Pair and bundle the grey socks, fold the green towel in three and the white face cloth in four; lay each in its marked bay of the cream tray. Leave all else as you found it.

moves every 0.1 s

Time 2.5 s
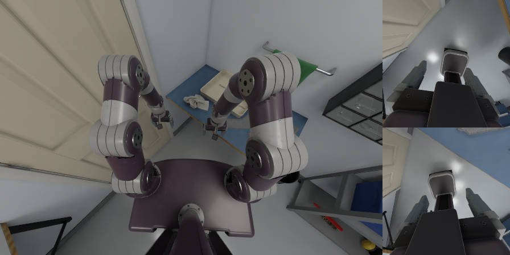C562 R531666330500600501600500495094e537546301 L457677349500600501600500495094e455556318 E502561

R500499499 L500499499
B502500497
B508500488
B517501475
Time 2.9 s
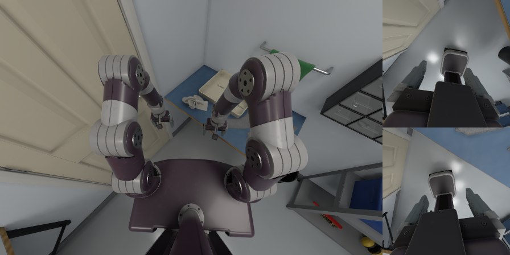C562 R531666330500600501600500495094e537546302 L457676350500600501600500495094e455556319 E502561

B525501463
B533500453
B539500444
B544500436
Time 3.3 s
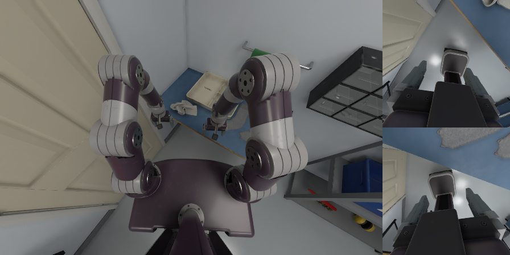C562 R531666330500600501600500495094e538546302 L457677349500600501600500495094e456556319 E502561

B548499430
B551499426
B552499425
B552499424
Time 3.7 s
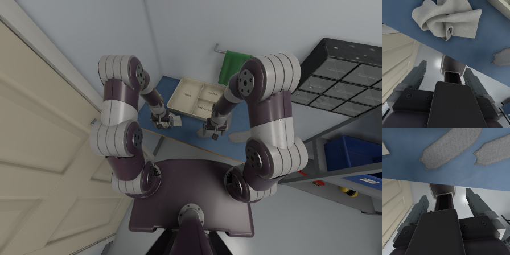C562 R531666330500600500600500495094e538546301 L457677349500600500600500495094e456556318 E502561

B550499426
B547500431
B543500438
B538500445
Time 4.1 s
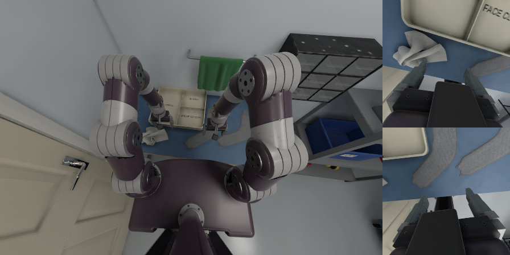C562 R531666329500600500600500495094e537545301 L457677349500600500600500495094e455556318 E502561

B530500456
B522500467
B514501478
B506501490
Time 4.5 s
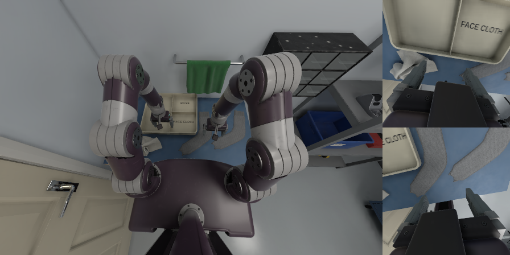C562 R530666329500600500600500495094e537545300 L456677348500600500600500495094e455556317 E502561

hold
hold
hold
hold
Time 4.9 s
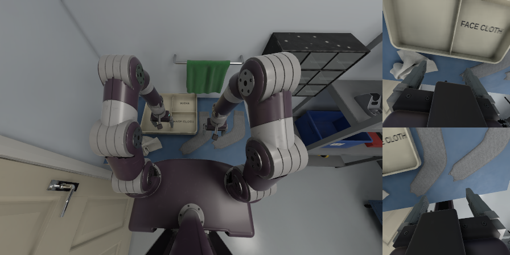C562 R531666330500600501600500495094e537546302 L457676349500600501600500495094e455556319 E502561

hold
E495493
E489484
E487481
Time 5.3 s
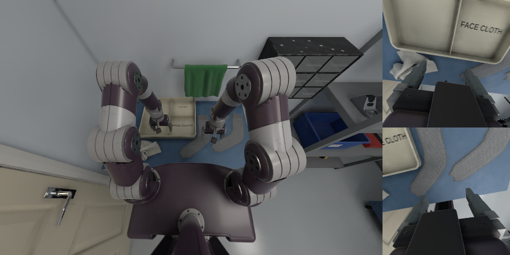C560 R528667330500600501600500498094e535546302 L454677347500600500600500498094e453557317 E501559

hold
hold
hold
hold
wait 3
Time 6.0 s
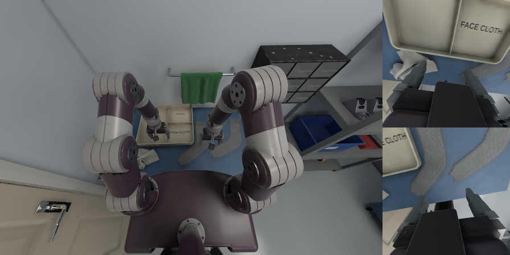C558 R526668330500600501600500500094e534547302 L451678346500600500600500500094e451557315 E499557

R505502504501500500460 L507501498500503500460
R511505511502501500460 L517503496500506500460
R519510520503502500460 L530506495500510500460
R527514528504502500482 L541509493500514500480
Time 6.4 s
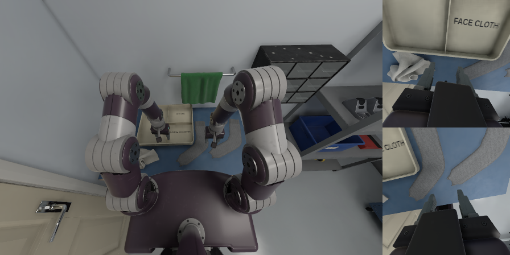C558 R530670335500600503600500498054e537549306 L458680345500600500600500491051e456558316 E499557

R533517535504502500500 L549511492500517500500
R536518538505502499500 L554512492500518500500
R537518540506502499500 L556512491500519499500
R536518540506502499500 L556512490500519499500
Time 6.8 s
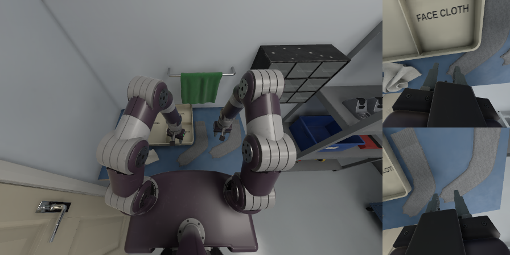C558 R543677349500600508600500496037e545558316 L478684341499600500595501469038e472563316 E499557

R536518539506503499500 L555513490500519499500
R536518539506503499500 L555513491500520499500
R536518539506503499500 L556512491500520498500
R536518539507502498500 L556512491499519498500
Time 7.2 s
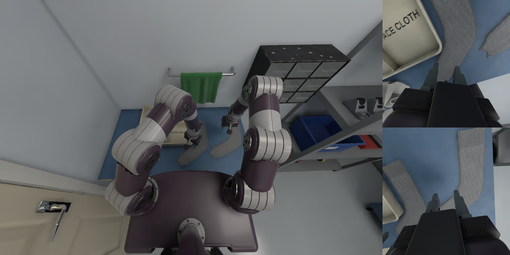C558 R559686366501599515600501492037e555569325 L502690338499600500582501442038e488570313 E499557

R536518539507502498500 L555512491499519499500
R536518540506503499500 L555512491500519499500
R533517537506503499500 L551511492500518498500
R529514532506502499500 L545510493500516498500
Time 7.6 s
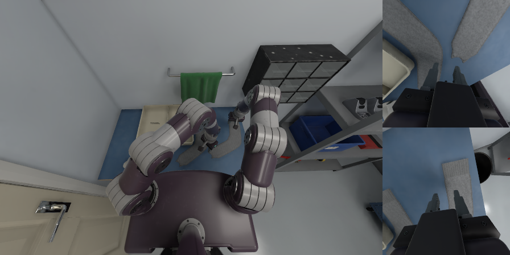C558 R576695385503597524599500488037e564584331 L528696333499600500560500420038e502579308 E499557

R520509523504501499500 L533507494500512499500
R513505515503501499500 L521504496500508499500
R506502507 L510502498
L502500499
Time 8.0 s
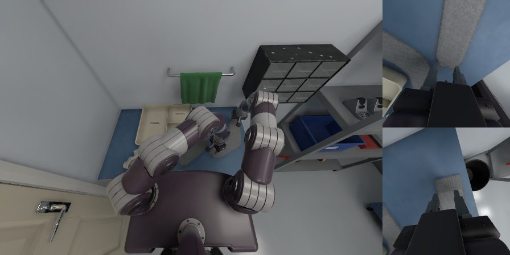C558 R583699393503596527599500487037e567591333 L538699332499600500549500413038e507585306 E499557

R499498500
hold
hold
hold
L499498499
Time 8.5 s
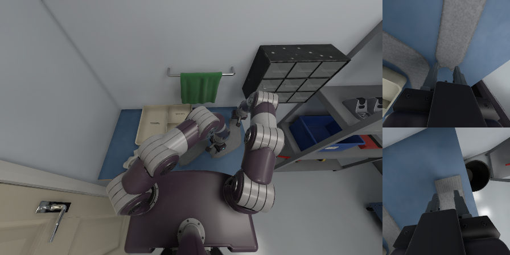C558 R583699393504596528599500487037e567591333 L539699332500600500549500413038e507585306 E499557

R498498498
hold
hold
hold
R500503500 L499504499
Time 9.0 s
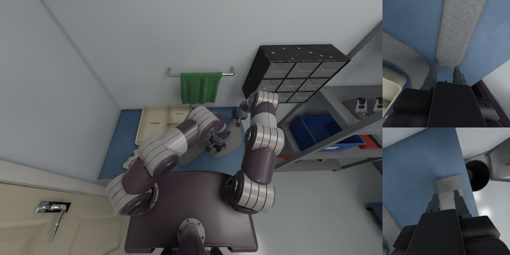C558 R583698393504596528599500487037e567591333 L539699332500600500549500413038e507584306 E499557

R501509502 L499510498
R502516504 L499517498
R502519505 L500521499
R502518505 L500519499
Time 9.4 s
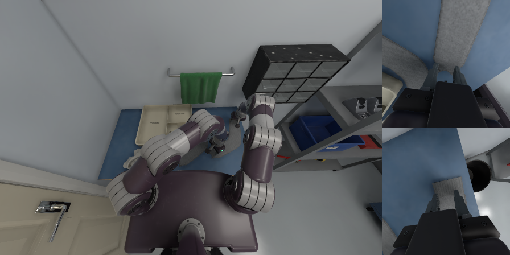C558 R584705395503596527599500487037e568598335 L539706331500600499549500413038e509590307 E499557

R501513504 L499514499
R500509501 L499509499
R499505500 L499506499
R499502500
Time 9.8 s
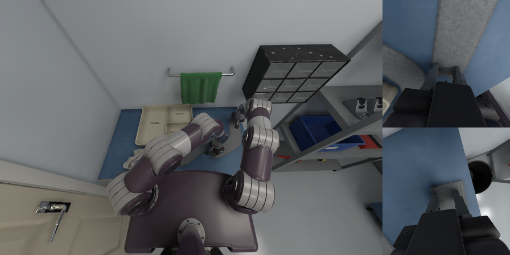C558 R584710396504596528599500487037e568603336 L539711331500600500549500413038e509595308 E499557

hold
hold
hold
R499503499 L499502499
R499504499 L499504499
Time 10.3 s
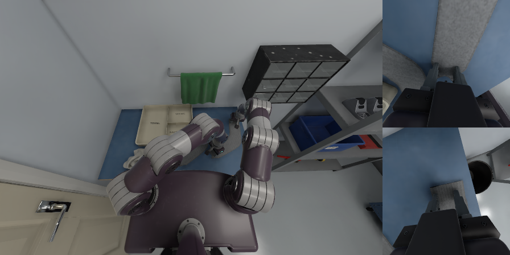C558 R585710397504596528599500487037e568603336 L539711332500600500549500413038e510595309 E499557

hold
L499504499
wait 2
R499505500500500500490 L499505499500500500490
R499505500500500500490 L499505499500500500490
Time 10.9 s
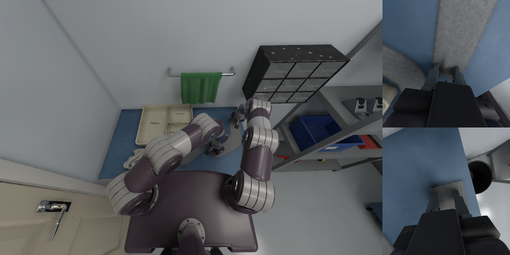C558 R585710397504596528599500487037e569604336 L540711332500600500549500413029e510595309 E499557

R499505499500500500490 L499504499499500501490
R499504499500500500490 L499504499499500501490
R499504499500500500490 L498504499500500500490
R499503498500500500490 L498503499500500500491
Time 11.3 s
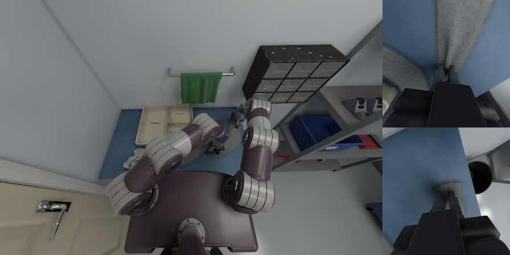C558 R585710397504596528599500487018e568604336 L540711332500600500549500413015e510595309 E499557

R499503498500500500491 L498503499500500500493
R499503498500500500492 L498503499500500500495
hold
R499503498499500500495
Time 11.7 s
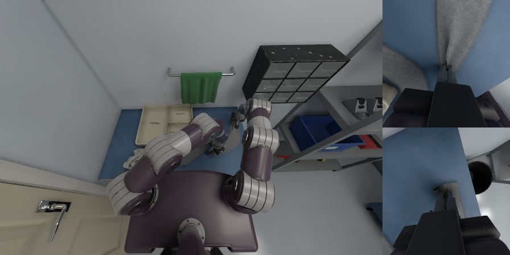C558 R585709397504596529599500487008e568603336 L540711332501600500549500413004e510595309 E499557

hold
hold
hold
R494498497 L495498496500500501500
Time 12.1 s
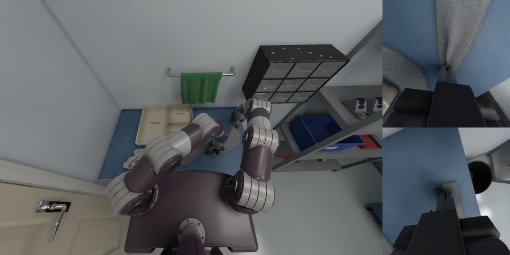C558 R585710397504596528599500487003e568603336 L540711332501600500549500413004e510595309 E499557

R489492494498499500500 L492492494499499501500
R482482491496498500500 L488482491499498501500
R475473488495497500500 L483473486499497502500
R471470486495496500500 L480469484499496502500
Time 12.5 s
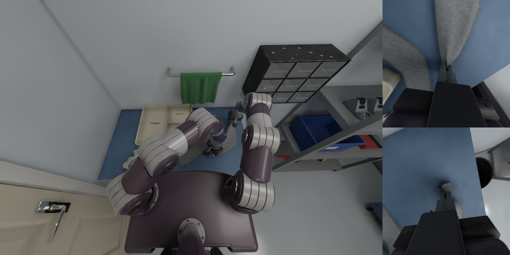C558 R577703393503597524599499489003e564595335 L534704328499600499552500414004e507586306 E499557

R469470485494496501500 L479470483499496502500
R466474484492496501500 L478474482499496502500
R464478484492495500500 L477478482498495502500
R462481483492495500500 L475480481498495502500
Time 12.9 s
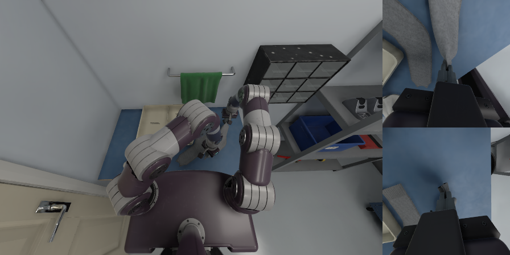C558 R563692387502599514600499496003e555583333 L525693321497600497557500418004e502573302 E499557

R461482482492495501500 L474482480498495503500
R462483482492495501500 L475483480498495503500
R465485483493495501500 L477484481499496502500
R474489487494496500500 L482488486499497502500
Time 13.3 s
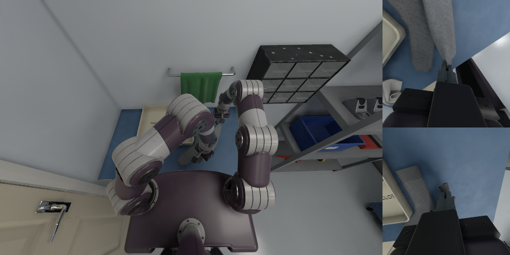C558 R546685379500600503600500504003e547576331 L514685312494600495563500423004e497564298 E499557

R483492492496498500500 L488493491
R491496496 L494497495499499501500
R497498498
hold
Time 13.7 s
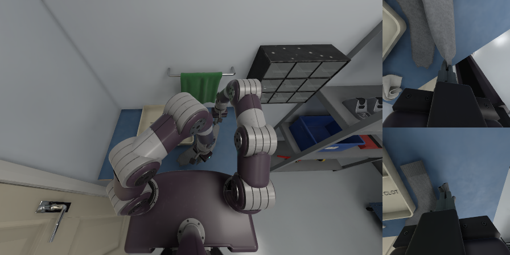C558 R543684378500600500600500505003e544575331 L512684311493600494564500423004e495562297 E499557

hold
R497505500 L497504499499500501500
R495512501 L495511499498500502500
R492520504 L491519500497500503500
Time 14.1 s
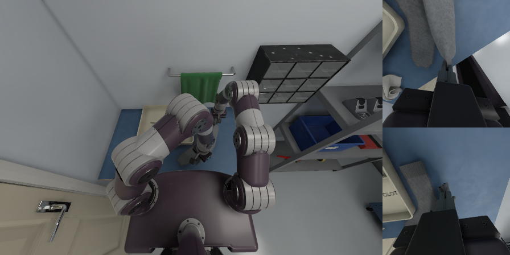C558 R542687379500600500600500505003e543577332 L511687311491599492564500423004e497564299 E499557

R488525506 L487525501496500505500
R482525508 L482525502496500506500
R478521510 L478520503496500505500
R474515510 L474515505496500505500
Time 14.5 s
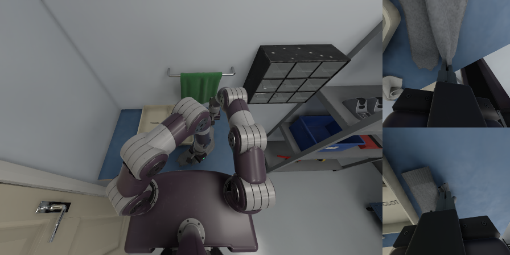C558 R534698383500600499600500505003e539588335 L503698312483597485564499423004e498574305 E499557

R472511511 L472511507496500505500
R471509511 L472508508497500504500
R472508511502499501500 L472507509498500504500
R475507510503499501500 L474506509498500504500
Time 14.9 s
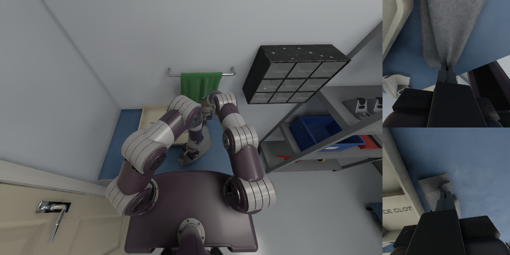C558 R522702388500600501600500505003e532597337 L491702316477595480564499423004e494579313 E499557

R478507509503500500500 L478507508498500503500
R483509506 L484509506498500503500
R490511503502500501500 L490511504499500503500
R495509501502500501500 L495509502500500502500
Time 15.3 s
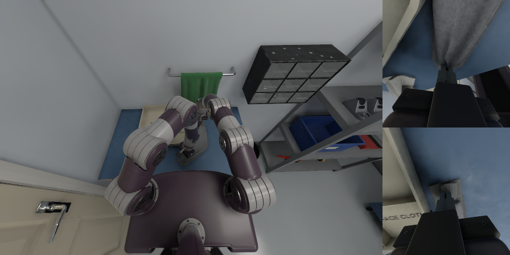C558 R516706390500600503600500505003e528603337 L485706319474594477564499424004e491584318 E499557

R498507500 L498506500500500501500
L499503499
hold
hold
R500500499
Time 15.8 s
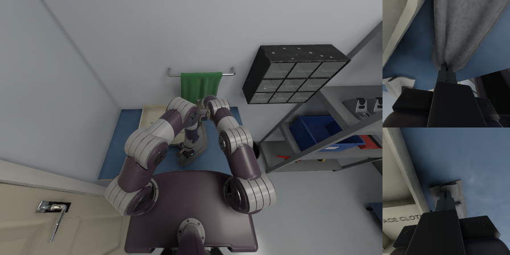C558 R516708391500600504600500505003e528605337 L484708319473593477564500424004e491586319 E499557

hold
hold
hold
R501500499
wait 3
R500499499500500500540 L500499500500500500540
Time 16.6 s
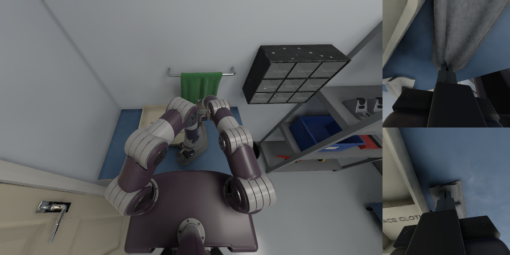C558 R516708391500600504600500505003e528605338 L484708319473593477564500424004e491586319 E499557

R500499499500500500540 L501499500500500500540
R500498499500500500540 L501498499500500500538
R499496499500500500519 L500497499
R499492499 L499492499
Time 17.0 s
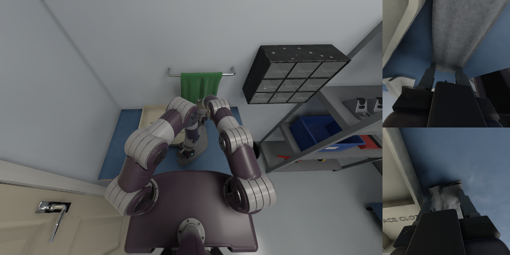C558 R516708391499600504600500505058e528604337 L485707319473593477564500423050e491586318 E499557

R499487497 L498485500
R497480492500498499500 L496475504501498499500
R493474485499496499500 L492468510502495499500
R488477474498494498500 L484468519505491497500
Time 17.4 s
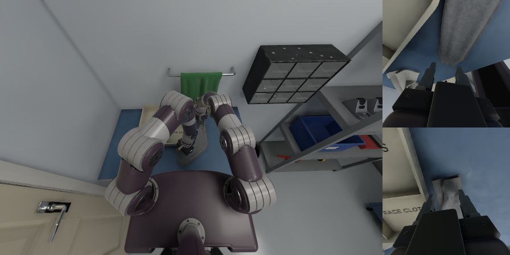C558 R514700387500600504600500508058e526595336 L483697322475594478567500426050e486576317 E499557

R484482464498492498500 L477472529507487496500
R480488456497490497500 L472477538508483495500
R478491452496488497500 L469481542509481495500
R478493450496488497500 L468482544510481495500
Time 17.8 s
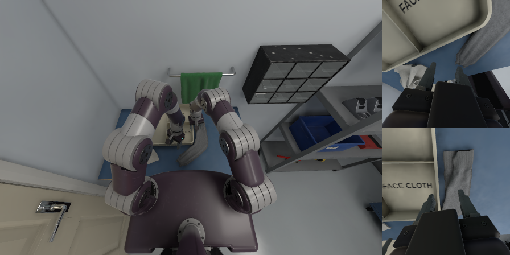C558 R507694370504600501597496522058e520583329 L472687338487598484583502444050e470567319 E499557

R479493450496488497500 L468482544510482495500
R479494450496488497500 L470482542510483495500
R478496451496488497500 L474484536509484496500
R478501452496488497500 L481488528507488497500
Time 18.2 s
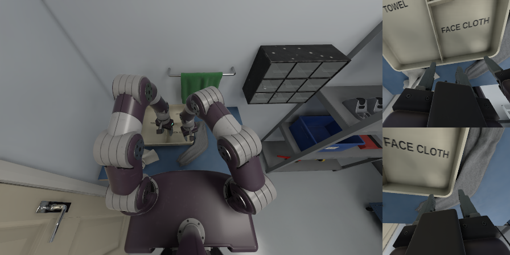C558 R497692349509600498592493540058e511576319 L459679356498600496595501468050e457563320 E499557

R478505453496489497500 L488493517504493498500
R478509453496489498500 L494496509
R478512453496488498500 L499498502501499500500
R479512457497489498500
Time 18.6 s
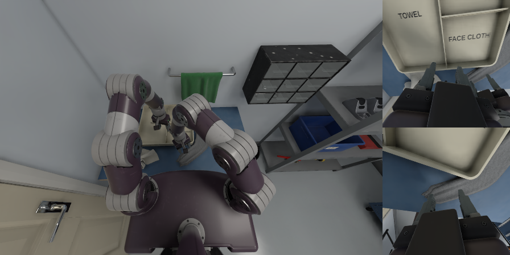C558 R487696330514599495583492555058e500577310 L456677361500600499597500474050e454563321 E499557

R482510462497491498500
R487508471498493499500
R491505481498495499500
R496502490
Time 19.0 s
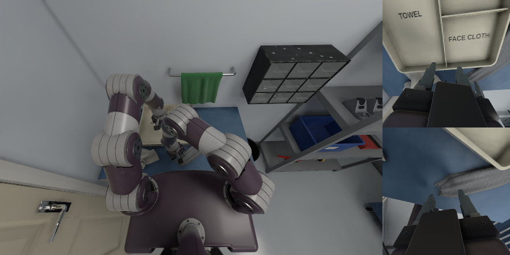C558 R480699318517598494576491564058e492579304 L456677361500600500597500474050e454563321 E499557

hold
hold
hold
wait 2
L502499499
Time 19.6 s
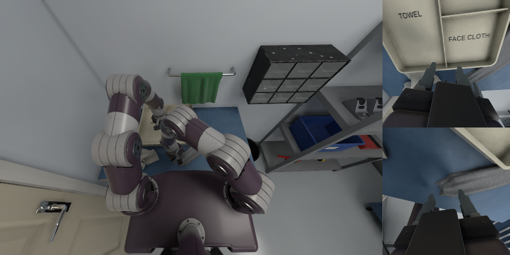C558 R480700317517598493576491564058e492580304 L456677361500600500597500474050e454563321 E499557

L503499499
R502499499
hold
hold
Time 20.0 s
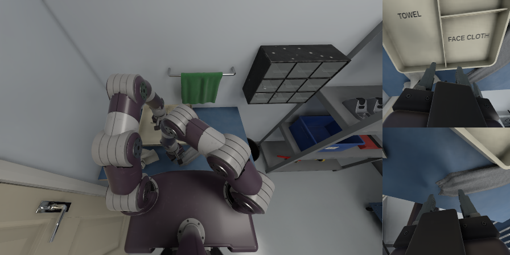C558 R480700317517598493576491564058e492579304 L456677361500600500597500474050e454563321 E499557

R502507499
R504515500
R505520500
R506521500
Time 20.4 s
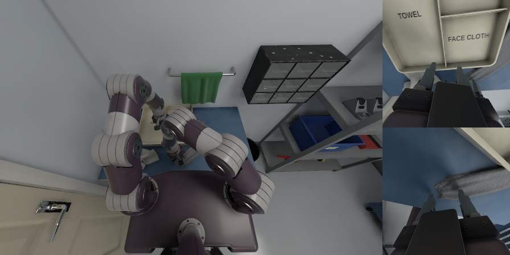C558 R481705317517598493576491564058e491584305 L456677361500600500597500474050e454563321 E499557

R505516499
R503510499
hold
hold
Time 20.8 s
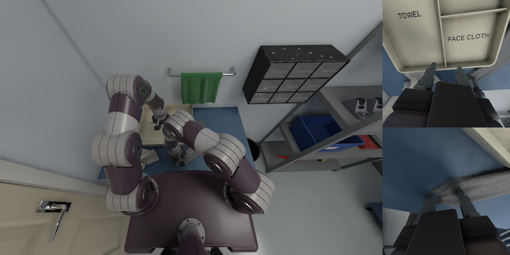C558 R482710317517598493576492564058e490588307 L456677361500600500597500474050e454563321 E499557

hold
R504503500500500500490
R505504502501500500490
R506503503501500499490
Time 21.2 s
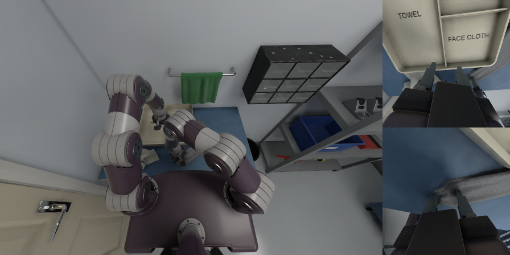C558 R483710318516599493576492565048e491588307 L456677361500600500597500474050e454563321 E499557

R507502503500500499490
R505503501500500499490
R503503500500500499490 L501499499
R503502499500500499490
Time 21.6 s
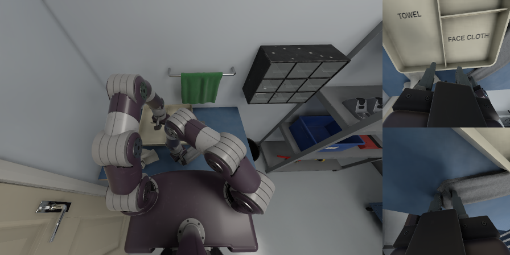C558 R484710319516598493576492565029e492588308 L456678361500600500597500474050e454563321 E499557

R502502498500500499490
R501502498500500499490
R501502498500500500490
R501502498500500500494
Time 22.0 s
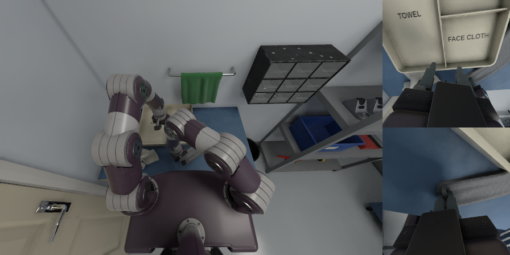C558 R484710319517598494576491564011e491588308 L456677361500600500597500474050e454563321 E499557

R501502498500500500495
hold
hold
R505498501499499500500
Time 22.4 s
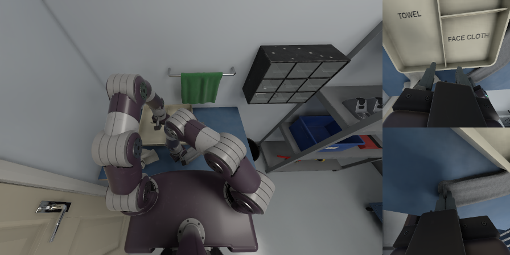C558 R484710319517598494576491564006e491588308 L456677361500600500597500474050e454563321 E499557

R509493504499497501490
R514485510500494501500
R517478514500492501500 L501499499
R520474516500491501500
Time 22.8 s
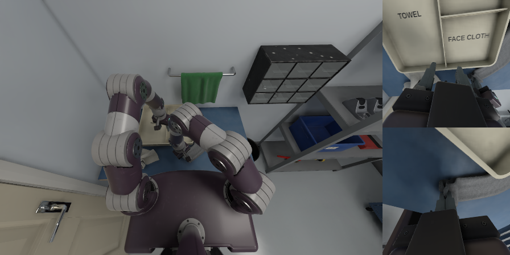C558 R490704323515599494571493570005e497582310 L456677361500600500597500474050e454563321 E499557

R522473517500491502500
R522473518500490502500
R522473519500490501500
R524473521500490501500
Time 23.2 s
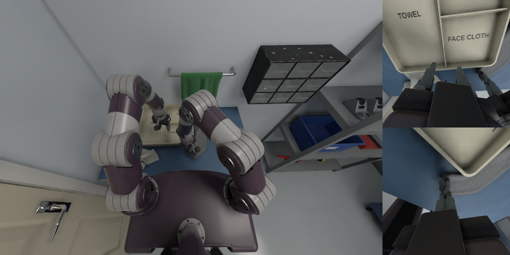C558 R499693331513599497560495580005e507571312 L456678361500600500597500474050e454563321 E499557

R527474521500489501500
R528474523501489501500
R528475524501489502500
R526479525500489502500
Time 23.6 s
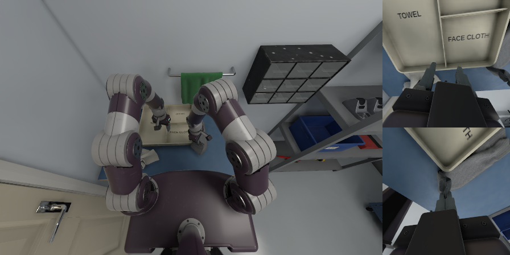C558 R511682341510600499546496589005e519563314 L456678361500600500597500474050e454563321 E499557

R523484528500489501500
R515496531500489501500
R508507534500490502500
R502515537501489502500
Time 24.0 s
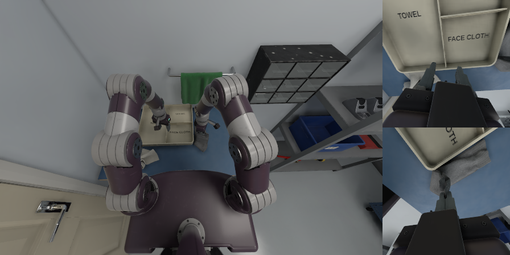C558 R518680355507600499532498595005e526564320 L456677361500600500597500474050e454563321 E499557

R499520538501489502500
R498521537501489502500
R498521534502490502500
R498521529502491502500
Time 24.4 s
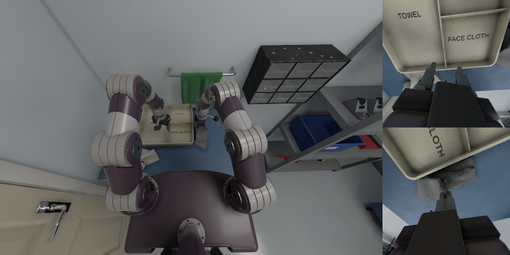C558 R518688369505600500518499598005e526577328 L456678360500600500597500474050e454563320 E499557

R498521526501491502500
R498521524501492502500
R498521524501492502500
R498521523502492502500
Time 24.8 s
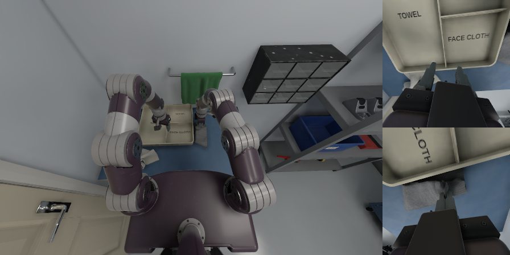C558 R517697381502600501506499600005e527591335 L456677360500600500597500474050e454563320 E499557

R498519520502493502500
R499514515501494502500
R499509510501496501500
hold
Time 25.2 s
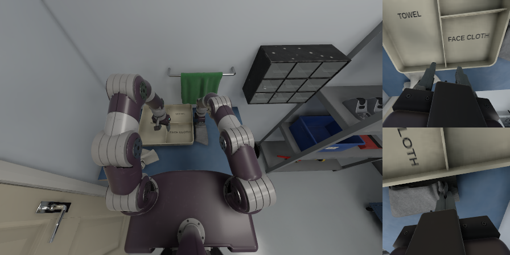C558 R516705389499600502495498600005e528601337 L456678360500600500597500474050e454563320 E499557

hold
R500499499
hold
hold
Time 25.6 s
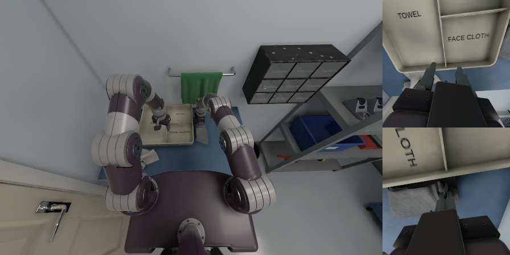C558 R516705389499600502495498600005e528601337 L456677360500600500597500474050e454563320 E499557

R500499499500500500539
hold
R500498499
R500497500
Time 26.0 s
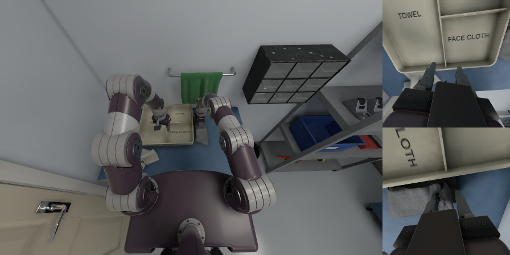C558 R516705389500600502495498600044e528601337 L456678360500600500597500474050e454563320 E499557

R500495504
R500492507
R500484507
R500477504500502500500
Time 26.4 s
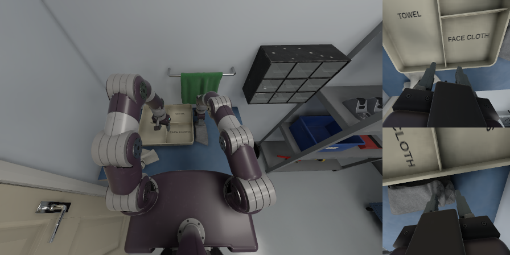C558 R516700392499600502496498600044e528601337 L456678360500600500597500474050e454563320 E499557

R501476491501506500500
R502479476502510499500
R503485462502514499500
R504493454502517499500
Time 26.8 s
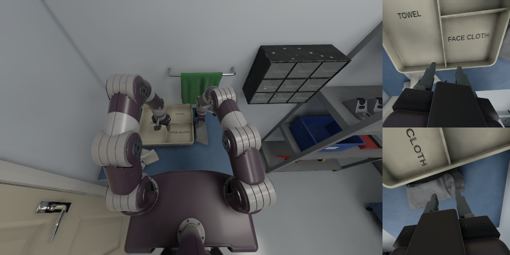C558 R517693384501600505510495599044e528586333 L456678360500600500597500474050e454563320 E499557

R503499450502518499500
R503503450502519499500e493478488 Le500501500
R503506454501518499500
R501509459501516500500
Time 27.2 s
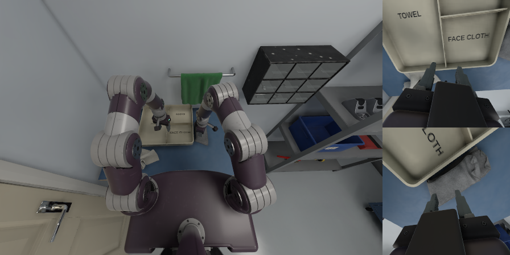C558 R518695361504600508539491592044e525576327 L456678361500600499597500474050e454564320 E499557

R501508470501512500500
R501505480501508500500
R501502489
hold
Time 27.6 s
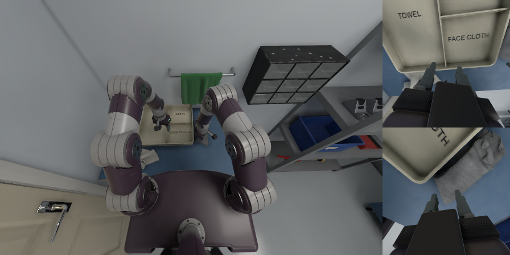C558 R518697354505599510548489587044e524576324 L456678361500600500597500474050e454564320 E499557

hold
hold
R502505498500500500514
R503512497
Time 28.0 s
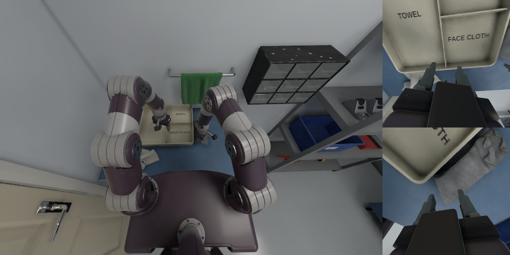C558 R518698354505599509548490587057e524577325 L456678361500600500597500474050e454564320 E499557

R504519496
R505523496
R505522496
R504518498
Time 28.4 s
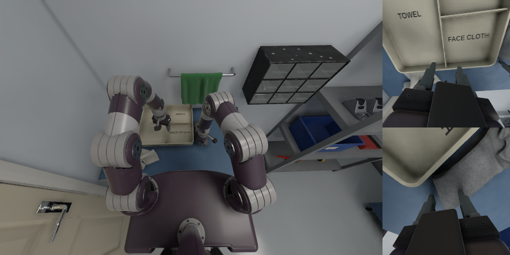C558 R520708353505599509548490587058e524585326 L456678361500600500597500474050e454564320 E499557

R502512499
R501506500
R501504499
hold
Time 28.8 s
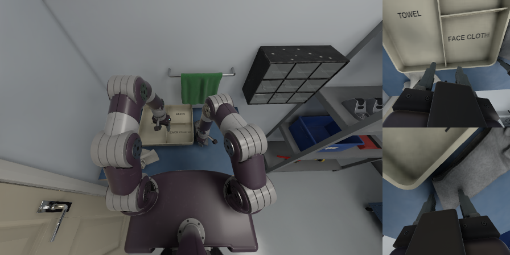C558 R520711354505599510548489587057e524588328 L456678361500600500597500474050e454564321 E499557

R500503499499500500500
hold
hold
R501503499500500500460
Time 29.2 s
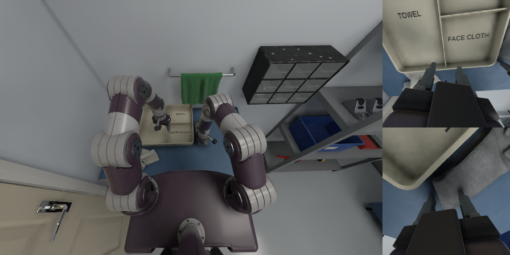C558 R520711354505599509548489587053e524588328 L456678361500600500597500474050e454564321 E499557

R501503499500500500460
R501504497499500500490
R501505495498500500491
R501504495499500500491
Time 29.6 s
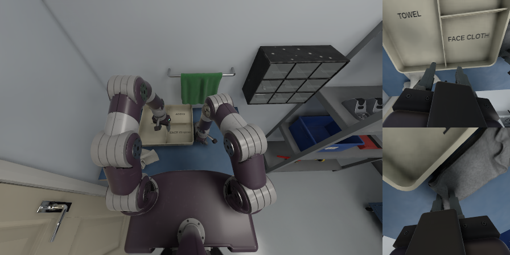C558 R520711354505599510548489587019e524588327 L456678361500600500597500474050e454564321 E499557

R501505495499500500490
R500506495498500500494
R501505495498500500494
R501505495499500500494
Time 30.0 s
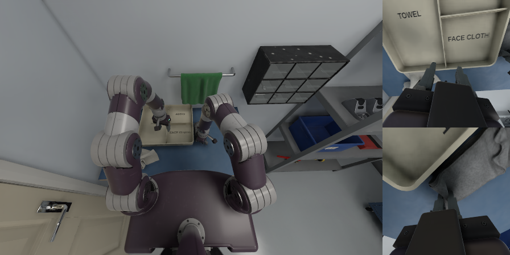C558 R520711354505599510548489587013e524588327 L456678361500600500597500474050e454564321 E499557

hold
hold
hold
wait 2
R501501498498498501500
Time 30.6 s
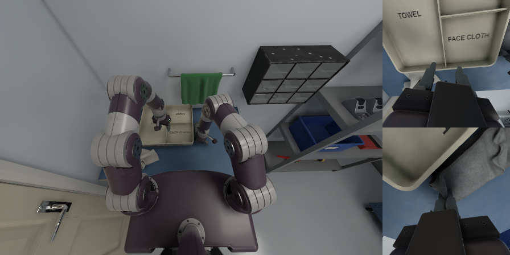C558 R520711354505599510548488587009e524588327 L456678361500600500597500474050e454564321 E499557

R500496502498495501500
R500488508498492500500
R500479514498489500500
R500475517497487501500
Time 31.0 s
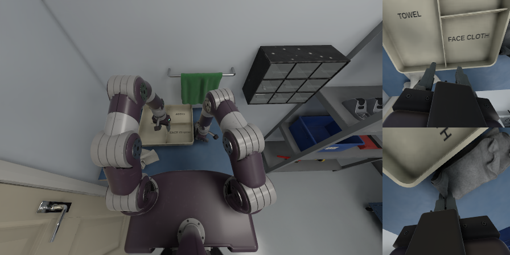C558 R520705358504600508538491592008e525583329 L456678361500600500597500474050e454564320 E499557

R500475519497486501500
R500477522498486500500
R500480524498486500500
R500486526498485501500
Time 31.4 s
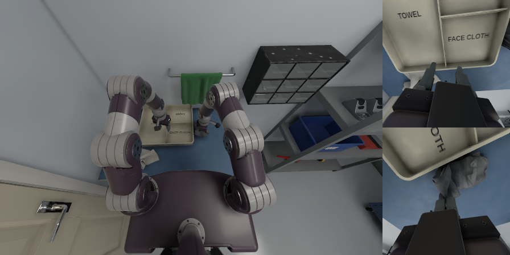C558 R520696368502600505518495598008e528578331 L456678361500600500597500474050e454564320 E499557

R499493527498485501500
R500503527498486500500
R500510528498486500500
R500515525499487501500
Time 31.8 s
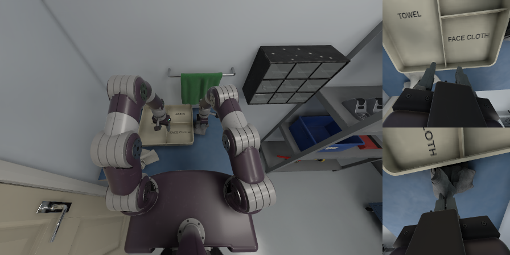C558 R520696380501600501496499600008e529586335 L456678360500600500597500474050e454564320 E499557

R500517522499488501500
R500513516500491500500
R500509509500494500500
R500504504
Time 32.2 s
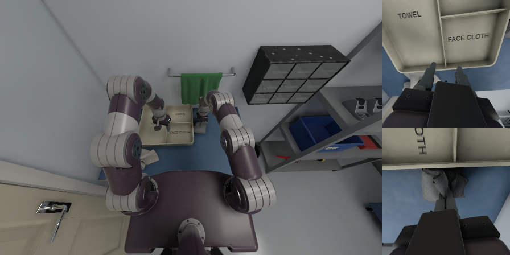C558 R520702387500600499482501598008e530597338 L456678360500600500597500474050e454564320 E499557

hold
hold
hold
hold
hold
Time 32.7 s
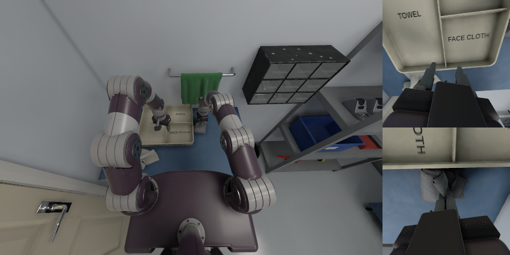C558 R520702388500600500481500598008e530598338 L456678360500600500597500474050e454564320 E499557

R501503500
R501507501
R503510502
R507510503
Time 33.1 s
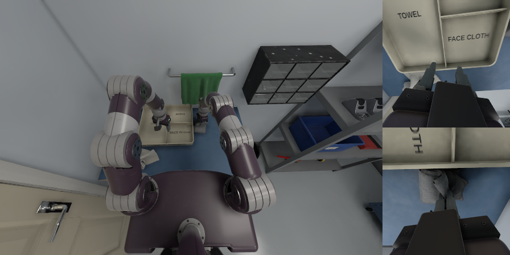C558 R520705389500600499482500598008e530601339 L456678360500600500597500474050e454564320 E499557

R512507501
R515502500
R514501499
R511501499
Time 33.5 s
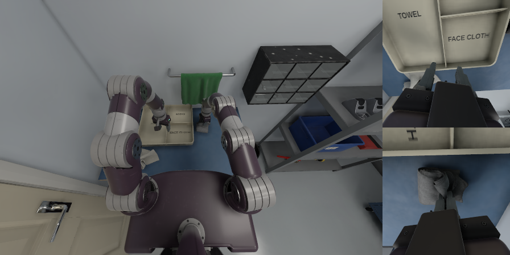C558 R526707390500600500482500598008e534602339 L456678360500600500597500474050e454564320 E499557

R506501499
hold
hold
R501501498500499500516 L500499499500500500540
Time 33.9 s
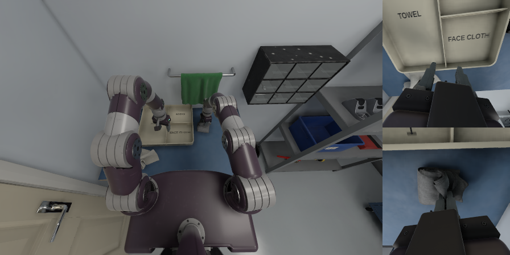C558 R527707390500600500481500598008e534602339 L456678360500600500597500474050e454564320 E499557

R501500499 L501499499500500500540
L501499499500500500540
R501499498 L500499499500500500540
R500498499 L500499499500500500539
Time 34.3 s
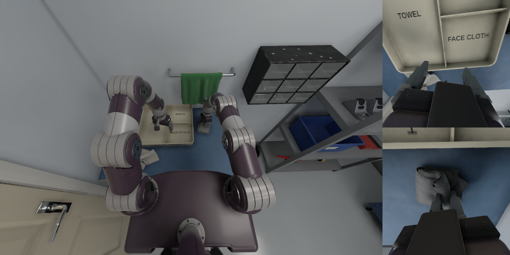C558 R527707390499600499481500598023e534602339 L456678360500600499597500474086e454564320 E499557

R500494502
R500488505
R501476507500501499500
R503467508500503499500
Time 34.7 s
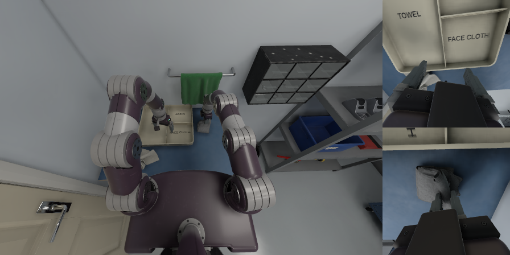C558 R527701392500600499481501598024e534599339 L456678360500600499597500474094e454564320 E499557

R507466503500509500500
R513471496500516500500 L501499499
R520479489500523500500 L507500501501499500500
R524487484500529500500 L514502503502499500500
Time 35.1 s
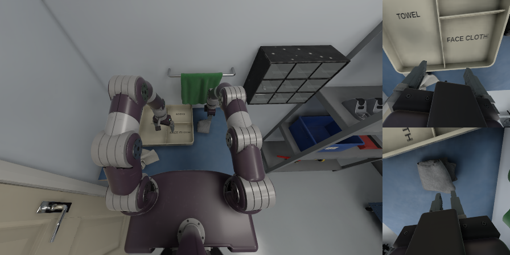C558 R534689390500600500510500600024e538588337 L458679361500600500597500475094e455564320 E499557

R527492483500532500500 L525505507503498500500
R528493482499533499500 L535506511504497500500
R528493482499533499500 L543508513504497499500
R527494482500533500500 L547509514504497499500
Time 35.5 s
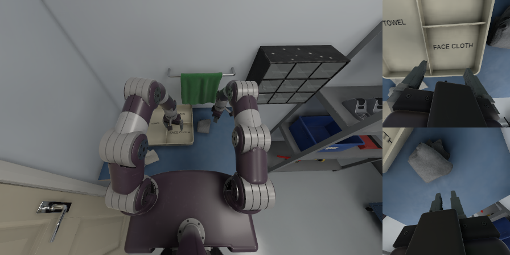C558 R546686383500600500556500583024e545580334 L474682366500600505598501479094e463568322 E499557

R527494482500533500500 L548509514505497499500
R527493481499533499500 L548508514505497499500
R527493481499533499500 L548508514505497498500
R527494482500533500500 L549509515505497498500
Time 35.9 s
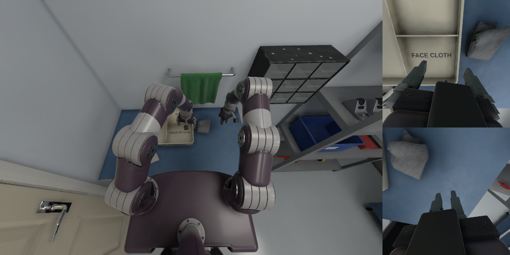C558 R558683375500600500589500545024e552574331 L495686372501599512599501484094e475575323 E499557

R526494482500532500500 L548509515506497498500
R526494482499532499500 L548509514506497499500
R525493484499530499500 L544508513505498499500
R522494486500527499500 L539507512504498498500
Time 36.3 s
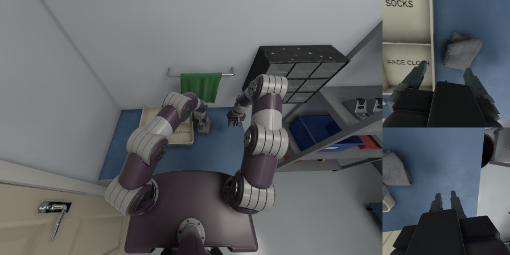C558 R569681368500600500600500499024e559569327 L515690379501598518599501488094e487585324 E499557

R515496489500519500500 L528504509504498498500
R508497492499512500500 L517502506
R503498495499506499500 L508501502
R500498498
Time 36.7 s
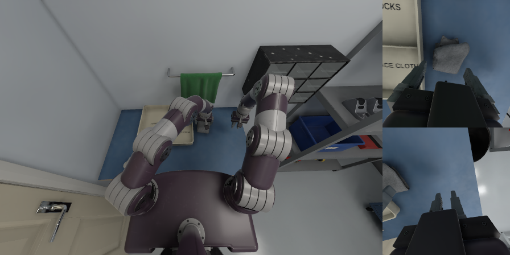C558 R573681366500600500599500483024e562568325 L522692381502598521599500489094e491591324 E499557

hold
hold
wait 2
L498499500
R498499499
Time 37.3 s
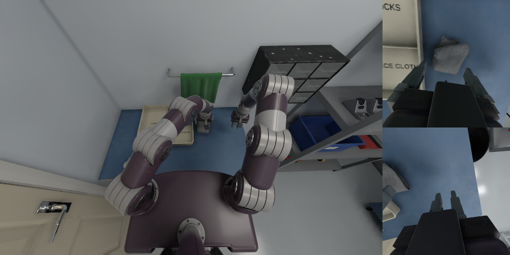C558 R573680366500600499599500483024e562568325 L522692381502598521599500489094e491591324 E499557

L498499499
hold
R499498499
hold
L499502500
L500508501
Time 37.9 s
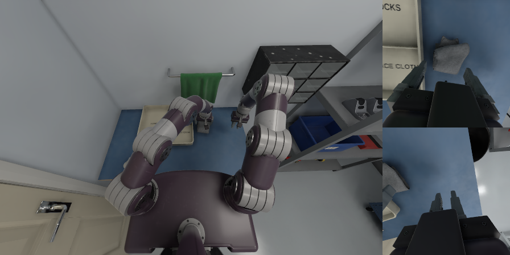C558 R573680366500600499599500483024e562567325 L521692381502598521599500489094e491591324 E499557

L500515502
L501522503
L501526503501501500500
L502527503
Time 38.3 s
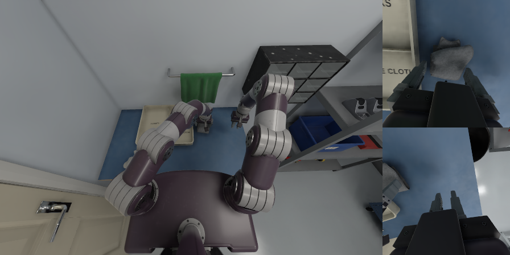C558 R573680366500600500599500483024e562567325 L522700382502598521599500489094e492600326 E499557

L502524504
L501520503
L500515502
L500510501
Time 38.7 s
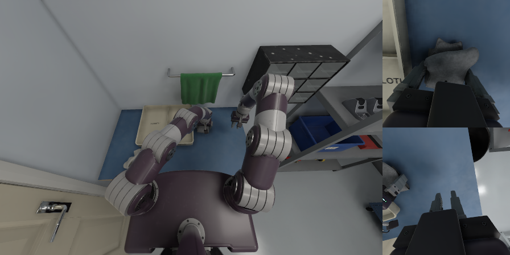C558 R573680366500600500599500483024e562567325 L523711384502598521599501488094e493610326 E499557

R499499499 L499505500
hold
hold
L499503499500501499460
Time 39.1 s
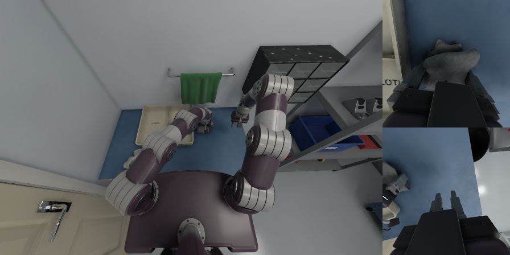C558 R573680366500600500599500483024e562568326 L523711385501598522599501489094e493612327 E499557

L499504499500501499490
L499504499499500499490
L499504498499500499490
L498503498500500499490
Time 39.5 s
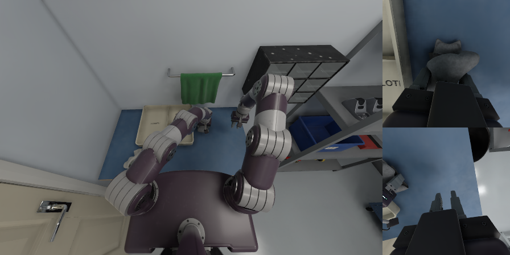C558 R573680366500600500599500483024e562568326 L523711386501598521599501488051e493612327 E499557

L500504498500500498490
L499504498500500499490
L498504498500500499490
L499503497500500499490
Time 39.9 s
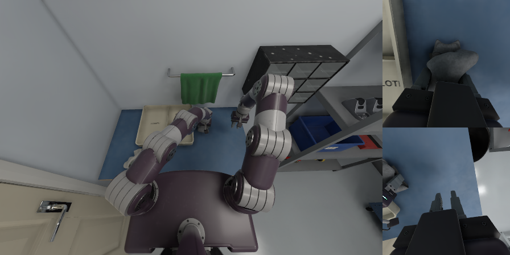C558 R573680366500600500599500483024e562568326 L523711386502598522599501488062e493612327 E499557

L498503497499500499490
L499503498499500499490
L499503498500500499490
L499503498500500499490
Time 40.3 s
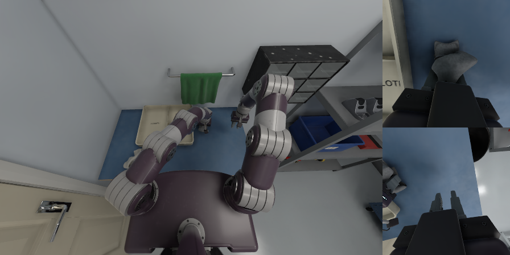C558 R573680366500600500599500483024e562568325 L523711385502598522599501488040e493612327 E499557

L499504497500500499490
L498504498500500500490
L498504498499500500490
L499504497499500499490
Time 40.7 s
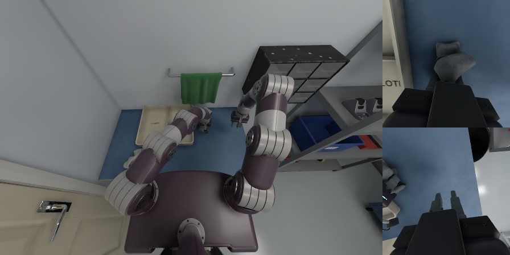C558 R573680366500600500599500483024e562568326 L523711386502598521599501488026e493612327 E499557

L499504497500500499490
L499504497500500500490
L499504498500500500490
L499504498500500500490
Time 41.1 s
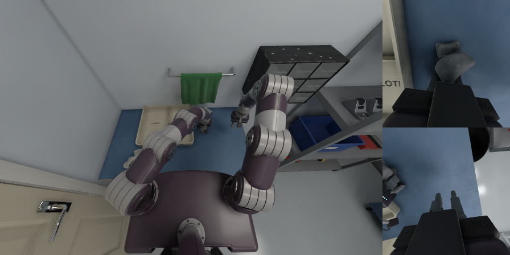C558 R573680366500600500599500483024e562568326 L523711386502598522599501488022e493612327 E499557

L499504497499500499490
hold
L498504498500499500500
hold
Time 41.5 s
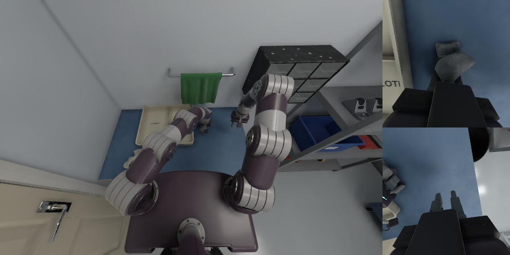C558 R573680366500600500599500483024e562568325 L523711386502598522599500488022e493612327 E499557

L499504497500500500500
hold
L498500498
L498494498
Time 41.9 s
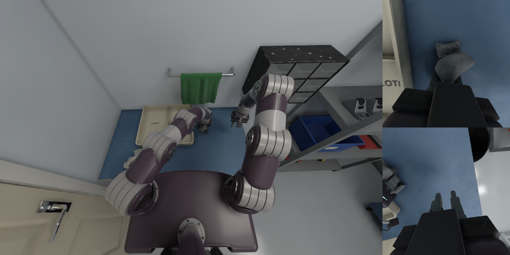C558 R573680366500600499599500483024e562568325 L523711385502598522599500488022e493611327 E499557

L498483498
L498471498
L495464500
L491463502
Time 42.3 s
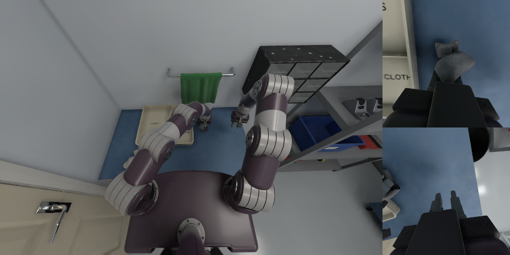C558 R573680366500600499599500483024e561567325 L522701385503598522599500488022e492601326 E499557

L486465504
L482469506
L482474506
L487481503
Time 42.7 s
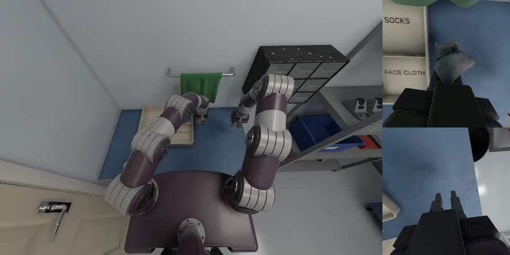C558 R573680366500600499599500483024e562567325 L517689387503598522599500488022e487590326 E499557

L492490501
L497495500
hold
L499499499
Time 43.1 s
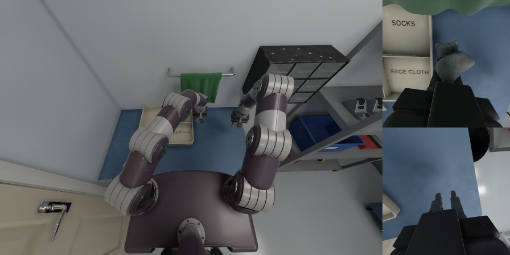C558 R573680366500600499599500483024e562567325 L514685388502598521599500488022e486588326 E499557

hold
hold
L492500502
L484501506500499500500
L472504511500498500500
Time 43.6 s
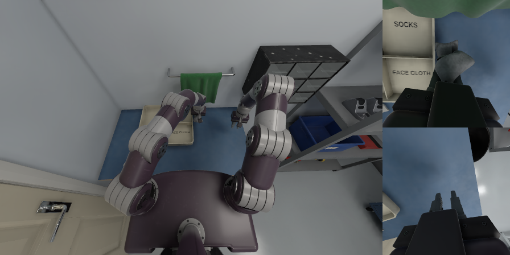C558 R573680366500600500599500483024e561567325 L511686390502598521599500488022e484588327 E499557

L462505515500497500500
L456506518500497500500
L455507519501497500500
L456509520502497500500
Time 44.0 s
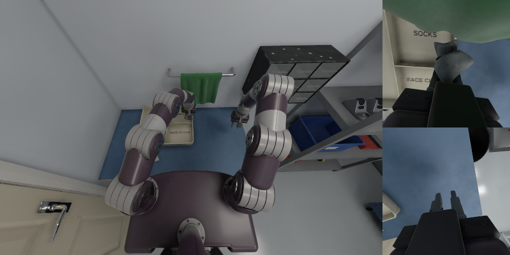C558 R573680366500600500599500483024e562567325 L493689398502598521600500492022e475591332 E499557

L461511522504498500500
L467515523506499500500
L474518522508499500500
L482521517507499500500
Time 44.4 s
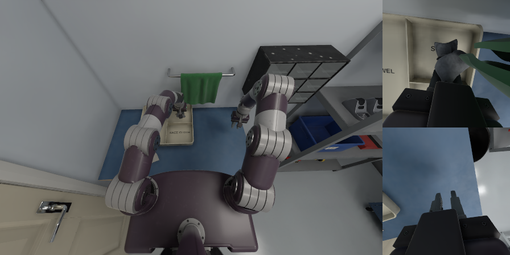C558 R573680366500600500599500483024e562567325 L479696408502596528600500494022e466600336 E499557

L490522511505500500500
L496522505
L500521501e501521503
L501516499501499500500
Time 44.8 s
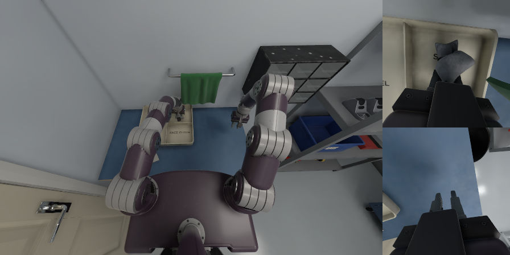C558 R573680366500600500599500483024e562567325 L477706411502595532600500494022e465609338 E499557

L500510499
L500503499
L500501498
hold
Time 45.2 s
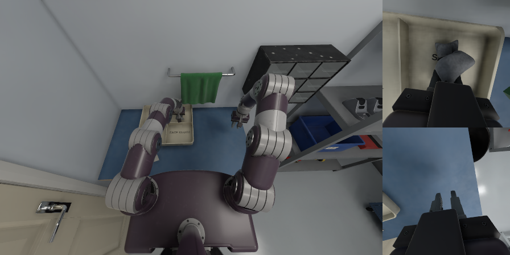C558 R573680366500600499599500483024e562567325 L477708411502595532600500494022e465611338 E499557

hold
hold
R499499499500500500520 L499498499500500500540
L499498499500500500540
L499498498500500500540
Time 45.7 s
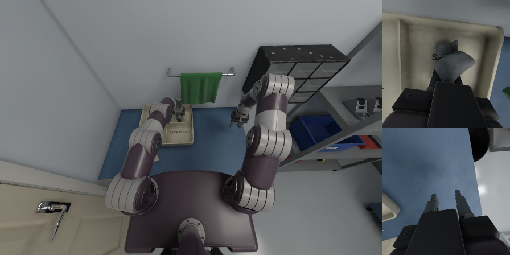C558 R573680366500600499599500483044e562567325 L477708411502595532600500494022e465611338 E499557

R499499500501500500500 L499497498500500500540
R497499505503499502500 L499492496500500500540
R494498512506496504500 L499486494500500500540
R489497523512493507500 L498473491501500499500
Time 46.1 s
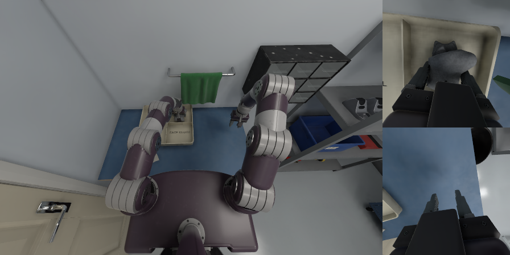C558 R572680368497600504599503486044e562567325 L477705410502595532600500494090e465607338 E499557

R485496533517490511500 L496463487501501497500
R483494540520488513500 L493458486503504493500
R482494543521487513500 L490460487505507488500
R483494540520488512500 L487467490506509485500
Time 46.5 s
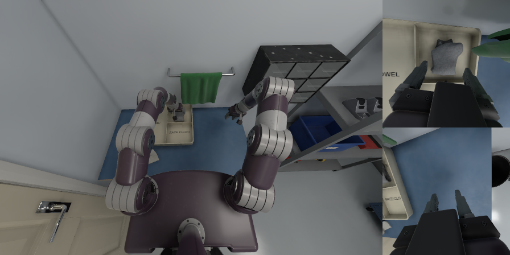C558 R564678385478593528598521506044e564571326 L474689405513592537599491488090e460587334 E499557

R484494535519490510500e508516507 L486474494508510484500e470491483
R486493532520491509500e504508506 L487477496510511483500e470503480
R485494531522491507500 L491478500514513483500
R484495529525490505500 L496480505520514486500
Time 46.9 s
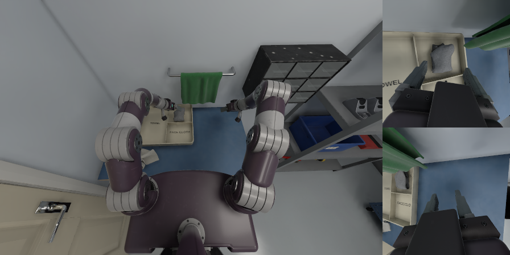C558 R558675400462579548592528528044e567577329 L469678404541580545591471469090e448585326 E499557

R484496524528491502500 L502485511525514490500
R486495520529493500500 L508490515527513494500
R488495517528495498500 L511495516527511497500
R490497513524496498500 L510496514524509498500
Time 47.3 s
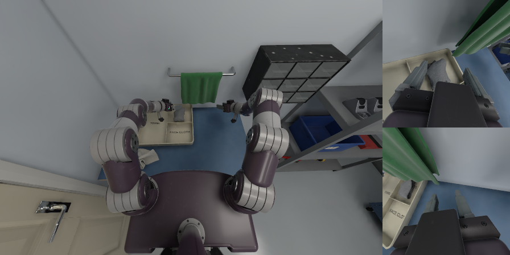C558 R552674410455555570587512547044e567586330 L472674410558555560579480443090e444597322 E499557

R493498508518497498500 L508497509518507499500
R495497504511498499500 L504497505512504499500
hold
R499499499502500500500
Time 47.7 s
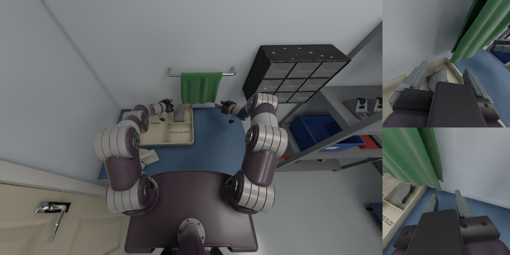C558 R550673412453543577586502551044e566591330 L474673412563543565575490434090e444605321 E499557

L500499499501500500500
hold
hold
hold
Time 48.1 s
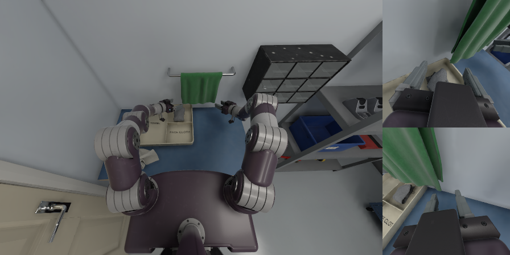C558 R550674413453543577586501551044e566592330 L475673412563542565575491434090e444605321 E499557

R497500502500499501500 L503501501500501500460
R493501505499498501500 L507504504499502499460
R489502508499496501500 L512506508499504499460
R486503510499495502500 L515506509499505499484
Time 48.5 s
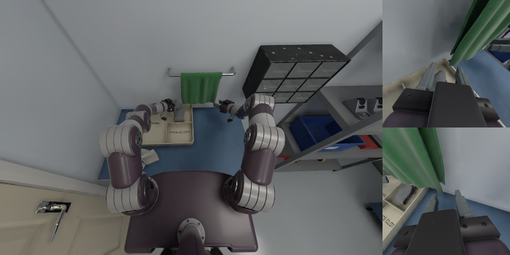C558 R546675416449543575584503555044e565594332 L478676415566543562571489431050e444608324 E499557

R484502507499496502500 L517504505499504499500
R482499503499496501500 L519501502499503499500
R480498500499496501500 L519499500499503499500
R481498499500497501500 L519498499499503499500
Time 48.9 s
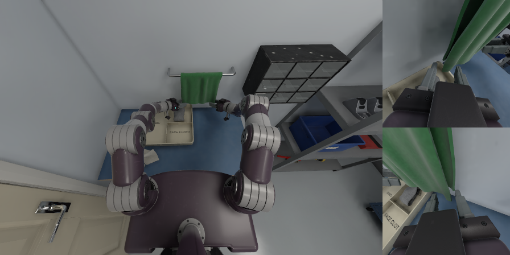C558 R538675418444543571580506560044e562596334 L487677417570543557568487427044e447611327 E499557

R484499499500497501500 L515499499500502499500
R488499499 L511499499500501499500
L505499499500501500500
R498499498500499500500
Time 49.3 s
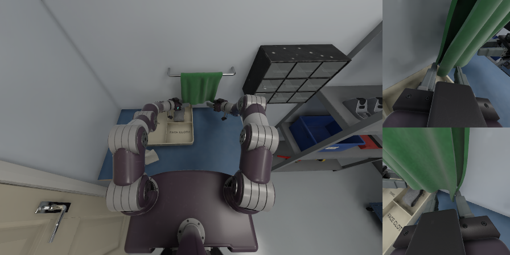C558 R534675418442543569579507561044e560597334 L491677417571543556566486426044e450612327 E499557

hold
hold
R500499499500500500460 L500499499500500500490
R500499500500500500460 L500499499500500500490
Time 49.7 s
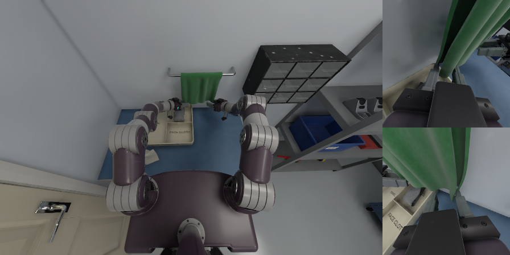C558 R534675418441543569578507562044e560597334 L491677417571543556566486426035e450612327 E499557

R499499500500500500460 L500499499500500500490
R499499499500500500486 L500499499500500500490
R500498498 L500499498500500500490
L499498498500500500490
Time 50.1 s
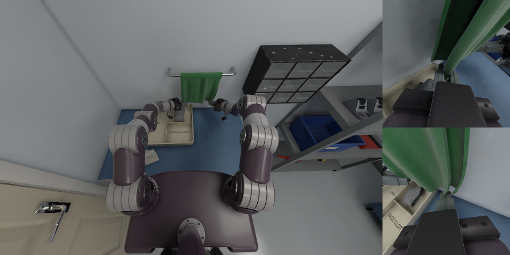C558 R534675418441543569578507562003e560597334 L491677417571543556566486426014e450612327 E499557

R501498498 L499498498500500500493
R500499498 L499498499500500500493
hold
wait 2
R500498498500501500500 L500499497
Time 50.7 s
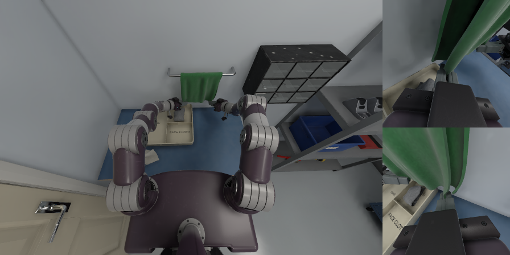C558 R534675417441543569578507562003e560597334 L491676417571543556566486426009e450612327 E499557

R501498494499502501500 L500498494499499499500
R502496489497503501500 L501496490496497498500
R504494483494505502500 L502494482492495496500
R505493477492507503500 L503492476489493495500
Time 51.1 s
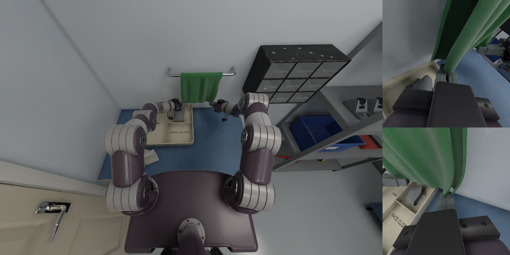C558 R536674413444545570581511557003e560592332 L491675412570544556569479430009e450607325 E499557

R505492473491508504500 L504491472488492495500
R506492471491508504500 L505491471487492494500
R506492472491508503500 L504491472487492494500
R505493475491507503500 L504492474488493495500
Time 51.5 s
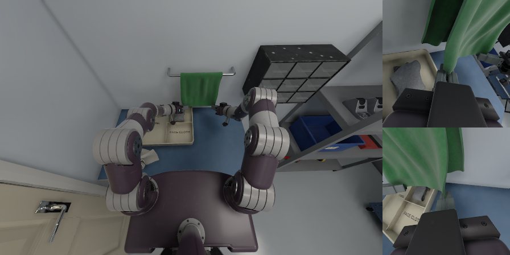C558 R538671403450550570586521546003e560581328 L492672403567548556574464443008e452596318 E499557

R503495480493505503500 L503494480491495496500
R502496487495504502500 L502496487494497497500
R501498494 L501498493496499499500
hold
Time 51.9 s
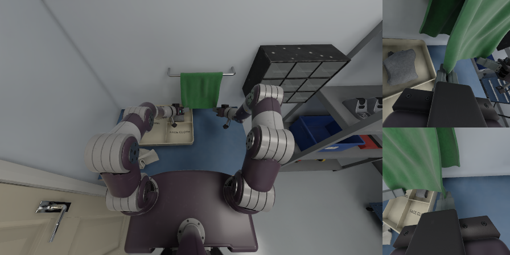C558 R539670396453555569588528538003e560576325 L493670395566552555576454454008e453591315 E499557

R499499499
L500499499
hold
hold
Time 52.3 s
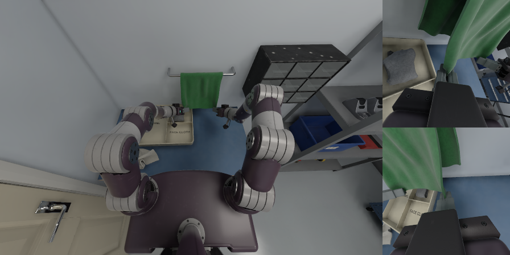C558 R539670396453555569588528538003e560576325 L494670395566552555575454454008e453590315 E499557

hold
L500499499
hold
L500498499
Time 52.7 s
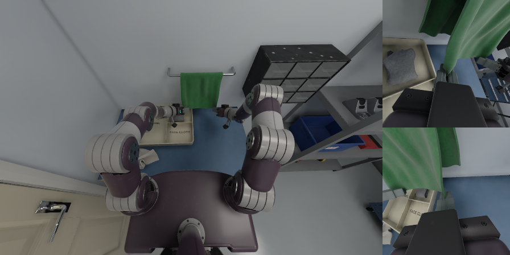C558 R539670396453555569588528538003e560576325 L494670395566552554575454453008e453590315 E499557

hold
L500499499
hold
hold
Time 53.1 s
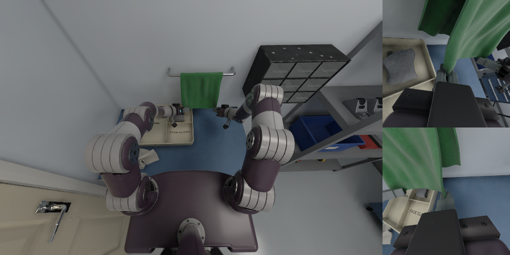C558 R539670396453555569588528538003e560576325 L494670395566552554575454453008e453590315 E499557

hold
hold
hold
hold
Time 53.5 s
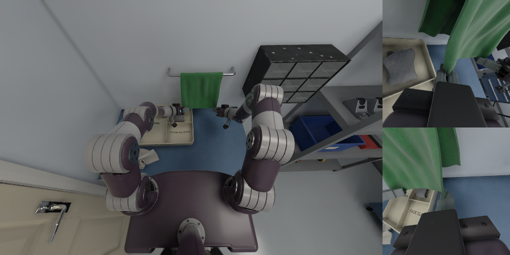C558 R539670396453555569588528538003e560576325 L494670395566552554575454453008e453590315 E499557

hold
hold
hold
R504497495499500500500 L503497494499499500500
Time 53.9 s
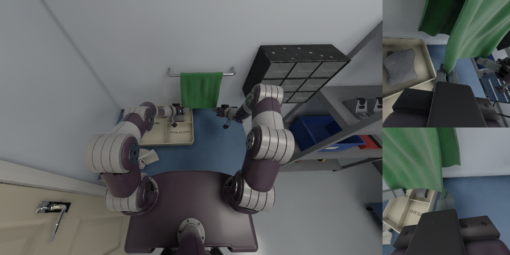C558 R539670396453555569588528538003e560576325 L494670395566552555576454454008e453590315 E499557

R508495490497500499500 L508495488497498500500
R515492482495499498500 L515492479494497500500
R521489476494498498500 L522489471491496501500
R524488473493498498500 L525488467489496502500
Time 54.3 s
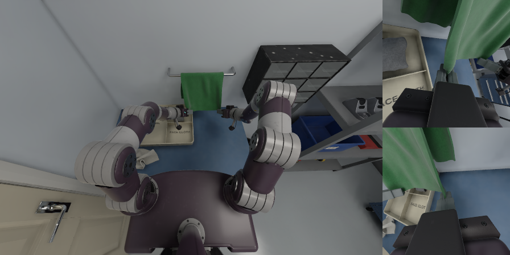C558 R547666388453561564588528537003e564571321 L501666386562558552578450463008e457583309 E499557

R525487472492498498500 L526488466489496501500
R525487472492498498500 L526488465489495501500
R524488472492498498500 L526487465489495501500
R525487471492498497500 L526487465489495501500
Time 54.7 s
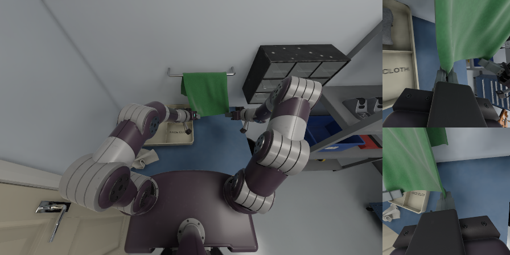C558 R558661376454569556588530536003e569562314 L512661371557567547582447478008e463572300 E499557

R525487471492498497500 L526487465488495501500
R525487471491498497500 L526486465488496501500
R526486472491498497500 L527486465488496501500
R526485472491498496500 L527485466488496500500
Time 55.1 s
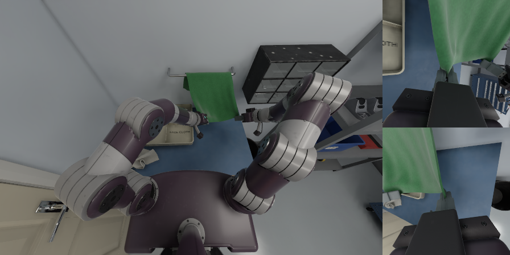C558 R569655364456577546589530535003e573554306 L524655356552576539584446493008e469562294 E499557

R526484472490497495500 L527484466487497500500
R525483472490497495500 L526484466487497500500
R526483472490498495500 L527484466487496500500
R526484471490498495500 L526484466487496499500
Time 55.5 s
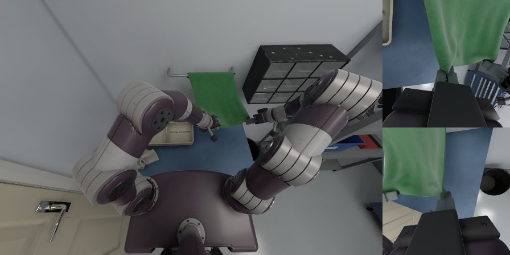C558 R581648352460586533590528534003e574547298 L536648342550582528584446508008e476550292 E499557

R526486470489498495500 L526486464487497499500
R524491468488499496500 L524492462486498500500
R523497465488499496500 L523498461486499501500
R521503463487499496500 L521503462487500501500
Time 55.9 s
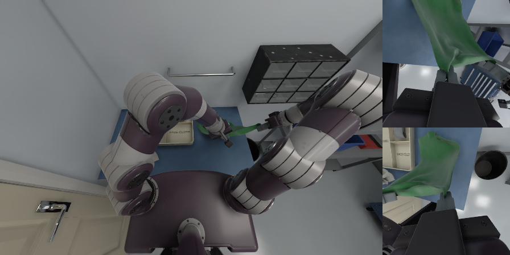C558 R590645340464591520590529532003e576545293 L545646328549586515584449520008e482543290 E499557

R519505464487499496500 L517506464489500501500
R513505472490500497500 L512506471491500501500
R508504481493500498500 L508504480494500500500
R503502490 L503501490
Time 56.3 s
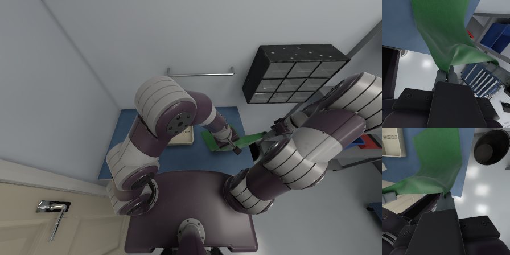C558 R596648327468594506591530528003e578545291 L551649316548588503584453527008e487544288 E499557

L500500497499501500500
R499499499 L499499499
hold
hold
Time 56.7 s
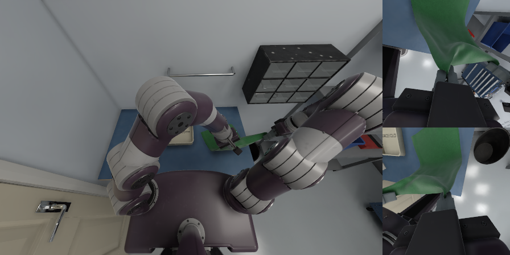C558 R596648327468595505591529528003e578545291 L551648315547588503585454526008e487544288 E499557

hold
hold
L498500499
hold
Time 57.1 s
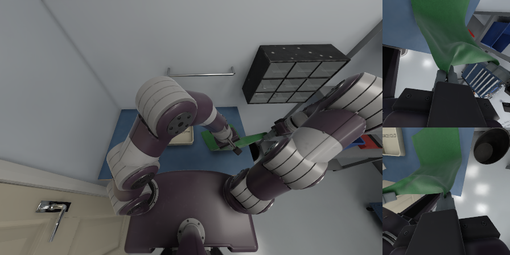C558 R596648327468595505591529528003e578545291 L551649315547588503585454526008e487544288 E499557

hold
hold
hold
hold
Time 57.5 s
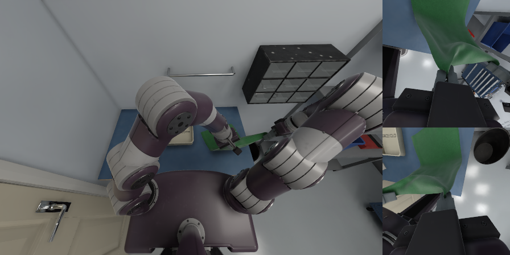C558 R596648327468595505591529528003e578545291 L551649315547588503585454526008e487544288 E499557

hold
hold
hold
hold
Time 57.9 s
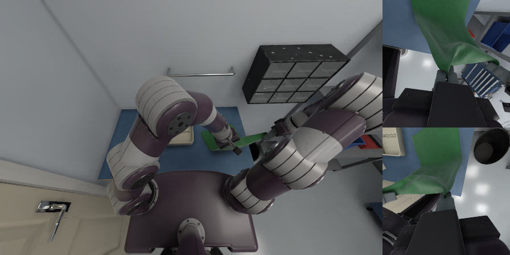C558 R596648327468595505591529528003e578545291 L551649315547588503585454526008e487544288 E499557

hold
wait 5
R496498504 L496499504500499500500
R493497511501499500500 L492498509501498500500
R488496521503497501500 L488497517503497500500
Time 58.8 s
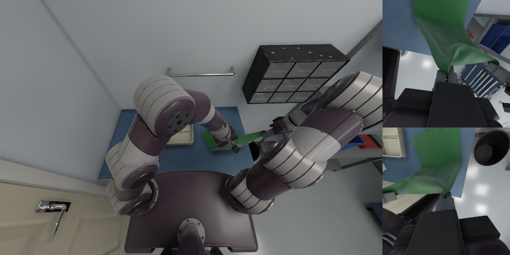C558 R595648330468595506591529529003e577545292 L550648318547588504584454527008e486544289 E499557

R483495529504497502500 L485495523504497501500
R482492533504497503500 L484492527505497502500
R483488534505497503500 L484489529506497502500
R485486533507498502500 L485486530507497503500
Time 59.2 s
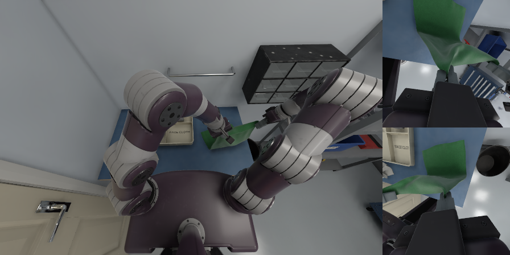C558 R588644345464593510588530536003e575547297 L543644331545588513584453527008e482543290 E499557

R487486531508500502500e497496509 L487487529508498503500e496498501
R488496529509501502500 L488498528508500503500e499503507
R488510528509501502500 L489510528507500502500e503509514
R489520528510501501500 L490520529506500502500e507514518
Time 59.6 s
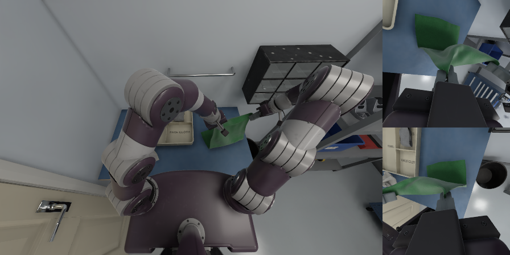C558 R583645359462590521588528539003e575548303 L539646344542588523586454523008e481544294 E499557

R490525528511501500500 L490525528506500502500e508517521
R490527527510501501500 L489528527506500501500e507519523
R490528527509501501500 L489528526505499501500
R490528527507501500500 L489528527504499501500
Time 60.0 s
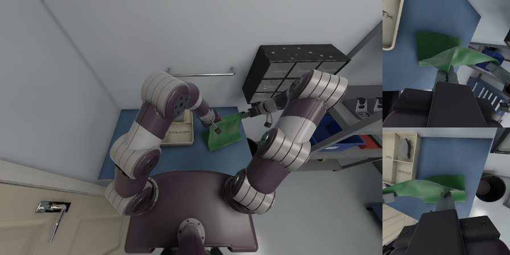C558 R579658371461586532588524541003e576556310 L534658356540587529587454520008e484552303 E499557

R490527526505501499500 L489528527504500501500
R490527526504501500500 L489527526504500501500
R491527525503501500500 L490527524504500501500
R494527516501500500500 L494526516
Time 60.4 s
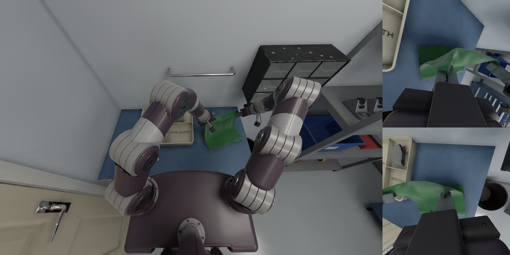C558 R576668381461585536588523542003e577567320 L531669366538587532587455518008e484564312 E499557

R497527505498500501500 L497526505500500500500
R503525492494499502500 L501525492498500499500
R507524481490498503500 L505525480496499498500
R508524474488497503500 L507524474495499498500
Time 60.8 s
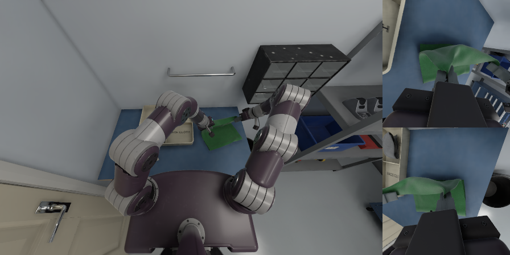C558 R577682378457587525586531541003e580577324 L532682363539587529587454520008e486574313 E499557

R508524473488497502500 L507524473495500498500
R508523475488497502500 L506523475495500498500
R507522477489498501500 L506522476495500498500
R506521478490499500500 L505521477495500498500
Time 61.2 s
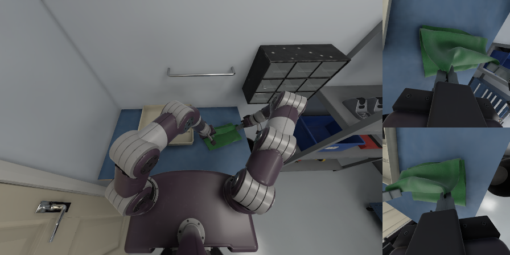C558 R580692367454588508584540538003e584586326 L535693353542588522585454524008e488582310 E499557

R506520478491499499500 L504520478495500498500
R506519479491500498500 L504519478495500498500
R506518480491500498500 L505519479495500498500
R506518481492499498500 L504519480496500498500
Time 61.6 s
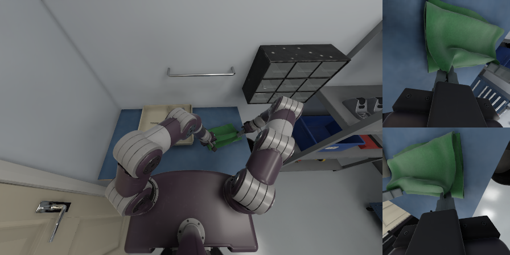C558 R584701359456589496584543532003e587593327 L537702344544589515584454527008e490589309 E499557

R506517483493500498500 L504517482496500498500
R504512487494500498500 L503512486497500498500
R502507491496500499500 L501507491498500499500
R500502495 L499503495
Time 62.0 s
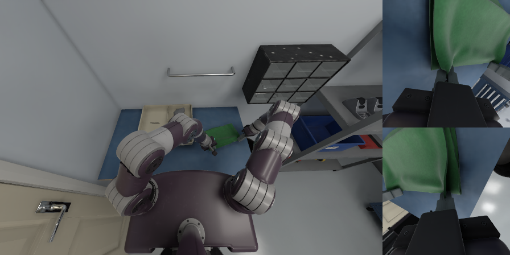C558 R585706354457590489585544529003e588598327 L539707339545588512583453529008e491594308 E499557

hold
hold
hold
R500499499500500500525 L499498499500500500520
R500498499
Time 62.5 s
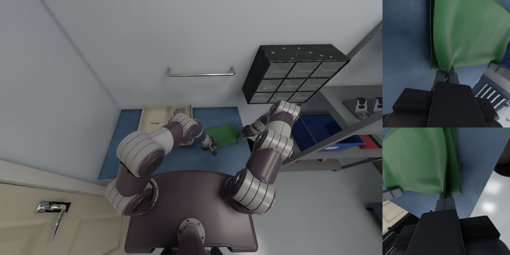C558 R585706354457590489585544529017e588598327 L539707339545588512583453529026e491594308 E499557

L499498499
R500497500 L498498498
R503497501 L495497497
R506495501 L493496497
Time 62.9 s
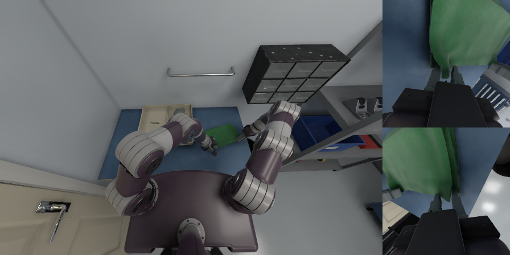C558 R586706354457590489585544529028e589598327 L538706338545588512583453529028e490593307 E499557

R507488502 L490489496
R508481504500500499500 L488482497
R504479508501500496500 L489480502499500503500
R497482512501500493500 L490483508498500507500
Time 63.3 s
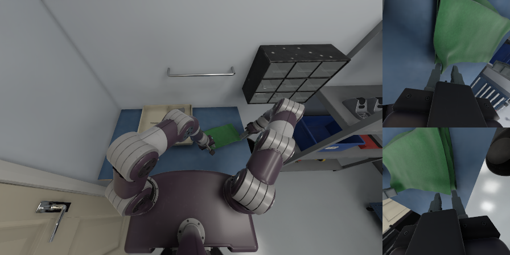C558 R590699357459591490586542529028e588593326 L534700338544589511584455529028e488587307 E499557

R492490516502500491500 L491489514497501510500
R489497519503500490500 L490496518497501512500
R488500519502500489500 L490500520497500513500
R488501518502500489500 L491502519497500513500
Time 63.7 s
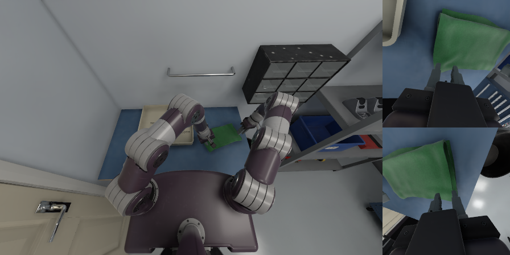C558 R586697363471595492591530530028e580589329 L531697345531595508590468530028e494580317 E499557

R488501518503500489500 L491503518497500513500
R490501514503500490500 L491502517498500511500
R492500510502500493500 L492501514500500508500
R495500505501500496500 L495500508500500505500
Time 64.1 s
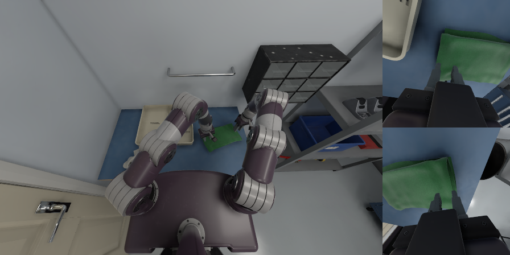C558 R582698371487599496594514531028e573588332 L527699353513599503594486531028e496583321 E499557

R498500502
hold
hold
hold
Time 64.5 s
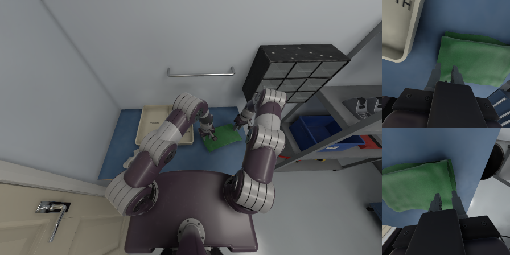C558 R581698372488599496594513531028e572588333 L526699354511599503594488531028e496584321 E499557

hold
R499504498500500500536 L499504499501500500534
R499510498 L500511499
R499517499 L500517499
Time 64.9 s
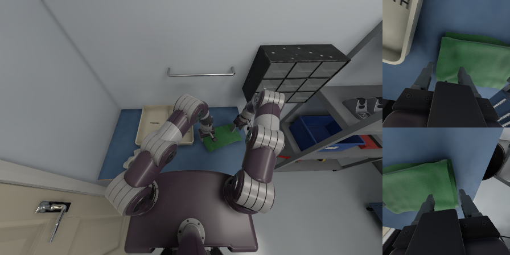C558 R581702372488599496594513531064e572590333 L527702354511599504594488531062e497586322 E499557

R499521499 L500520500
R499519499 L500519500
R499515499 L499516499
R498510498 L499510499
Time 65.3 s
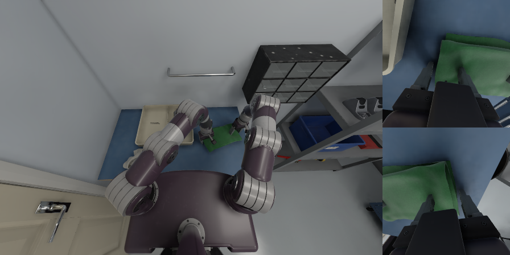C558 R581710372488599496594513531064e573597334 L527710354511599504594488531063e498593323 E499557

R498506498 L500506499
hold
L499505499499500500500
R498505498
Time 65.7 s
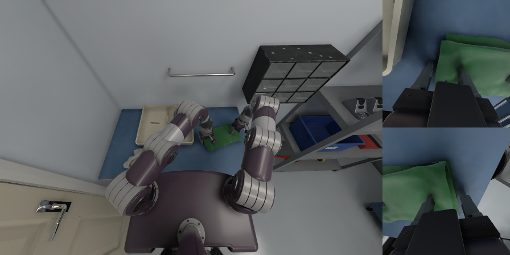C558 R582710373489599497594512531064e573598335 L528710355512599504594488531062e498594324 E499557

hold
R497505498499500500460 L500505499500500500460
R493505496499500500460 L504506500500500500460
R489505495499500500490 L508506500499500501460
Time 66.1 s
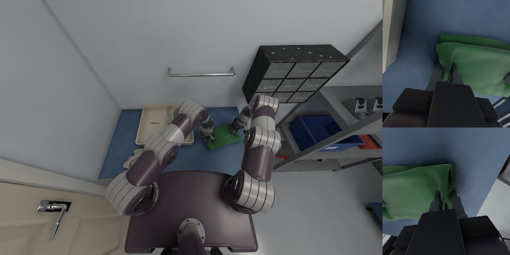C558 R580710372488599496594513531038e572598336 L530710357513599505594486531024e499595324 E499557

R491506496500500499490 L506507499498500502490
R487504494500500500490 L508506501499500501490
R490505495500500499490 L504508500499500501494
R496507498499500499490 L502508500499500501492
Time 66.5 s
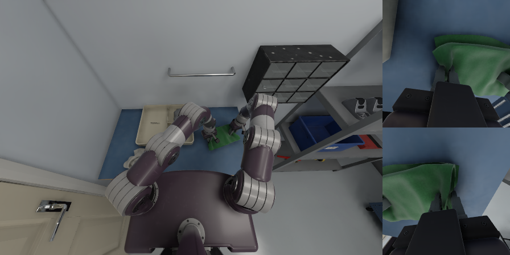C558 R576710371488599496594512531020e571596336 L533710357512599504594487531012e501596324 E499557

R498506499499500500490 L500508499499500501494
R500506499500500500490 L500508499499500501494
R501506499500500499491 L500508499499500501494
R501506499500500499493
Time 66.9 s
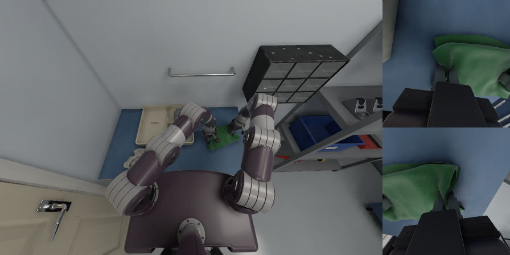C558 R576710371488599496594513531012e571596336 L533710357512599504594488531012e501597324 E499557

R501506499500500499493
R501506500500500499494
R501506500499500499494
R501506499499500500494
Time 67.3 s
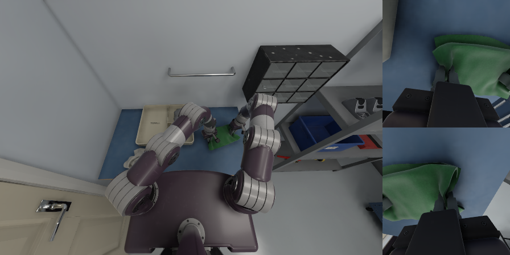C558 R576709371488599496594513531011e571596336 L533710357512599504594488531012e501597324 E499557

hold
R501506499500500499500
hold
hold
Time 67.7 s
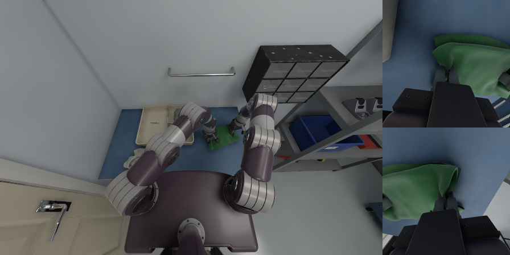C558 R576709371488599496594513531011e571596336 L533710357512599504594488531012e501597324 E499557

R500501499 L499503499500501501500
R499495499500501498500 L498497499
R498486498501502497500 L497487500499502502500
R496475497501502496500 L495476501499503503500
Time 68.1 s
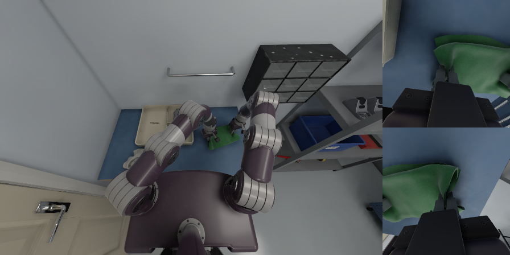C558 R575705369490599497595510529010e568592334 L531706356510599503595490529010e499594322 E499557

R494468496501503496500 L494469501499504503500
R493466495500503497500 L493467501499504503500
R494466496500503497500 L493467502499503504500
R495467497501503496500 L494467502499503504500
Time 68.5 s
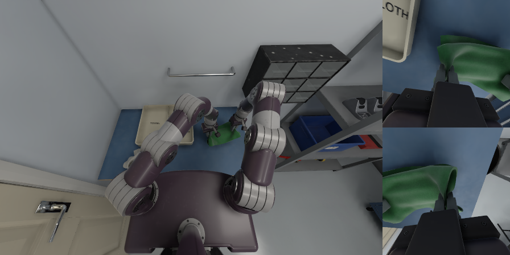C558 R573691368495600499597505525010e565579331 L529692358505600502597495525010e498584320 E499557

R495469498501503496500 L495469502499503503500
R495471498500503497500 L495471502500503503500
R496478498500502497500 L495478501500503503500
R497485498500502498500 L497485500
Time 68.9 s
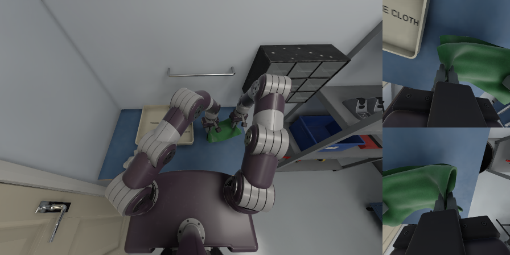C558 R571680368500600500598500521010e561569327 L528681359501600501598499521010e496576318 E499557

L499493500
R499498499
L499500499
hold
hold
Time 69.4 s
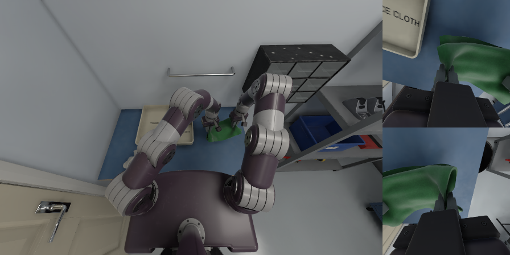C558 R571680368500600499598501521010e560567326 L528680359501600501598499521010e495575318 E499557

hold
hold
R500499499 L499499499499501501500
R499499499 L498499499
R493498498500503499500 L493498503500503500500
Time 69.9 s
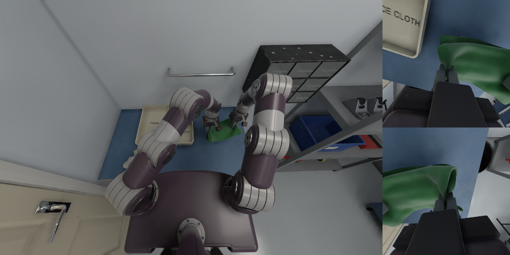C558 R571680368499600499598501521010e561567326 L528680359500600500598500520010e495576318 E499557

R485496497500507499500 L486497507501507500500
R472494495501513499500 L474495513501513500500
R461493493501519499500 L463494520502519500500
R453492491500522500500 L456492524502522500500
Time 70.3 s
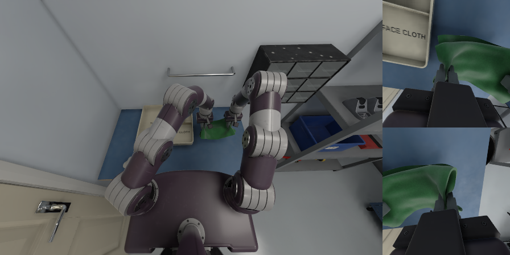C558 R559678366501600500600499502010e553564325 L517678365501600502600499502010e489573321 E499557

R450492491500523500500 L453491526502523501500
R449492492500524501500 L453492527502524501500
R448492492500525501500 L455492527503524501500
R447494493500524501500 L457494524504523502500
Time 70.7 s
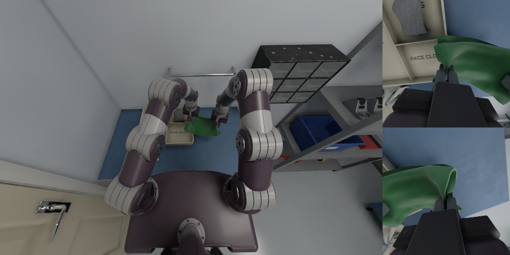C558 R538675363501600500594499467010e540561322 L498675377502600504594500467010e477572326 E499557

R445496495500522502500 L459496522504522503500
R443497497501521503500 L461498520505521504500
R442499499501521503500 L463499519505520504500
R442499499501521503500 L465499519506520504500
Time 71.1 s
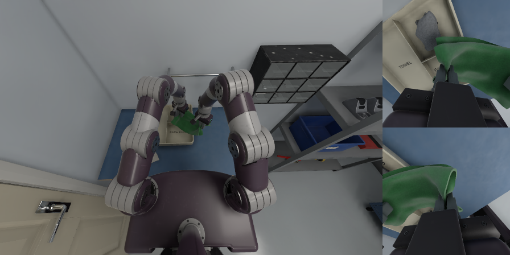C558 R514674362499600501579502439010e527562320 L481674387500599510579507440010e468572329 E499557

R442499499502520503500 L465499519506520504500
R442500499502520503500 L465499519506520504500
R442500499502521503500 L465499519506520504500
R442500500502521503500 L465499519506520504500
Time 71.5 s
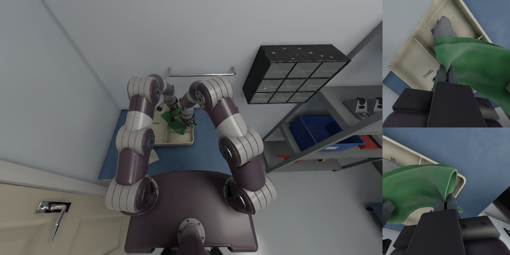C558 R492674362497600503561505421009e514566318 L467674395499598518560515422010e460573331 E499557

R442500500502520503500 L465500518506520505500
R443501500502519504500 L466501517505519505500
R444503500503518506500 L467503516505517505500
R447507501504516509500 L468507513505515505500
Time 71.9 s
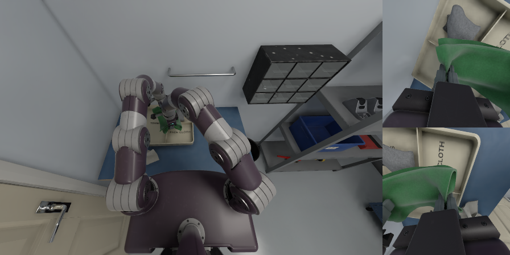C558 R464675362493599508532510406009e501574316 L450675404499596526532525409010e451577333 E499557

R450510503505513511500 L469510510504513505500
R451512505506512512500 L469513508503511506500
R452513505507511513500 L469514507503510506500
R457515504507510512500 L472517506503509505500
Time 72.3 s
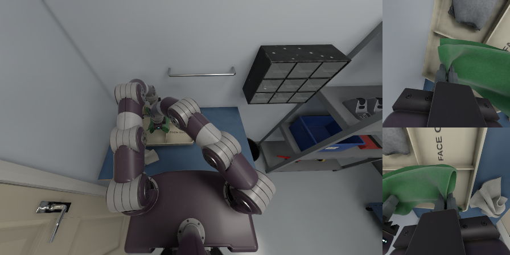C558 R442680364480596518512520403009e493584314 L436681408497595531513531406010e444583335 E499557

R464518503506508510500 L477519505502508505500
R474522502504506508500 L484522504502506504500
R485526501503504506500 L492526503502504502500
R493529501 L496529501
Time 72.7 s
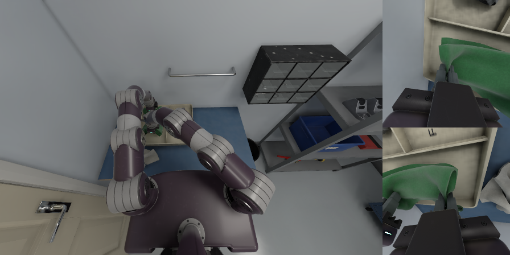C558 R430690365472593525500526404009e488596313 L429692410495594533503533406010e440593338 E499557

R497530500501501502500 L498529501501501501500
R499528498 L499527501
R500524498 L500523500502501501500
R500517498 L501516500
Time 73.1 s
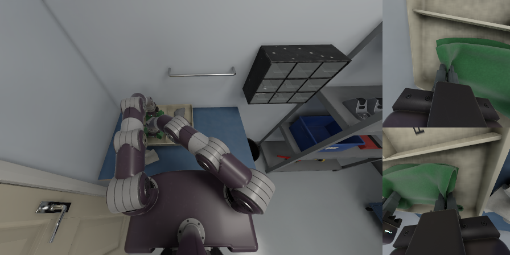C558 R429702365471592526499527404009e487607313 L427703411495594533502534406010e439604339 E499557

R501511498 L501510500
L502505499
R502502499 L501503499
hold
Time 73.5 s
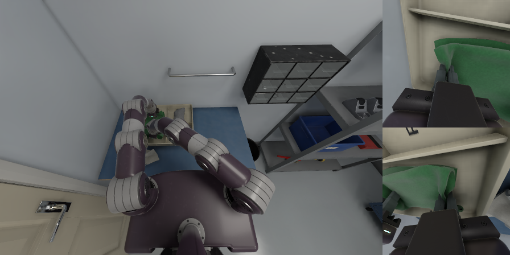C558 R429706366471592526499527404009e486610314 L427707412495594535502535406010e439607340 E499557

hold
L501502499
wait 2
R501499499500501500527 L501502499500500500526
R501499498500500500500 L501501499
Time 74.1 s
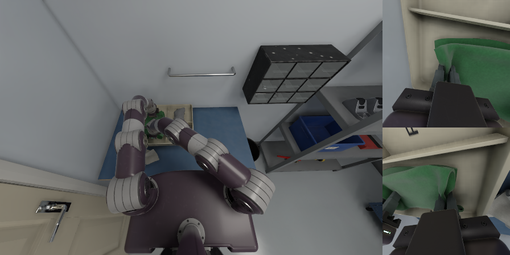C558 R429706365471592526499527404024e486610314 L427706412495593535502536407029e439607340 E499557

R502499498 L501501498
R501497499 L501503496
R501495495 L501500501
R501492489 L501495507
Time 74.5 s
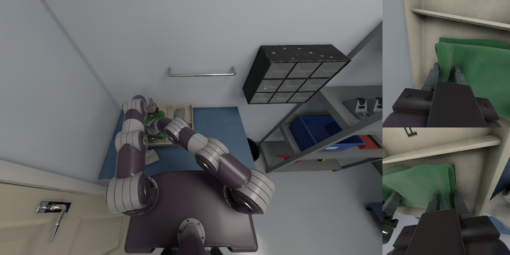C558 R429705364471592526499527404036e486608313 L427706413495594535502535406036e439607340 E499557

R501481486 L500482512500499500500
R502471485 L500470511500498500500
R503465484500495499500 L498464497498495499500
R505464481500490497500 L494464482497490499500
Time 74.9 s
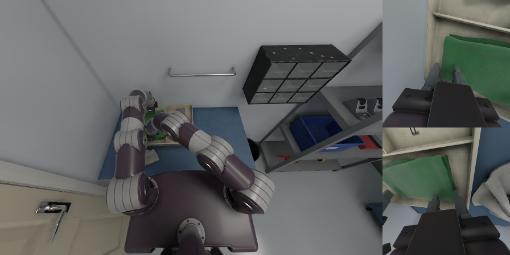C558 R430695358470592526502528404036e486595310 L427695415494594533505534406036e439602339 E499557

R508472477500483494500 L488473465495483498500
R510482472499477492500 L485484451492478496500
R512489469499473491500 L483490444491475495500
R513494467500470491500 L482493441490473495500
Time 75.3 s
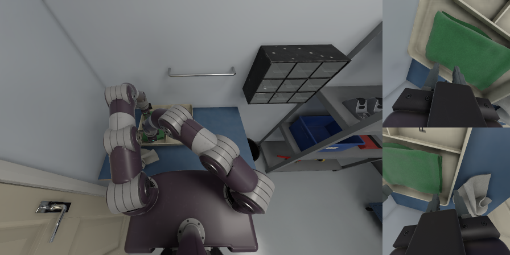C558 R434686345474595516540526412036e488583306 L419687394491597521540523411036e436584334 E499557

R513499466500469491500e497487493 L482496440490472495500e493487494
R513504467500470491500 L483499440490473496500
R514510467500470490500 L484503440490474495500
R514513467500470490500 L484507440490473495500
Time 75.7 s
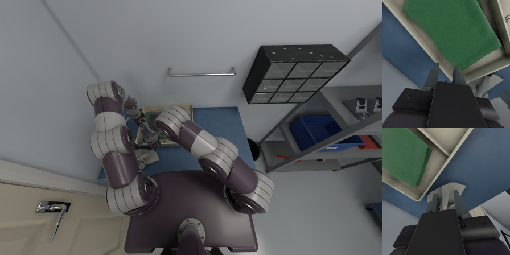C558 R439689331483598507578518440036e486578302 L411687370493600504573508432036e430575328 E499557

R513514470500472492500 L484510441490473495500
R512513473500476493500 L484512441490473495500
R510510480500482494500 L486512445490475496500
R507506487500489496500 L489509452492478497500
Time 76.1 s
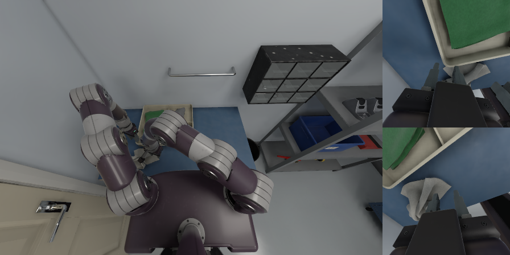C558 R443694321491600503594510468036e484580299 L404693346501599490593495465036e420574323 E499557

R504502493499495498500 L492506465494484498500
L495504477496490498500
L498502487497495499500
hold
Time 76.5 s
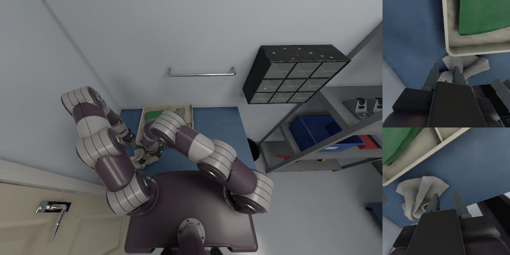C558 R444694320492600502595508471036e483580298 L402695338505599485597491478036e415575320 E499557

hold
hold
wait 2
R502500499 L503499499
hold
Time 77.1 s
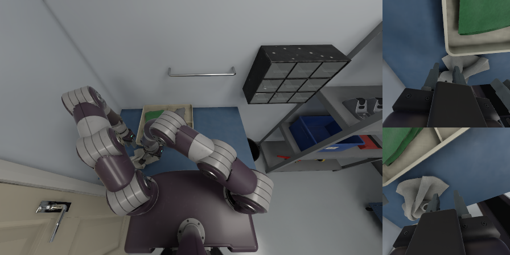C558 R444694320492600502595508471036e483580298 L402695338505599485597491478036e415575320 E499557

hold
hold
R500506499 L501506498
R499514499 L501513497
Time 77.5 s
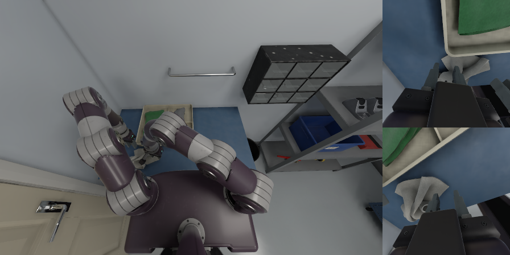C558 R444697320492600502595508471036e483581299 L402697338505599485597491478036e415576321 E499557

R498522500 L501521496
R497527500 L501527495
R497527499 L501527495
R498523499 L501522495
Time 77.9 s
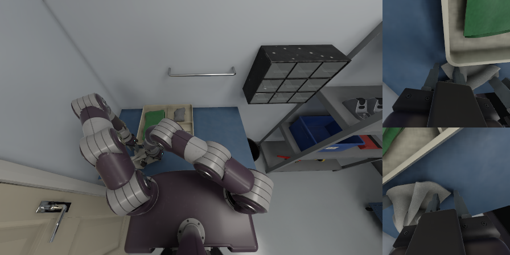C558 R442708320493600502595508471036e480591300 L403708336506599484597491477036e413585323 E499557

R500516499501499501500 L501515496
R501508499 L501508498
R501505499 L502504498
R501505499
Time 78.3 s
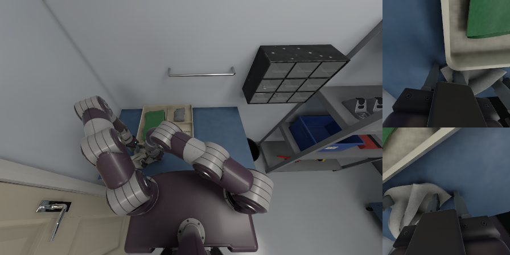C558 R441711321492600503595509471036e478595301 L402711336505599486597492477036e411589325 E499557

hold
hold
R501505499500500500463 L501504498499500499464
R501506499
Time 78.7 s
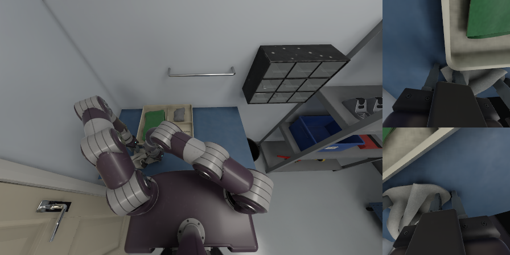C558 R442711321493600502596508471027e478595301 L402711336504599486597493477035e411588324 E499557

R499505500
R504505498
L501503499
R504504498
L501502499
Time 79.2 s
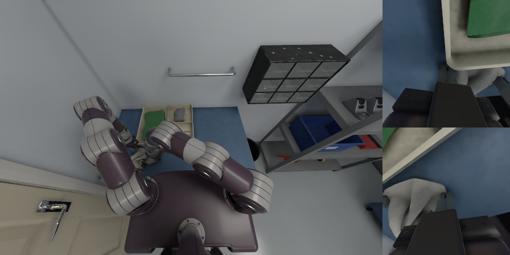C558 R441710321491600503595510471003e479595300 L402711336506599485597491477004e411588324 E499557

R503504498499500499500
hold
hold
R505497499499498499500 L502496499501501500500
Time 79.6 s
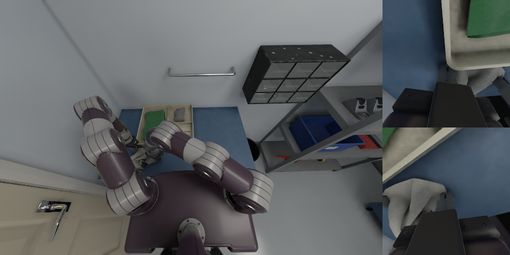C558 R441710321491600503596509472003e479595300 L402710336506599485597491477004e412588324 E499557

R507489499499495498500 L503487498502503500500
R508475500500491498500 L504474496503507500500
R509462501500487497500 L505463495504509500500
R511456501500485497500 L506457494504510500500
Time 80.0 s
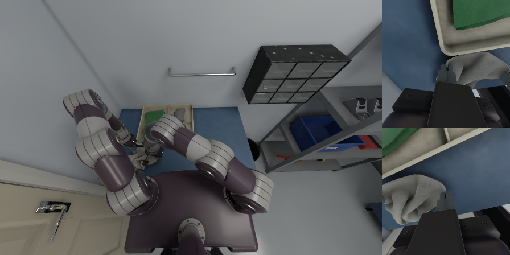C558 R445698321494600501599506487003e482586300 L404698334504599490594493467004e414578320 E499557

R512454502500484496500 L507455494504511499500
R515455503499484496500 L509456495504512499500
R520457504499483497500 L514458496503512499500
R529460506500482498500 L523461498501513499500
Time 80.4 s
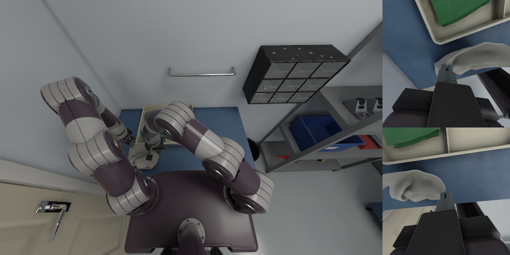C558 R452680323497600500599503512003e489570299 L409680333503600495587495451004e421561312 E499557

R538462507500481499500 L530462500501514499500
R544464508500480499500 L535464502501514499500
R546464509500480499500 L538465502500514498500
R547464509500480499500 L539465502499515498500
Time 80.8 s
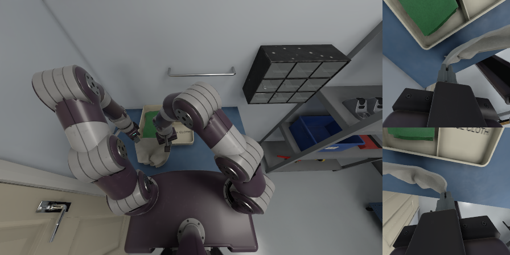C558 R468666326497600500593503536003e503555298 L421666333503600496576495436004e433548304 E499557

R547465508500479500500 L538465502500515498500
R547465508500479500500 L538466502500515498500
R547466508501480499500 L539467502500515498500
R548470508501481499500 L541470503500514498500
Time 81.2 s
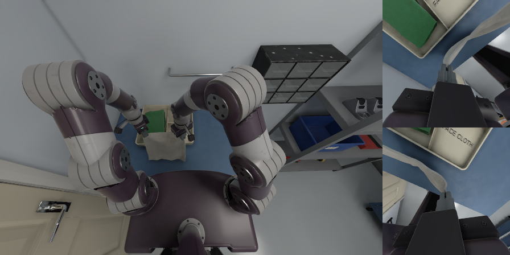C558 R490650331496600500576503566003e519543294 L439650335503600495558494419004e444540295 E499557

R551475508500481499500 L545475503500514498500
R554483508500482499500 L550483504501513498500
R556490507501484499500 L554490505501512498500
R557494506501484499500 L556493505501511498500
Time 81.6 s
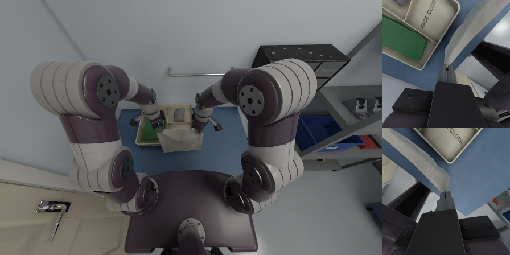C558 R513643334495600500556502583003e533537290 L461644337503600496542495409004e453537291 E499557

R557495506500484499500 L557495505501511498500
R558496507500485500500 L558496505502511498500
R558496507501485499500 L558496504502511498500
R557496506501485499500 L557496504501512498500
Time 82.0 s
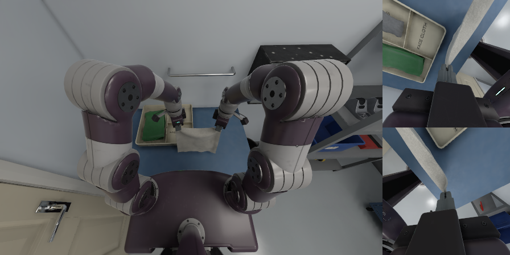C558 R537642338495600500536502593003e543536289 L485642339503600497527497404004e463538292 E499557

R558496506501484499500 L558496505501512498500
R558497506501484499500 L558496505502511498500
R557497506501485499500 L558497505502511498500
R555496506501485499500 L555497504501511498500
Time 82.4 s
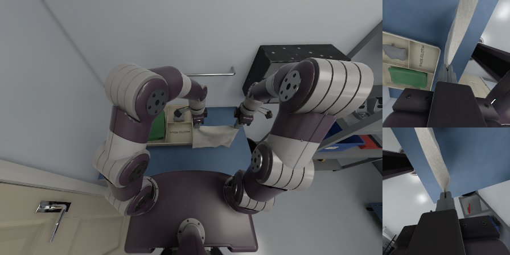C558 R562641341494600500514501599003e552537291 L510641341503600499510498401004e474542295 E499557

R551496506501486499500 L551497504501510498500
R538497504501490499500 L539497502502507498500
R525498501500493499500 L525498501501505499500
R511498499 L511498500
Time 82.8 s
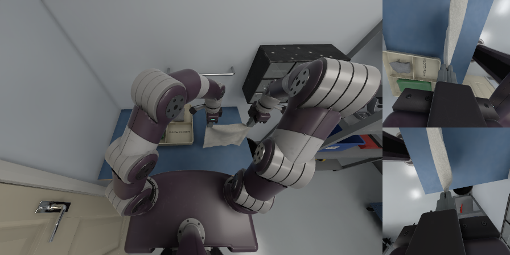C558 R576640342494600499501501600003e558539293 L524640342504600499501499400004e482547298 E499557

R503498500
hold
hold
R499499498
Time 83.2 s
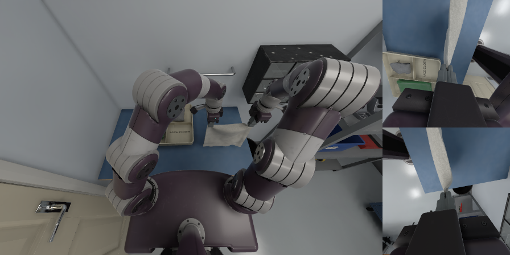C558 R577640342495600499500501600003e559539294 L525640342505600499501499400004e483547298 E499557

hold
L499499499501501499500
L498499499
L497499499500500500500
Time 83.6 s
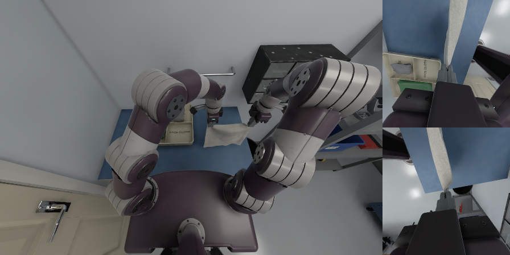C558 R577640342494600499500501600003e559539293 L525640343505600500500500400004e483547298 E499557

hold
hold
hold
hold
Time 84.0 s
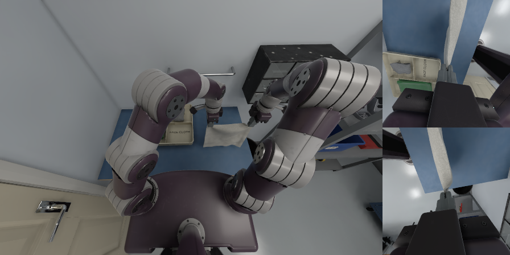C558 R577640342494600499500501600003e559539293 L525640343505600500500500400004e483547298 E499557

hold
hold
hold
hold
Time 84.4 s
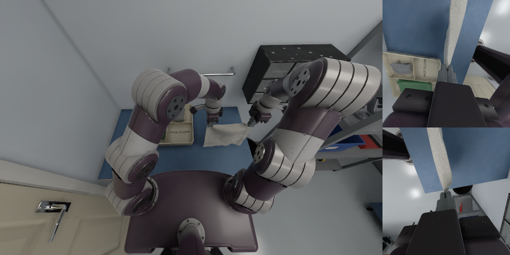C558 R577640342494600499500501600003e559539293 L525640343505600500500500400004e483547298 E499557

hold
hold
hold
hold
hold
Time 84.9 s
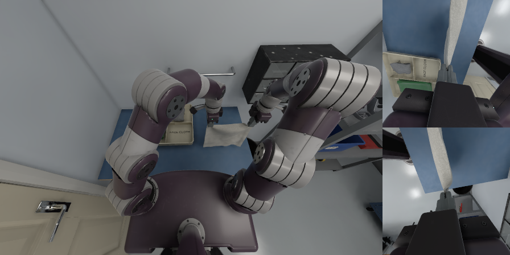C558 R577640342494600499500501600003e559539293 L525640343505600500500500400004e483547298 E499557

hold
hold
hold
R499504501 L499504500
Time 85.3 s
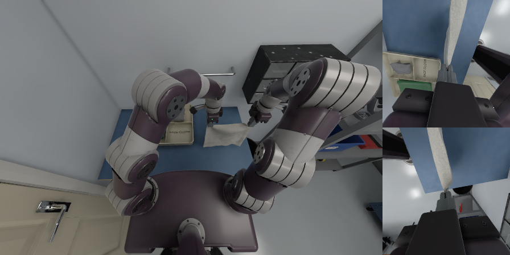C558 R577640342495600499500501600003e559539293 L525641343505600500500500400004e483547298 E499557

R499511503501499501500 L499511502500501499500
R500520506501499502500 L498520506500500497500
R501526509500500503500 L498527509501500496500
R500529513 L497529513501500496500
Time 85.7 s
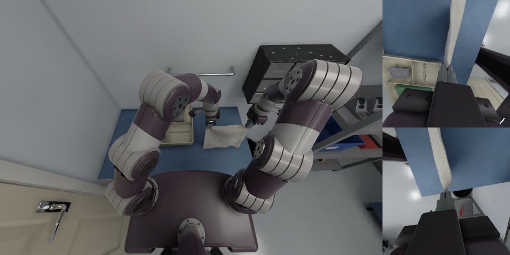C558 R578650346491600499500501600003e562543300 L524651346509600500500500400004e484551302 E499557

R499528515501500502500 L498528516502500497500
R499525518 L497525519503500497500
R499522521 L498523520504500497500
R499521523 L498521522504500498500
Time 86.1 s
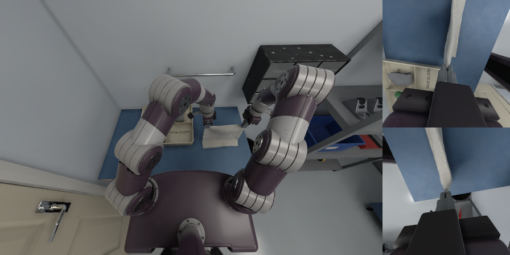C558 R578660354489599499500501600003e566552310 L524661353512599502500502400004e486558309 E499557

R499521523 L498521524504500498500
R499521524 L499521524505500497500
R498521524 L499521524505499497500
R499521524 L499521524504499498500
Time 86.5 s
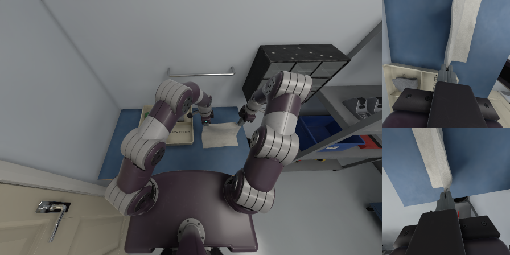C558 R578671365489599499500501600003e567562320 L524671365516598508501508400004e486567316 E499557

R499520523 L498521524504500498500
R499520523 L498520522504500497500
R499518521 L499518520504500498500
R499513515 L499514516504500498500
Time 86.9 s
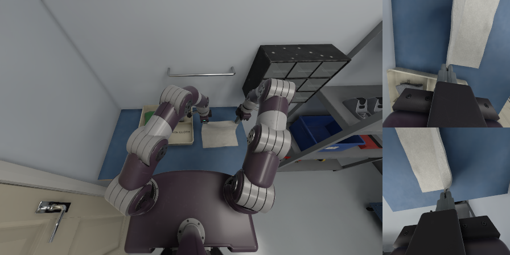C558 R578680375489599499500501600003e568574327 L524680375518598512501512401004e487577322 E499557

R499508509 L499508509
R499503504 L499503503
hold
hold
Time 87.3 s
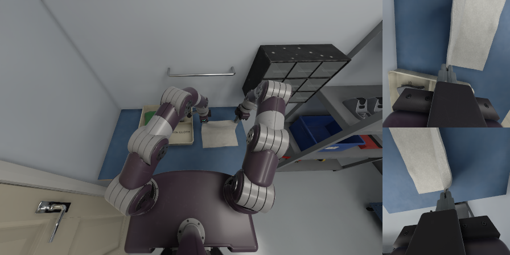C558 R578682377489599500500500600003e568577329 L524682377519597514502514401004e487579324 E499557

hold
L499499500501499500500
R498499499
R497498499
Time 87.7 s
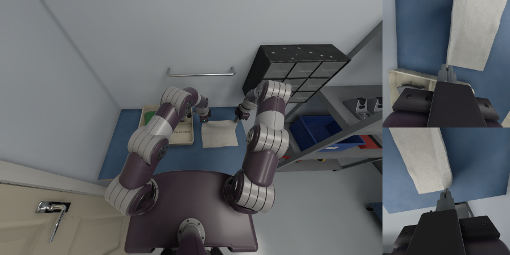C558 R577682377489599500500500600003e568577329 L524682377519597515503514401004e487579323 E499557

hold
hold
hold
R500500496500496500500 L499500494499502501500
R500502492500493500500 L499503488498504502500
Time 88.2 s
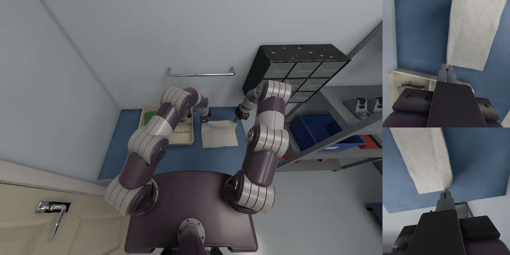C558 R577682376489599500497500600003e567576329 L524682376519597514501514401004e487579323 E499557

R500506486501491500500 L500507481497505503500
R500510481501491500500 L500511477496506504500
R500515477501492500500 L500515474495505504500
R500517476500494500500 L500518474495504503500
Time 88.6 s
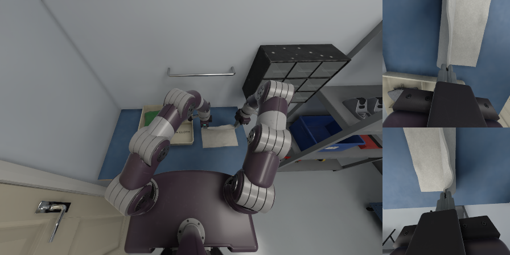C558 R578686371489599499486499599003e569576328 L524686369515599508494509401004e490580322 E499557

R500518476500495500500 L500519474496503503500
R500518478500495500500 L500519475496503503500
R500517479499496500500 L500518477
R500517480498496501500 L499518479499502500500
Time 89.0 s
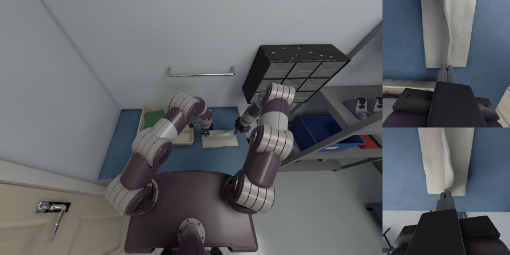C558 R578695360489599498478500598003e571579327 L525696357510599501489502401004e493584321 E499557

R499517481497496501500 L499517480500503500500
R499516482497496501500 L500517481500503500500
R500515483497496501500 L500516482500502500500
R500514485497497501500 L500514484500502500500
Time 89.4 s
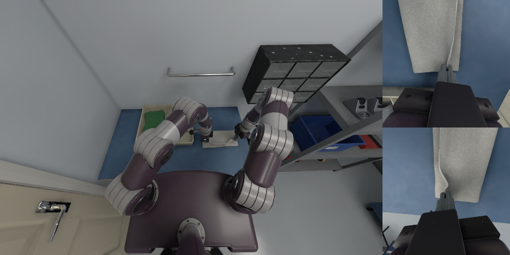C558 R578703352487599493472503596003e573584328 L525704349510599501486502401004e496587319 E499557

R500511488498498501500 L499511487
R500506492499498501500 L499507491
R499502496 L499503495500501500500
L499500498
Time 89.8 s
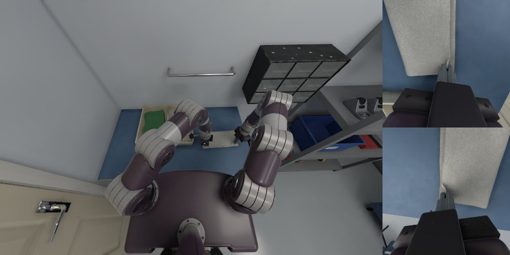C558 R578707349486599490470505595003e575587328 L525708345510599500485502401004e497589319 E499557

hold
hold
R499498499500500500537 L499499499500500500526
L499498499
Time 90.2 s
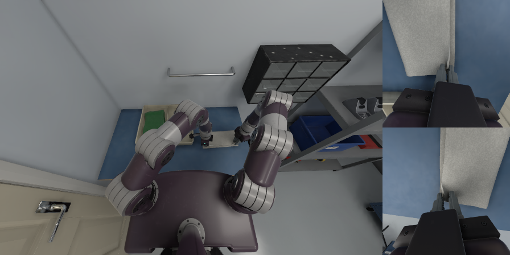C558 R578707349486599490470505595032e575587328 L525707345510600500484502401024e497589319 E499557

R500498499
R500497498 L499497498
R502494495 L497495495
R504491491 L495492491
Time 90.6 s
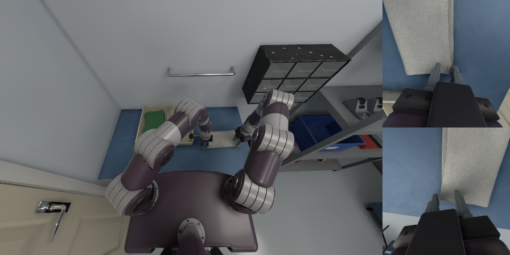C558 R579706348486599490470505595040e575585328 L525706344510600500484502401030e497588318 E499557

R505484489500503499500 L493481488500499500500
R505478490499507499500 L489471486500497500500
R503479496499515499500 L481466488499492501500
R500484502498522498500 L472467491498486502500
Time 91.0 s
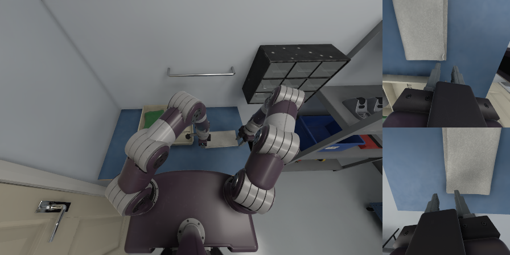C558 R581697346486599492486506599040e576578324 L518694340509600501493502400030e494576315 E499557

R499492507497528498500 L461473493497480503500
R498499510497532498500 L452479493496474503500
R498502510497533497500 L448482492496471504500
R498502510497534497500 L445483491496470504500
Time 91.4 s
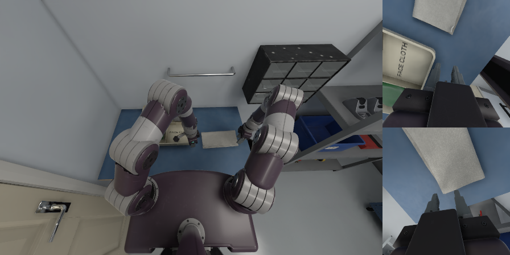C558 R581697349486599494528510596040e575578325 L501686337506600499526498403030e482564313 E499557

R498501510498534497500 L445484490496470504500
R498501510498533497500 L446484490496470505500
R498501510498533497500 L446483491495470505500
R498502510498534497500 L446483491495471505500
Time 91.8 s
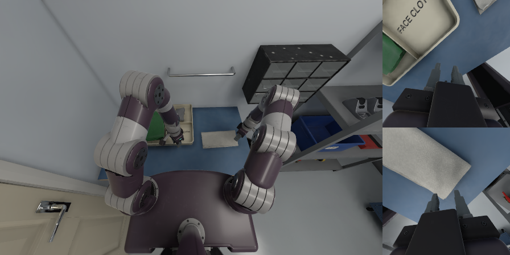C558 R581698354487599497571511569040e574579326 L478679334502600495565495425030e468556313 E499557

R498502510498534497500 L446484491496471505500
R498501509498533498500 L446484491496470505500
R498501509498531498500 L446484490496470505500
R499501508498527498500 L448484490496471505500
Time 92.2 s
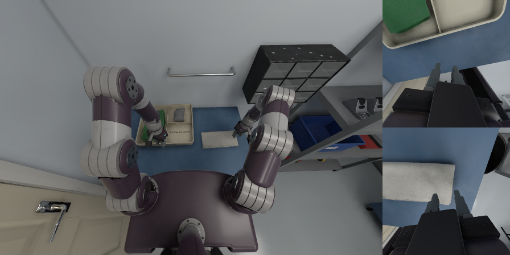C558 R580699359490600499597510521040e573581328 L452671330500599489594496465030e453550309 E499557

R499500505498520498500 L452484492496472504500
R499500503499512499500 L457486493496476504500
R500500501500506499500 L467490494497482504500
R500499500 L478493495498488503500
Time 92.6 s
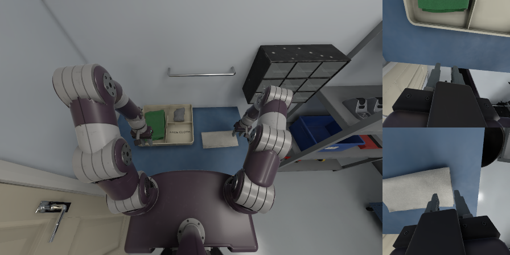C558 R580699361492600499600508504040e573582329 L436666327501599485600499497030e443547305 E499557

L489496497499494502500
R500499499
hold
hold
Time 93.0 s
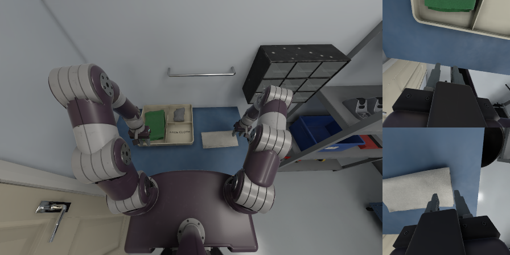C558 R580699361492600499600508504040e572582329 L434665327500599484600500500030e441547304 E499557

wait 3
R500499499
hold
hold
R500505499
R500511500
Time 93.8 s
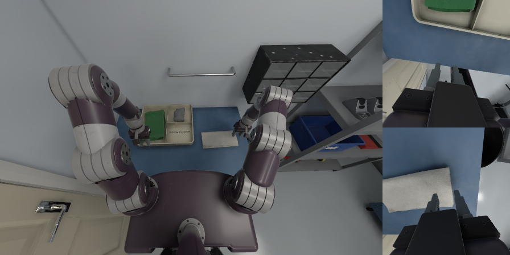C558 R580700361492600499600508504040e572583329 L434665327500599484600500500030e441547304 E499557

R500516501500499500500
R500520501
R500519500
R500514500501499500500
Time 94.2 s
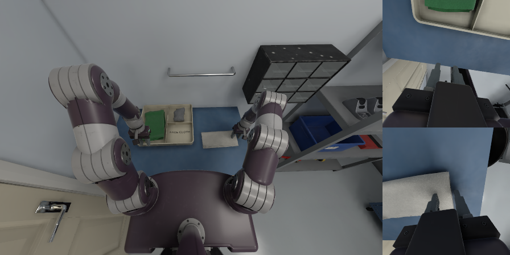C558 R580709361492600499599508505040e573590331 L434665327500599484600500500030e441547304 E499557

R499509499
R499506499
R499506499
hold
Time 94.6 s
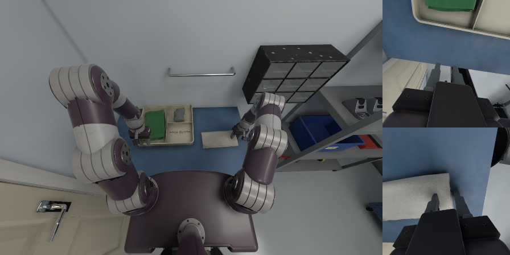C558 R581710362491600500599509506039e574592333 L434665327500599484600500500030e441547305 E499557

hold
R496506499500500500461
R493507498
R492506498
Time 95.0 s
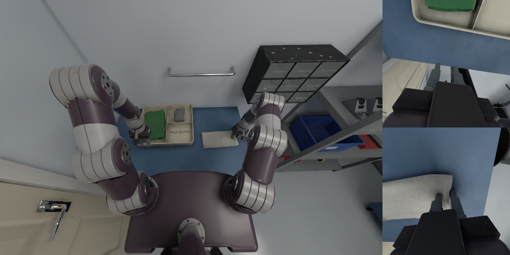C558 R579710362490600500599510506011e573592333 L435666328500599484600500500030e442547306 E499557

R495507498
R496506498
hold
hold
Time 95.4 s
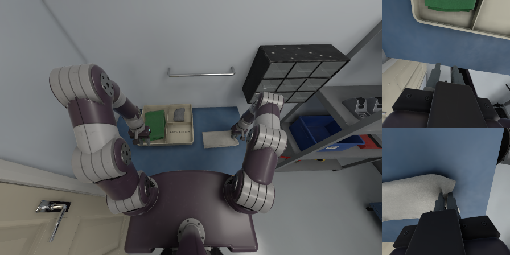C558 R578710362491600500599509506009e572591333 L434665327500599484600500500030e441547305 E499557

hold
R494501497
R489496496
R484487497
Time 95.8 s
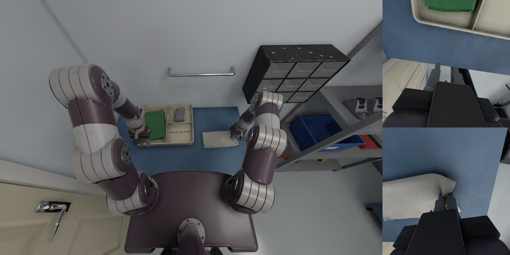C558 R576710362491600500599509506009e570590332 L434665327500599484600500500030e441547305 E499557

R479478497
R475472496
R474471496499500500500
R472471497499499500500
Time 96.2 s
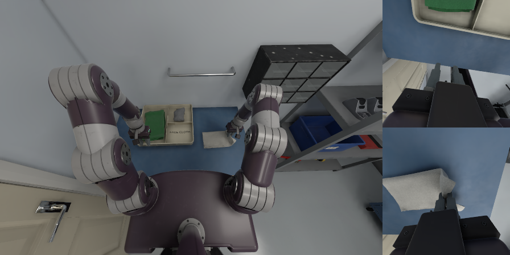C558 R566699360492600500599508506008e563579330 L434665327500599484600500500030e441547304 E499557

R471472498
R470476498
R469483497
R468496497
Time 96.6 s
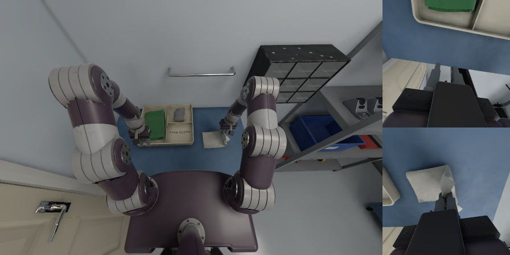C558 R553689359492600499599508507008e553570328 L434665327500599484600500500030e441547304 E499557

R468508497500499501500
R469516497
R470519497
R473520496
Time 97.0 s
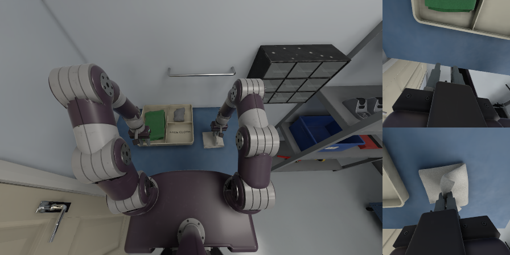C558 R539695358492600498599508508008e544575330 L434665327500599484600500500030e441547304 E499557

R475520497
R477520497501499500500
R480518498
R485513498
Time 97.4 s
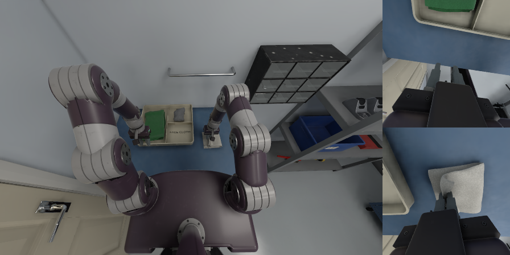C558 R530703358492600499599508509008e537582333 L434665327500599484600500500030e442547304 E499557

R490508499
R496504499
hold
hold
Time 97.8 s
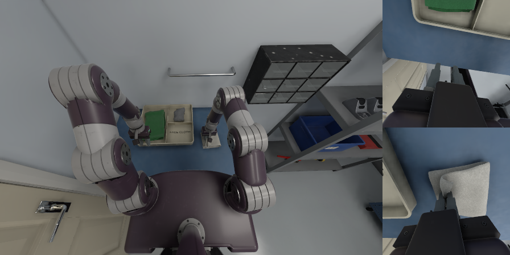C558 R526706357492600499599508509008e535584333 L434665327500599484600500500030e442547304 E499557

R500499499500500500522
R500498499
hold
R500499499
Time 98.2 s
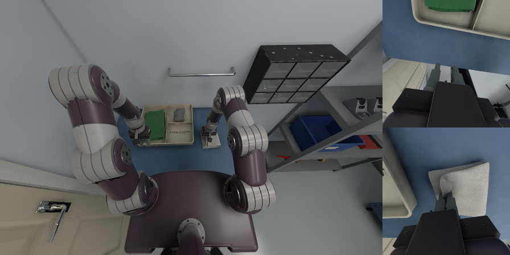C558 R526706357492600499599508509020e535584333 L434665327500599484600500500030e442547304 E499557

R496499499
R492497499
R489491498
R487485498
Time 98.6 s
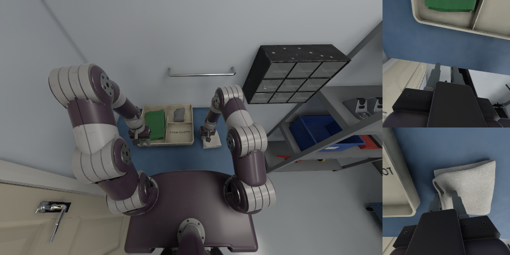C558 R523704357492600499599508509030e532583332 L434665327500599484600500500030e441547304 E499557

R490482499500500498500
R495482499500500494500
R500488498500500490500
R504495500501500487500
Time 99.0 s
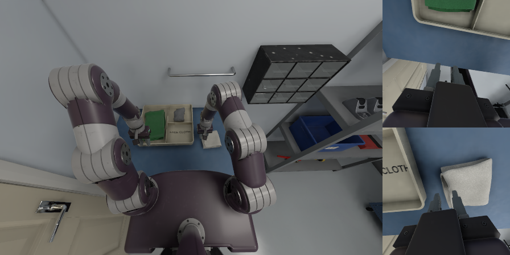C558 R520698357500600499600500509030e527577329 L434665327500599484600500500030e442547304 E499557

R505499500501500488500
R504500500501500491500
R503500500501500495500
hold
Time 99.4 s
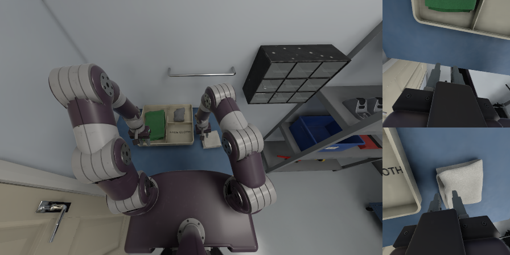C558 R522698357513599500599487509030e523578328 L435666327500599484600500500030e442547304 E499557

hold
hold
hold
R501500499
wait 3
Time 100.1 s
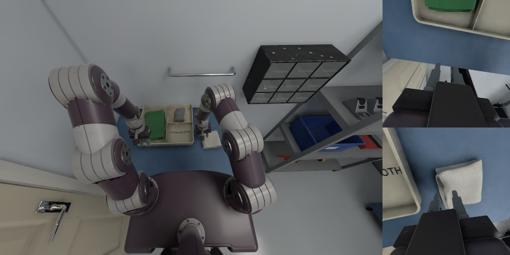C558 R522698357514599501599486508030e523578328 L435665327500599484600500500030e442547304 E499557

R502505499500500500532
R503512499500499500500
R504518500
R505522500501499500500
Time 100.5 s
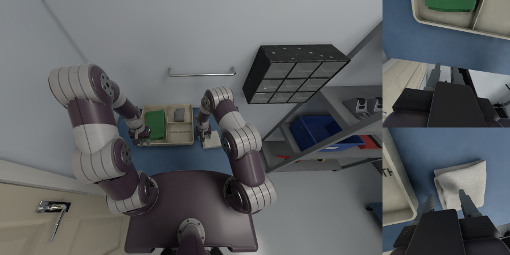C558 R523704357514599500599486509062e523583330 L435665327500599484600500500030e442547304 E499557

R504520500
R503516500
R502512499
R502507499
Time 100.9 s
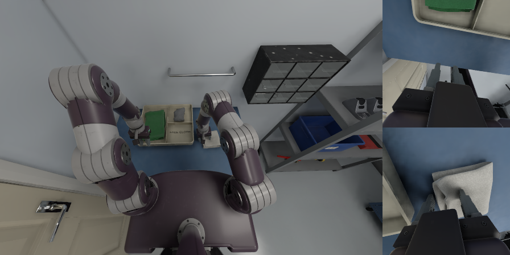C558 R524710358514599501599486510062e524588332 L435665327500599484600500500030e442547305 E499557

R502507499
R502507499499499500500
hold
hold
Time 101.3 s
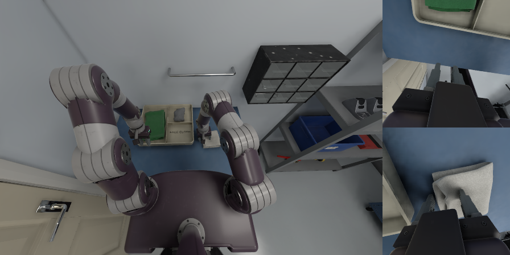C558 R524710359514599501599486510062e524589333 L435666328500599484600500500030e442547305 E499557

R502507498500500500460
R505508499499500500460
R507508499499500500490
R507509498499500501490
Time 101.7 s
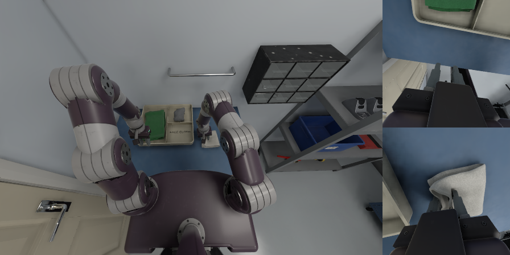C558 R526709359515599502598485510032e524589333 L435666328500599484600500500030e442547306 E499557

R509508498499500501490
R506509498500499502490
R504509497500499502490
R504509497499500501490
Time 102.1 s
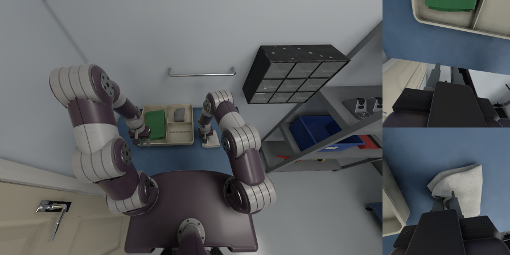C558 R527709359515599502598485510017e526588333 L435666328500599484600500500030e442547306 E499557

R502509497499500501491
R502509497499500501491
R502509497499500501492
R502509497499500501492
R502509497499500501493
hold
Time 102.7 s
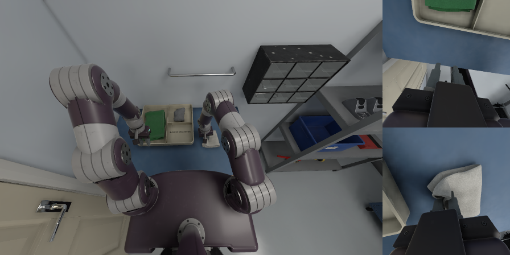C558 R527709359515599502598485510015e526588333 L435665328500599484600500500030e442547305 E499557

hold
R502503498499500502500
R503496499499501502500
R504484500499502503500
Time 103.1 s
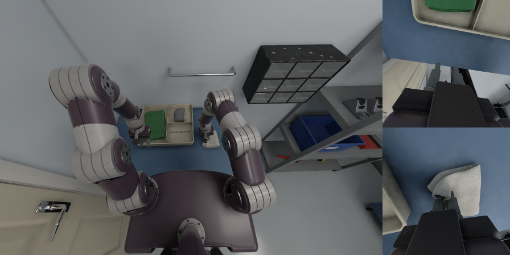C558 R527708359514599501599486510014e526587333 L435665327500599484600500500030e442547305 E499557

R504472502500503504500
R502465502500504504500
R499462503499504504500
R494462505499503504500
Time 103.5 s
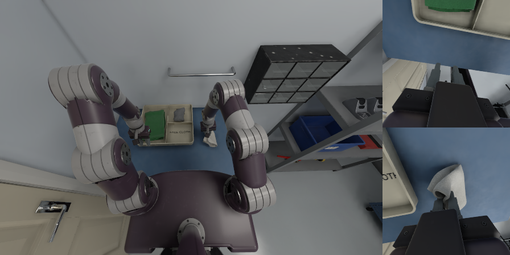C558 R528692360507600500600493505014e530575329 L434665327500599484600500500030e441547304 E499557

R490464506500503504500
R487466506500503504500
R487469506499503504500
R490476504499502503500
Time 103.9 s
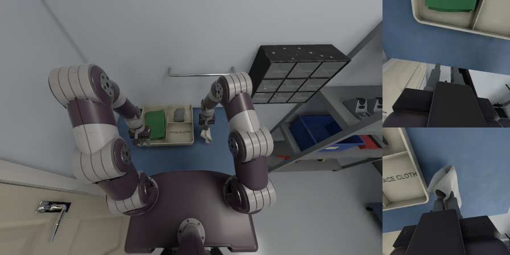C558 R522679363502600500600498501014e531565324 L435665327500599484600500500030e442547304 E499557

R493484503500501503500
R497492501
hold
hold
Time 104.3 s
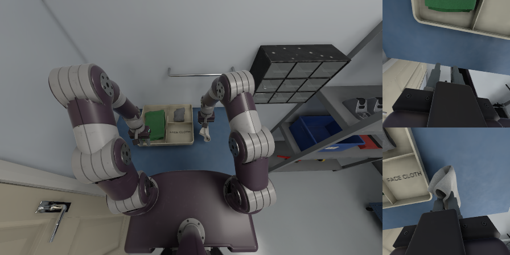C558 R521676364500600500600500501014e531563323 L435665327500599484600500500030e442547304 E499557

hold
hold
hold
hold
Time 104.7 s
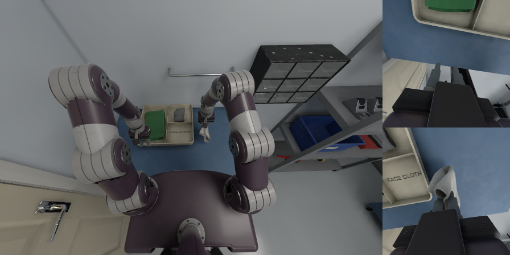C558 R521676364500600500600500501014e531563323 L435665327500599484600500500030e442547304 E499557

hold
hold
hold
hold
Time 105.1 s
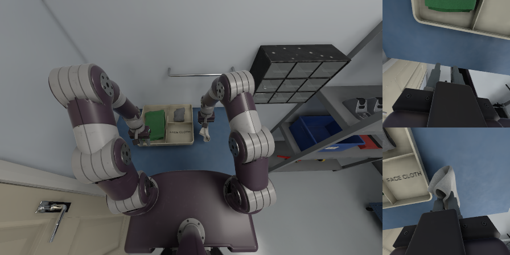C558 R521676364500600500600500501014e531563323 L435665327500599484600500500030e442547304 E499557

hold
hold
hold
hold
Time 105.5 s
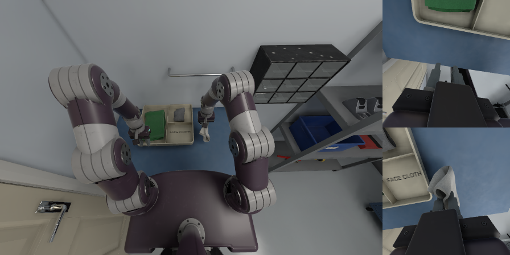C558 R521676364500600500600500501014e531563323 L435665327500599484600500500030e442547304 E499557

hold
hold
hold
hold
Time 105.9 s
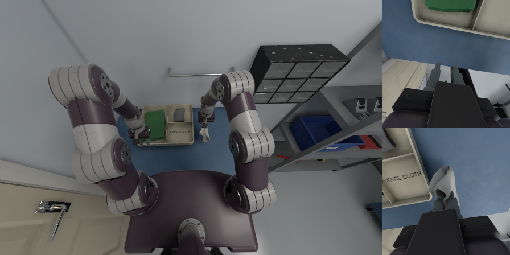C558 R521676364500600500600500501014e531563323 L435665327500599484600500500030e442547304 E499557

hold
hold
hold
hold
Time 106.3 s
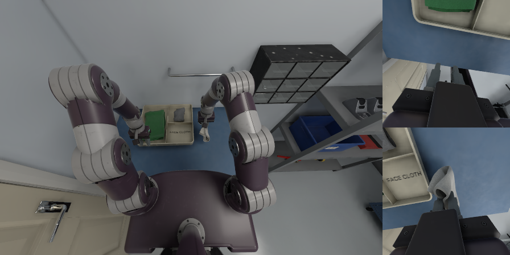C558 R521676364500600500600500501014e531563323 L435665327500599484600500500030e442547304 E499557

hold
hold
hold
hold
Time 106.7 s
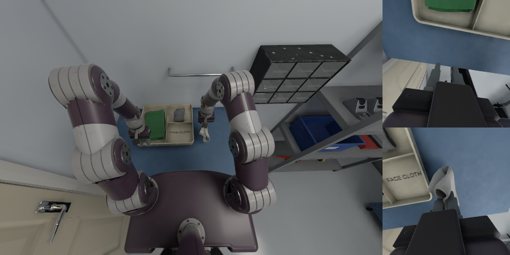C558 R521676364500600500600500501014e531563323 L435665327500599484600500500030e442547304 E499557

R494499501
R485499503
R473500506
R463500509500499500500
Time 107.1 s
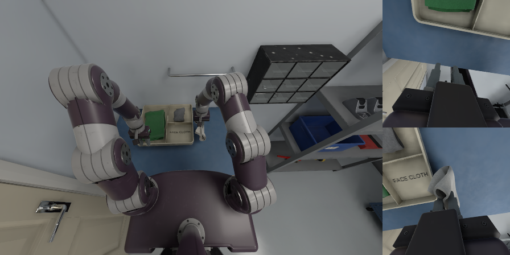C558 R512676366501600500600499501014e527565323 L434665327500599484600500500030e441547304 E499557

R458502509
R458506508500499501500
R463514506
R468523502
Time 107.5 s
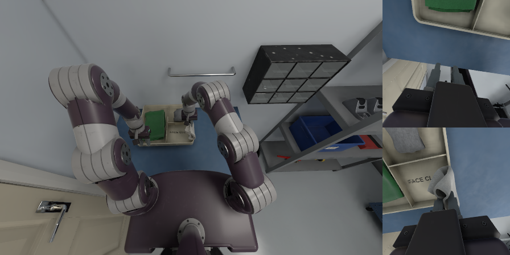C558 R497679369501600499600499502014e517573325 L435666327500599484600500500030e442547304 E499557

R472528500
R475529499
R476528498501500501500
R477527498
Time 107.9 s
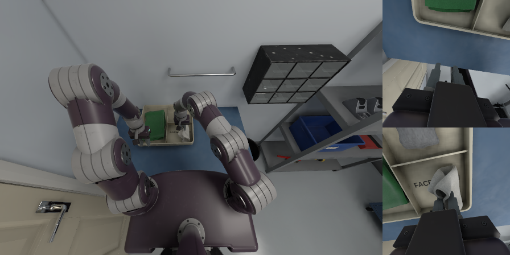C558 R483693369501600499600499502014e509586327 L435666327500599484600500500030e442547304 E499557

R478524498501500500500
R479522498502500499500
R480519498502500499500
R482516498502500498500
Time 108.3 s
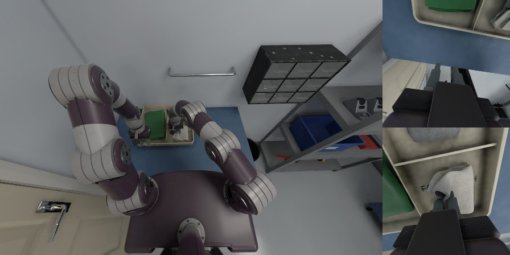C558 R474703369504600500600496503014e502598326 L435666327500599484600500500030e442547304 E499557

R487511499
R492507499501500499500
hold
hold
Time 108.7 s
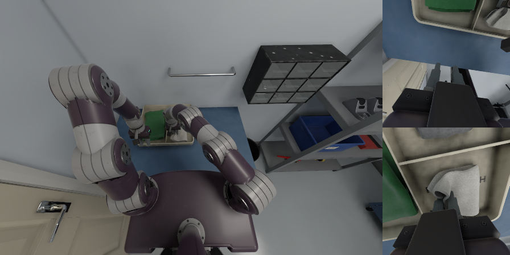C558 R471705369505600501600494503014e499603325 L435666327500599484600500500030e442547304 E499557

hold
R501500499
R501500499500500500528
hold
R501499499
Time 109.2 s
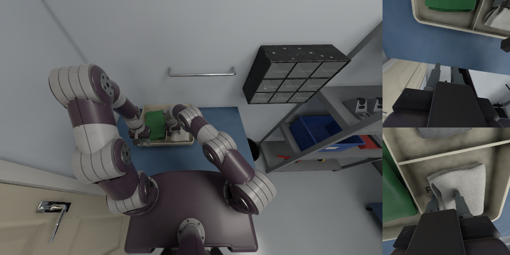C558 R471706369506600501600494503042e499604325 L435666327500599484600500500030e442547304 E499557

R501498499
R501497499
R497496499
R492494499
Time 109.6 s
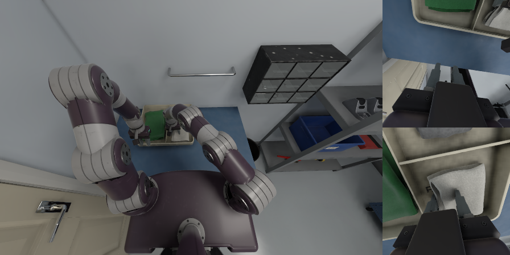C558 R471705369506600501600494503042e499603325 L435666327500599484600500500030e442547304 E499557

R489486499
R488475499
R495465495500500501500
R506460490
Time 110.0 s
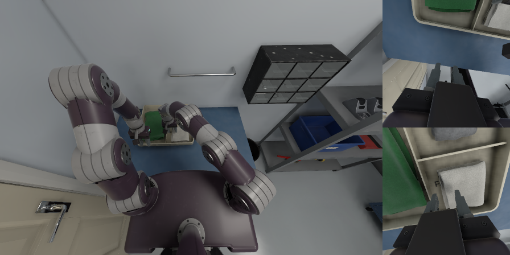C558 R466695368505600502600495503042e498597323 L435666327500599484600500500030e442547304 E499557

R519461484499501502500
R529464478499502503500
R536469474498502502500
R540473473498501501500
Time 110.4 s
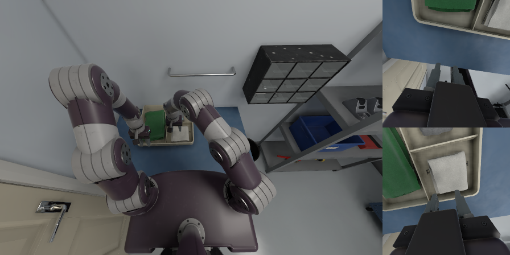C558 R474681361501600501600499501042e505574318 L435666327500599484600500500030e442547304 E499557

R542478473498501501500
R545482473
R546485473
R547487472e525471489 Le500500499
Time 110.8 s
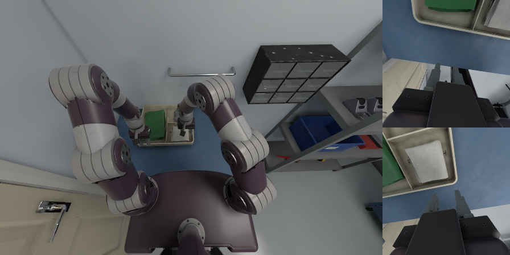C558 R495672348500600500600500500042e516559312 L435666327500599484600500500030e442547305 E499557

R545488474
R541489476
R532492481
R522494487
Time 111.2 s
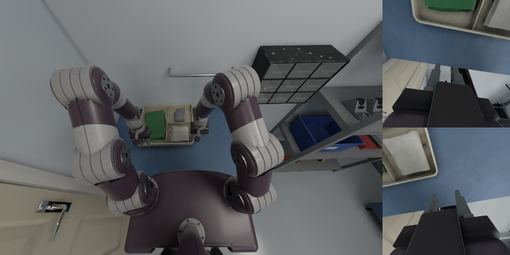C558 R511668339500600500600500500042e525550308 L434666327500599484600500500030e441548305 E499557

R513497492
hold
R501499499500500500500
hold
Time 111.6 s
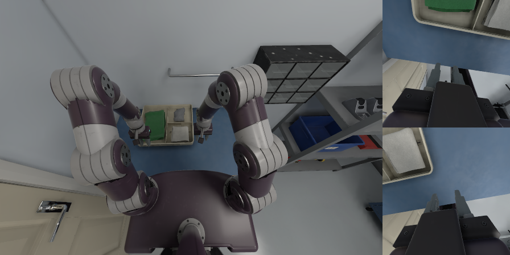C558 R514668337500600500600500500042e527549307 L435666327500599484600500500030e442548304 E499557

hold
hold
hold
hold
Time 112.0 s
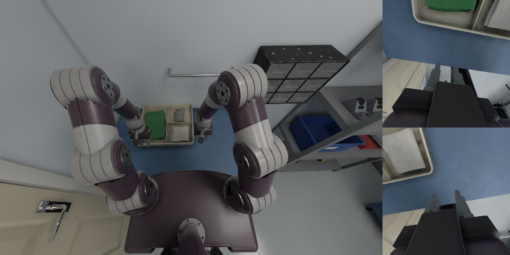C558 R514668337500600500600500500042e527549307 L435666327500599484600500500030e442548304 E499557

hold
hold
hold
hold
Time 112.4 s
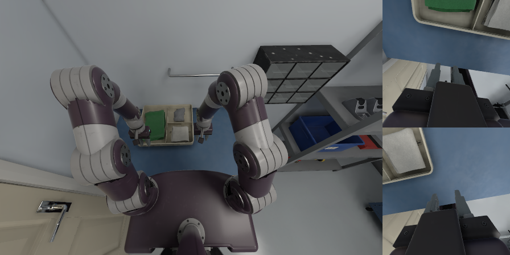C558 R514668337500600500600500500042e527549307 L435666327500599484600500500030e442548304 E499557

done
